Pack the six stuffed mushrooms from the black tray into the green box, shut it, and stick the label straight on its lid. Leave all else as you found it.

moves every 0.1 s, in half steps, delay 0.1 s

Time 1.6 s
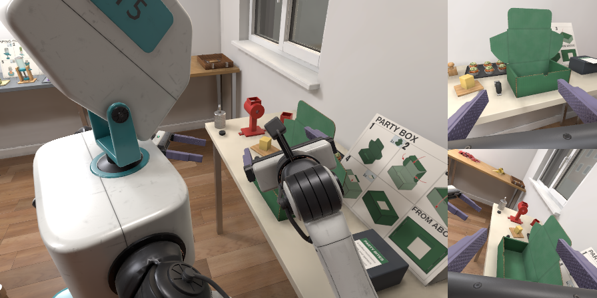C532 R529580384502528596594467508128e550620279 L481630457598518496499486401128e364648413

hold
R500496500 L500494500
R500482500e500482500 L500482500e500482500
R500466500e499466498 L500468500e501464497
R500454500e500456500 L500456500e500456500
R500448500e504450505 L500448500e499456507
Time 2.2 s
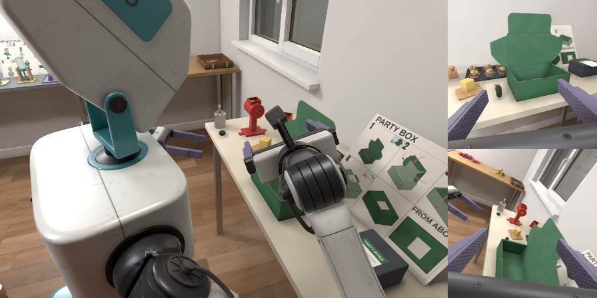C532 R529574384501528596594467508128e550616279 L481625457598518496499486401128e364644413

R500452500e504452505 L500450500e499458507
R500460500e501460502 L500458500e501460502
R500462500e499462498 L500462500e501460497
R500460500e499460498 L500462500e501460497
R500468500e496466495 L500468500e502462495
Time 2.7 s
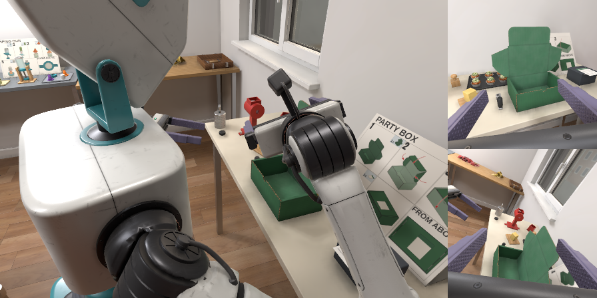C532 R529562384502528596594467508128e551603279 L481612457598518496499486401128e364632414

R500484500e493482494 L500482500e501472493
Re496494495
hold
R500498500
hold
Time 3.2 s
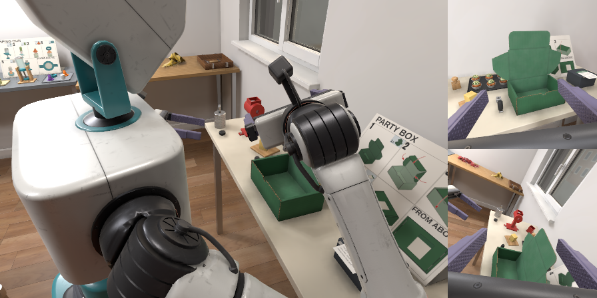C532 R529559384502528596594467508128e550599278 L481609457598518496499486401128e364627413

hold
B500500502
B500500507
B500500515
B500500523
L498500501 B500500530
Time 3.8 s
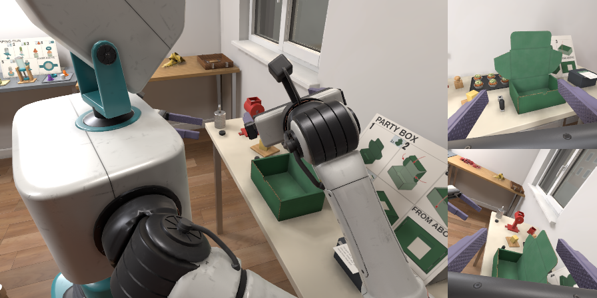C532 R528558386499528596594467510128e552598281 L478609458598518498501486401128e362627411

R499500503 B500500536
B500500543
B500500549
B500500555
L498500501 B500500560
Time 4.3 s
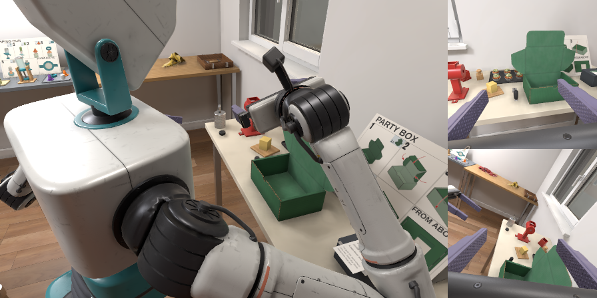C532 R520558399485528595591467524128e560598299 L460609463598518513516486402128e353627399

B500500565
B500500569
B500500573
B500500576
B500500579
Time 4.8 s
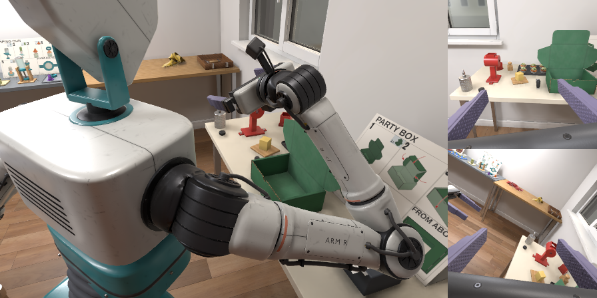C532 R506558417464528589583467544128e567598332 L432609465592518535537486408128e342627375

B500500580
B500500581
L500500500 B500500581
B500500581
B500500580
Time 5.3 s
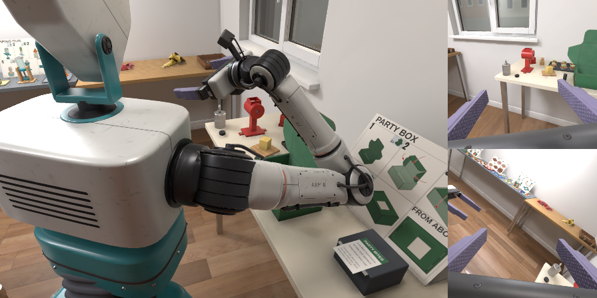C532 R477558435436528572564467570128e565598372 L392609456575518564566486426128e337627344

B500500579
B500500576
B500500573
B500500569
B500500565
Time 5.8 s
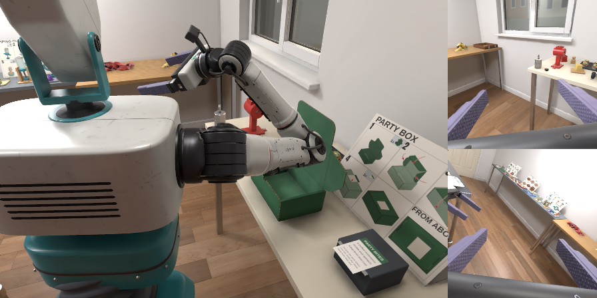C532 R448558443418528549540467586128e551598408 L361609437553518583585486449128e341627314

B500500561
B500500556
L501500502 B500500549
B500500543
B500500537
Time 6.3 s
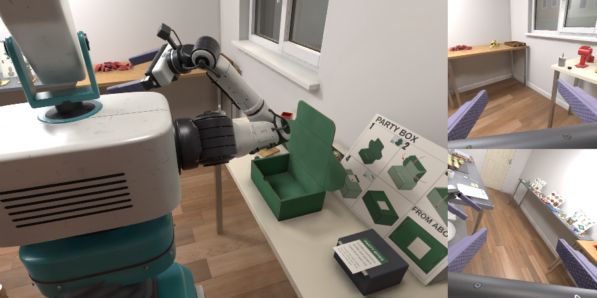C532 R427558442409528531521467592128e533598432 L343609419534518592594486468128e351627293

B500500530
B500500522
L503500501 B500500515
R503500501 B500500508
L501500502 B504500503
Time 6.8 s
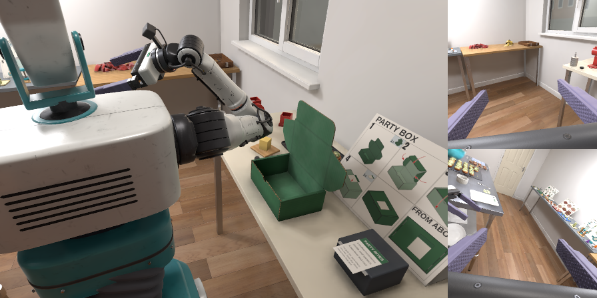C532 R415558440406528520510467594128e523598442 L335609407523518596597486480128e356627284

B516500500
B531500499
B544500499
B550500500
B549500500
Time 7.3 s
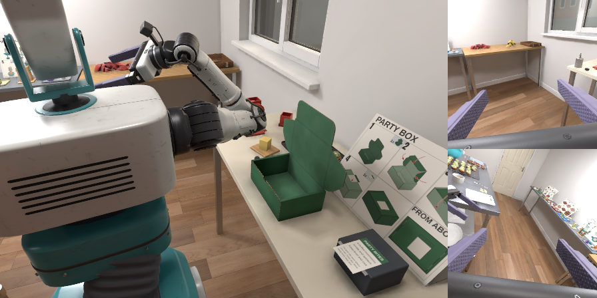C532 R411558451406528520510467594128e519598453 L330609418522518596597486480128e352627295

B542500500
B529500500
B512500500
B501500497
B499500492
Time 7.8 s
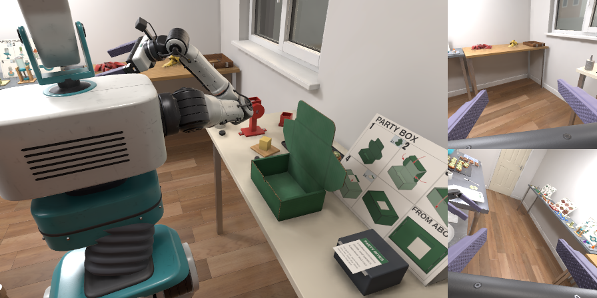C532 R403559471406528519509467594128e511598471 L322609437522518596597485480128e344627313

B501500486
B503500480
B505500474
B506500468
R501500502 L501500502 B506500463
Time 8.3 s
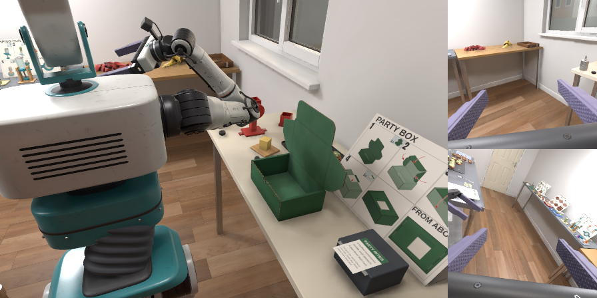C532 R409558471407528525515467593128e517598466 L327609443528518594596486474128e341627319

B507500457
R502500499 B508499452
B509499447
L501500502 B509500443
B510500438
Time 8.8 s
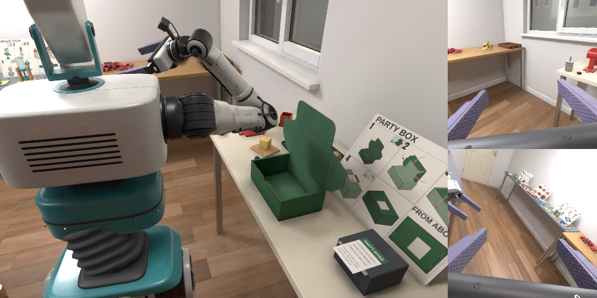C532 R424558476412528539529467590128e531599453 L338609461542518589590486460128e332627339

B510499434
B511499431
L502500499 B511499428
B512499425
B512499422
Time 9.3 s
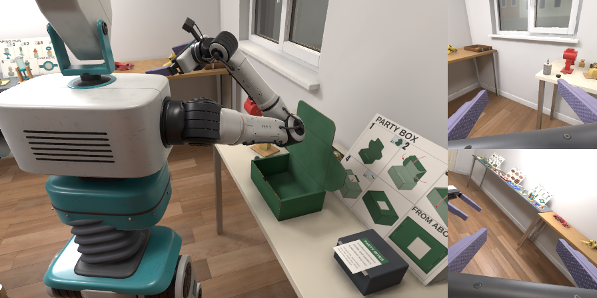C532 R451558479427528562553467578128e547599429 L364609489565518574576486436128e325627370

R502500499 B513499420
B513499419
B513499418
B513499417
B513499417
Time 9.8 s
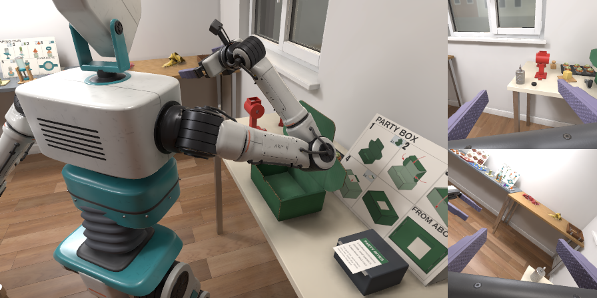C532 R482558473449528581575467558128e557599396 L402609509585518550552486416128e327627409

B513499417
B513499418
B513499419
B513499420
B512500422
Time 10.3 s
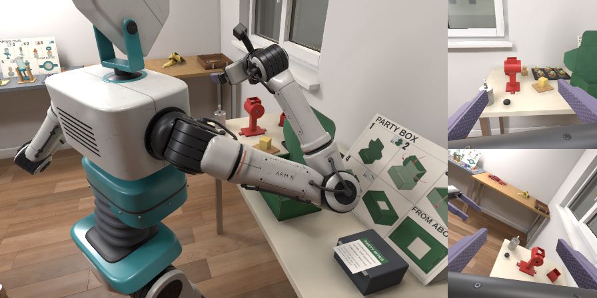C532 R507558460475528593588467534128e556599361 L440609517596518524526486405128e342627445

B511500425
B511499428
B511499431
B511499435
B510500439
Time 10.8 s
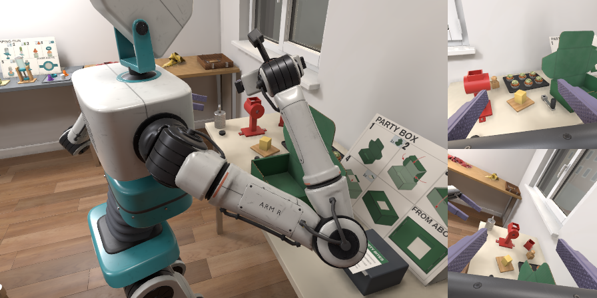C532 R528558437505528596594467505128e546599331 L483609512598518492495486401128e365627473

B509500443
B508499447
B508499452
R500500500 B507500458
B506500463
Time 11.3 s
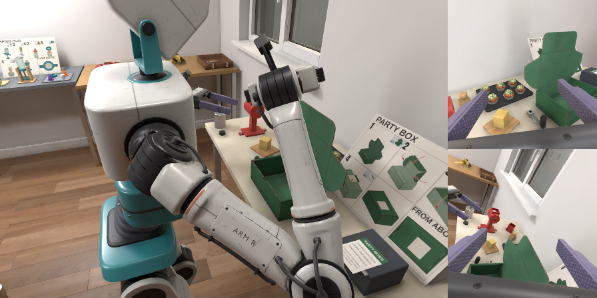C532 R539558418526528593593467484128e533599311 L511609502594518471474486405128e386627488

R499500503 B505500468
L498500501 B504500474
B503500480
B502500486
R501500502 L498500501 B501500492
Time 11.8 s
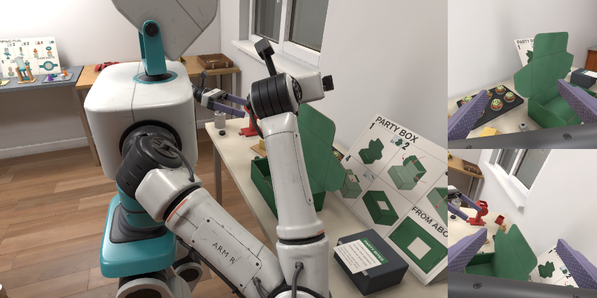C532 R542558408536528589591467474128e524599302 L524609494590518461463486408128e399627495

hold
hold
R510512498497496503460 L519508509505500511460
R524528496494490507460 L541514519512498521460
R537540495491484510460 L567516532515496524460
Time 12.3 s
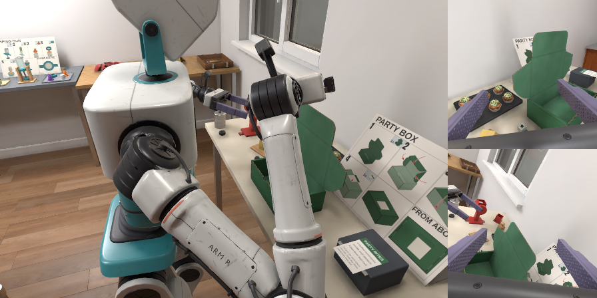C532 R543559407536529589591468474128e523599301 L527610494589521460462486408128e402625499

R540546491490482511500 L584516541514496527500
R542550490490482511460 L592514545514498527460
R542550492490484511460 L590512545514498522460
R536540493491486509476 L576510538510496517477
R527530492492490506500 L559510529508496514500
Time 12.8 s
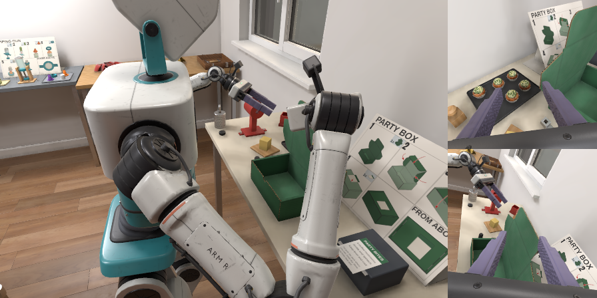C532 R555572405518540590597476492049e521604302 L549614504582547466466490406063e423607530

R524528494493492505500 L552510523508498512500
R524526494494490507500 L549510526507498510500
R524524494494490507500 L545514528506496508500e554488509
R522522495493492505500 L543516523504498509500e560536493
R520524496493494505500 L543516518504500509500e568550485
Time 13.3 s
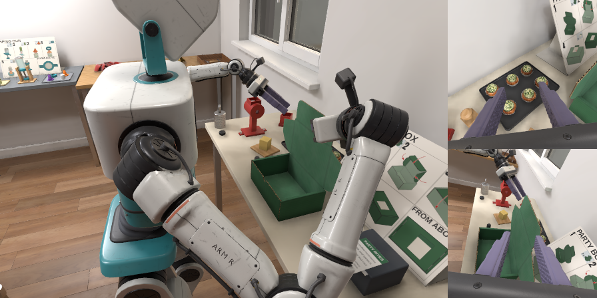C532 R562580403505546589598482504045e524604305 L564617512576558472470493405061e439591540

R524526494494492507500 L548520520507500510500e574548480
R532536493492486508500 L565536528508498514500e592540475
R542546490490484511500 L579550535509498516500e604526469
R545548489488482512500 L582558536509498516500
R543548488489482509500 L574566535512496517500
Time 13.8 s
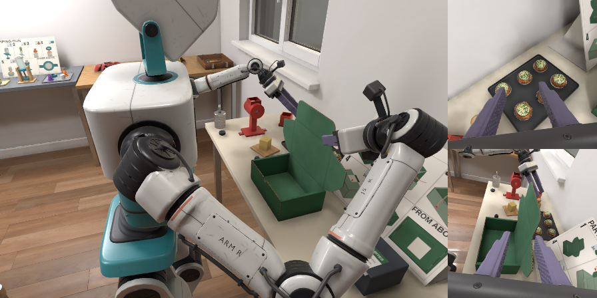C532 R570589401492552585598490516045e528602311 L580625519568569476471495404061e463603533

R543546488489484509500 L570572535512496517500
R542542490491488509500 L564572531512496517500
R534534494495494504500 L551566521508498512500
R525524493 L536552512505498507500
R514512496 L517528508
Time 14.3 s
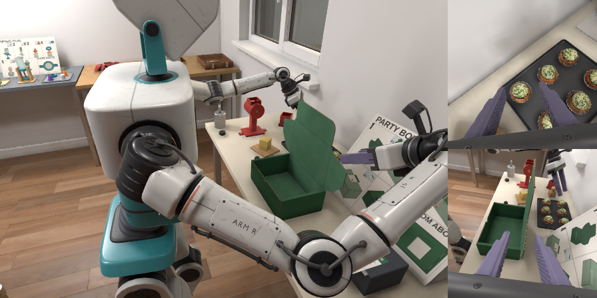C532 R581601398475557579595500530045e535597320 L599644527557580483473499404061e488601522

hold
hold
R500500500
L502506499
L504524498
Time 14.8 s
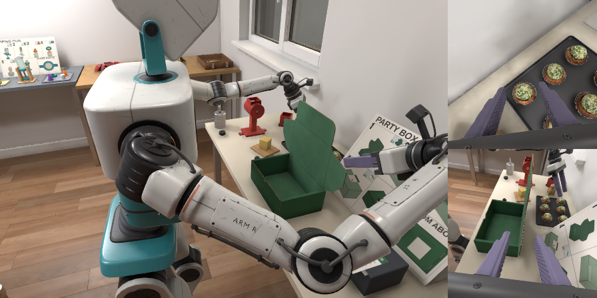C532 R583602398476557578596500529045e536596321 L601648528556581485474500403061e490601520

L504540498
L505542498
L507538497
L511536495
L510530498
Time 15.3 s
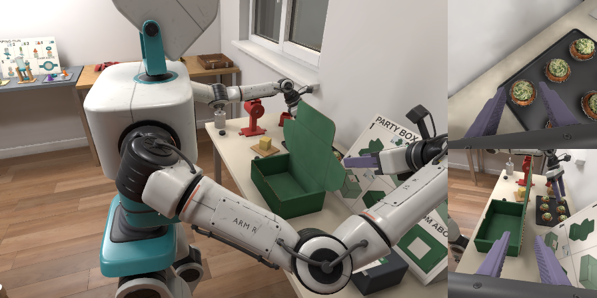C532 R583602398476557578596500529045e535596321 L602657527556581484474500403061e492603517

L506516499
hold
hold
L500500500500500500491
hold
hold
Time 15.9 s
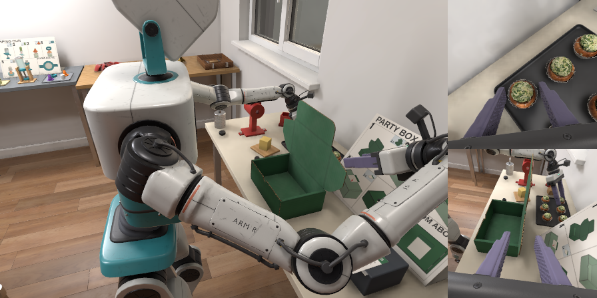C532 R583602398476557578596500529045e535596321 L604661527556581485474500403061e494604515

L500498500500500500497
hold
hold
hold
hold
L498470501
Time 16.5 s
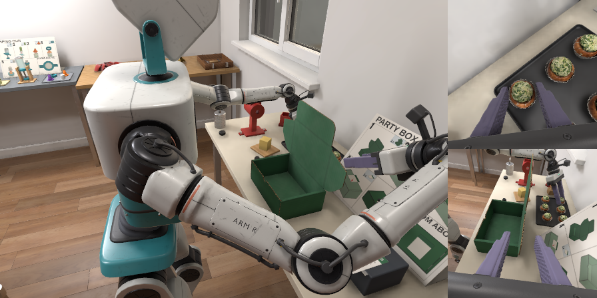C532 R583602398476557578596500529045e535596321 L604661527556581484474500403050e494604515

L495442498500498500500
L473444488500490500500
L452462475500480500500e433526536
L432476471500476500500
L417482467500476500500
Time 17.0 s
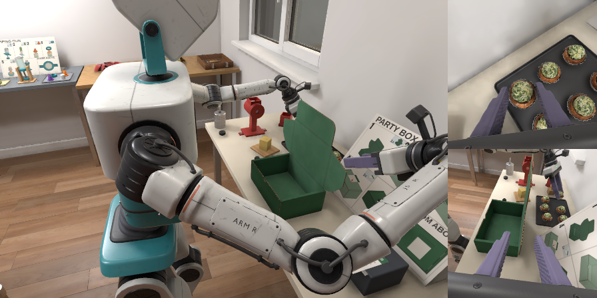C532 R583602398476557578596500529045e535596321 L596649523558581491484500401050e485605521

L405486463498478501500
L401488463498480501500
L401488465498482501500
L401486465498484501500
L403486460498484501500
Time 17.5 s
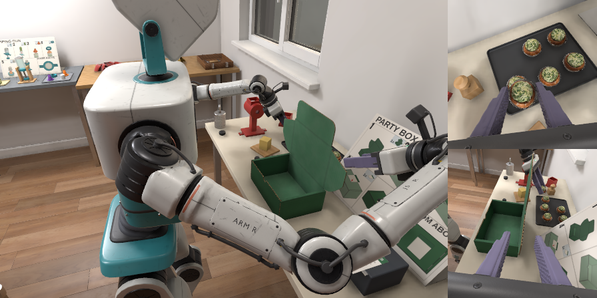C532 R583602398476557578596500529045e535596321 L570645514559581503504501400050e461606532

L408486451499484503500
L419486440499484503500
L431484428498482501500
L449486415498480501500
L473488405499482503500
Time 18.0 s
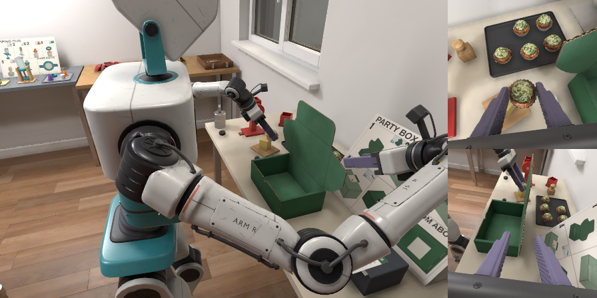C532 R583602398476557578596500529045e535596321 L547640498558580512521500402050e450603535

L499486400499482503500e611566433
L516488399499482503500e629536432
L525492399500484500500e631502435
L532494400500486500500e625484431
L535500410500488500500e606474438
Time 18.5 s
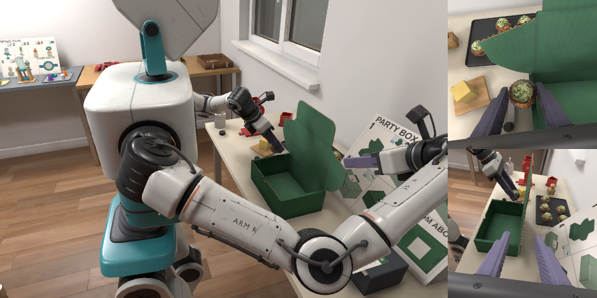C532 R583602398476557578596500529045e535596321 L548637473555581521536500407050e479615519

L531508427e576468453
L520508452e543476474
L508504479e516488491
hold
hold
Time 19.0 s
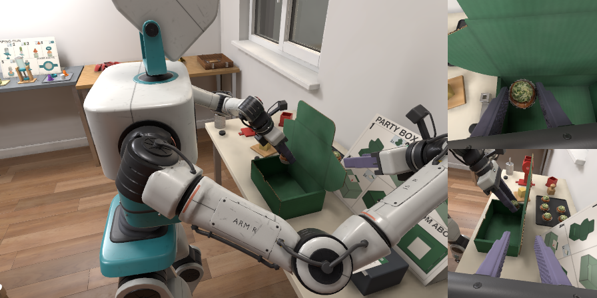C532 R583602398476557578596500529045e535596321 L555638456554581524541500409050e497608508

hold
hold
L500526500e498492510
L500554500e496484519
L500568500e495484518
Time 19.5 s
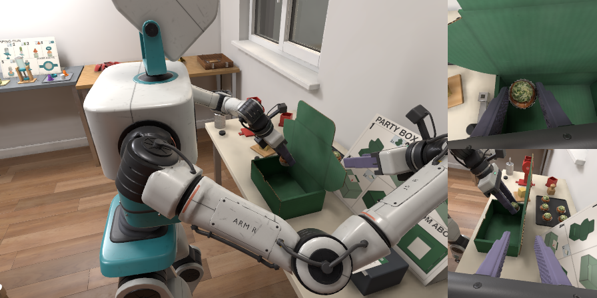C532 R583602398476557578596500529045e535596321 L555643456554581524540500409050e497608509

L500570500e498484514
L499558498e502484510
L500542500e503486507
L498532501e499496503
L498526501500500500507
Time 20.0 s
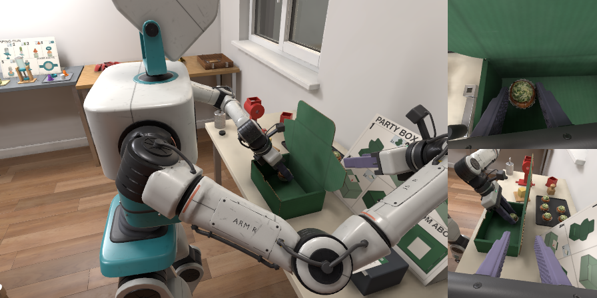C532 R583602398476557578596500529045e535596321 L555657456554581524540500409050e497604512

L500516500
hold
hold
hold
hold
L500470500e514470507
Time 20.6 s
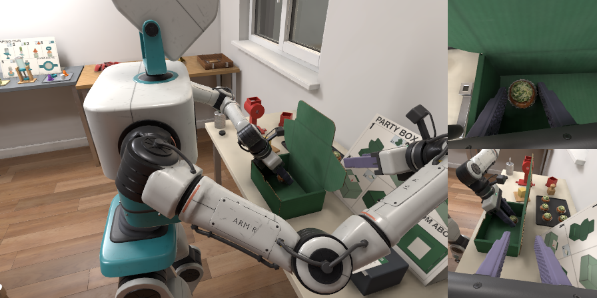C532 R583602398476557578596500529045e535596321 L555661456554581524540500409057e496605512

L500438500e524446509
L500422500e527432508
L498416501e523434507
L493410510501506502500
L488406516501514502500
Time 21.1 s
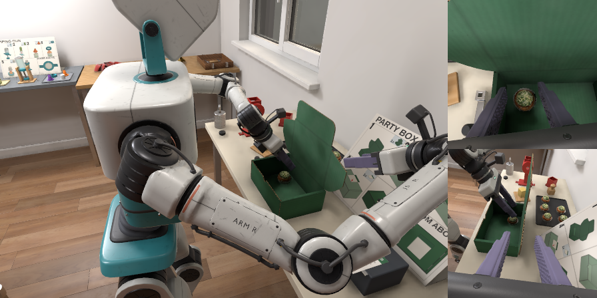C532 R583602398476557578596500529045e535596321 L555642456554581523540500408057e502591514

L484404523500516500500
L483406525500516500513
L484406527500516500500
L487406530501516502500
L489406533501516502500
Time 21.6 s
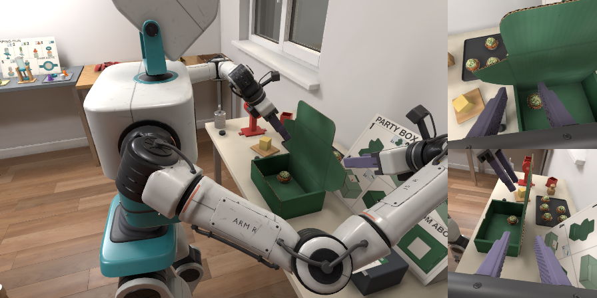C532 R583602398476557578596500529045e535596321 L551618462557581515526500404057e495577524

L493408538500518500500
L498412545500518500500
L507416550500520500500e442468532
L525432557500524500500
L542454565500528500500
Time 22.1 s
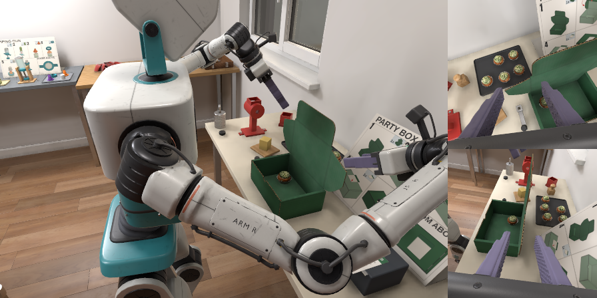C532 R583602398476557578596500529045e535596321 L549593474559581505508500400070e481567534

L561490563500528500500
L572520553500526500500
L575546541502524499500
L575562530502520499500
L572570519501518497500
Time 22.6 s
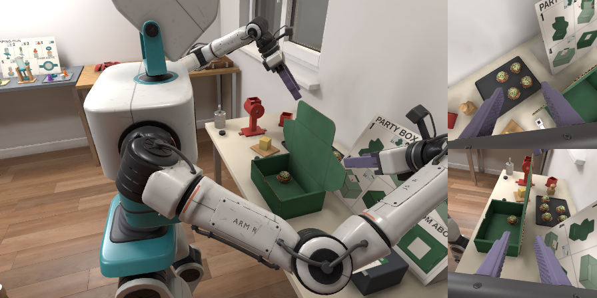C532 R583602398476557578596500529045e536596321 L568594490557581489481499402070e474570537

L569574513501516497500
L567580508502514499500
L566582501502514499500
L565582498502514499500
L562584497499514498500
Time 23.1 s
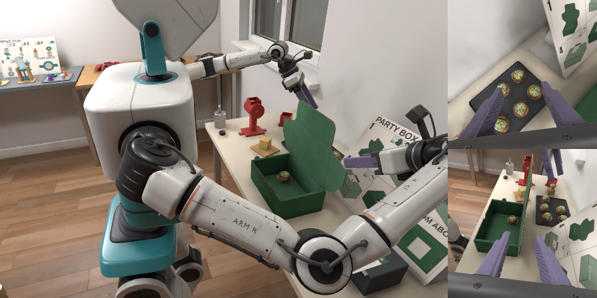C532 R583602398476557578596500529045e536596321 L587614493555581480466500406070e481579533

L560586493499514498500
L560586491502514499500
L557586490502514499500
L553584487502512499500
L544576487
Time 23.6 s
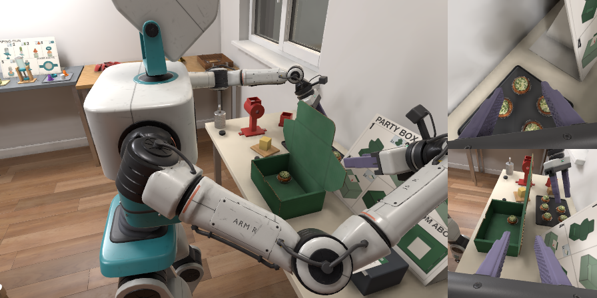C532 R583602398476557578596500529045e536596321 L603637491552581472454499411070e493588523

L533560490
L516536493
hold
hold
hold
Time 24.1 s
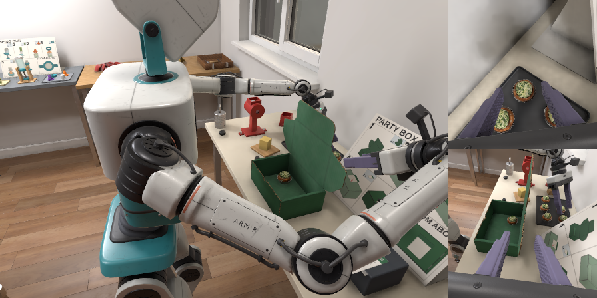C532 R583602398476557578596500529045e536596321 L609648490552581472453500412070e499592516

hold
hold
hold
L501500497
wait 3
L507520495500500500491
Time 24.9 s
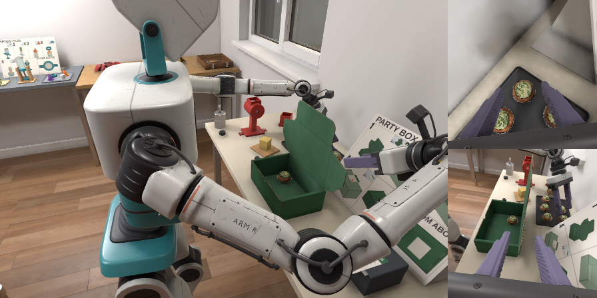C532 R583602398476557578596500529045e536596321 L609648490552581472453500412070e499592516

L511538491
L512544492
L511540495
L511536495
L510532493
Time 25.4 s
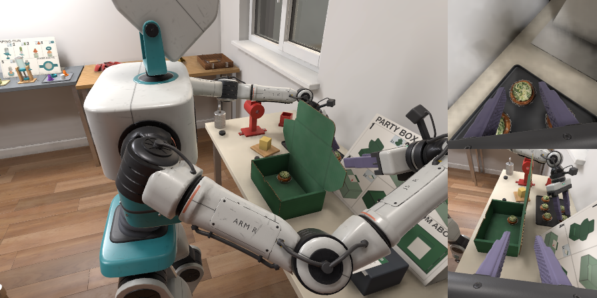C532 R583602398476557578596500529045e536596321 L611655488551581472453500412061e502595511

L507520495
L502506499
hold
L498500501500500500491
hold
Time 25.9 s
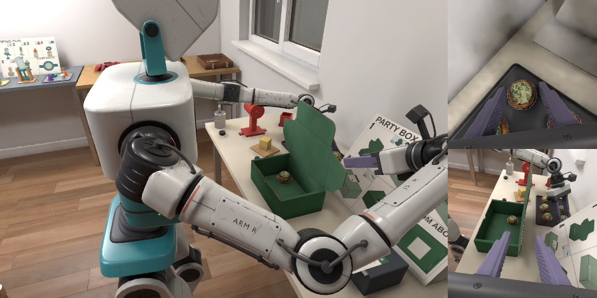C532 R583602398476557578596500529045e536596321 L613661487552581472453500412061e504597508

L500500500
hold
hold
L500500500500500500497
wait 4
L500470500
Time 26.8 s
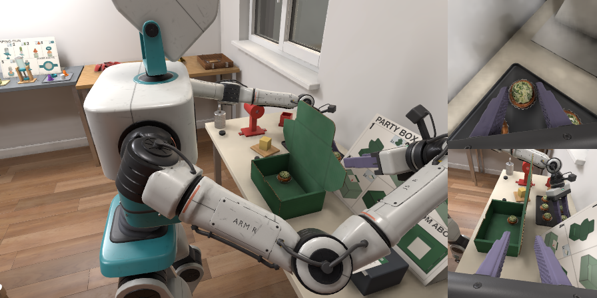C532 R583602398476557578596500529045e536596321 L613661487552581472453500412051e503597508

L500440500
L501426502
L500424500
L497416497
L491410491
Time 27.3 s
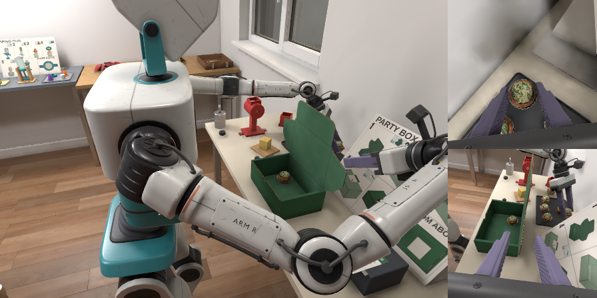C532 R583602398476557578596500529045e536596321 L613646487552581472453500412051e503591512

L482406484500498500500
L474406476500494500500
L467410469498494501500
L462414464498492501500
L459416461500492500500e487458519
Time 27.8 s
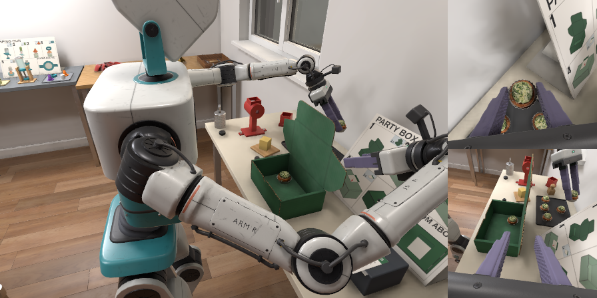C532 R583602398476557578596500529045e536596321 L608623483553581474456500410051e500581518

L453420458500492500500e488460516
L449424455499494503500
L448428453499494503500
L445430450500492500500
L442434449500492500500
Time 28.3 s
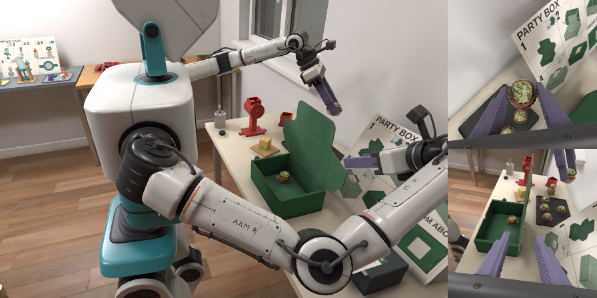C532 R583602398476557578596500529045e536597321 L594598470555581478463500407051e498571522

L440438448498492501500
L438446444499492503500
L434454440501492502500
L430462437500492500500
L430478435498490501500
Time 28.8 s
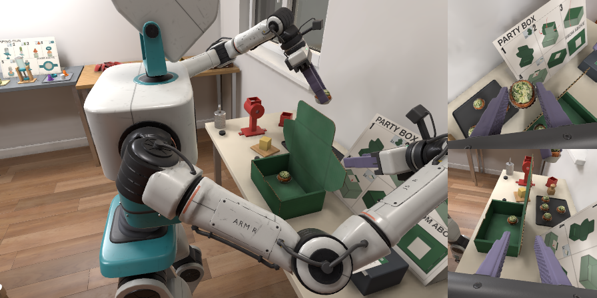C532 R583602398476557578596500529045e536597321 L577582455557581484472500404051e499562520

L433500433499488503500
L446532437501488502500
L458562444501488502500
L477584458498488501500
L493594470498490501500
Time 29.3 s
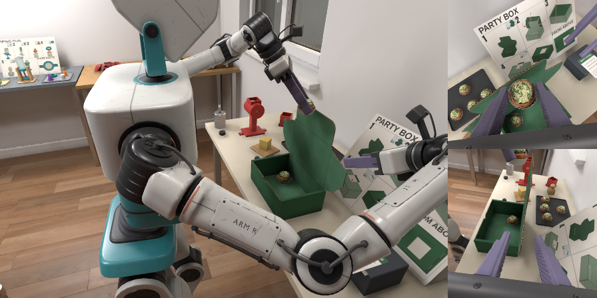C532 R583602398476557578596500529045e536597321 L560586438558581490483501402051e504558513

L503598477500492500500
L509600481500492500500
L513600485498492501500
L517600488498492501500
L517598488500494500500e507546486
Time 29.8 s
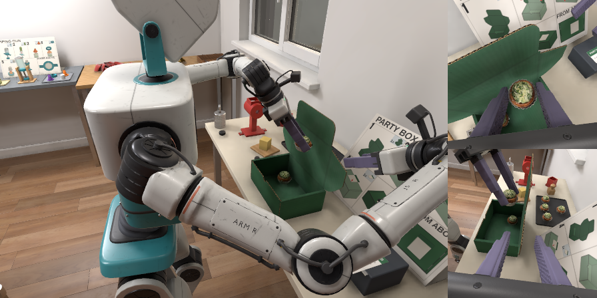C532 R583602398476557578596500529045e536597321 L561614432559581495492500400051e509572508

L518594487500494500500e507540482
L518580486
L515562485
L509534490
hold
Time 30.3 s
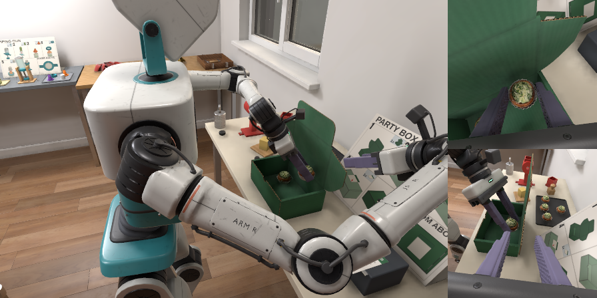C532 R583602398476557578596500529045e535596321 L566637428559581498497500400051e511583503

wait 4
L501498502
hold
hold
hold
L500526500
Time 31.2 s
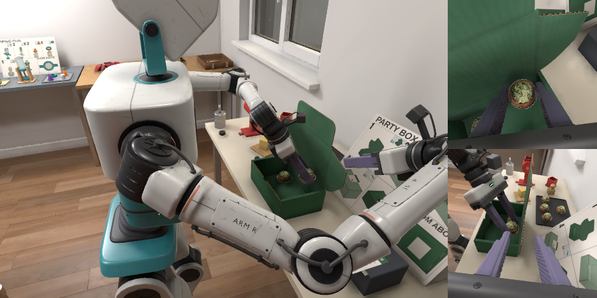C532 R583602398476557578596500529045e535596321 L566638428559581497496500400051e511584503

L502554499
L501570497
L499570498
L498558501
L500542500
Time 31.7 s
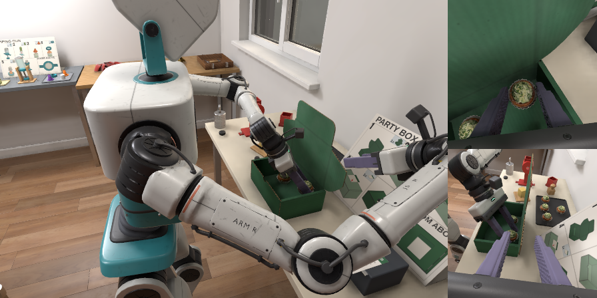C532 R583602398476557578596500529045e535596321 L567652427559581498496500400051e510591502

L500532500
L497528499500500500506
hold
L500504500
hold
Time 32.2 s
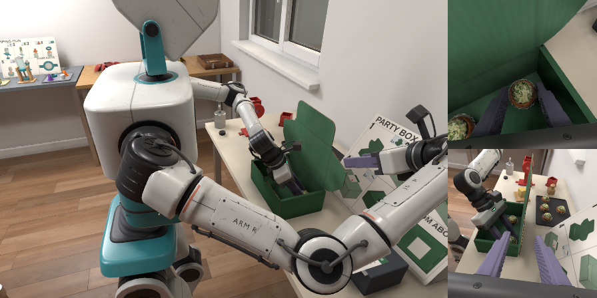C532 R583602398476557578596500529045e535596321 L566661427559581498496500400051e508596501

hold
hold
L500468500e507478501
L500436500e512462501
L500422500e511458504
L498418501e511454504
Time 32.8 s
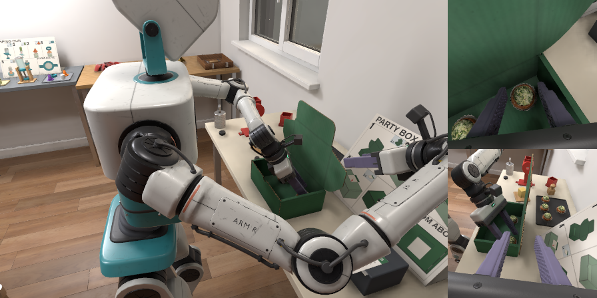C532 R583602398476557578596500529045e535596321 L566654427559581498496500400057e510592502

L492408497e511450504
L484402494501502502500e509454500
L480400494501504502500e507450501
L479400496500504500513
L478400501
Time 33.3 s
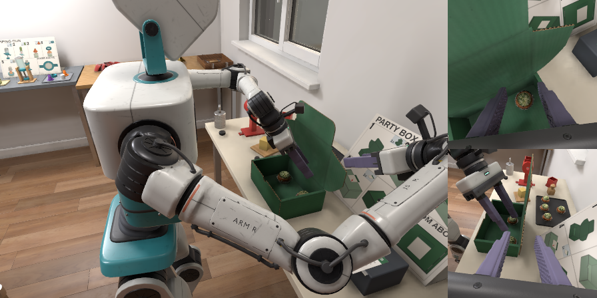C532 R583602398476557578596500529045e535596321 L564631427558581497495500400057e512579503

L482400504501502502500
L487400510501504502500
L492400517500504500500
L501404528500504500500
L513410538501504502500
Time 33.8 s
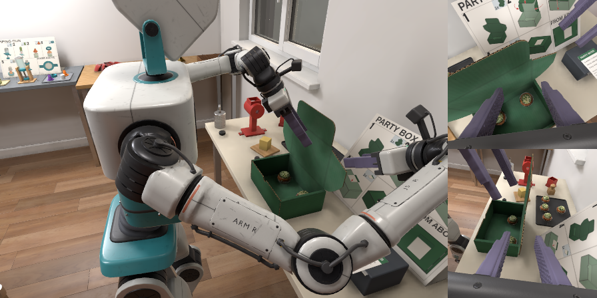C532 R583602398476557578596500529045e535596321 L559603428558581495492500400070e511564505

L529424555501504502500
L541442567500504500500
L550466578500504500500
L554484583502504499500
L557504584
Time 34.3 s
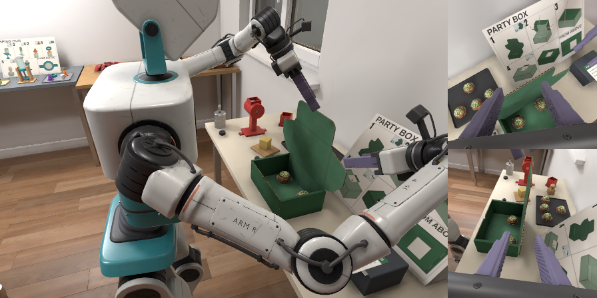C532 R583602398476557578596500529045e535596321 L567581445557582492487500401070e504558513

L557518584499502498500
L552532582499504498500
L549540581500504500500
L546548578
L541556574502502499500
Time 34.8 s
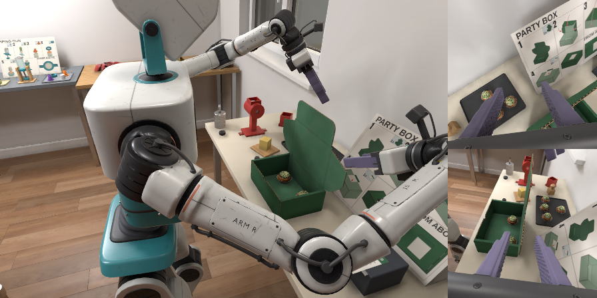C532 R583602398476557578596500529045e535596321 L582587468556582490483499401070e497565522

L536564572
L533570569499502498500
L528574564499504498500
L528578562
L526580559500502500500
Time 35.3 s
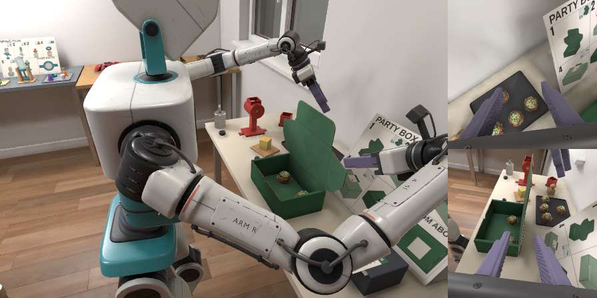C532 R583602398476557578596500529045e535596321 L592605487556582488481500402070e491575527

L522582556500502500500
L520586550502502499500
L520588546502502499500
L521590539500502500500e501528493
L523590531e506526489
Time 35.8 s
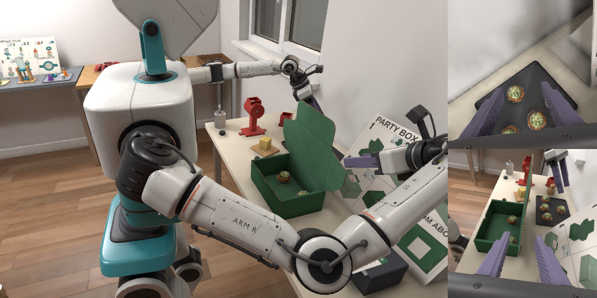C532 R583602398476557578596500529045e535596321 L599629502556582488478500402070e489584528

L520578522
L516562511
L509532505
hold
L500498500
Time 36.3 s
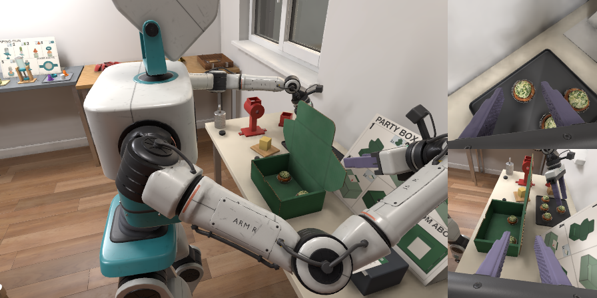C532 R583602398476557578596500529045e535596321 L603648507555582487477499403070e491590524

hold
L502504499500500500491
L505520498
L511536495
L514542496
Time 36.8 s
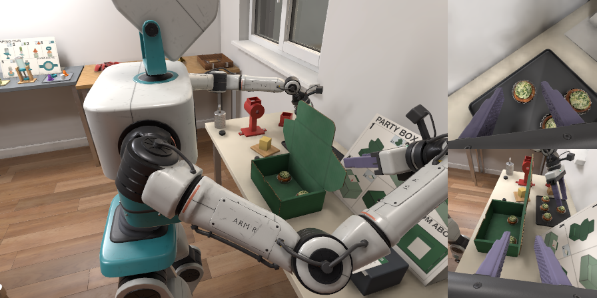C532 R583602398476557578596500529045e535596321 L604648507556582487478500403070e492591523

L512538497
L510536498
L510532498
L506520499
hold
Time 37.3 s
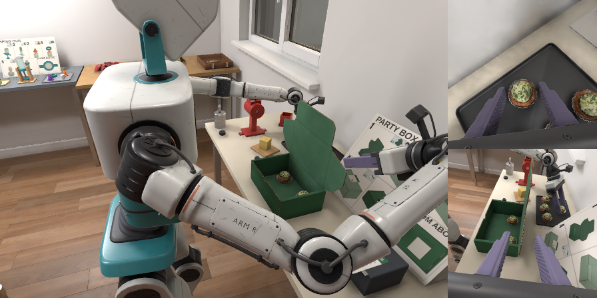C532 R583602398476557578596500529045e535596321 L607660506555582487478500403061e495595519

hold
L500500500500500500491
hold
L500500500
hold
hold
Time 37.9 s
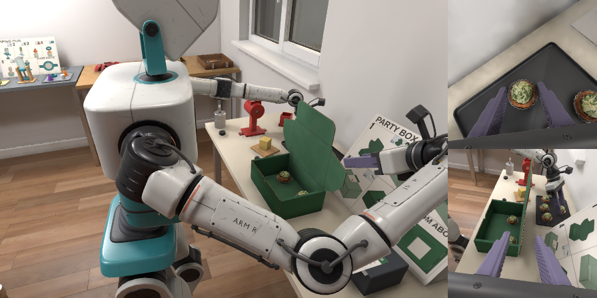C532 R583602398476557578596500529045e535596321 L607661506556582487478500403053e496595518

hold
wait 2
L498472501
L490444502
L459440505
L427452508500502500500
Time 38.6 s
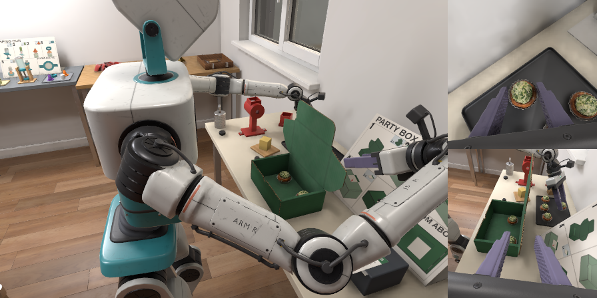C532 R583602398476557578596500529045e535596321 L605653506556582487478500403053e494593521

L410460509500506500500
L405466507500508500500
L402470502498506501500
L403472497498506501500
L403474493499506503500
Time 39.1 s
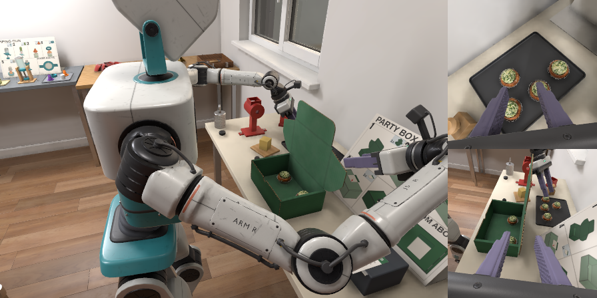C532 R583602398476557578596500529045e535596321 L580642508556581485474501404052e472587536

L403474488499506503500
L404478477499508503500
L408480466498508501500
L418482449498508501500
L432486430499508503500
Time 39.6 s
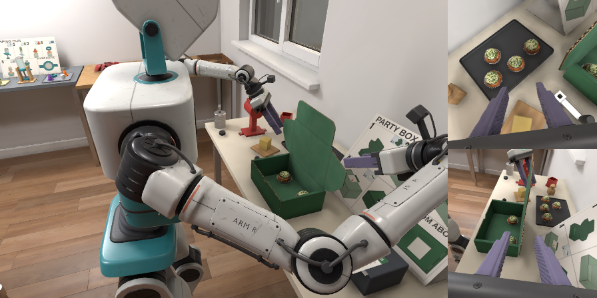C532 R583602398476557578596500529045e535596321 L554636503555582482468501405052e449578542

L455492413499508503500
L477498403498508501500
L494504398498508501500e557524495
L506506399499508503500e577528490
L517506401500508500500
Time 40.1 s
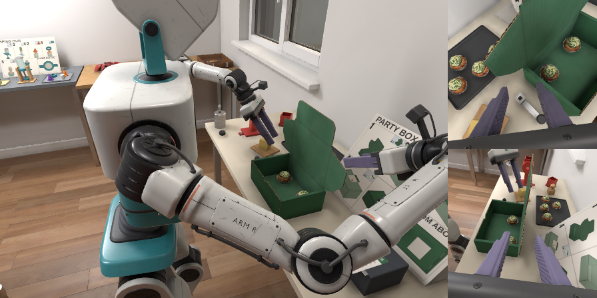C532 R583602398476557578596500529045e535596321 L546634477553582478462500408052e451579542

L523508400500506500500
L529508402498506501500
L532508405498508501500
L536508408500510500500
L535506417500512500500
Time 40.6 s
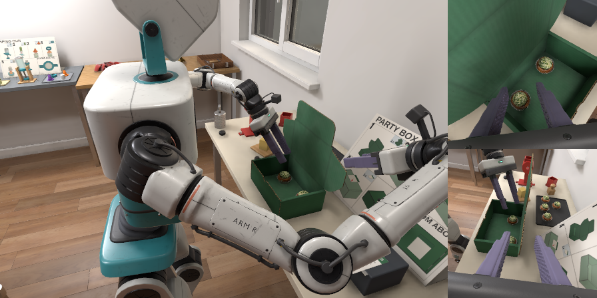C532 R583602398476557578596500529045e535596321 L552636453551582475456500410052e478590533

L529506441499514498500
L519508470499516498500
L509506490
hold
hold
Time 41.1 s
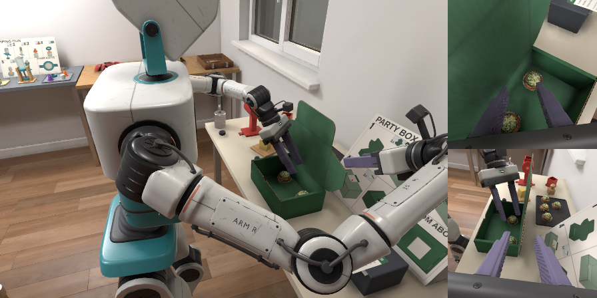C532 R583602398476557578596500529045e535596321 L559638439548582469446500416052e489594524

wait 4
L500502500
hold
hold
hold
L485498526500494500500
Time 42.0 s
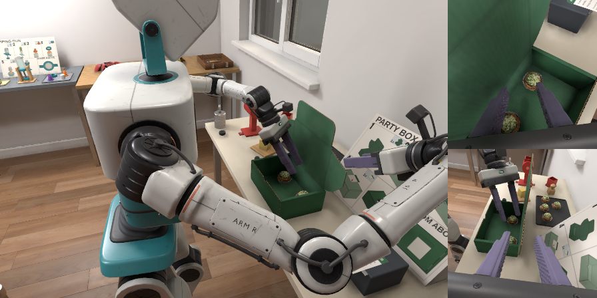C532 R583602398476557578596500529045e535596321 L559638439548582469446500416052e489594524

L472496556500488500500e453480538
L462496576500488500500
L457496585500488500518
L456496589500490500500
L461494594500490500500
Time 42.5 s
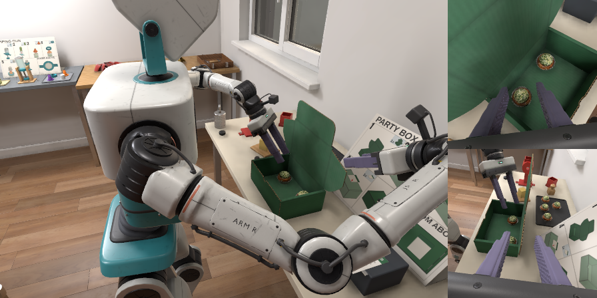C532 R583602398476557578596500529045e535596321 L550637457552582474455500411052e474589534

L470494596501490502500
L480494598501490502500
L494496599501490502500
L509496599500490500500
L527498595500490500500
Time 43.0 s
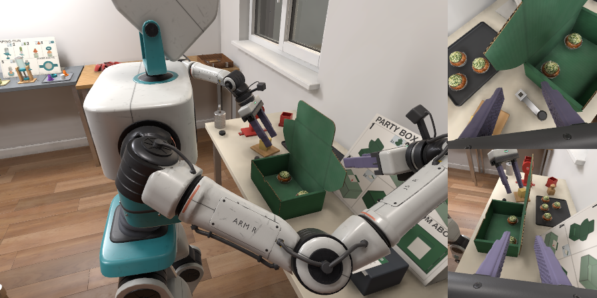C532 R583602398476557578596500529045e535596321 L545636484553582479463500407070e449579542

L542502591500488500500
L558504581500488500500
L570508570500490500500
L583512555502490499500e560522493
L590516541502488499500e573526487
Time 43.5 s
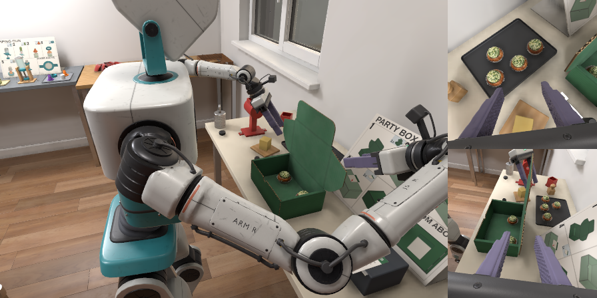C532 R583602398476557578596500529045e535596321 L560637507555582484473499404070e450579542

L594518529502488499500e581526481
L596522519502488499500
L597526512502488499500
L592530505502490499500
L579528500502492499500
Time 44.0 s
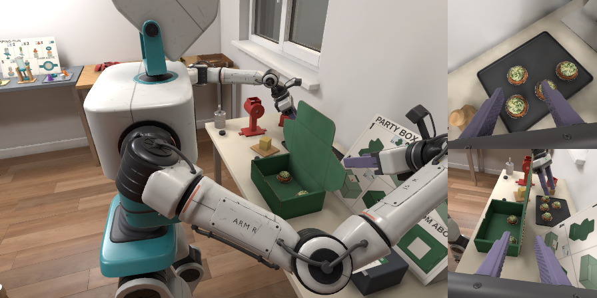C532 R583602398476557578596500529045e535596321 L586643513556582489483499401070e472586536

L560526497
L533516496
hold
hold
L500500500
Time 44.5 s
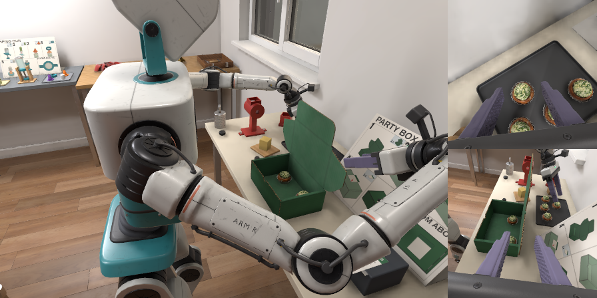C532 R583602398476557578596500529045e535596321 L597648513556582491485500401070e484590529

L500504500500500500491
L503520501
L507536501
L509542500
L511538500
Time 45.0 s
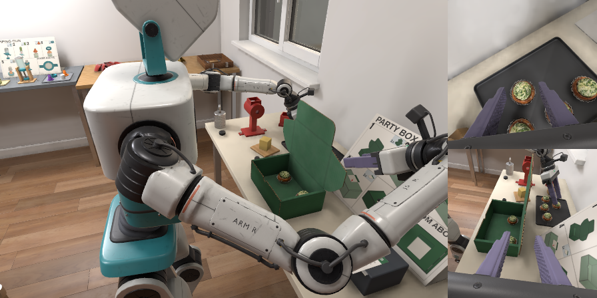C532 R583602398476557578596500529045e535596321 L598653513556582491485500401061e485592528

L511536500
L510532498
L506520499
hold
hold
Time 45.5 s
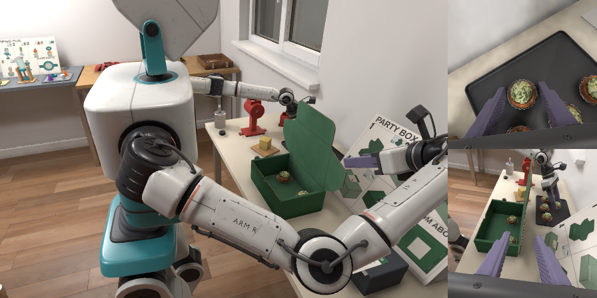C532 R583602398476557578596500529045e535596321 L600661512556582491485500401061e488595525

L498500501500500500491
hold
hold
hold
hold
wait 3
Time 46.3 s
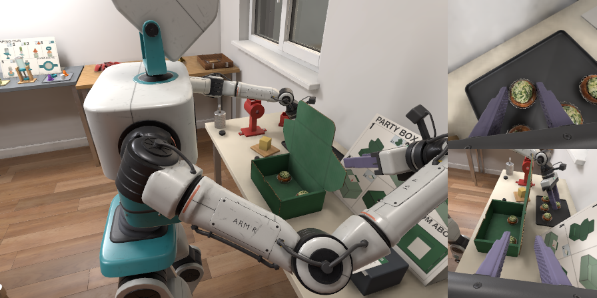C532 R583602398476557578596500529045e535596321 L600661512556582491485500401052e487595525

L500470500
L499438498
L490414493
L481406487500502500500
L472404482500506500500
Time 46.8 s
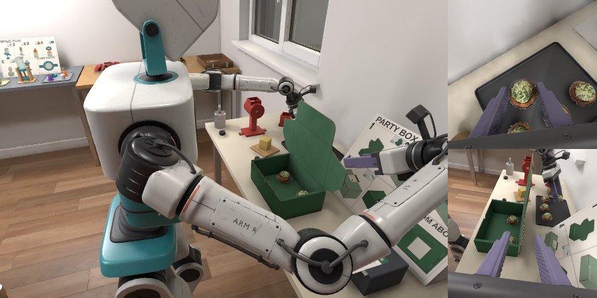C532 R583602398476557578596500529045e535596321 L598646512557582491485500401052e486591527

L465408476500508500500
L459410472500508500500
L455412467500508500500
L451416465498508501500
L448420462499510503500
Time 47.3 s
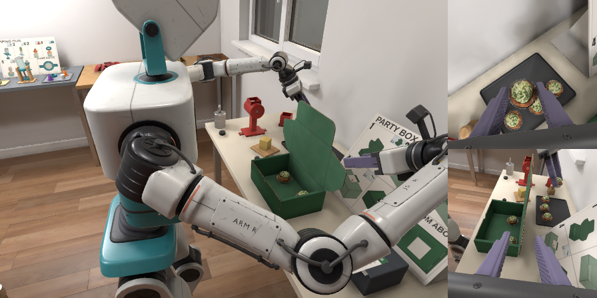C532 R583602398476557578596500529045e536596321 L587621504557581488479501402052e479582533

L441428456499510503500e476466515
L437432451498508501500e473470514
L431442448500510500500
L428454440501510502500
L425470435499510503500
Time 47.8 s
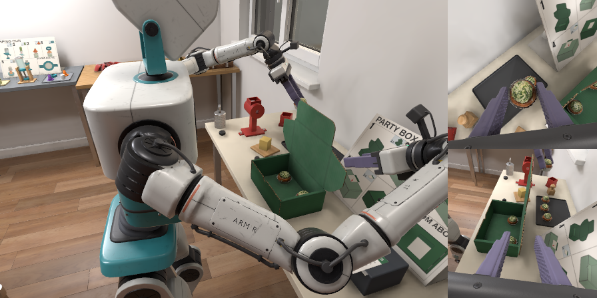C532 R583602398476557578596500529045e536596321 L570603492555582484471501404052e472574537

L425482430498512501500
L427500425498512501500
L435516422499512503500
L446536419499514503500
L462550419498514501500
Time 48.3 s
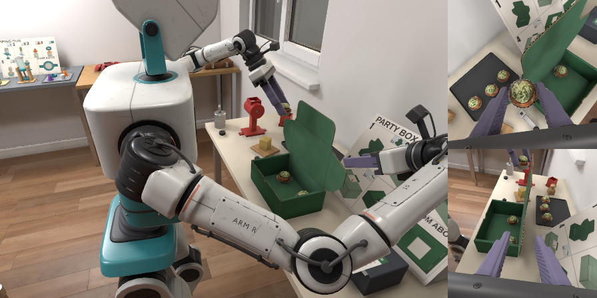C532 R583602398476557578596500529045e535596321 L551602472553582478461501408052e468573539

L481564423498512501500
L501572428500512500500e544526481
L517576434500512500500
L528576440498512501500
L537578444498512501500
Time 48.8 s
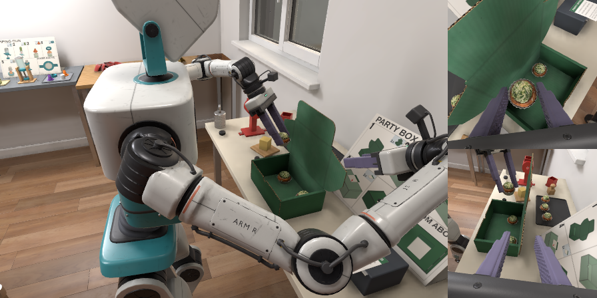C532 R583602398476557578596500529045e536597321 L550621452550582472451500413052e477580535

L541576449500510500500
L538564457500506500500
L529548467
L516526482
hold
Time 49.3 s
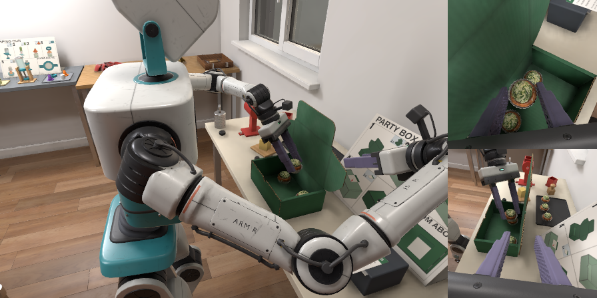C532 R583602398476557578596500529045e536596321 L559638440547582469445500416052e489591526

hold
hold
hold
hold
L500526500
L501554502
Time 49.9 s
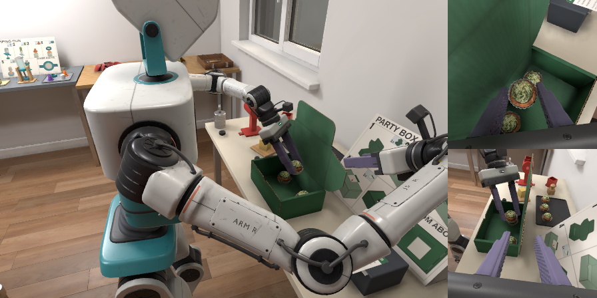C532 R583602398476557578596500529045e536597321 L559639439548582469445500416052e489591525

L498570501e487526499
L498570501e488526497
L500558500e490522498
L500544500
L500534500
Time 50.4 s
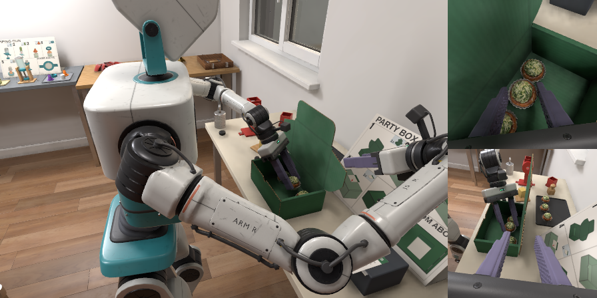C532 R583602398476557578596500529045e535596321 L559656440548582468445500416052e486598524

L500526500500500500505
L498514501
hold
L500500500
hold
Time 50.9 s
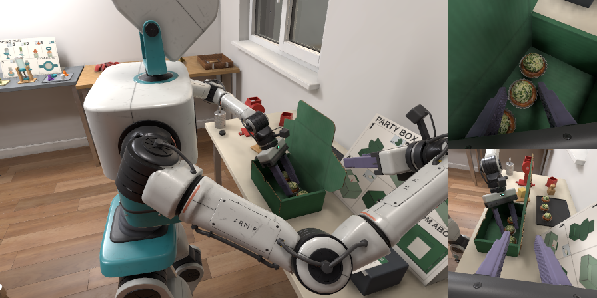C532 R583602398476557578596500529045e535596321 L559661440548582468445500416057e486601524

hold
hold
L500468500
L500436500
L500420500
L497416503
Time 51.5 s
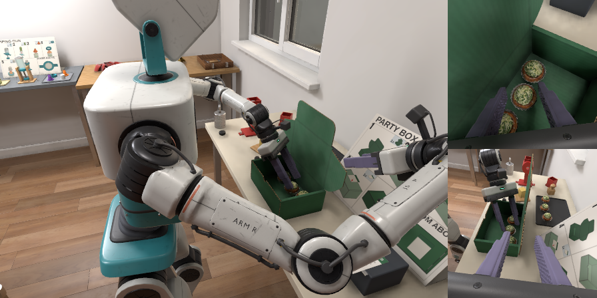C532 R583602398476557578596500529045e535596321 L559652440548582468445500416057e486598524

L486414517500504500500
L471414533500508500500e473448534
L465416544501510502500e461444539
L464418551501510502513
L468418556501510502500
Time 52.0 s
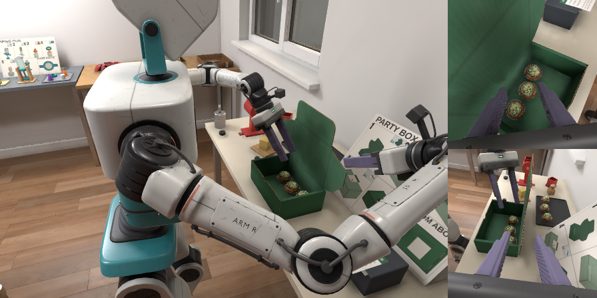C532 R583602398476557578596500529045e535596321 L553630446546582467441500419057e482586531

L473420558501510502500
L483420560501510502500
L494422566503510503500
L512428571503510503500
L532438571501512502500
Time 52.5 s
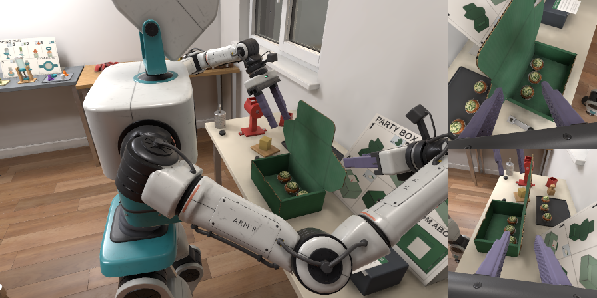C532 R583602398476557578596500529045e535596321 L547608463542583464434501425070e469575539

L552456569501512502500
L570474563501512502500
L582500556503512501500
L584524546503512501500
L579550535503510501500
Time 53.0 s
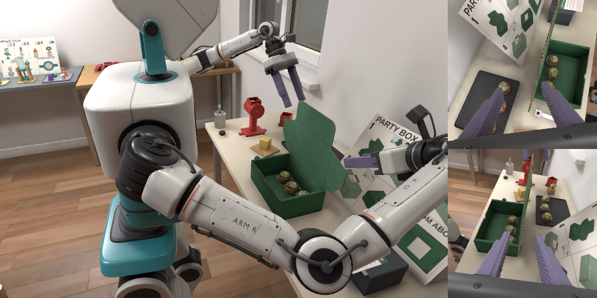C532 R583602398476557578596500529045e535596321 L565598482535584459425500434070e476573536

L572570525503508501500
L563582514504508498500
L553592507504508498500
L545600502502508499500
L536602497503508501500
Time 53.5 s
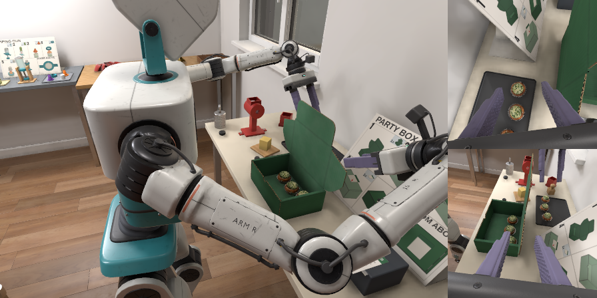C532 R583602398476557578596500529045e535596321 L581616487530585457419499442070e489579528

L530604493503508501500
L526600490502506499500
L519586489
L513568490502500499500
L507538495
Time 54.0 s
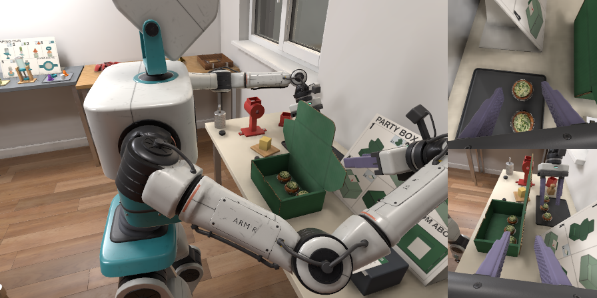C532 R583602398476557578596500529045e535596321 L589643485527585456415499447070e496589520

hold
hold
hold
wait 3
L502498499
hold
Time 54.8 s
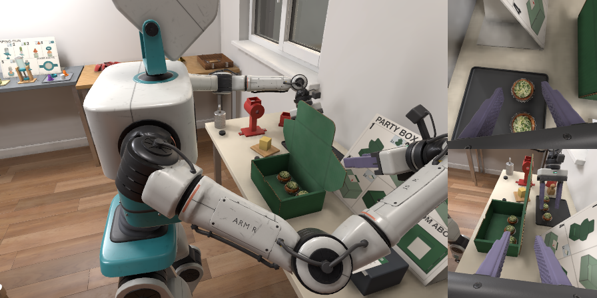C532 R583602398476557578596500529045e535596321 L590648484527586456415500447070e497591519

hold
hold
L502520495500500500490
L504540489
L504544489
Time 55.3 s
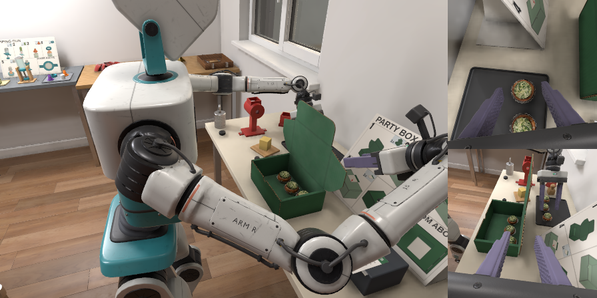C532 R583602398476557578596500529045e535596321 L590650483527586456415500447070e497591518

L505540491
L507536490
L505534491
L502520495
hold
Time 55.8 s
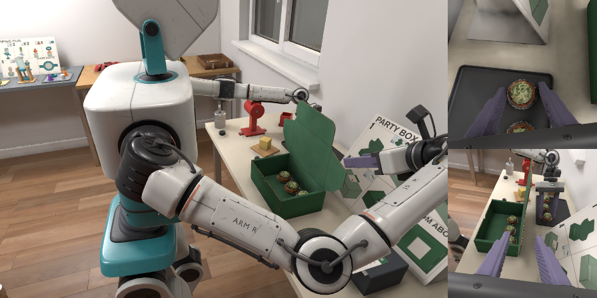C532 R583602398476557578596500529045e535596321 L591661480527586456415499447060e499596515

L500500500
L500500500500500500491
hold
hold
hold
hold
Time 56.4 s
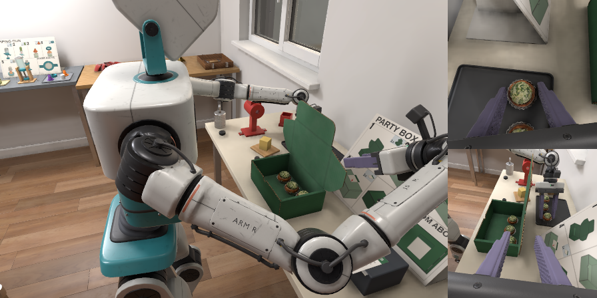C532 R583602398476557578596500529045e535596321 L591661480527586456415500447052e499596515

hold
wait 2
L500470500
L500440500
L500424500
L499422498500500500500
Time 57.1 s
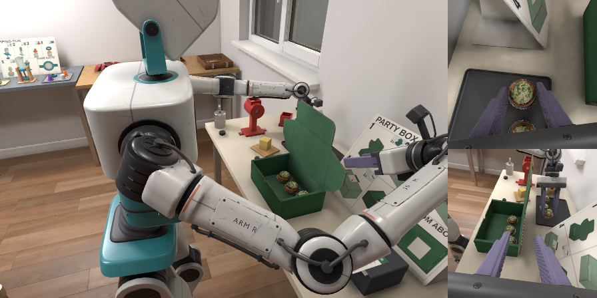C532 R583602398476557578596500529045e535596321 L592654481527586456415500447051e498593516

L503414497500498500500e503458512
L503406492500496500500
L502400486500486500500
L502398479500474500500
L500400476500472500500
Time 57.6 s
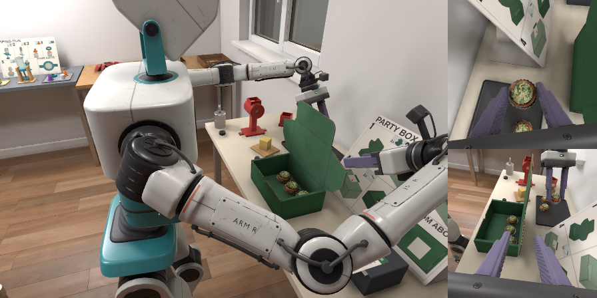C532 R583602398476557578596500529045e535596321 L592626478531586459420500440051e499582520

L497402473498474501500
L490402472498474501500
L481404467500472500500
L471410465500472500500
L462416460500474500500
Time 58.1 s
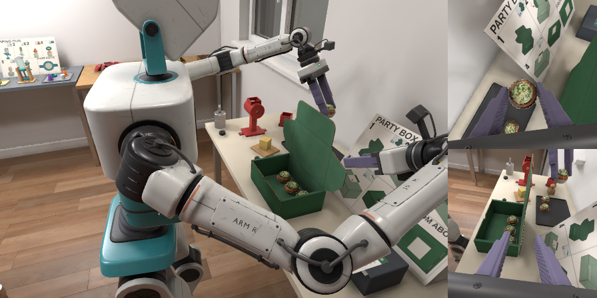C532 R583602398476557578596500529045e535596321 L589599470541586469439500421051e498570521

L454424455500472500500
L443434451498472501500
L433448449498470501500
L426462447499468503500
L423486445499468503500
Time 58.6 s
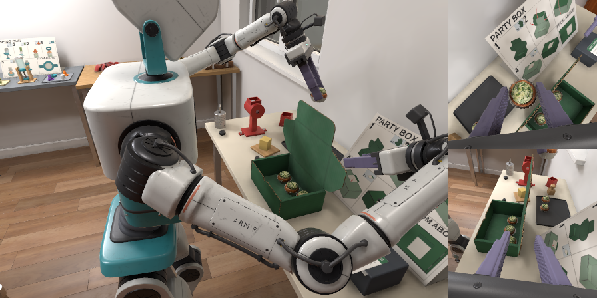C532 R583602398476557578596500529045e535596321 L575582458548585480460500408051e498560521

L424510442498468501500
L432540445500468500500e516482477
L444562448499468503500
L457578453499472503500
L471590458499474503500
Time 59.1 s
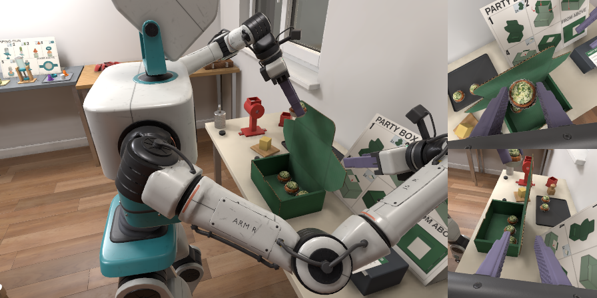C532 R583602398476557578596500529045e536596321 L556587443552585495491500400051e502554515

L480596465498476501500
L486598469500478500500
L491598471500478500500
L495598469498478501500
L500598470498480501500
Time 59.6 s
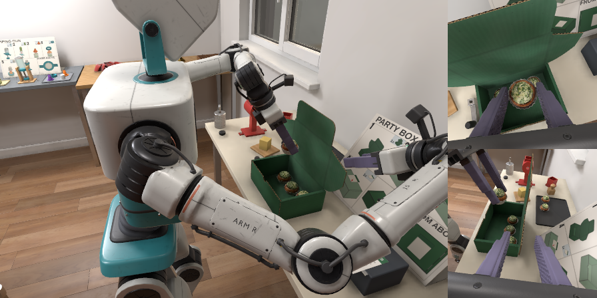C532 R583602398476557578596500529045e536596321 L551617433551585508516500401051e512563503

L503594468500484500500
L506578469500492500500
L507558471500498500500
L503532483e506510480
hold
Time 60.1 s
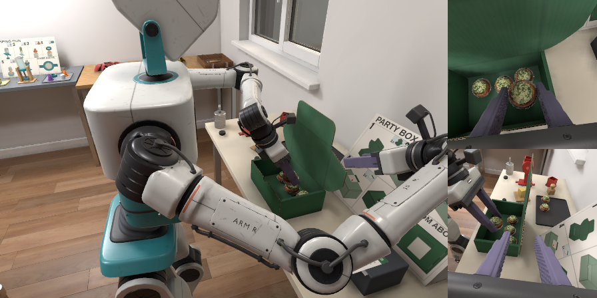C532 R583602398476557578596500529045e535596321 L552638425550586514526500403051e518576491

hold
hold
hold
L501526497
L498554496
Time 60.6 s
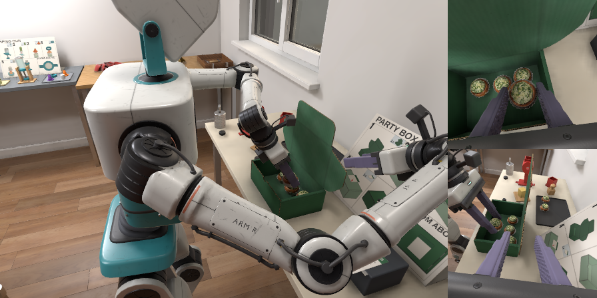C532 R583602398476557578596500529045e536597321 L552639424550586513526500403051e518576491

L499570498
L500570500
L500558500
L499542498
L498532501
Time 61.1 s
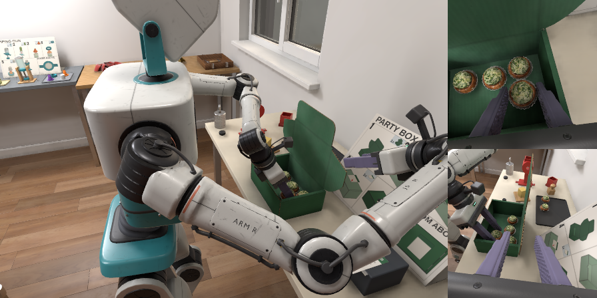C532 R583602398476557578596500529045e536597321 L552655424550586513526500403051e517585489

L498526501500500500506
L500516500
hold
hold
hold
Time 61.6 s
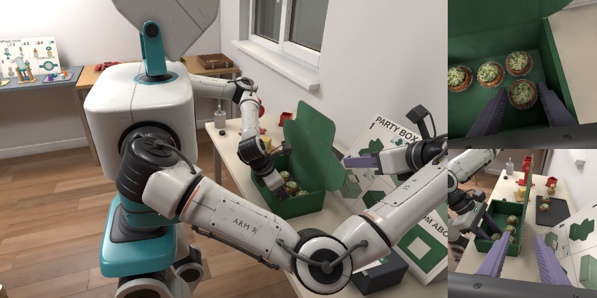C532 R583602398476557578596500529045e536597321 L552661424550586513526500403057e517588489

hold
L500468500
L500434500
L500418500e507450506
L500418509
L495436544501510502500
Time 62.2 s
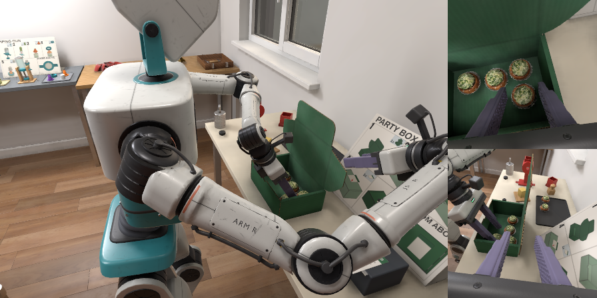C532 R583602398476557578596500529045e536596321 L551649424550586513525500403057e517582490

L491462578500522504513
L488478597500524504500
L486486601502522504500
L486492601502522504500
L486496602500520504500e393482600
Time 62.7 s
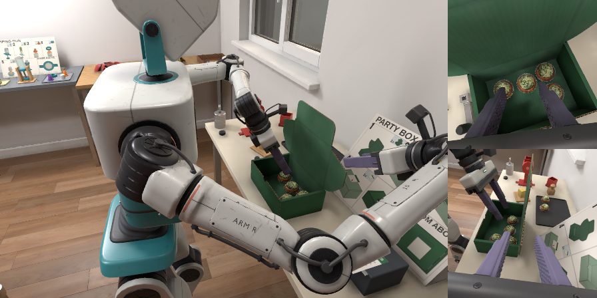C532 R583602398476557578596500529045e536596321 L549638445549587505509501400070e504574515

L487500604502520504500
L487502604502522504500
L490504605502522504500
L496506605502522504500
L506510602500524504500
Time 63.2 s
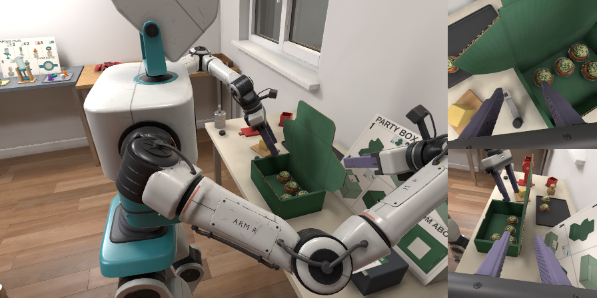C532 R583602398476557578596500529045e536597321 L546638473547588495488501401070e471571538

L516512600502526504500
L533512595502526504500e470496507
L550512589502524504500e504494500
L562512582502524504500
L570512574503524503500
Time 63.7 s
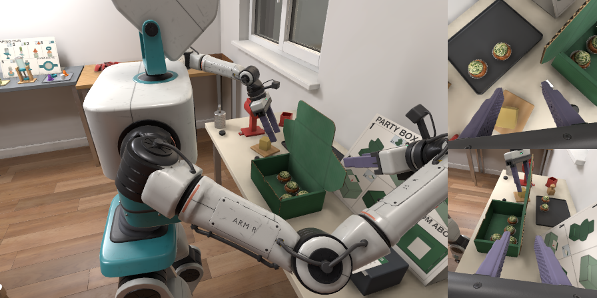C532 R583602398476557578596500529045e535596321 L553641500541590485465500406070e457571542

L578512566503524503500
L579516559502522504500
L570522545503514501500
L556524532502508499500
L530516517
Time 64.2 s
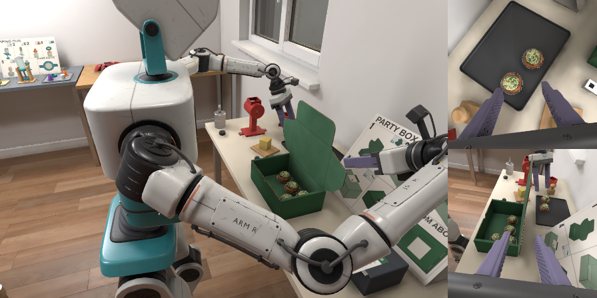C532 R583602398476557578596500529045e535596321 L571644516534591478448499415070e476574536

hold
hold
hold
L508520499502500499490
L514540498
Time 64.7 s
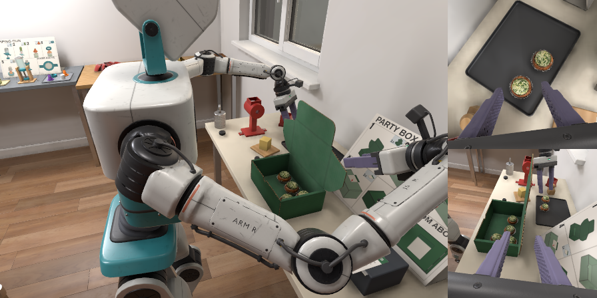C532 R583602398476557578596500529045e535596321 L577647519534591477446499416070e479575534

L514544496
L511540495
L508538494
L505534498
L504520498
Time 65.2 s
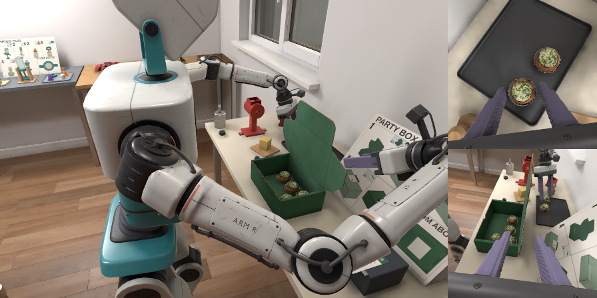C532 R583602398476557578596500529045e535596321 L580657518534591478446500416060e484580531

hold
hold
L500500500500500500491
L500500500
hold
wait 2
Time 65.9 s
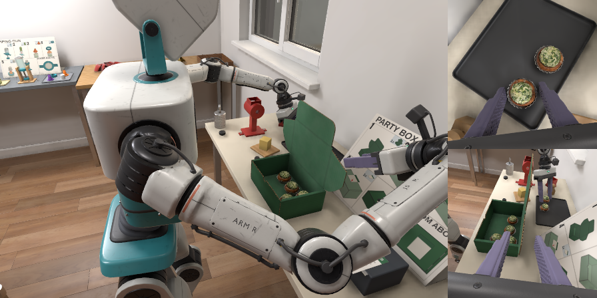C532 R583602398476557578596500529045e535596321 L581661518534591478446500416060e485581531

hold
hold
hold
L499470498e493478505
L493440494500498500500
L473436479500486500500
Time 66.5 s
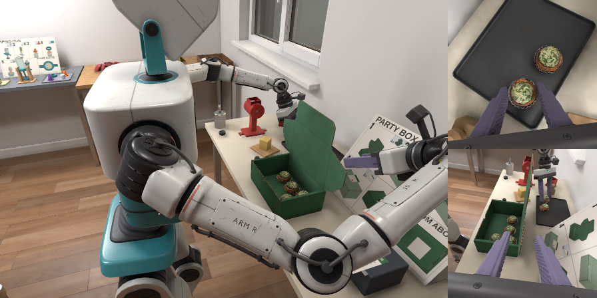C532 R583602398476557578596500529045e535596321 L580660518534591478446500416052e484579531

L452450460501476502500
L436460454500468500500
L425468454498464501500
L424474466498464501500
L427478478498464501500
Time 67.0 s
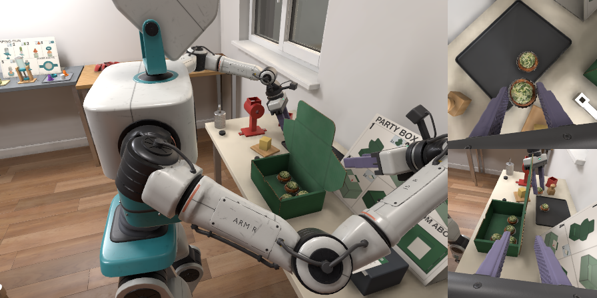C532 R583602398476557578596500529045e535596321 L566645508539591487467500406052e469571539

L433482477498464501500
L442484467498464501500
L450486441499466503500
L459488418499470503500
Re500502500 L469490405501476502500e563488483
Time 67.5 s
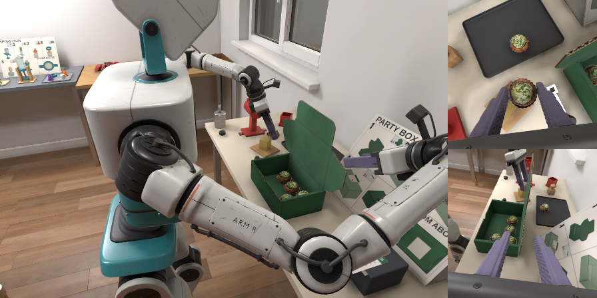C532 R583602398476557578596500529045e535596321 L549639498541591500501500400052e460570541

L475494399501478502500
L480494400498480501500
L483496398498482501500
L485498397500482500500e608492439
L488500398498482501500
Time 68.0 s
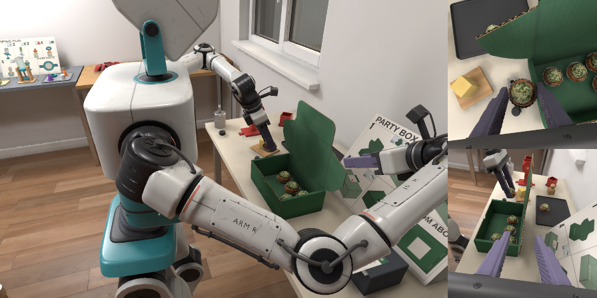C532 R583602398476557578596500529045e536596321 L542637471540591509521500402052e483568533

L492504414
L497508434
L499506463
L501502487500500500500
hold
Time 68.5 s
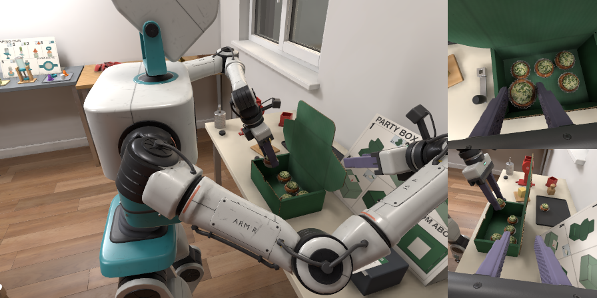C532 R583602398476557578596500529045e536597321 L540638451539591512529500404052e503568517

hold
L499526503
L499554503
L499568503e501534497
L498570501e502534495
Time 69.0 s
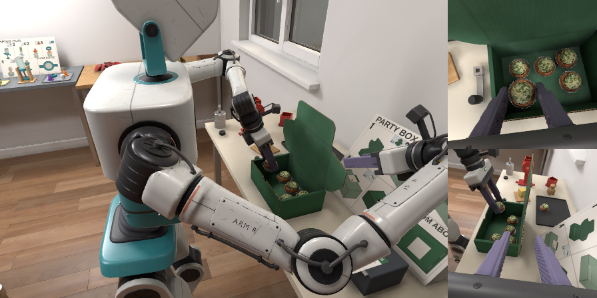C532 R583602398476557578596500529045e536597321 L540644451539591512529500404052e503572516

L500558500e502528495
L500542500
L500532500
L498528501500500500505
L500514500
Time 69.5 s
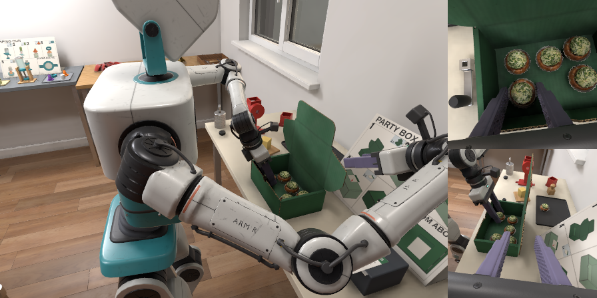C532 R583602398476557578596500529045e536596321 L540659451539591512529500404052e503579515

hold
hold
hold
hold
L500470500
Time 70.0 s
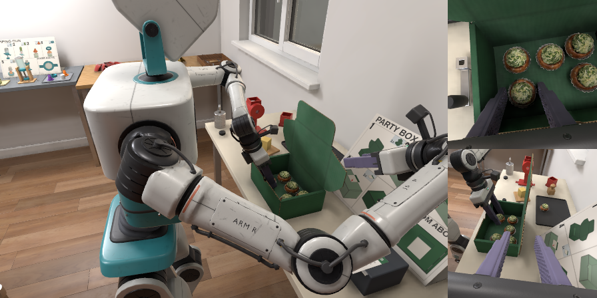C532 R583602398476557578596500529045e536596321 L540661451539591512529500404057e503580515

L500438500
L500422500
L498420505e494452511
Re501500502 L492430532501506506500e466452537
L486448563499514512513e432462563
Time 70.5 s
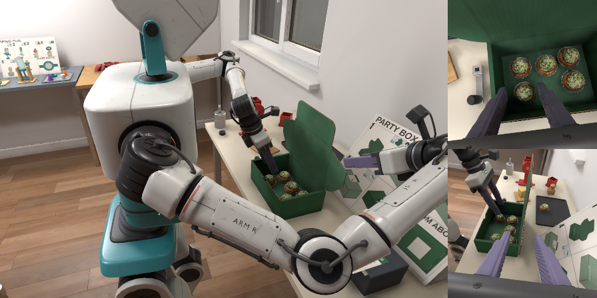C532 R583602398476557578596500529045e535596321 L539643452539592511528500404057e502572517

L488468586499514512500
L495484596500514511500
L506494598500512509500
L516496600500510509500
L522498600500510509500
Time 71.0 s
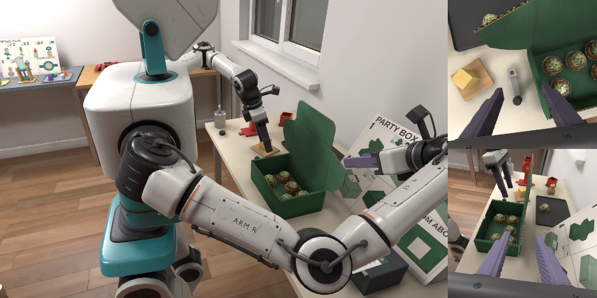C532 R583602398476557578596500529045e535596321 L538637474531595506517501401070e479567534

L530498596501510506500
L538498595501508506500
L545498592501508506500e490494502
L553500586501510506500
L560502581501510508500
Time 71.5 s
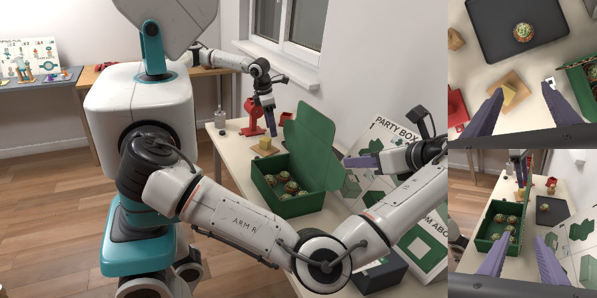C532 R583602398476557578596500529045e535597321 L549636503524597503507501400070e468567539

L571504567501512508500
L580508548501512508500
L583516509500514509500
L584522472500516511500
L576526444502514510500
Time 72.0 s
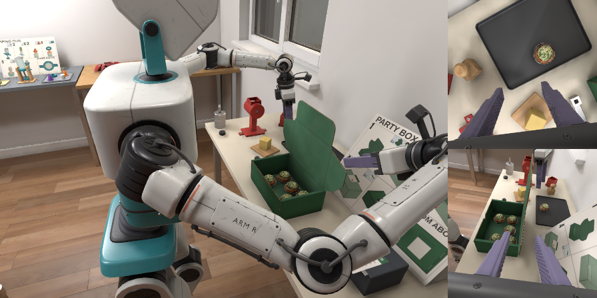C532 R583602398476557578596500529045e535596321 L570639515514599499495500400070e483567532

L562530429501512508500
L545534434500510504500
L532532449
L516520471502500499500
L504506489502500499500
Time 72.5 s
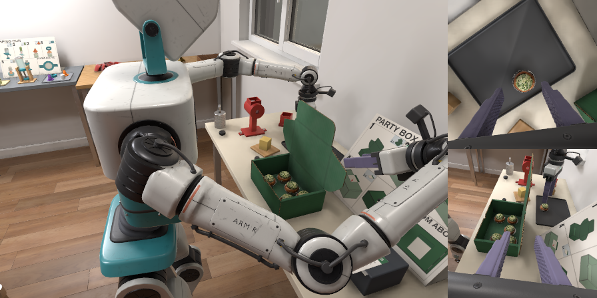C532 R583602398476557578596500529045e535596321 L583647499508600498486499401070e503572516

hold
L500500500
L500504500500500500491
L502520499
L502538499
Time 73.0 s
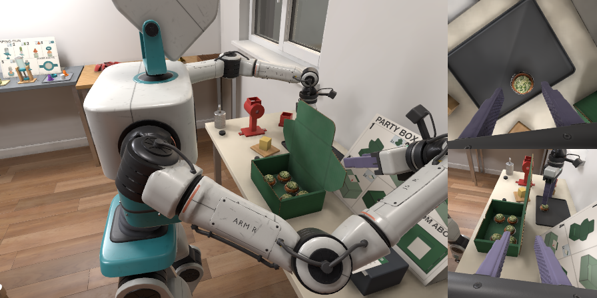C532 R583602398476557578596500529045e535596321 L583648499509600499486500401070e504572515

L502544499
L502540499
L502538499
L503534501
L500522500
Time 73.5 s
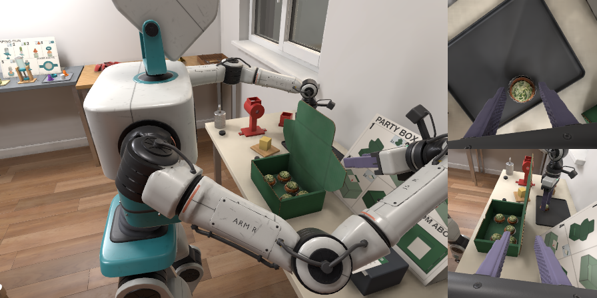C532 R583602398476557578596500529045e535596321 L584659499508600499486500401061e505577513

hold
hold
L500500500500500500491
hold
L500500500
hold
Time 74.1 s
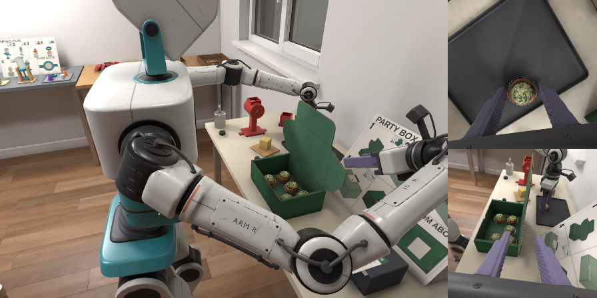C532 R583602398476557578596500529045e535596321 L584661499508600499486500401061e505579513

hold
L500500500500500500497
L500500500500500500490
hold
L500500500500500500504
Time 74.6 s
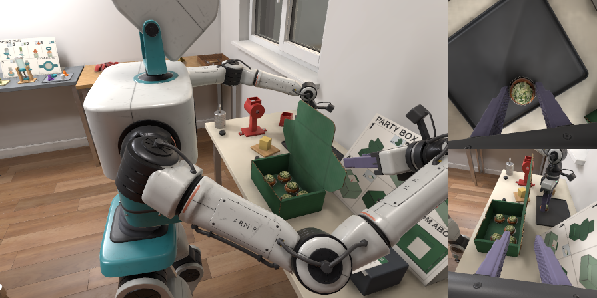C532 R583602398476557578596500529045e535596321 L584661499508600499486500401048e505579513

hold
hold
hold
hold
hold
L500470500
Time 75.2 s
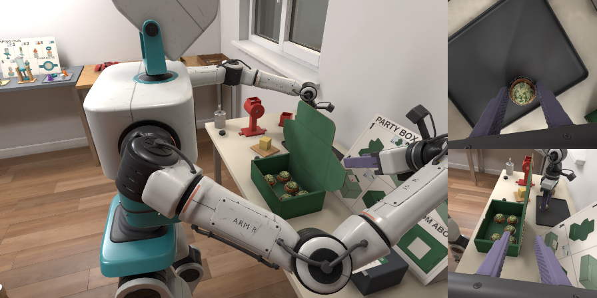C532 R583602398476557578596500529045e535596321 L584661499508600499486500401052e505579513

L500438500e495462509
L500422500
L498420501
L497412497
L490404493
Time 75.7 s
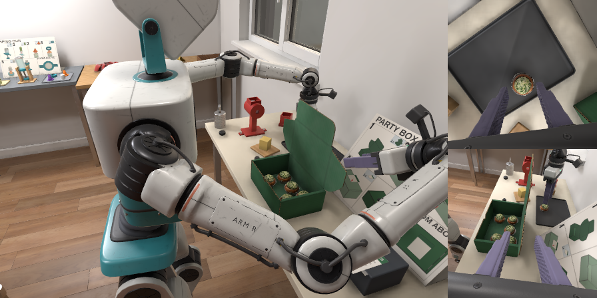C532 R583602398476557578596500529045e535596321 L583647499509600499486500401052e504570515

L479400487500504500500
L471400484500506500500
L462402479501508502500
L456406474499508503500
L449412468499508503500
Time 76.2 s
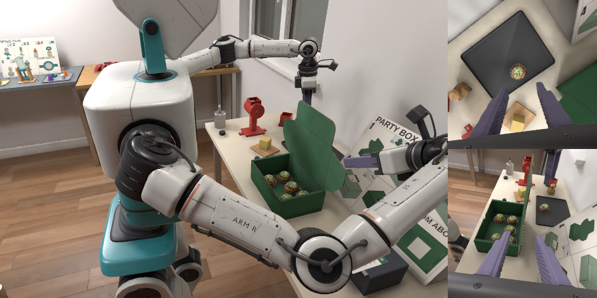C532 R583602398476557578596500529045e535596321 L577618495509600499482500402052e500558519

L441422465500508500500
L429440457500510500500
L421460450499510503500e465480520
L420492439499510503500e472490517
L424522433499512503500e480504515
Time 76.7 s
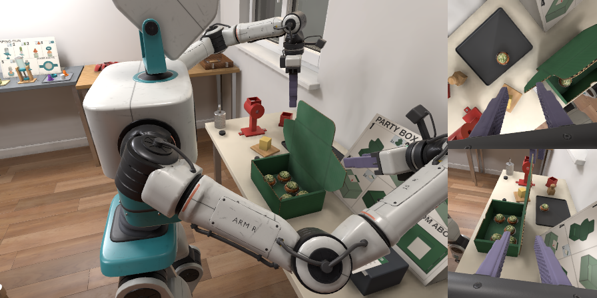C532 R583602398476557578596500529045e535596321 L559599484510600498474501403052e491550524

L438546429499512503500e494508507
L452562427499510503500e510516498
L466572423499508503500e527520486
L479574422499508503500
L487576422498508501500
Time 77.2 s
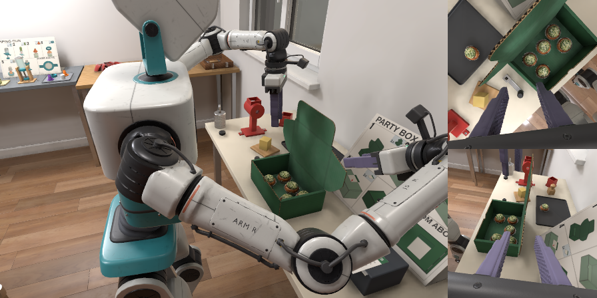C532 R583602398476557578596500529045e536597321 L544611465509600498465501406052e491553524

L494576422498508501500
L501574423498508501500
L506572425
L508562435497502499500
L510548448
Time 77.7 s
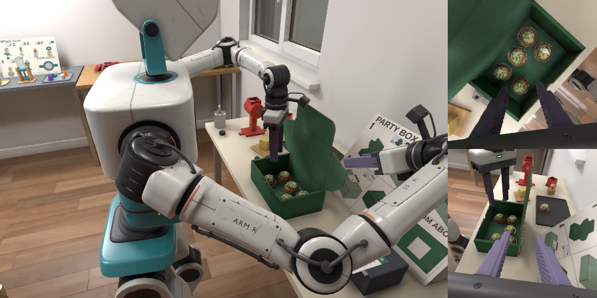C532 R583602398476557578596500529045e536597321 L543632444507600497459500409052e505560513

L507524471
L503506492
hold
hold
hold
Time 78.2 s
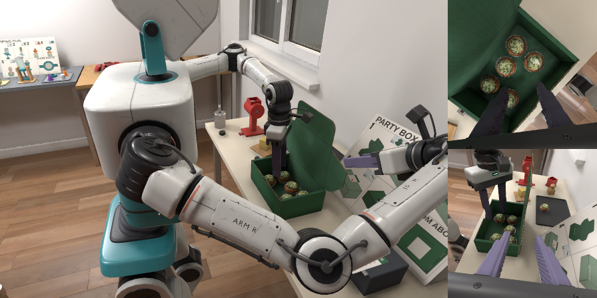C532 R583602398476557578596500529045e536597321 L544638436508600496458500409052e509563508

L491478524500498500500
L482454549500494500500
L479438566500494500500e453466552
L477432571500494500518e445464553
L482428573501494502500
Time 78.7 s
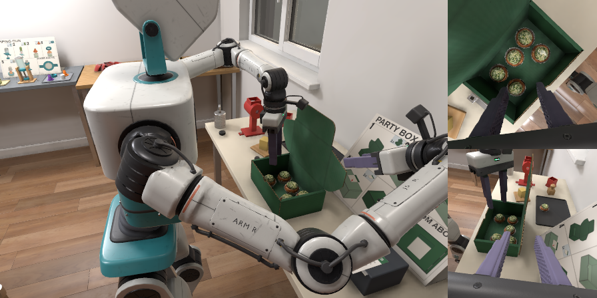C532 R583602398476557578596500529045e535596321 L541630446508600496461500408052e502559516

L488428577501496502500
L501430581501496502500
L513434579501494502500
L534442577501494502500
L551450576503494501500
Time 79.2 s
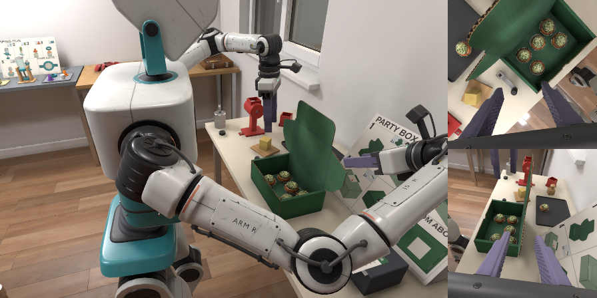C532 R583602398476557578596500529045e535597321 L539612465508600496465499406070e487553528

L567464573503494501500
L578478566502494499500
L586496560502494499500
L590512554502494499500e537498470
L587534549502494499500
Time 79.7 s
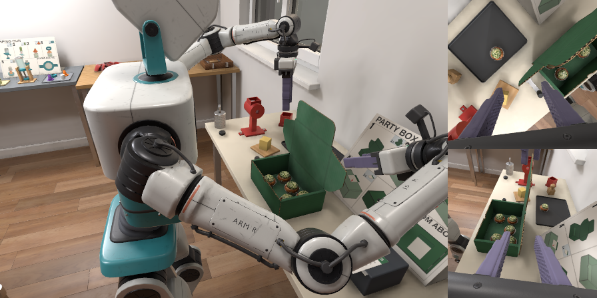C532 R583602398476557578596500529045e535597321 L556601485508600497471499404070e490552525

L581552545501494497500
L566574536501494497500
L553588527503494497500
L540598517503496497500
L528604509501496497500
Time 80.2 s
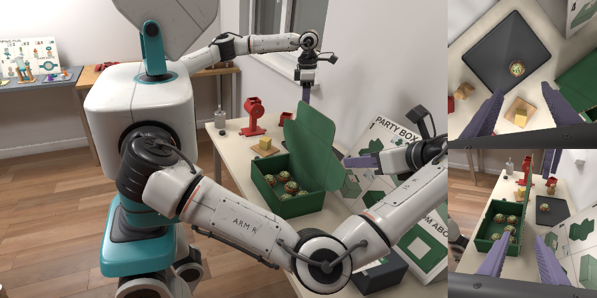C532 R583602398476557578596500529045e536597321 L578617497507600497477499403070e501558518

L520604506
L514596502
L509580500
L504564500
L502536499
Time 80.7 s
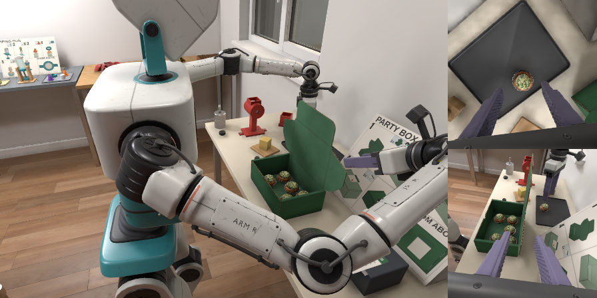C532 R583602398476557578596500529045e536597321 L583643499508600498478499402070e504570515

hold
hold
hold
L500520500500500500491
L499540498
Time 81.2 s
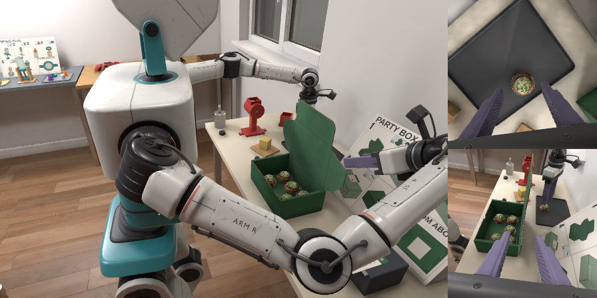C532 R583602398476557578596500529045e536597321 L583648499509600498478500402070e504572515

L500546496
L501540497
L501538497
L502534499
L500522500
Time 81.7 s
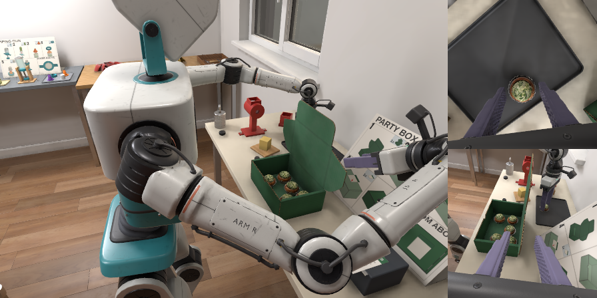C532 R583602398476557578596500529045e536597321 L583659498508600498478500402061e505578513

hold
hold
L500500500500500500490
hold
hold
hold
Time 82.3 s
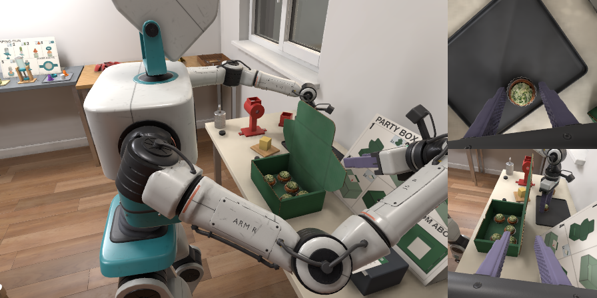C532 R583602398476557578596500529045e536597321 L583662498508600498478500402061e505579513

hold
hold
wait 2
L500478500
L500454500
L501442502
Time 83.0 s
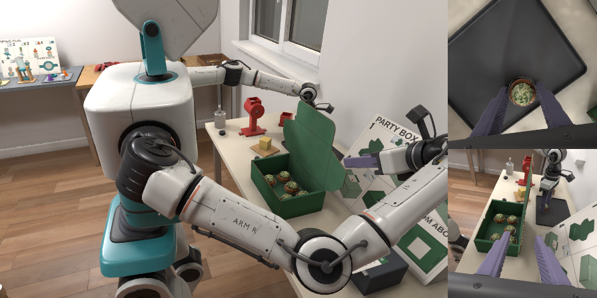C532 R583602398476557578596500529045e536597321 L583660498508600498478500402051e505578513

L500442500
L500446500
L500454500
L500474500
L500492500
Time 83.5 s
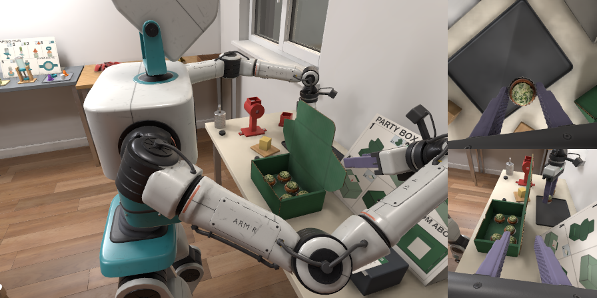C532 R583602398476557578596500529045e536597321 L584646498509600498478500402051e504572515

hold
hold
hold
L497470499e496476502
L494436496e495460504
L488414492500502500500e491462509
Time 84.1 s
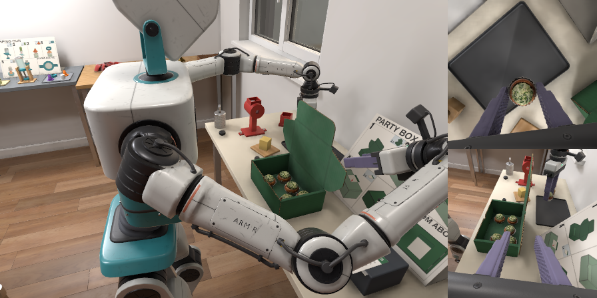C532 R583602398476557578596500529045e535596321 L583642498508600498478500402051e504569515

L478408490e485460511
L472406486500504500500
L462410479501506502500
L456414474501506502500
L449422470500506500500
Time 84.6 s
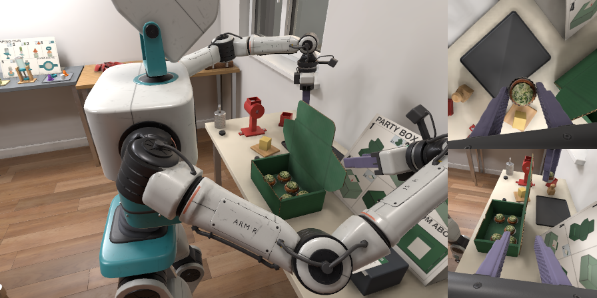C532 R583602398476557578596500529045e536597321 L577617495509600498475500403051e499558518

L441432465498506501500
L430444456499506503500
L426466447499506503500
L424490442499508503500
L429516438499508503500
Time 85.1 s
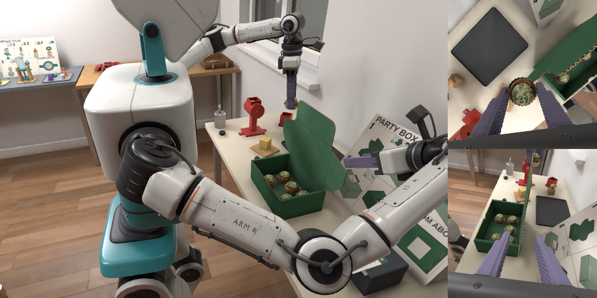C532 R583602398476557578596500529045e536597321 L557600482509600498469500405051e491551524

L437536432498508501500
L451552430498506501500
L462562429499506503500
L475568428499506503500e529512483
L484570429498506501500
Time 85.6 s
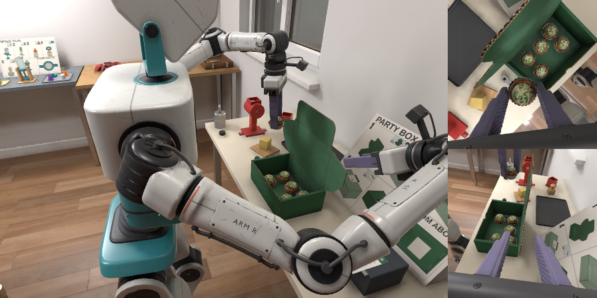C532 R583602398476557578596500529045e536597321 L543612464508600497463500407051e491553525

L491572430498506501500
L498572431500506500500
L506570430
L509566432
L512554442
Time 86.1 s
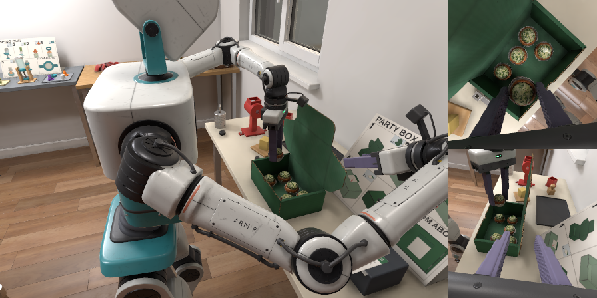C532 R583602398476557578596500529045e535597321 L542632444508600497459501409051e503559515

L513540455
L507522475497502499500
L501506493
hold
hold
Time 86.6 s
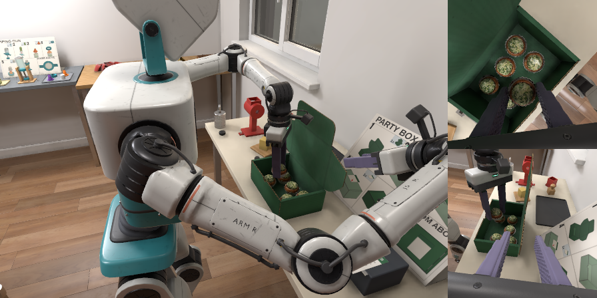C532 R583602398476557578596500529045e535596321 L544639436508600496458500409051e509564507

hold
L500526500
L500554500
L500570500e506528493
L500570500
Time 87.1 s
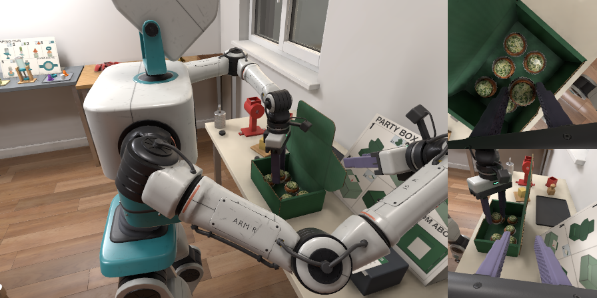C532 R583602398476557578596500529045e535597321 L544647436508600496458500409051e510567507

L500556500
L500542500
L500534500
L500526500500500500506
L500514500
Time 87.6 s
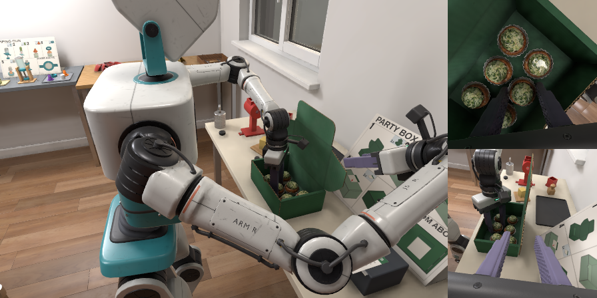C532 R583602398476557578596500529045e536597321 L544661436508600496458500409051e511574506

L500504500
hold
hold
hold
R493518525 L500468500
R485538550500498500500 L500436500
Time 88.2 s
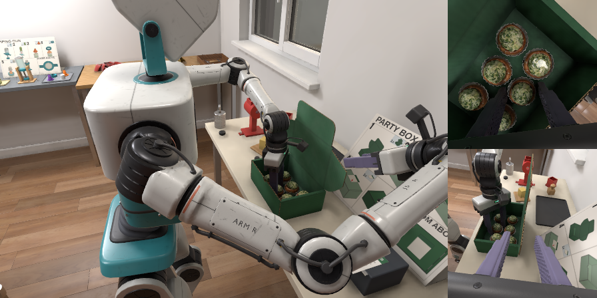C532 R583602398476557578596500529045e536597321 L544662436508600496458500409057e511575506

R481546561 L501420502
R483546560 L501416502500502500460
R482542558 L503424512493508494460
R484538553500500500500 L505436526486514489460
R483536551 L507442541483520486460
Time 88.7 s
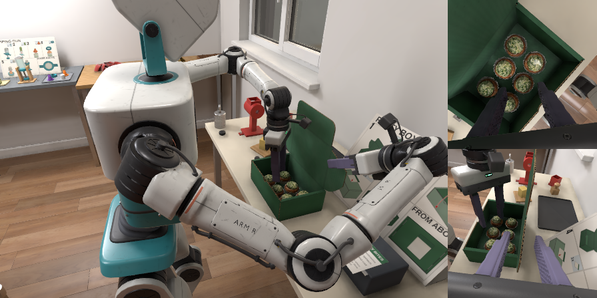C532 R578614413475557578595500530045e534604327 L544641437510599494456499410047e508565510

R484536549 L508442547482522484475e428486574
R485534546 L504442549479524483500
R486530541 L500442550478524481500
R491518524 L492446547479524483500
R499504507500500500460 L489448540481524482500
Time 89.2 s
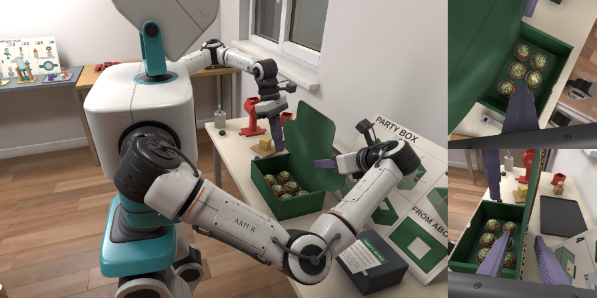C532 R574623426475557578595500530045e533609332 L545625450522593472437492423000e487564530

R502500499500500500460 L487450530481524482500
R500500500500500500460 L485452524479524483500
L487456521479524483500
R500500500500500500468 L494458520479524483500
L506460524478524481500
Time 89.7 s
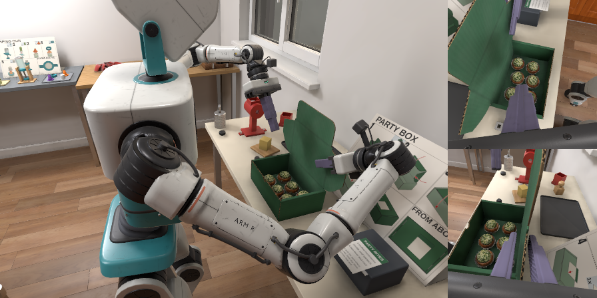C532 R574624427475557578595500530021e533609333 L542612458528583451421491439000e465568540

L520460530478524481500
L539460538481524482500
L554458544481524482500
L570460544482522484500
L580466537486516489500e569500483
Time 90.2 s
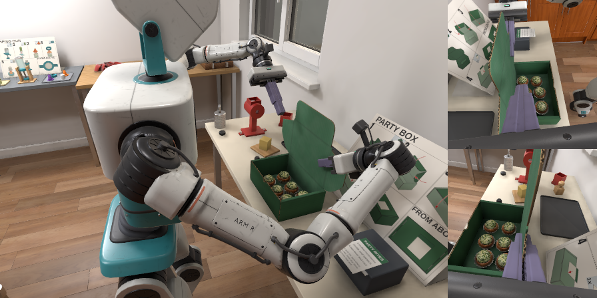C532 R574624427475557578595500530002e533609333 L550599468527564428407497462000e462571541

L583478505492508492500e580496473
L578488474e578496470
L554498454e556496478
L525506447
R499500498 L507506466
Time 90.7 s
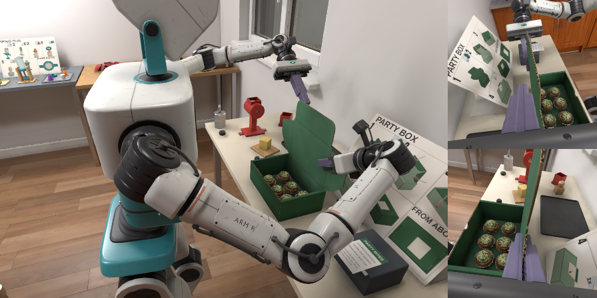C532 R574624427475557578595500530002e533609333 L569594467524557421405499470000e481570534

L501504488
hold
R500500500
L495498498
L472494486
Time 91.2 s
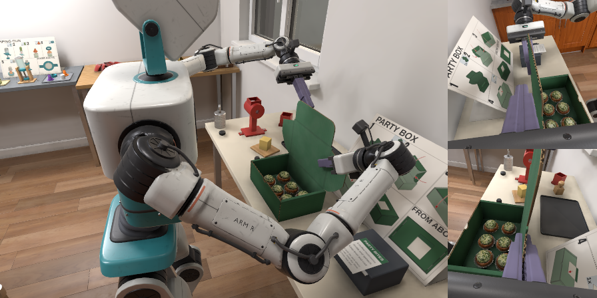C532 R574624427475557578595500530002e533609333 L570595462525557422405500469000e482571533

L446492472
L428508471
L423532470500502500500
L437566477
L459592487
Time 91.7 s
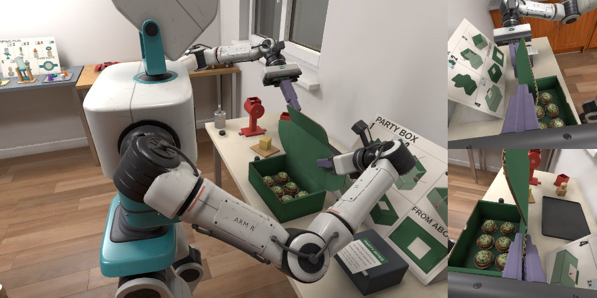C532 R573624427474557578594498533003e533609333 L556596457527557422405502468000e470571538

L492594501
L509580516e507516497
L491532530
L472474545503500503540
L474444564503500501540
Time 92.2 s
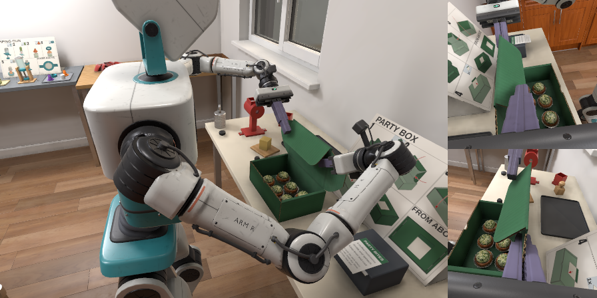C532 R574624427475557578595500530002e533609333 L552613458525556421405500470000e465576540

L493446578501500502540
L533468579501500502540
L566488576500502500524
L580506572
L578520566
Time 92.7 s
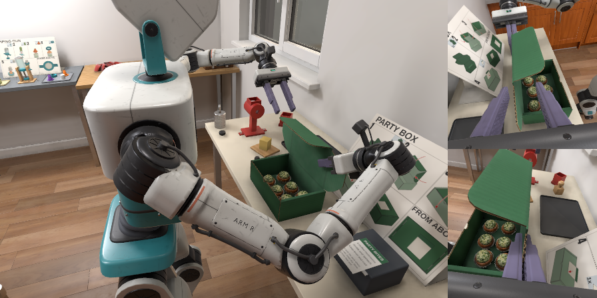C532 R574624427475557578595500530002e533609333 L555602478525557422405500470050e465573540

L556548547
L528574525e524514489
L489574500e483514505
L458556479502498499500
L443532460
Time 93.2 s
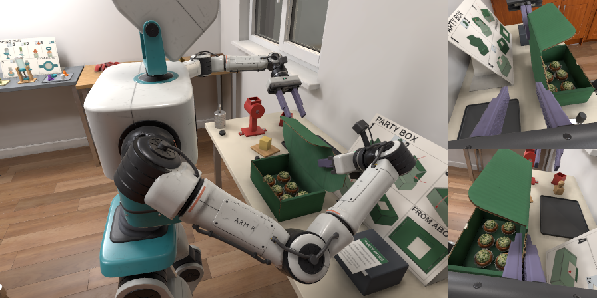C532 R574624427475557578595500530002e533609333 L566616487524557421404500471050e474577536

L445512446
L467504436
L489504431
L509502432
L521500443
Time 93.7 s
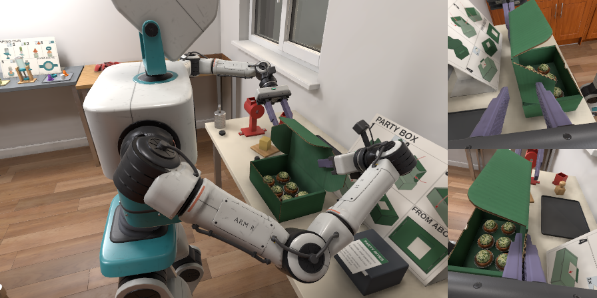C532 R574624427474557578595500531002e533609333 L555620473525557422405500470050e465578540

L533500461
L536500477
L524500489
hold
hold
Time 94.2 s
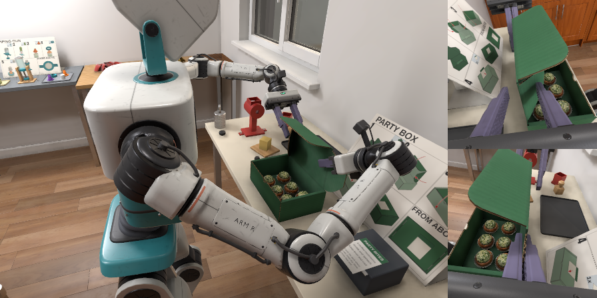C532 R574624427475557578595501530002e533609333 L562620463524557422404500471050e473579537

L503500501500498500460
L503500501500498500460
L501500502500500500460
L500500500
L501500502500500500469
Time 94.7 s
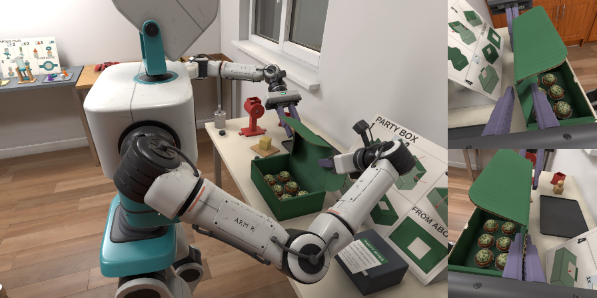C532 R574624427476557578596500529002e533609333 L562620463524557422405500470020e473579537

hold
hold
hold
hold
hold
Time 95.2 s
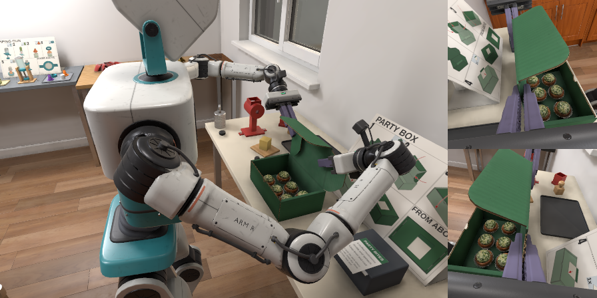C532 R574624427475557578595500530002e533609333 L562620463524557422404500471006e473579537

hold
hold
R499500498500500500540
R499500498500500500540
R499500498500500500540
R500500500500500500540
R500500500500500500540
R500500500500500500533
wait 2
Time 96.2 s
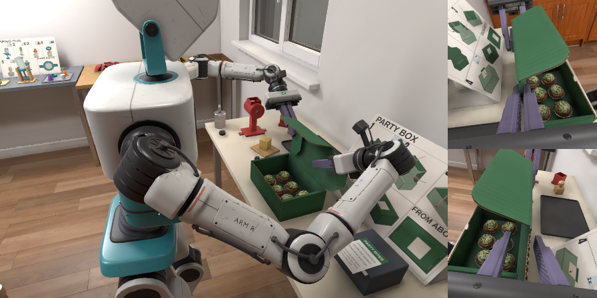C532 R574624427475557578595500530042e533609333 L562620463524557422405500470006e473579537

hold
hold
R505488487
R511468467
R518450446
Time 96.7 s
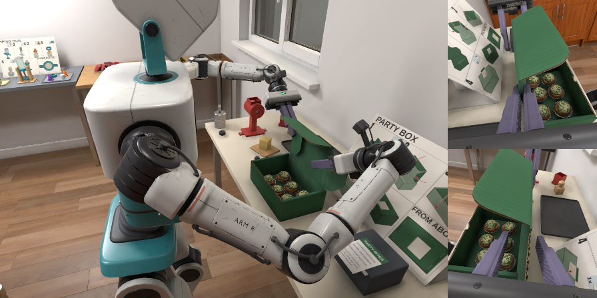C532 R574623426475557578595501530050e533609332 L562620463524557422405500470006e473579537

R521442434500498500500
R529438432e512464484
R537440435
R551458458
R570488491
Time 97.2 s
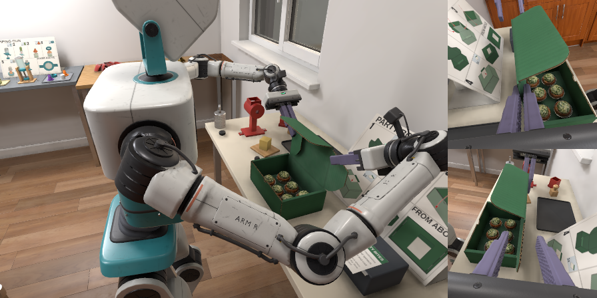C532 R581607409474557578595500531050e536599327 L562620463524557422405500470006e473579537

R567520512
R533558511499500498500
R495578504
R460564494
R434536494
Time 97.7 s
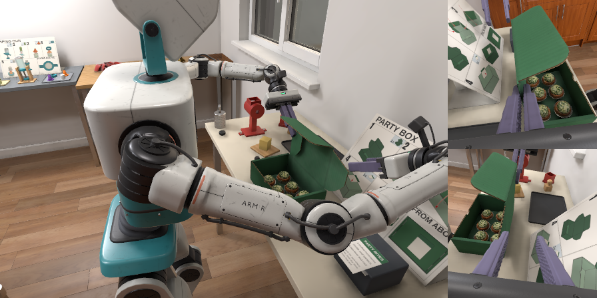C532 R592615409474557578595500532050e540594334 L562620463524557422405500470006e473579537

R426516506
R430506525
R444504542
R460502553e493522518
R475502557
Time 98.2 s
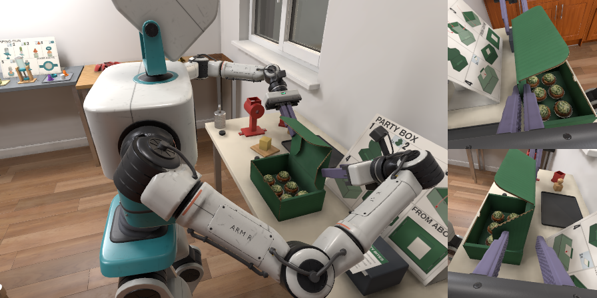C532 R576620411475557578595499530050e531608324 L562620463524557422404500471006e473580537

R489500555
R505500546
R515500533
R512500517
hold
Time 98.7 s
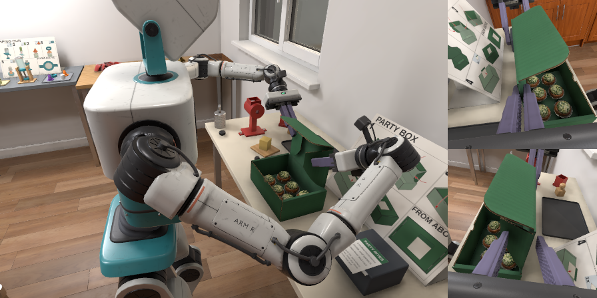C532 R573620425474558578595500532050e533608332 L562620464524557422405500470006e473579537

hold
R501498502500500500460
R501498502500500500460
R500500500500502500460
R500500500500502500460
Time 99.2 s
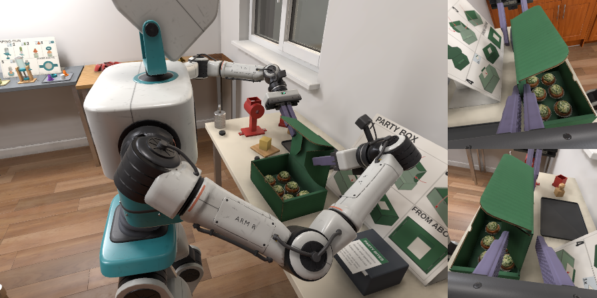C532 R574620426474558577595500532040e534608333 L562620464525557422405500470006e473579537

hold
hold
hold
hold
hold
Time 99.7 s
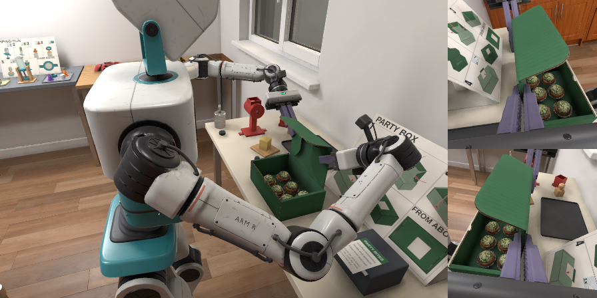C532 R574620426474558578595500532006e534608333 L562620463523557422404500471006e474579537

hold
L503500501500496500524
hold
hold
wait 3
L496498506
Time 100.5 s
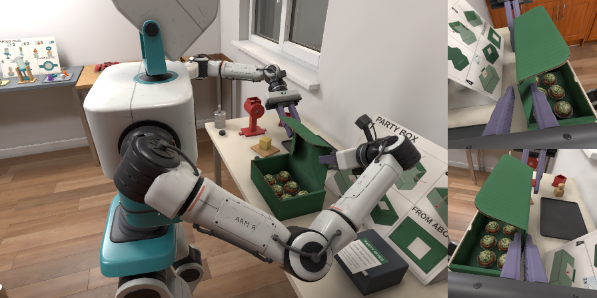C532 R574620426474558578595500531006e534608333 L562620463525557422405500470030e473579537

L487492525
R497502499503500497500 L477488543500498500500
R489502496505500487500 L475488548
R482504493507500477500 L478488538
R476504491509500470500 L487494521
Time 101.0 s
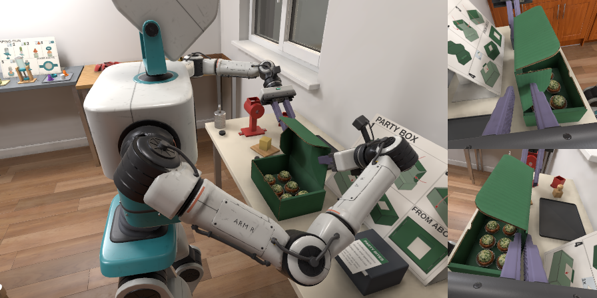C532 R573620426477557579595495531006e532610331 L558618471526557422405500469030e467578539

R474506490511498467500 L491498504500498500540
R474510490511498467500 L477498493
R472512491511498467500 L462494488
R472514491511498467500 L455492487
R474516490511498467500 L457492486
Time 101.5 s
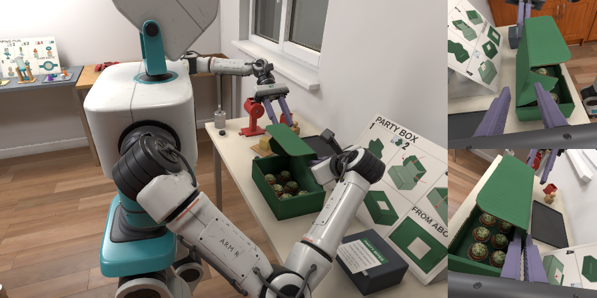C532 R566622424494554584589466529006e521619318 L553617473527557423405500468045e460577541

R474518490511498467500e441534469 L457492486
R476520491511498467500e440532472 L455492487
R479522492511498467500 L455494487
R482522493510500469500 L456494485
R484520494508500474500 L460496478
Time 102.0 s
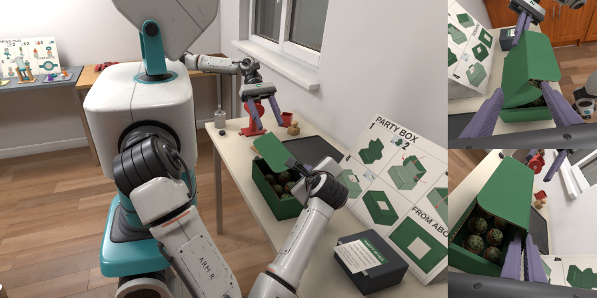C532 R559626421510543590572435524006e504627309 L540615470527558423405501468070e449574542

R489516494506500480500 L470502467
R494510496 L493514444
L511526427
L520536428e555514495
L521540443e550510495
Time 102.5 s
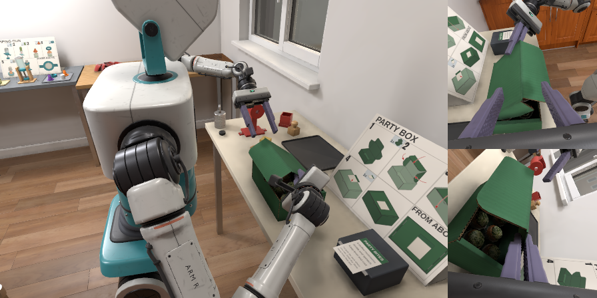C532 R556629420518535592558421519005e496630306 L534617457526558423405500468070e449575542

L520542467
L521538488500500500483
L520522500
L517508503
L511502504
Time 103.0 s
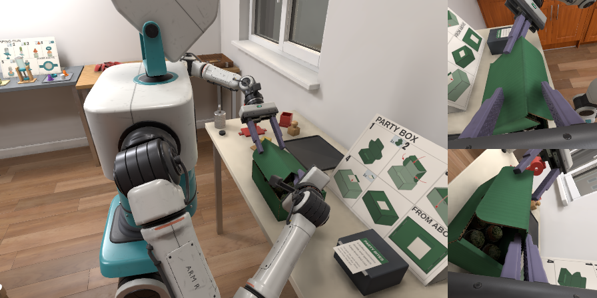C532 R556629420517535592558421519005e496630305 L539626448526557422405500469070e459578541

R503502501500500500500 L503502501501500502497
hold
hold
L500502500
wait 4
R500500500 L500500500500500500500
hold
hold
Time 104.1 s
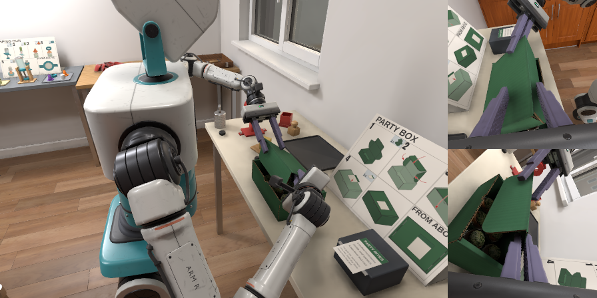C532 R556629420517535592558421519005e496630305 L541626449526557422405500468051e460578541

hold
hold
R500500500500500500524
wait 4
R501500502 L500502500
R498494486
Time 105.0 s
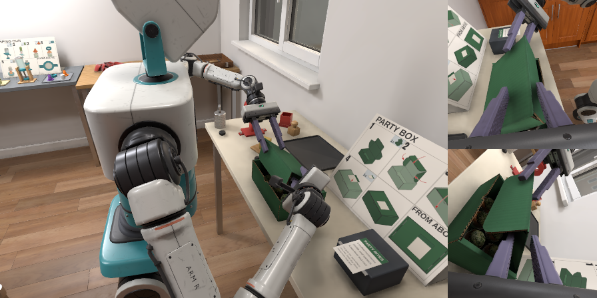C532 R556630420517535592558421520030e496630305 L541626449526557422405500468051e460578541

R493484459
R489476441
R488476439
R493484455503506516500 L497508499502500495500
R496494480510516546500 L492518497504500485500
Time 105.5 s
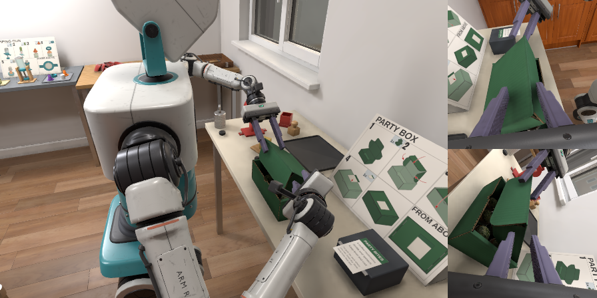C532 R554625409518535592558421519029e491625296 L541626449526557422405500468051e460578541

R498500496512524567500 L488524497506500480500
R503500501512528571500 L488528499507500477500
R503500501512528571500 L488528499508500474500
R500500500514528570500 L490528498507500475500
R500500500514528570500 L483528497504500489529
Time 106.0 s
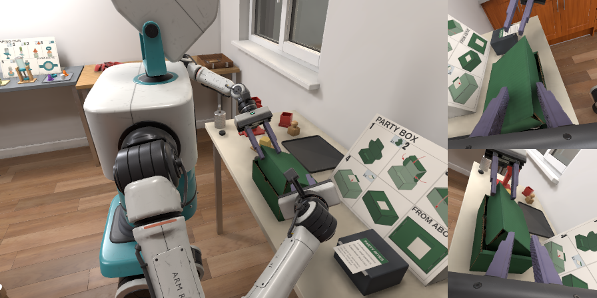C532 R553624406517535592594466496029e491623294 L538632448538555426407521469051e454579542

R500500500515528572500 L471528493498500510500
R500502500513526573500e500504504 L471530493493500525500
R500502500512526571500 L483532497494500531500
R501500502514528570500 L495528498493500529500
R501500502514528570500 L499520498493500523500
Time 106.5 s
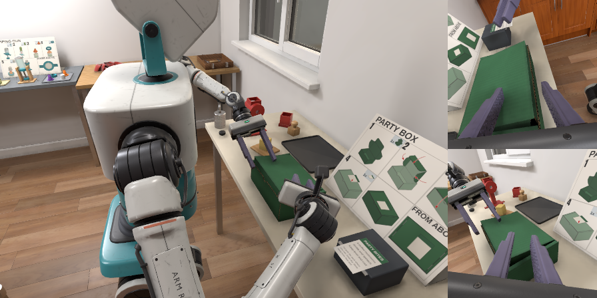C532 R553624406517535592589534471029e491623294 L533640447533557424406512468080e453581542

R500500500509522555500 L500512500496500515500
R500500500505510526500 L500506500
R500500500
R500500500500500500500
hold
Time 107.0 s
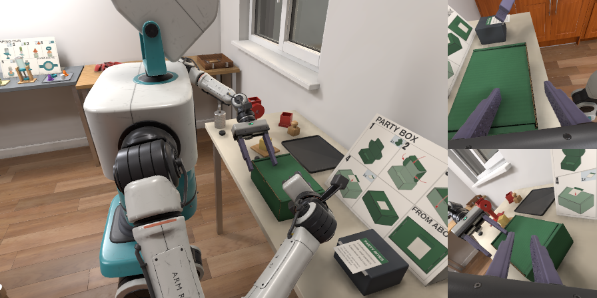C532 R553624406517535592564567463029e490623294 L532642446526557422405501468080e456582541

hold
R502500486505504507496 L501482502
R505504472511510515500 L507460501501500502460
R508512453515514520500 L533454496500494500460
R512518438519516522500 L558464494500490500460
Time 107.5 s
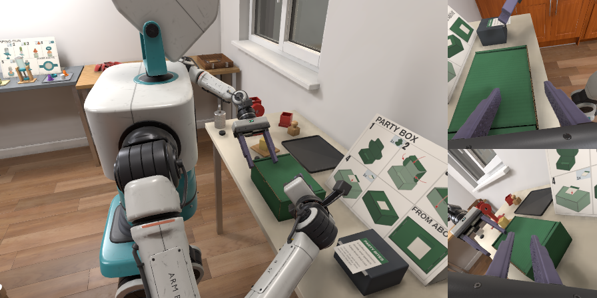C532 R554625403519532593559572463028e487622292 L533638447526558423405500468080e456581541

R515524434519516524500 L579472491500488500500
R516526438519514524500 L586476492500484500500e558492487
R515522450517514523500 L576480495500486500460
R511516460517516523500 L559484496499488498460
R510512467519516522500 L532492499
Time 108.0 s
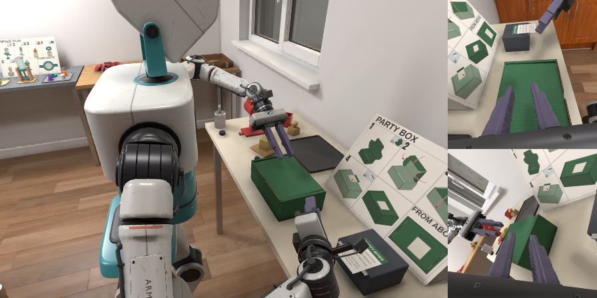C532 R557630387526521594538587470025e473624289 L551631445534558426409499458031e469580538

R509512465519516524500
R510516449518516525500
R513522431517516523500e465506511
R516528418515514520500
R516530412514512518500
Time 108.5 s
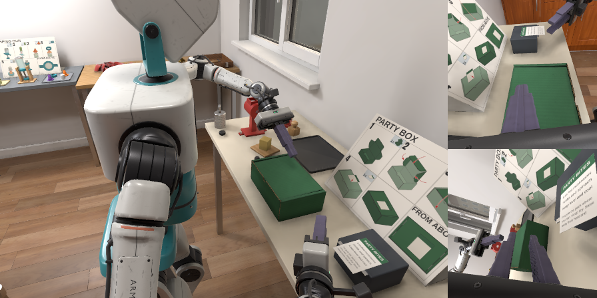C532 R560635373538511592510598484025e462626291 L557629444537557427411500455000e472580537

R518532411514510518500
R517534416514510516500
R518532433510510513500
R516528453507506510500
R511518475
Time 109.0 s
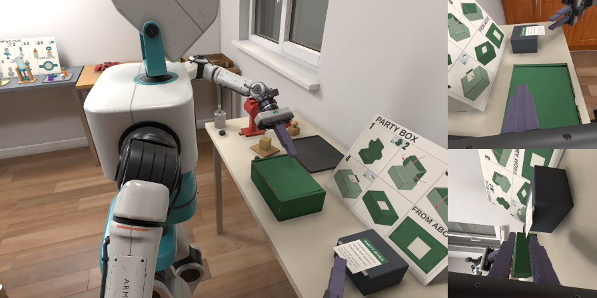C532 R564643351545506589495600496025e460626292 L557629444537557427411500455000e472580537

hold
hold
hold
hold
hold
R506500515500502500500
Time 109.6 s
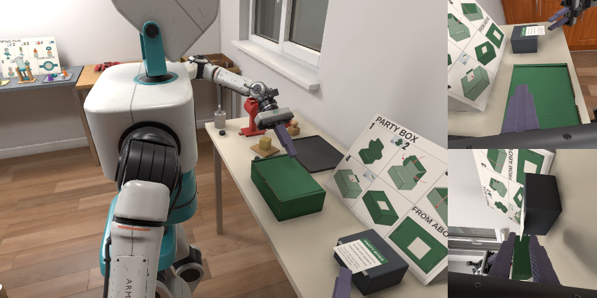C532 R566646347546506588492600498025e462627293 L557629444537557427411500455000e472580537

R513500529
R515500535
R516500532
R514500531500502500500
R512500527
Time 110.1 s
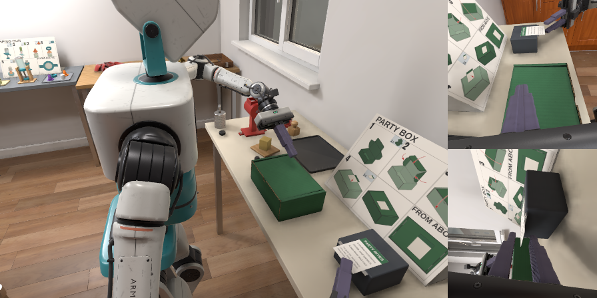C532 R570646354547506588492600498025e464628294 L557629444537557427411500455000e472580537

R507500516
R502500505
hold
R500500500500500500474
hold
hold
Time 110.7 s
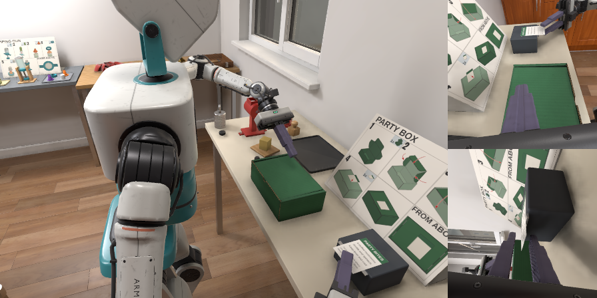C532 R571646358548506588492600498025e465629295 L557629444537557427411500455000e472580537

hold
hold
hold
hold
hold
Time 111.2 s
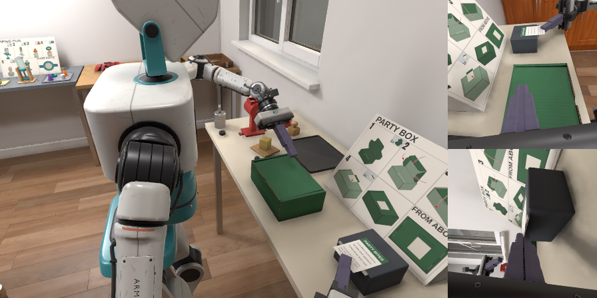C532 R571646358548506588492600498000e465629295 L557629444537557427411500455000e472580537

R500474500
R499448503
R490440517499500503500
R484448538
R476470565499500503500e487494495
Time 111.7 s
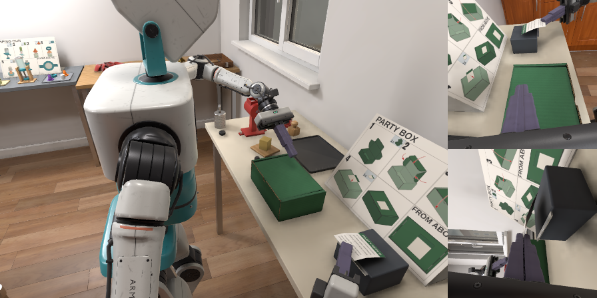C532 R570637359548507588491600497000e464626292 L557629444537557427411500455000e472580537

R468490586498500505500e487500501
R464498592498500505500e494500501
R464500591500500504500e503496497
R464502591500500504500e516494493
R464502592498498505500e532490488
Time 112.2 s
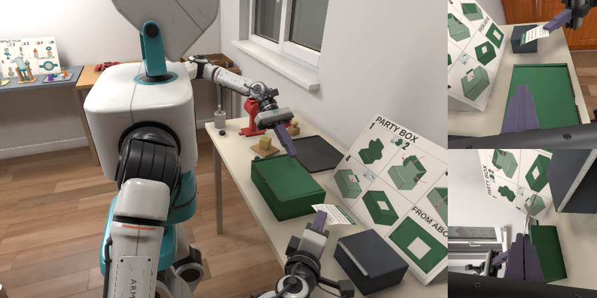C532 R561633384547510587486599496000e462624290 L557629444537557427411500455000e472580537

R467500589498498505500e548482485
R468502582498500505500e567470479
R473504567498500505500e562478488
R479500551e522514514
R482498543e484550542
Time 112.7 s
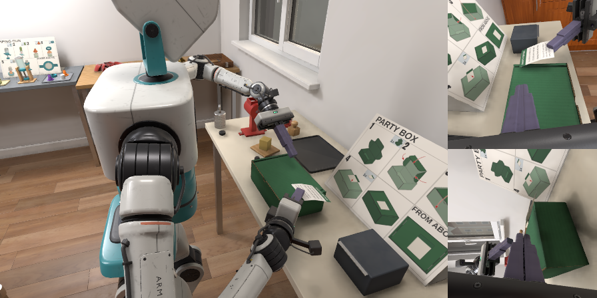C532 R553634406546513588482598495000e476620287 L557629444537557427411500455000e472580537

R483502540499498503500
R484502547497498503500
R475502568498500505500
R470502581498500505500 L500500500
R472500574497500503500
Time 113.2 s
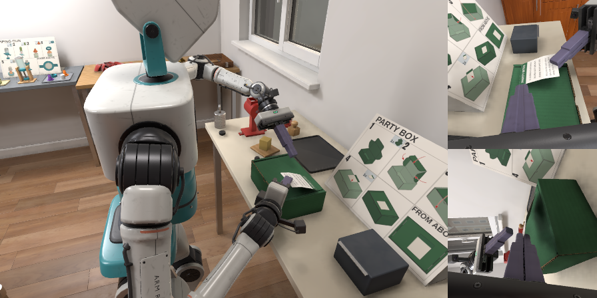C532 R547634422545515588479597494000e468636304 L557629444537557427411500455000e472580537

R479500555499500503500e479528566
R490500526e491510530
R496500506e501502506
Re502500499
R500500500
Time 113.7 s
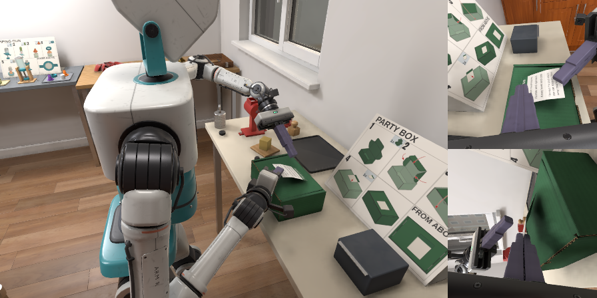C532 R543634431545517588477597493000e463644320 L557629444537557427411500455000e472580537

R500502500 L502504495
R500512500 L509518476
R500522500500502500500 L513530461500502500500
R502526499 L514534459
R500524500 L510534467
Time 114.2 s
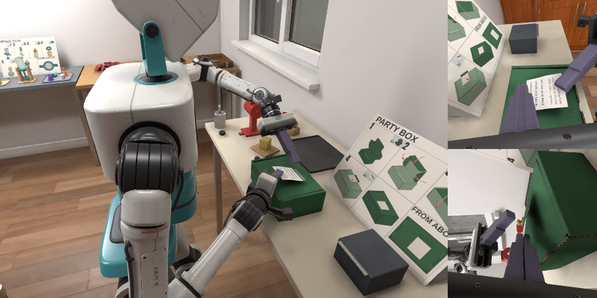C532 R543637431546517587477597493000e463643319 L559634438536557426410500456000e476582535

L507530482
L503526492
L501524497
L500522500
L500512500
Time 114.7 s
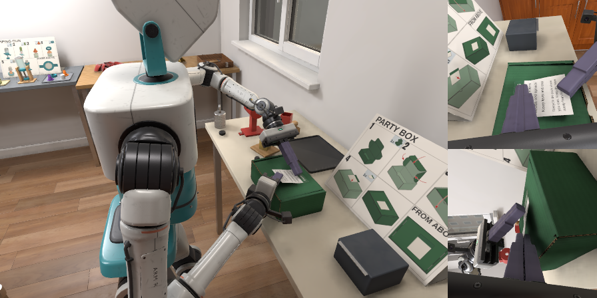C532 R543639431546517587477597493000e462643318 L560641434536557426410500456000e481585532

R501500502500500500514
R501500502500500500512
hold
hold
hold
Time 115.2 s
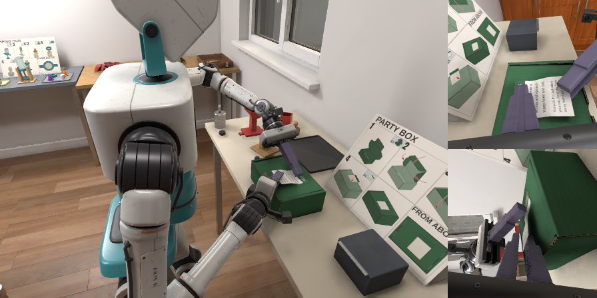C532 R543639431546517587477597493012e462643318 L560642434537556426410500456000e480586532

hold
R493500499
R470498491
R455494478e459484472
R463484457e468472448
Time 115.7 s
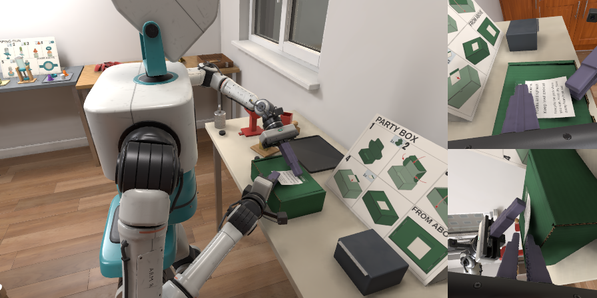C532 R539639430546517587477597493012e459643317 L560642434537556426410500456000e480586532

R481474436500500500540e489460426 L496504502
R497466425499496498540e520442402 L494492501
R506464425499492498540e544426391 L490484498
R508470444498490496540e549426408 L485486496
R505480463499490494537e546434431 L478496494
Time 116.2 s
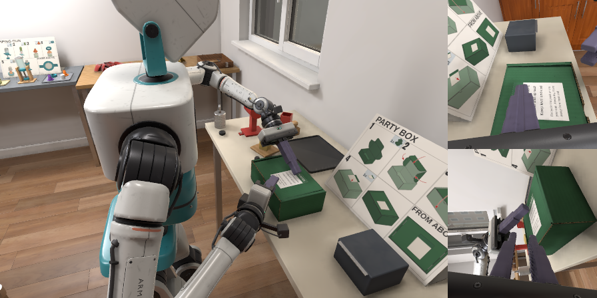C532 R536631412543517589478597491033e459629295 L559640434537557426410500456000e480585533

R502482471499490494500e546430440 L475500493
R504484470498490495500e544426446 L477502493
R505484467498490495500e528436459 L479504492
R506482460497486493500e493468479 L487510495
R506476454498482490500e468496497 L493514499
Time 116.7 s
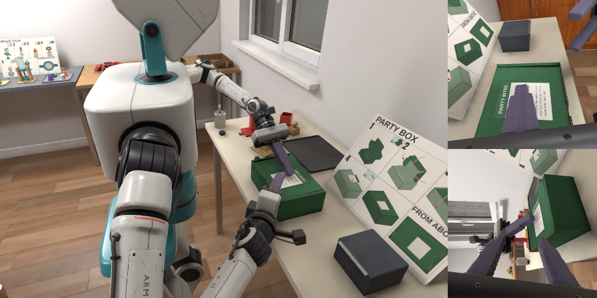C532 R537626403535518592485598487060e471610279 L552640432537557426410500456000e477583534

R503472453500482489500e467506504 L497516499
R503474453498482490500e479506503 L500510500
R505476456497482493500e492504501 L498506501
R504486474498490496500e497504503 L496494500
R501496493e497504503 L488484499
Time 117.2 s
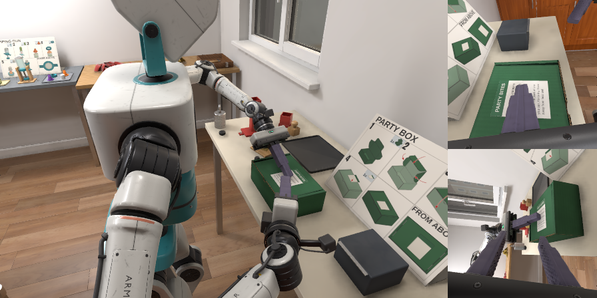C532 R538620391521518596495598483060e465609279 L552642432537557426410500456000e477584534

Re498502501 L470486491
L455500487
L467514489
L485520496
R500500500 L495516498
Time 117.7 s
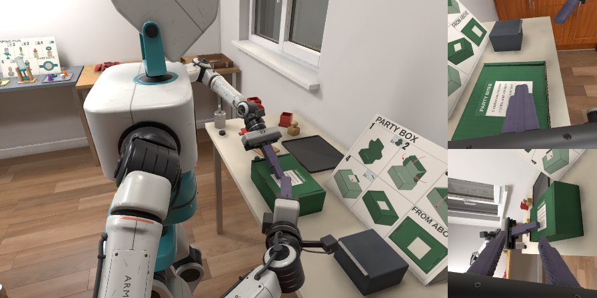C532 R538619390520518596496598483060e465609279 L544642430537557427411500455000e474582536

hold
hold
hold
L498478514502500504540
L493450529502498504540
L490434551502498499540
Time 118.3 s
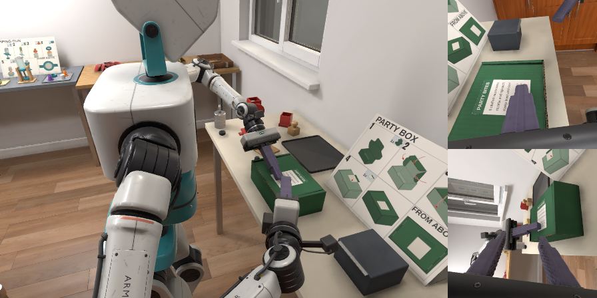C532 R538619390520518596496598483060e464609279 L544641431536557426410499455000e473582536

L486436572500500500540
L485438579500502500540
L487438578500502500523
L489446568
L491458554
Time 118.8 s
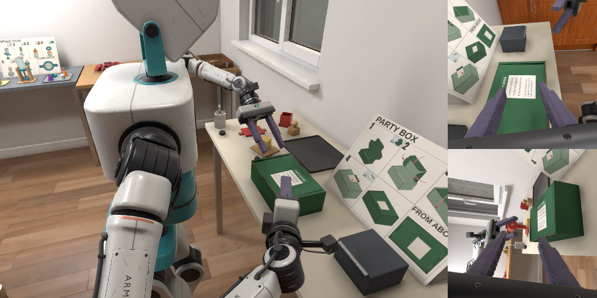C532 R538619390520518596496598483060e464609279 L540623450537558427411500455060e454575542

L495478528
L500494509
hold
hold
hold
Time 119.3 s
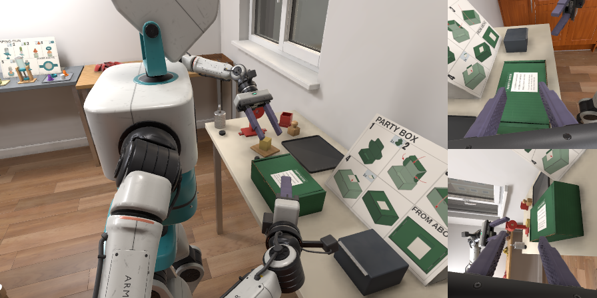C532 R538619390520518596496598483060e464609279 L539617457536558427411500455060e449574542

hold
hold
L500502500
hold
hold
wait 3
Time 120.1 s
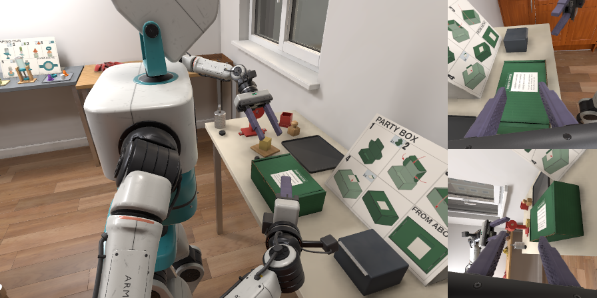C532 R538619390520518596496598483060e464609279 L539617457536558427411500455060e449574542

hold
hold
hold
hold
hold
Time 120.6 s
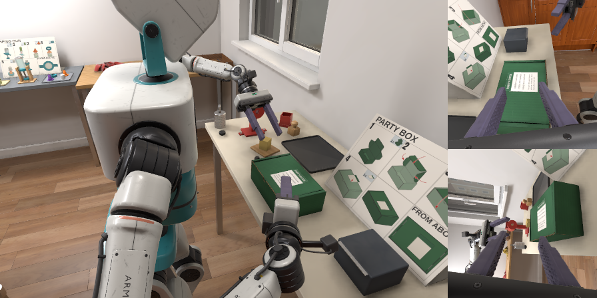C532 R538619390520518596496598483060e464609279 L539617457536558427411500455060e449574542

done
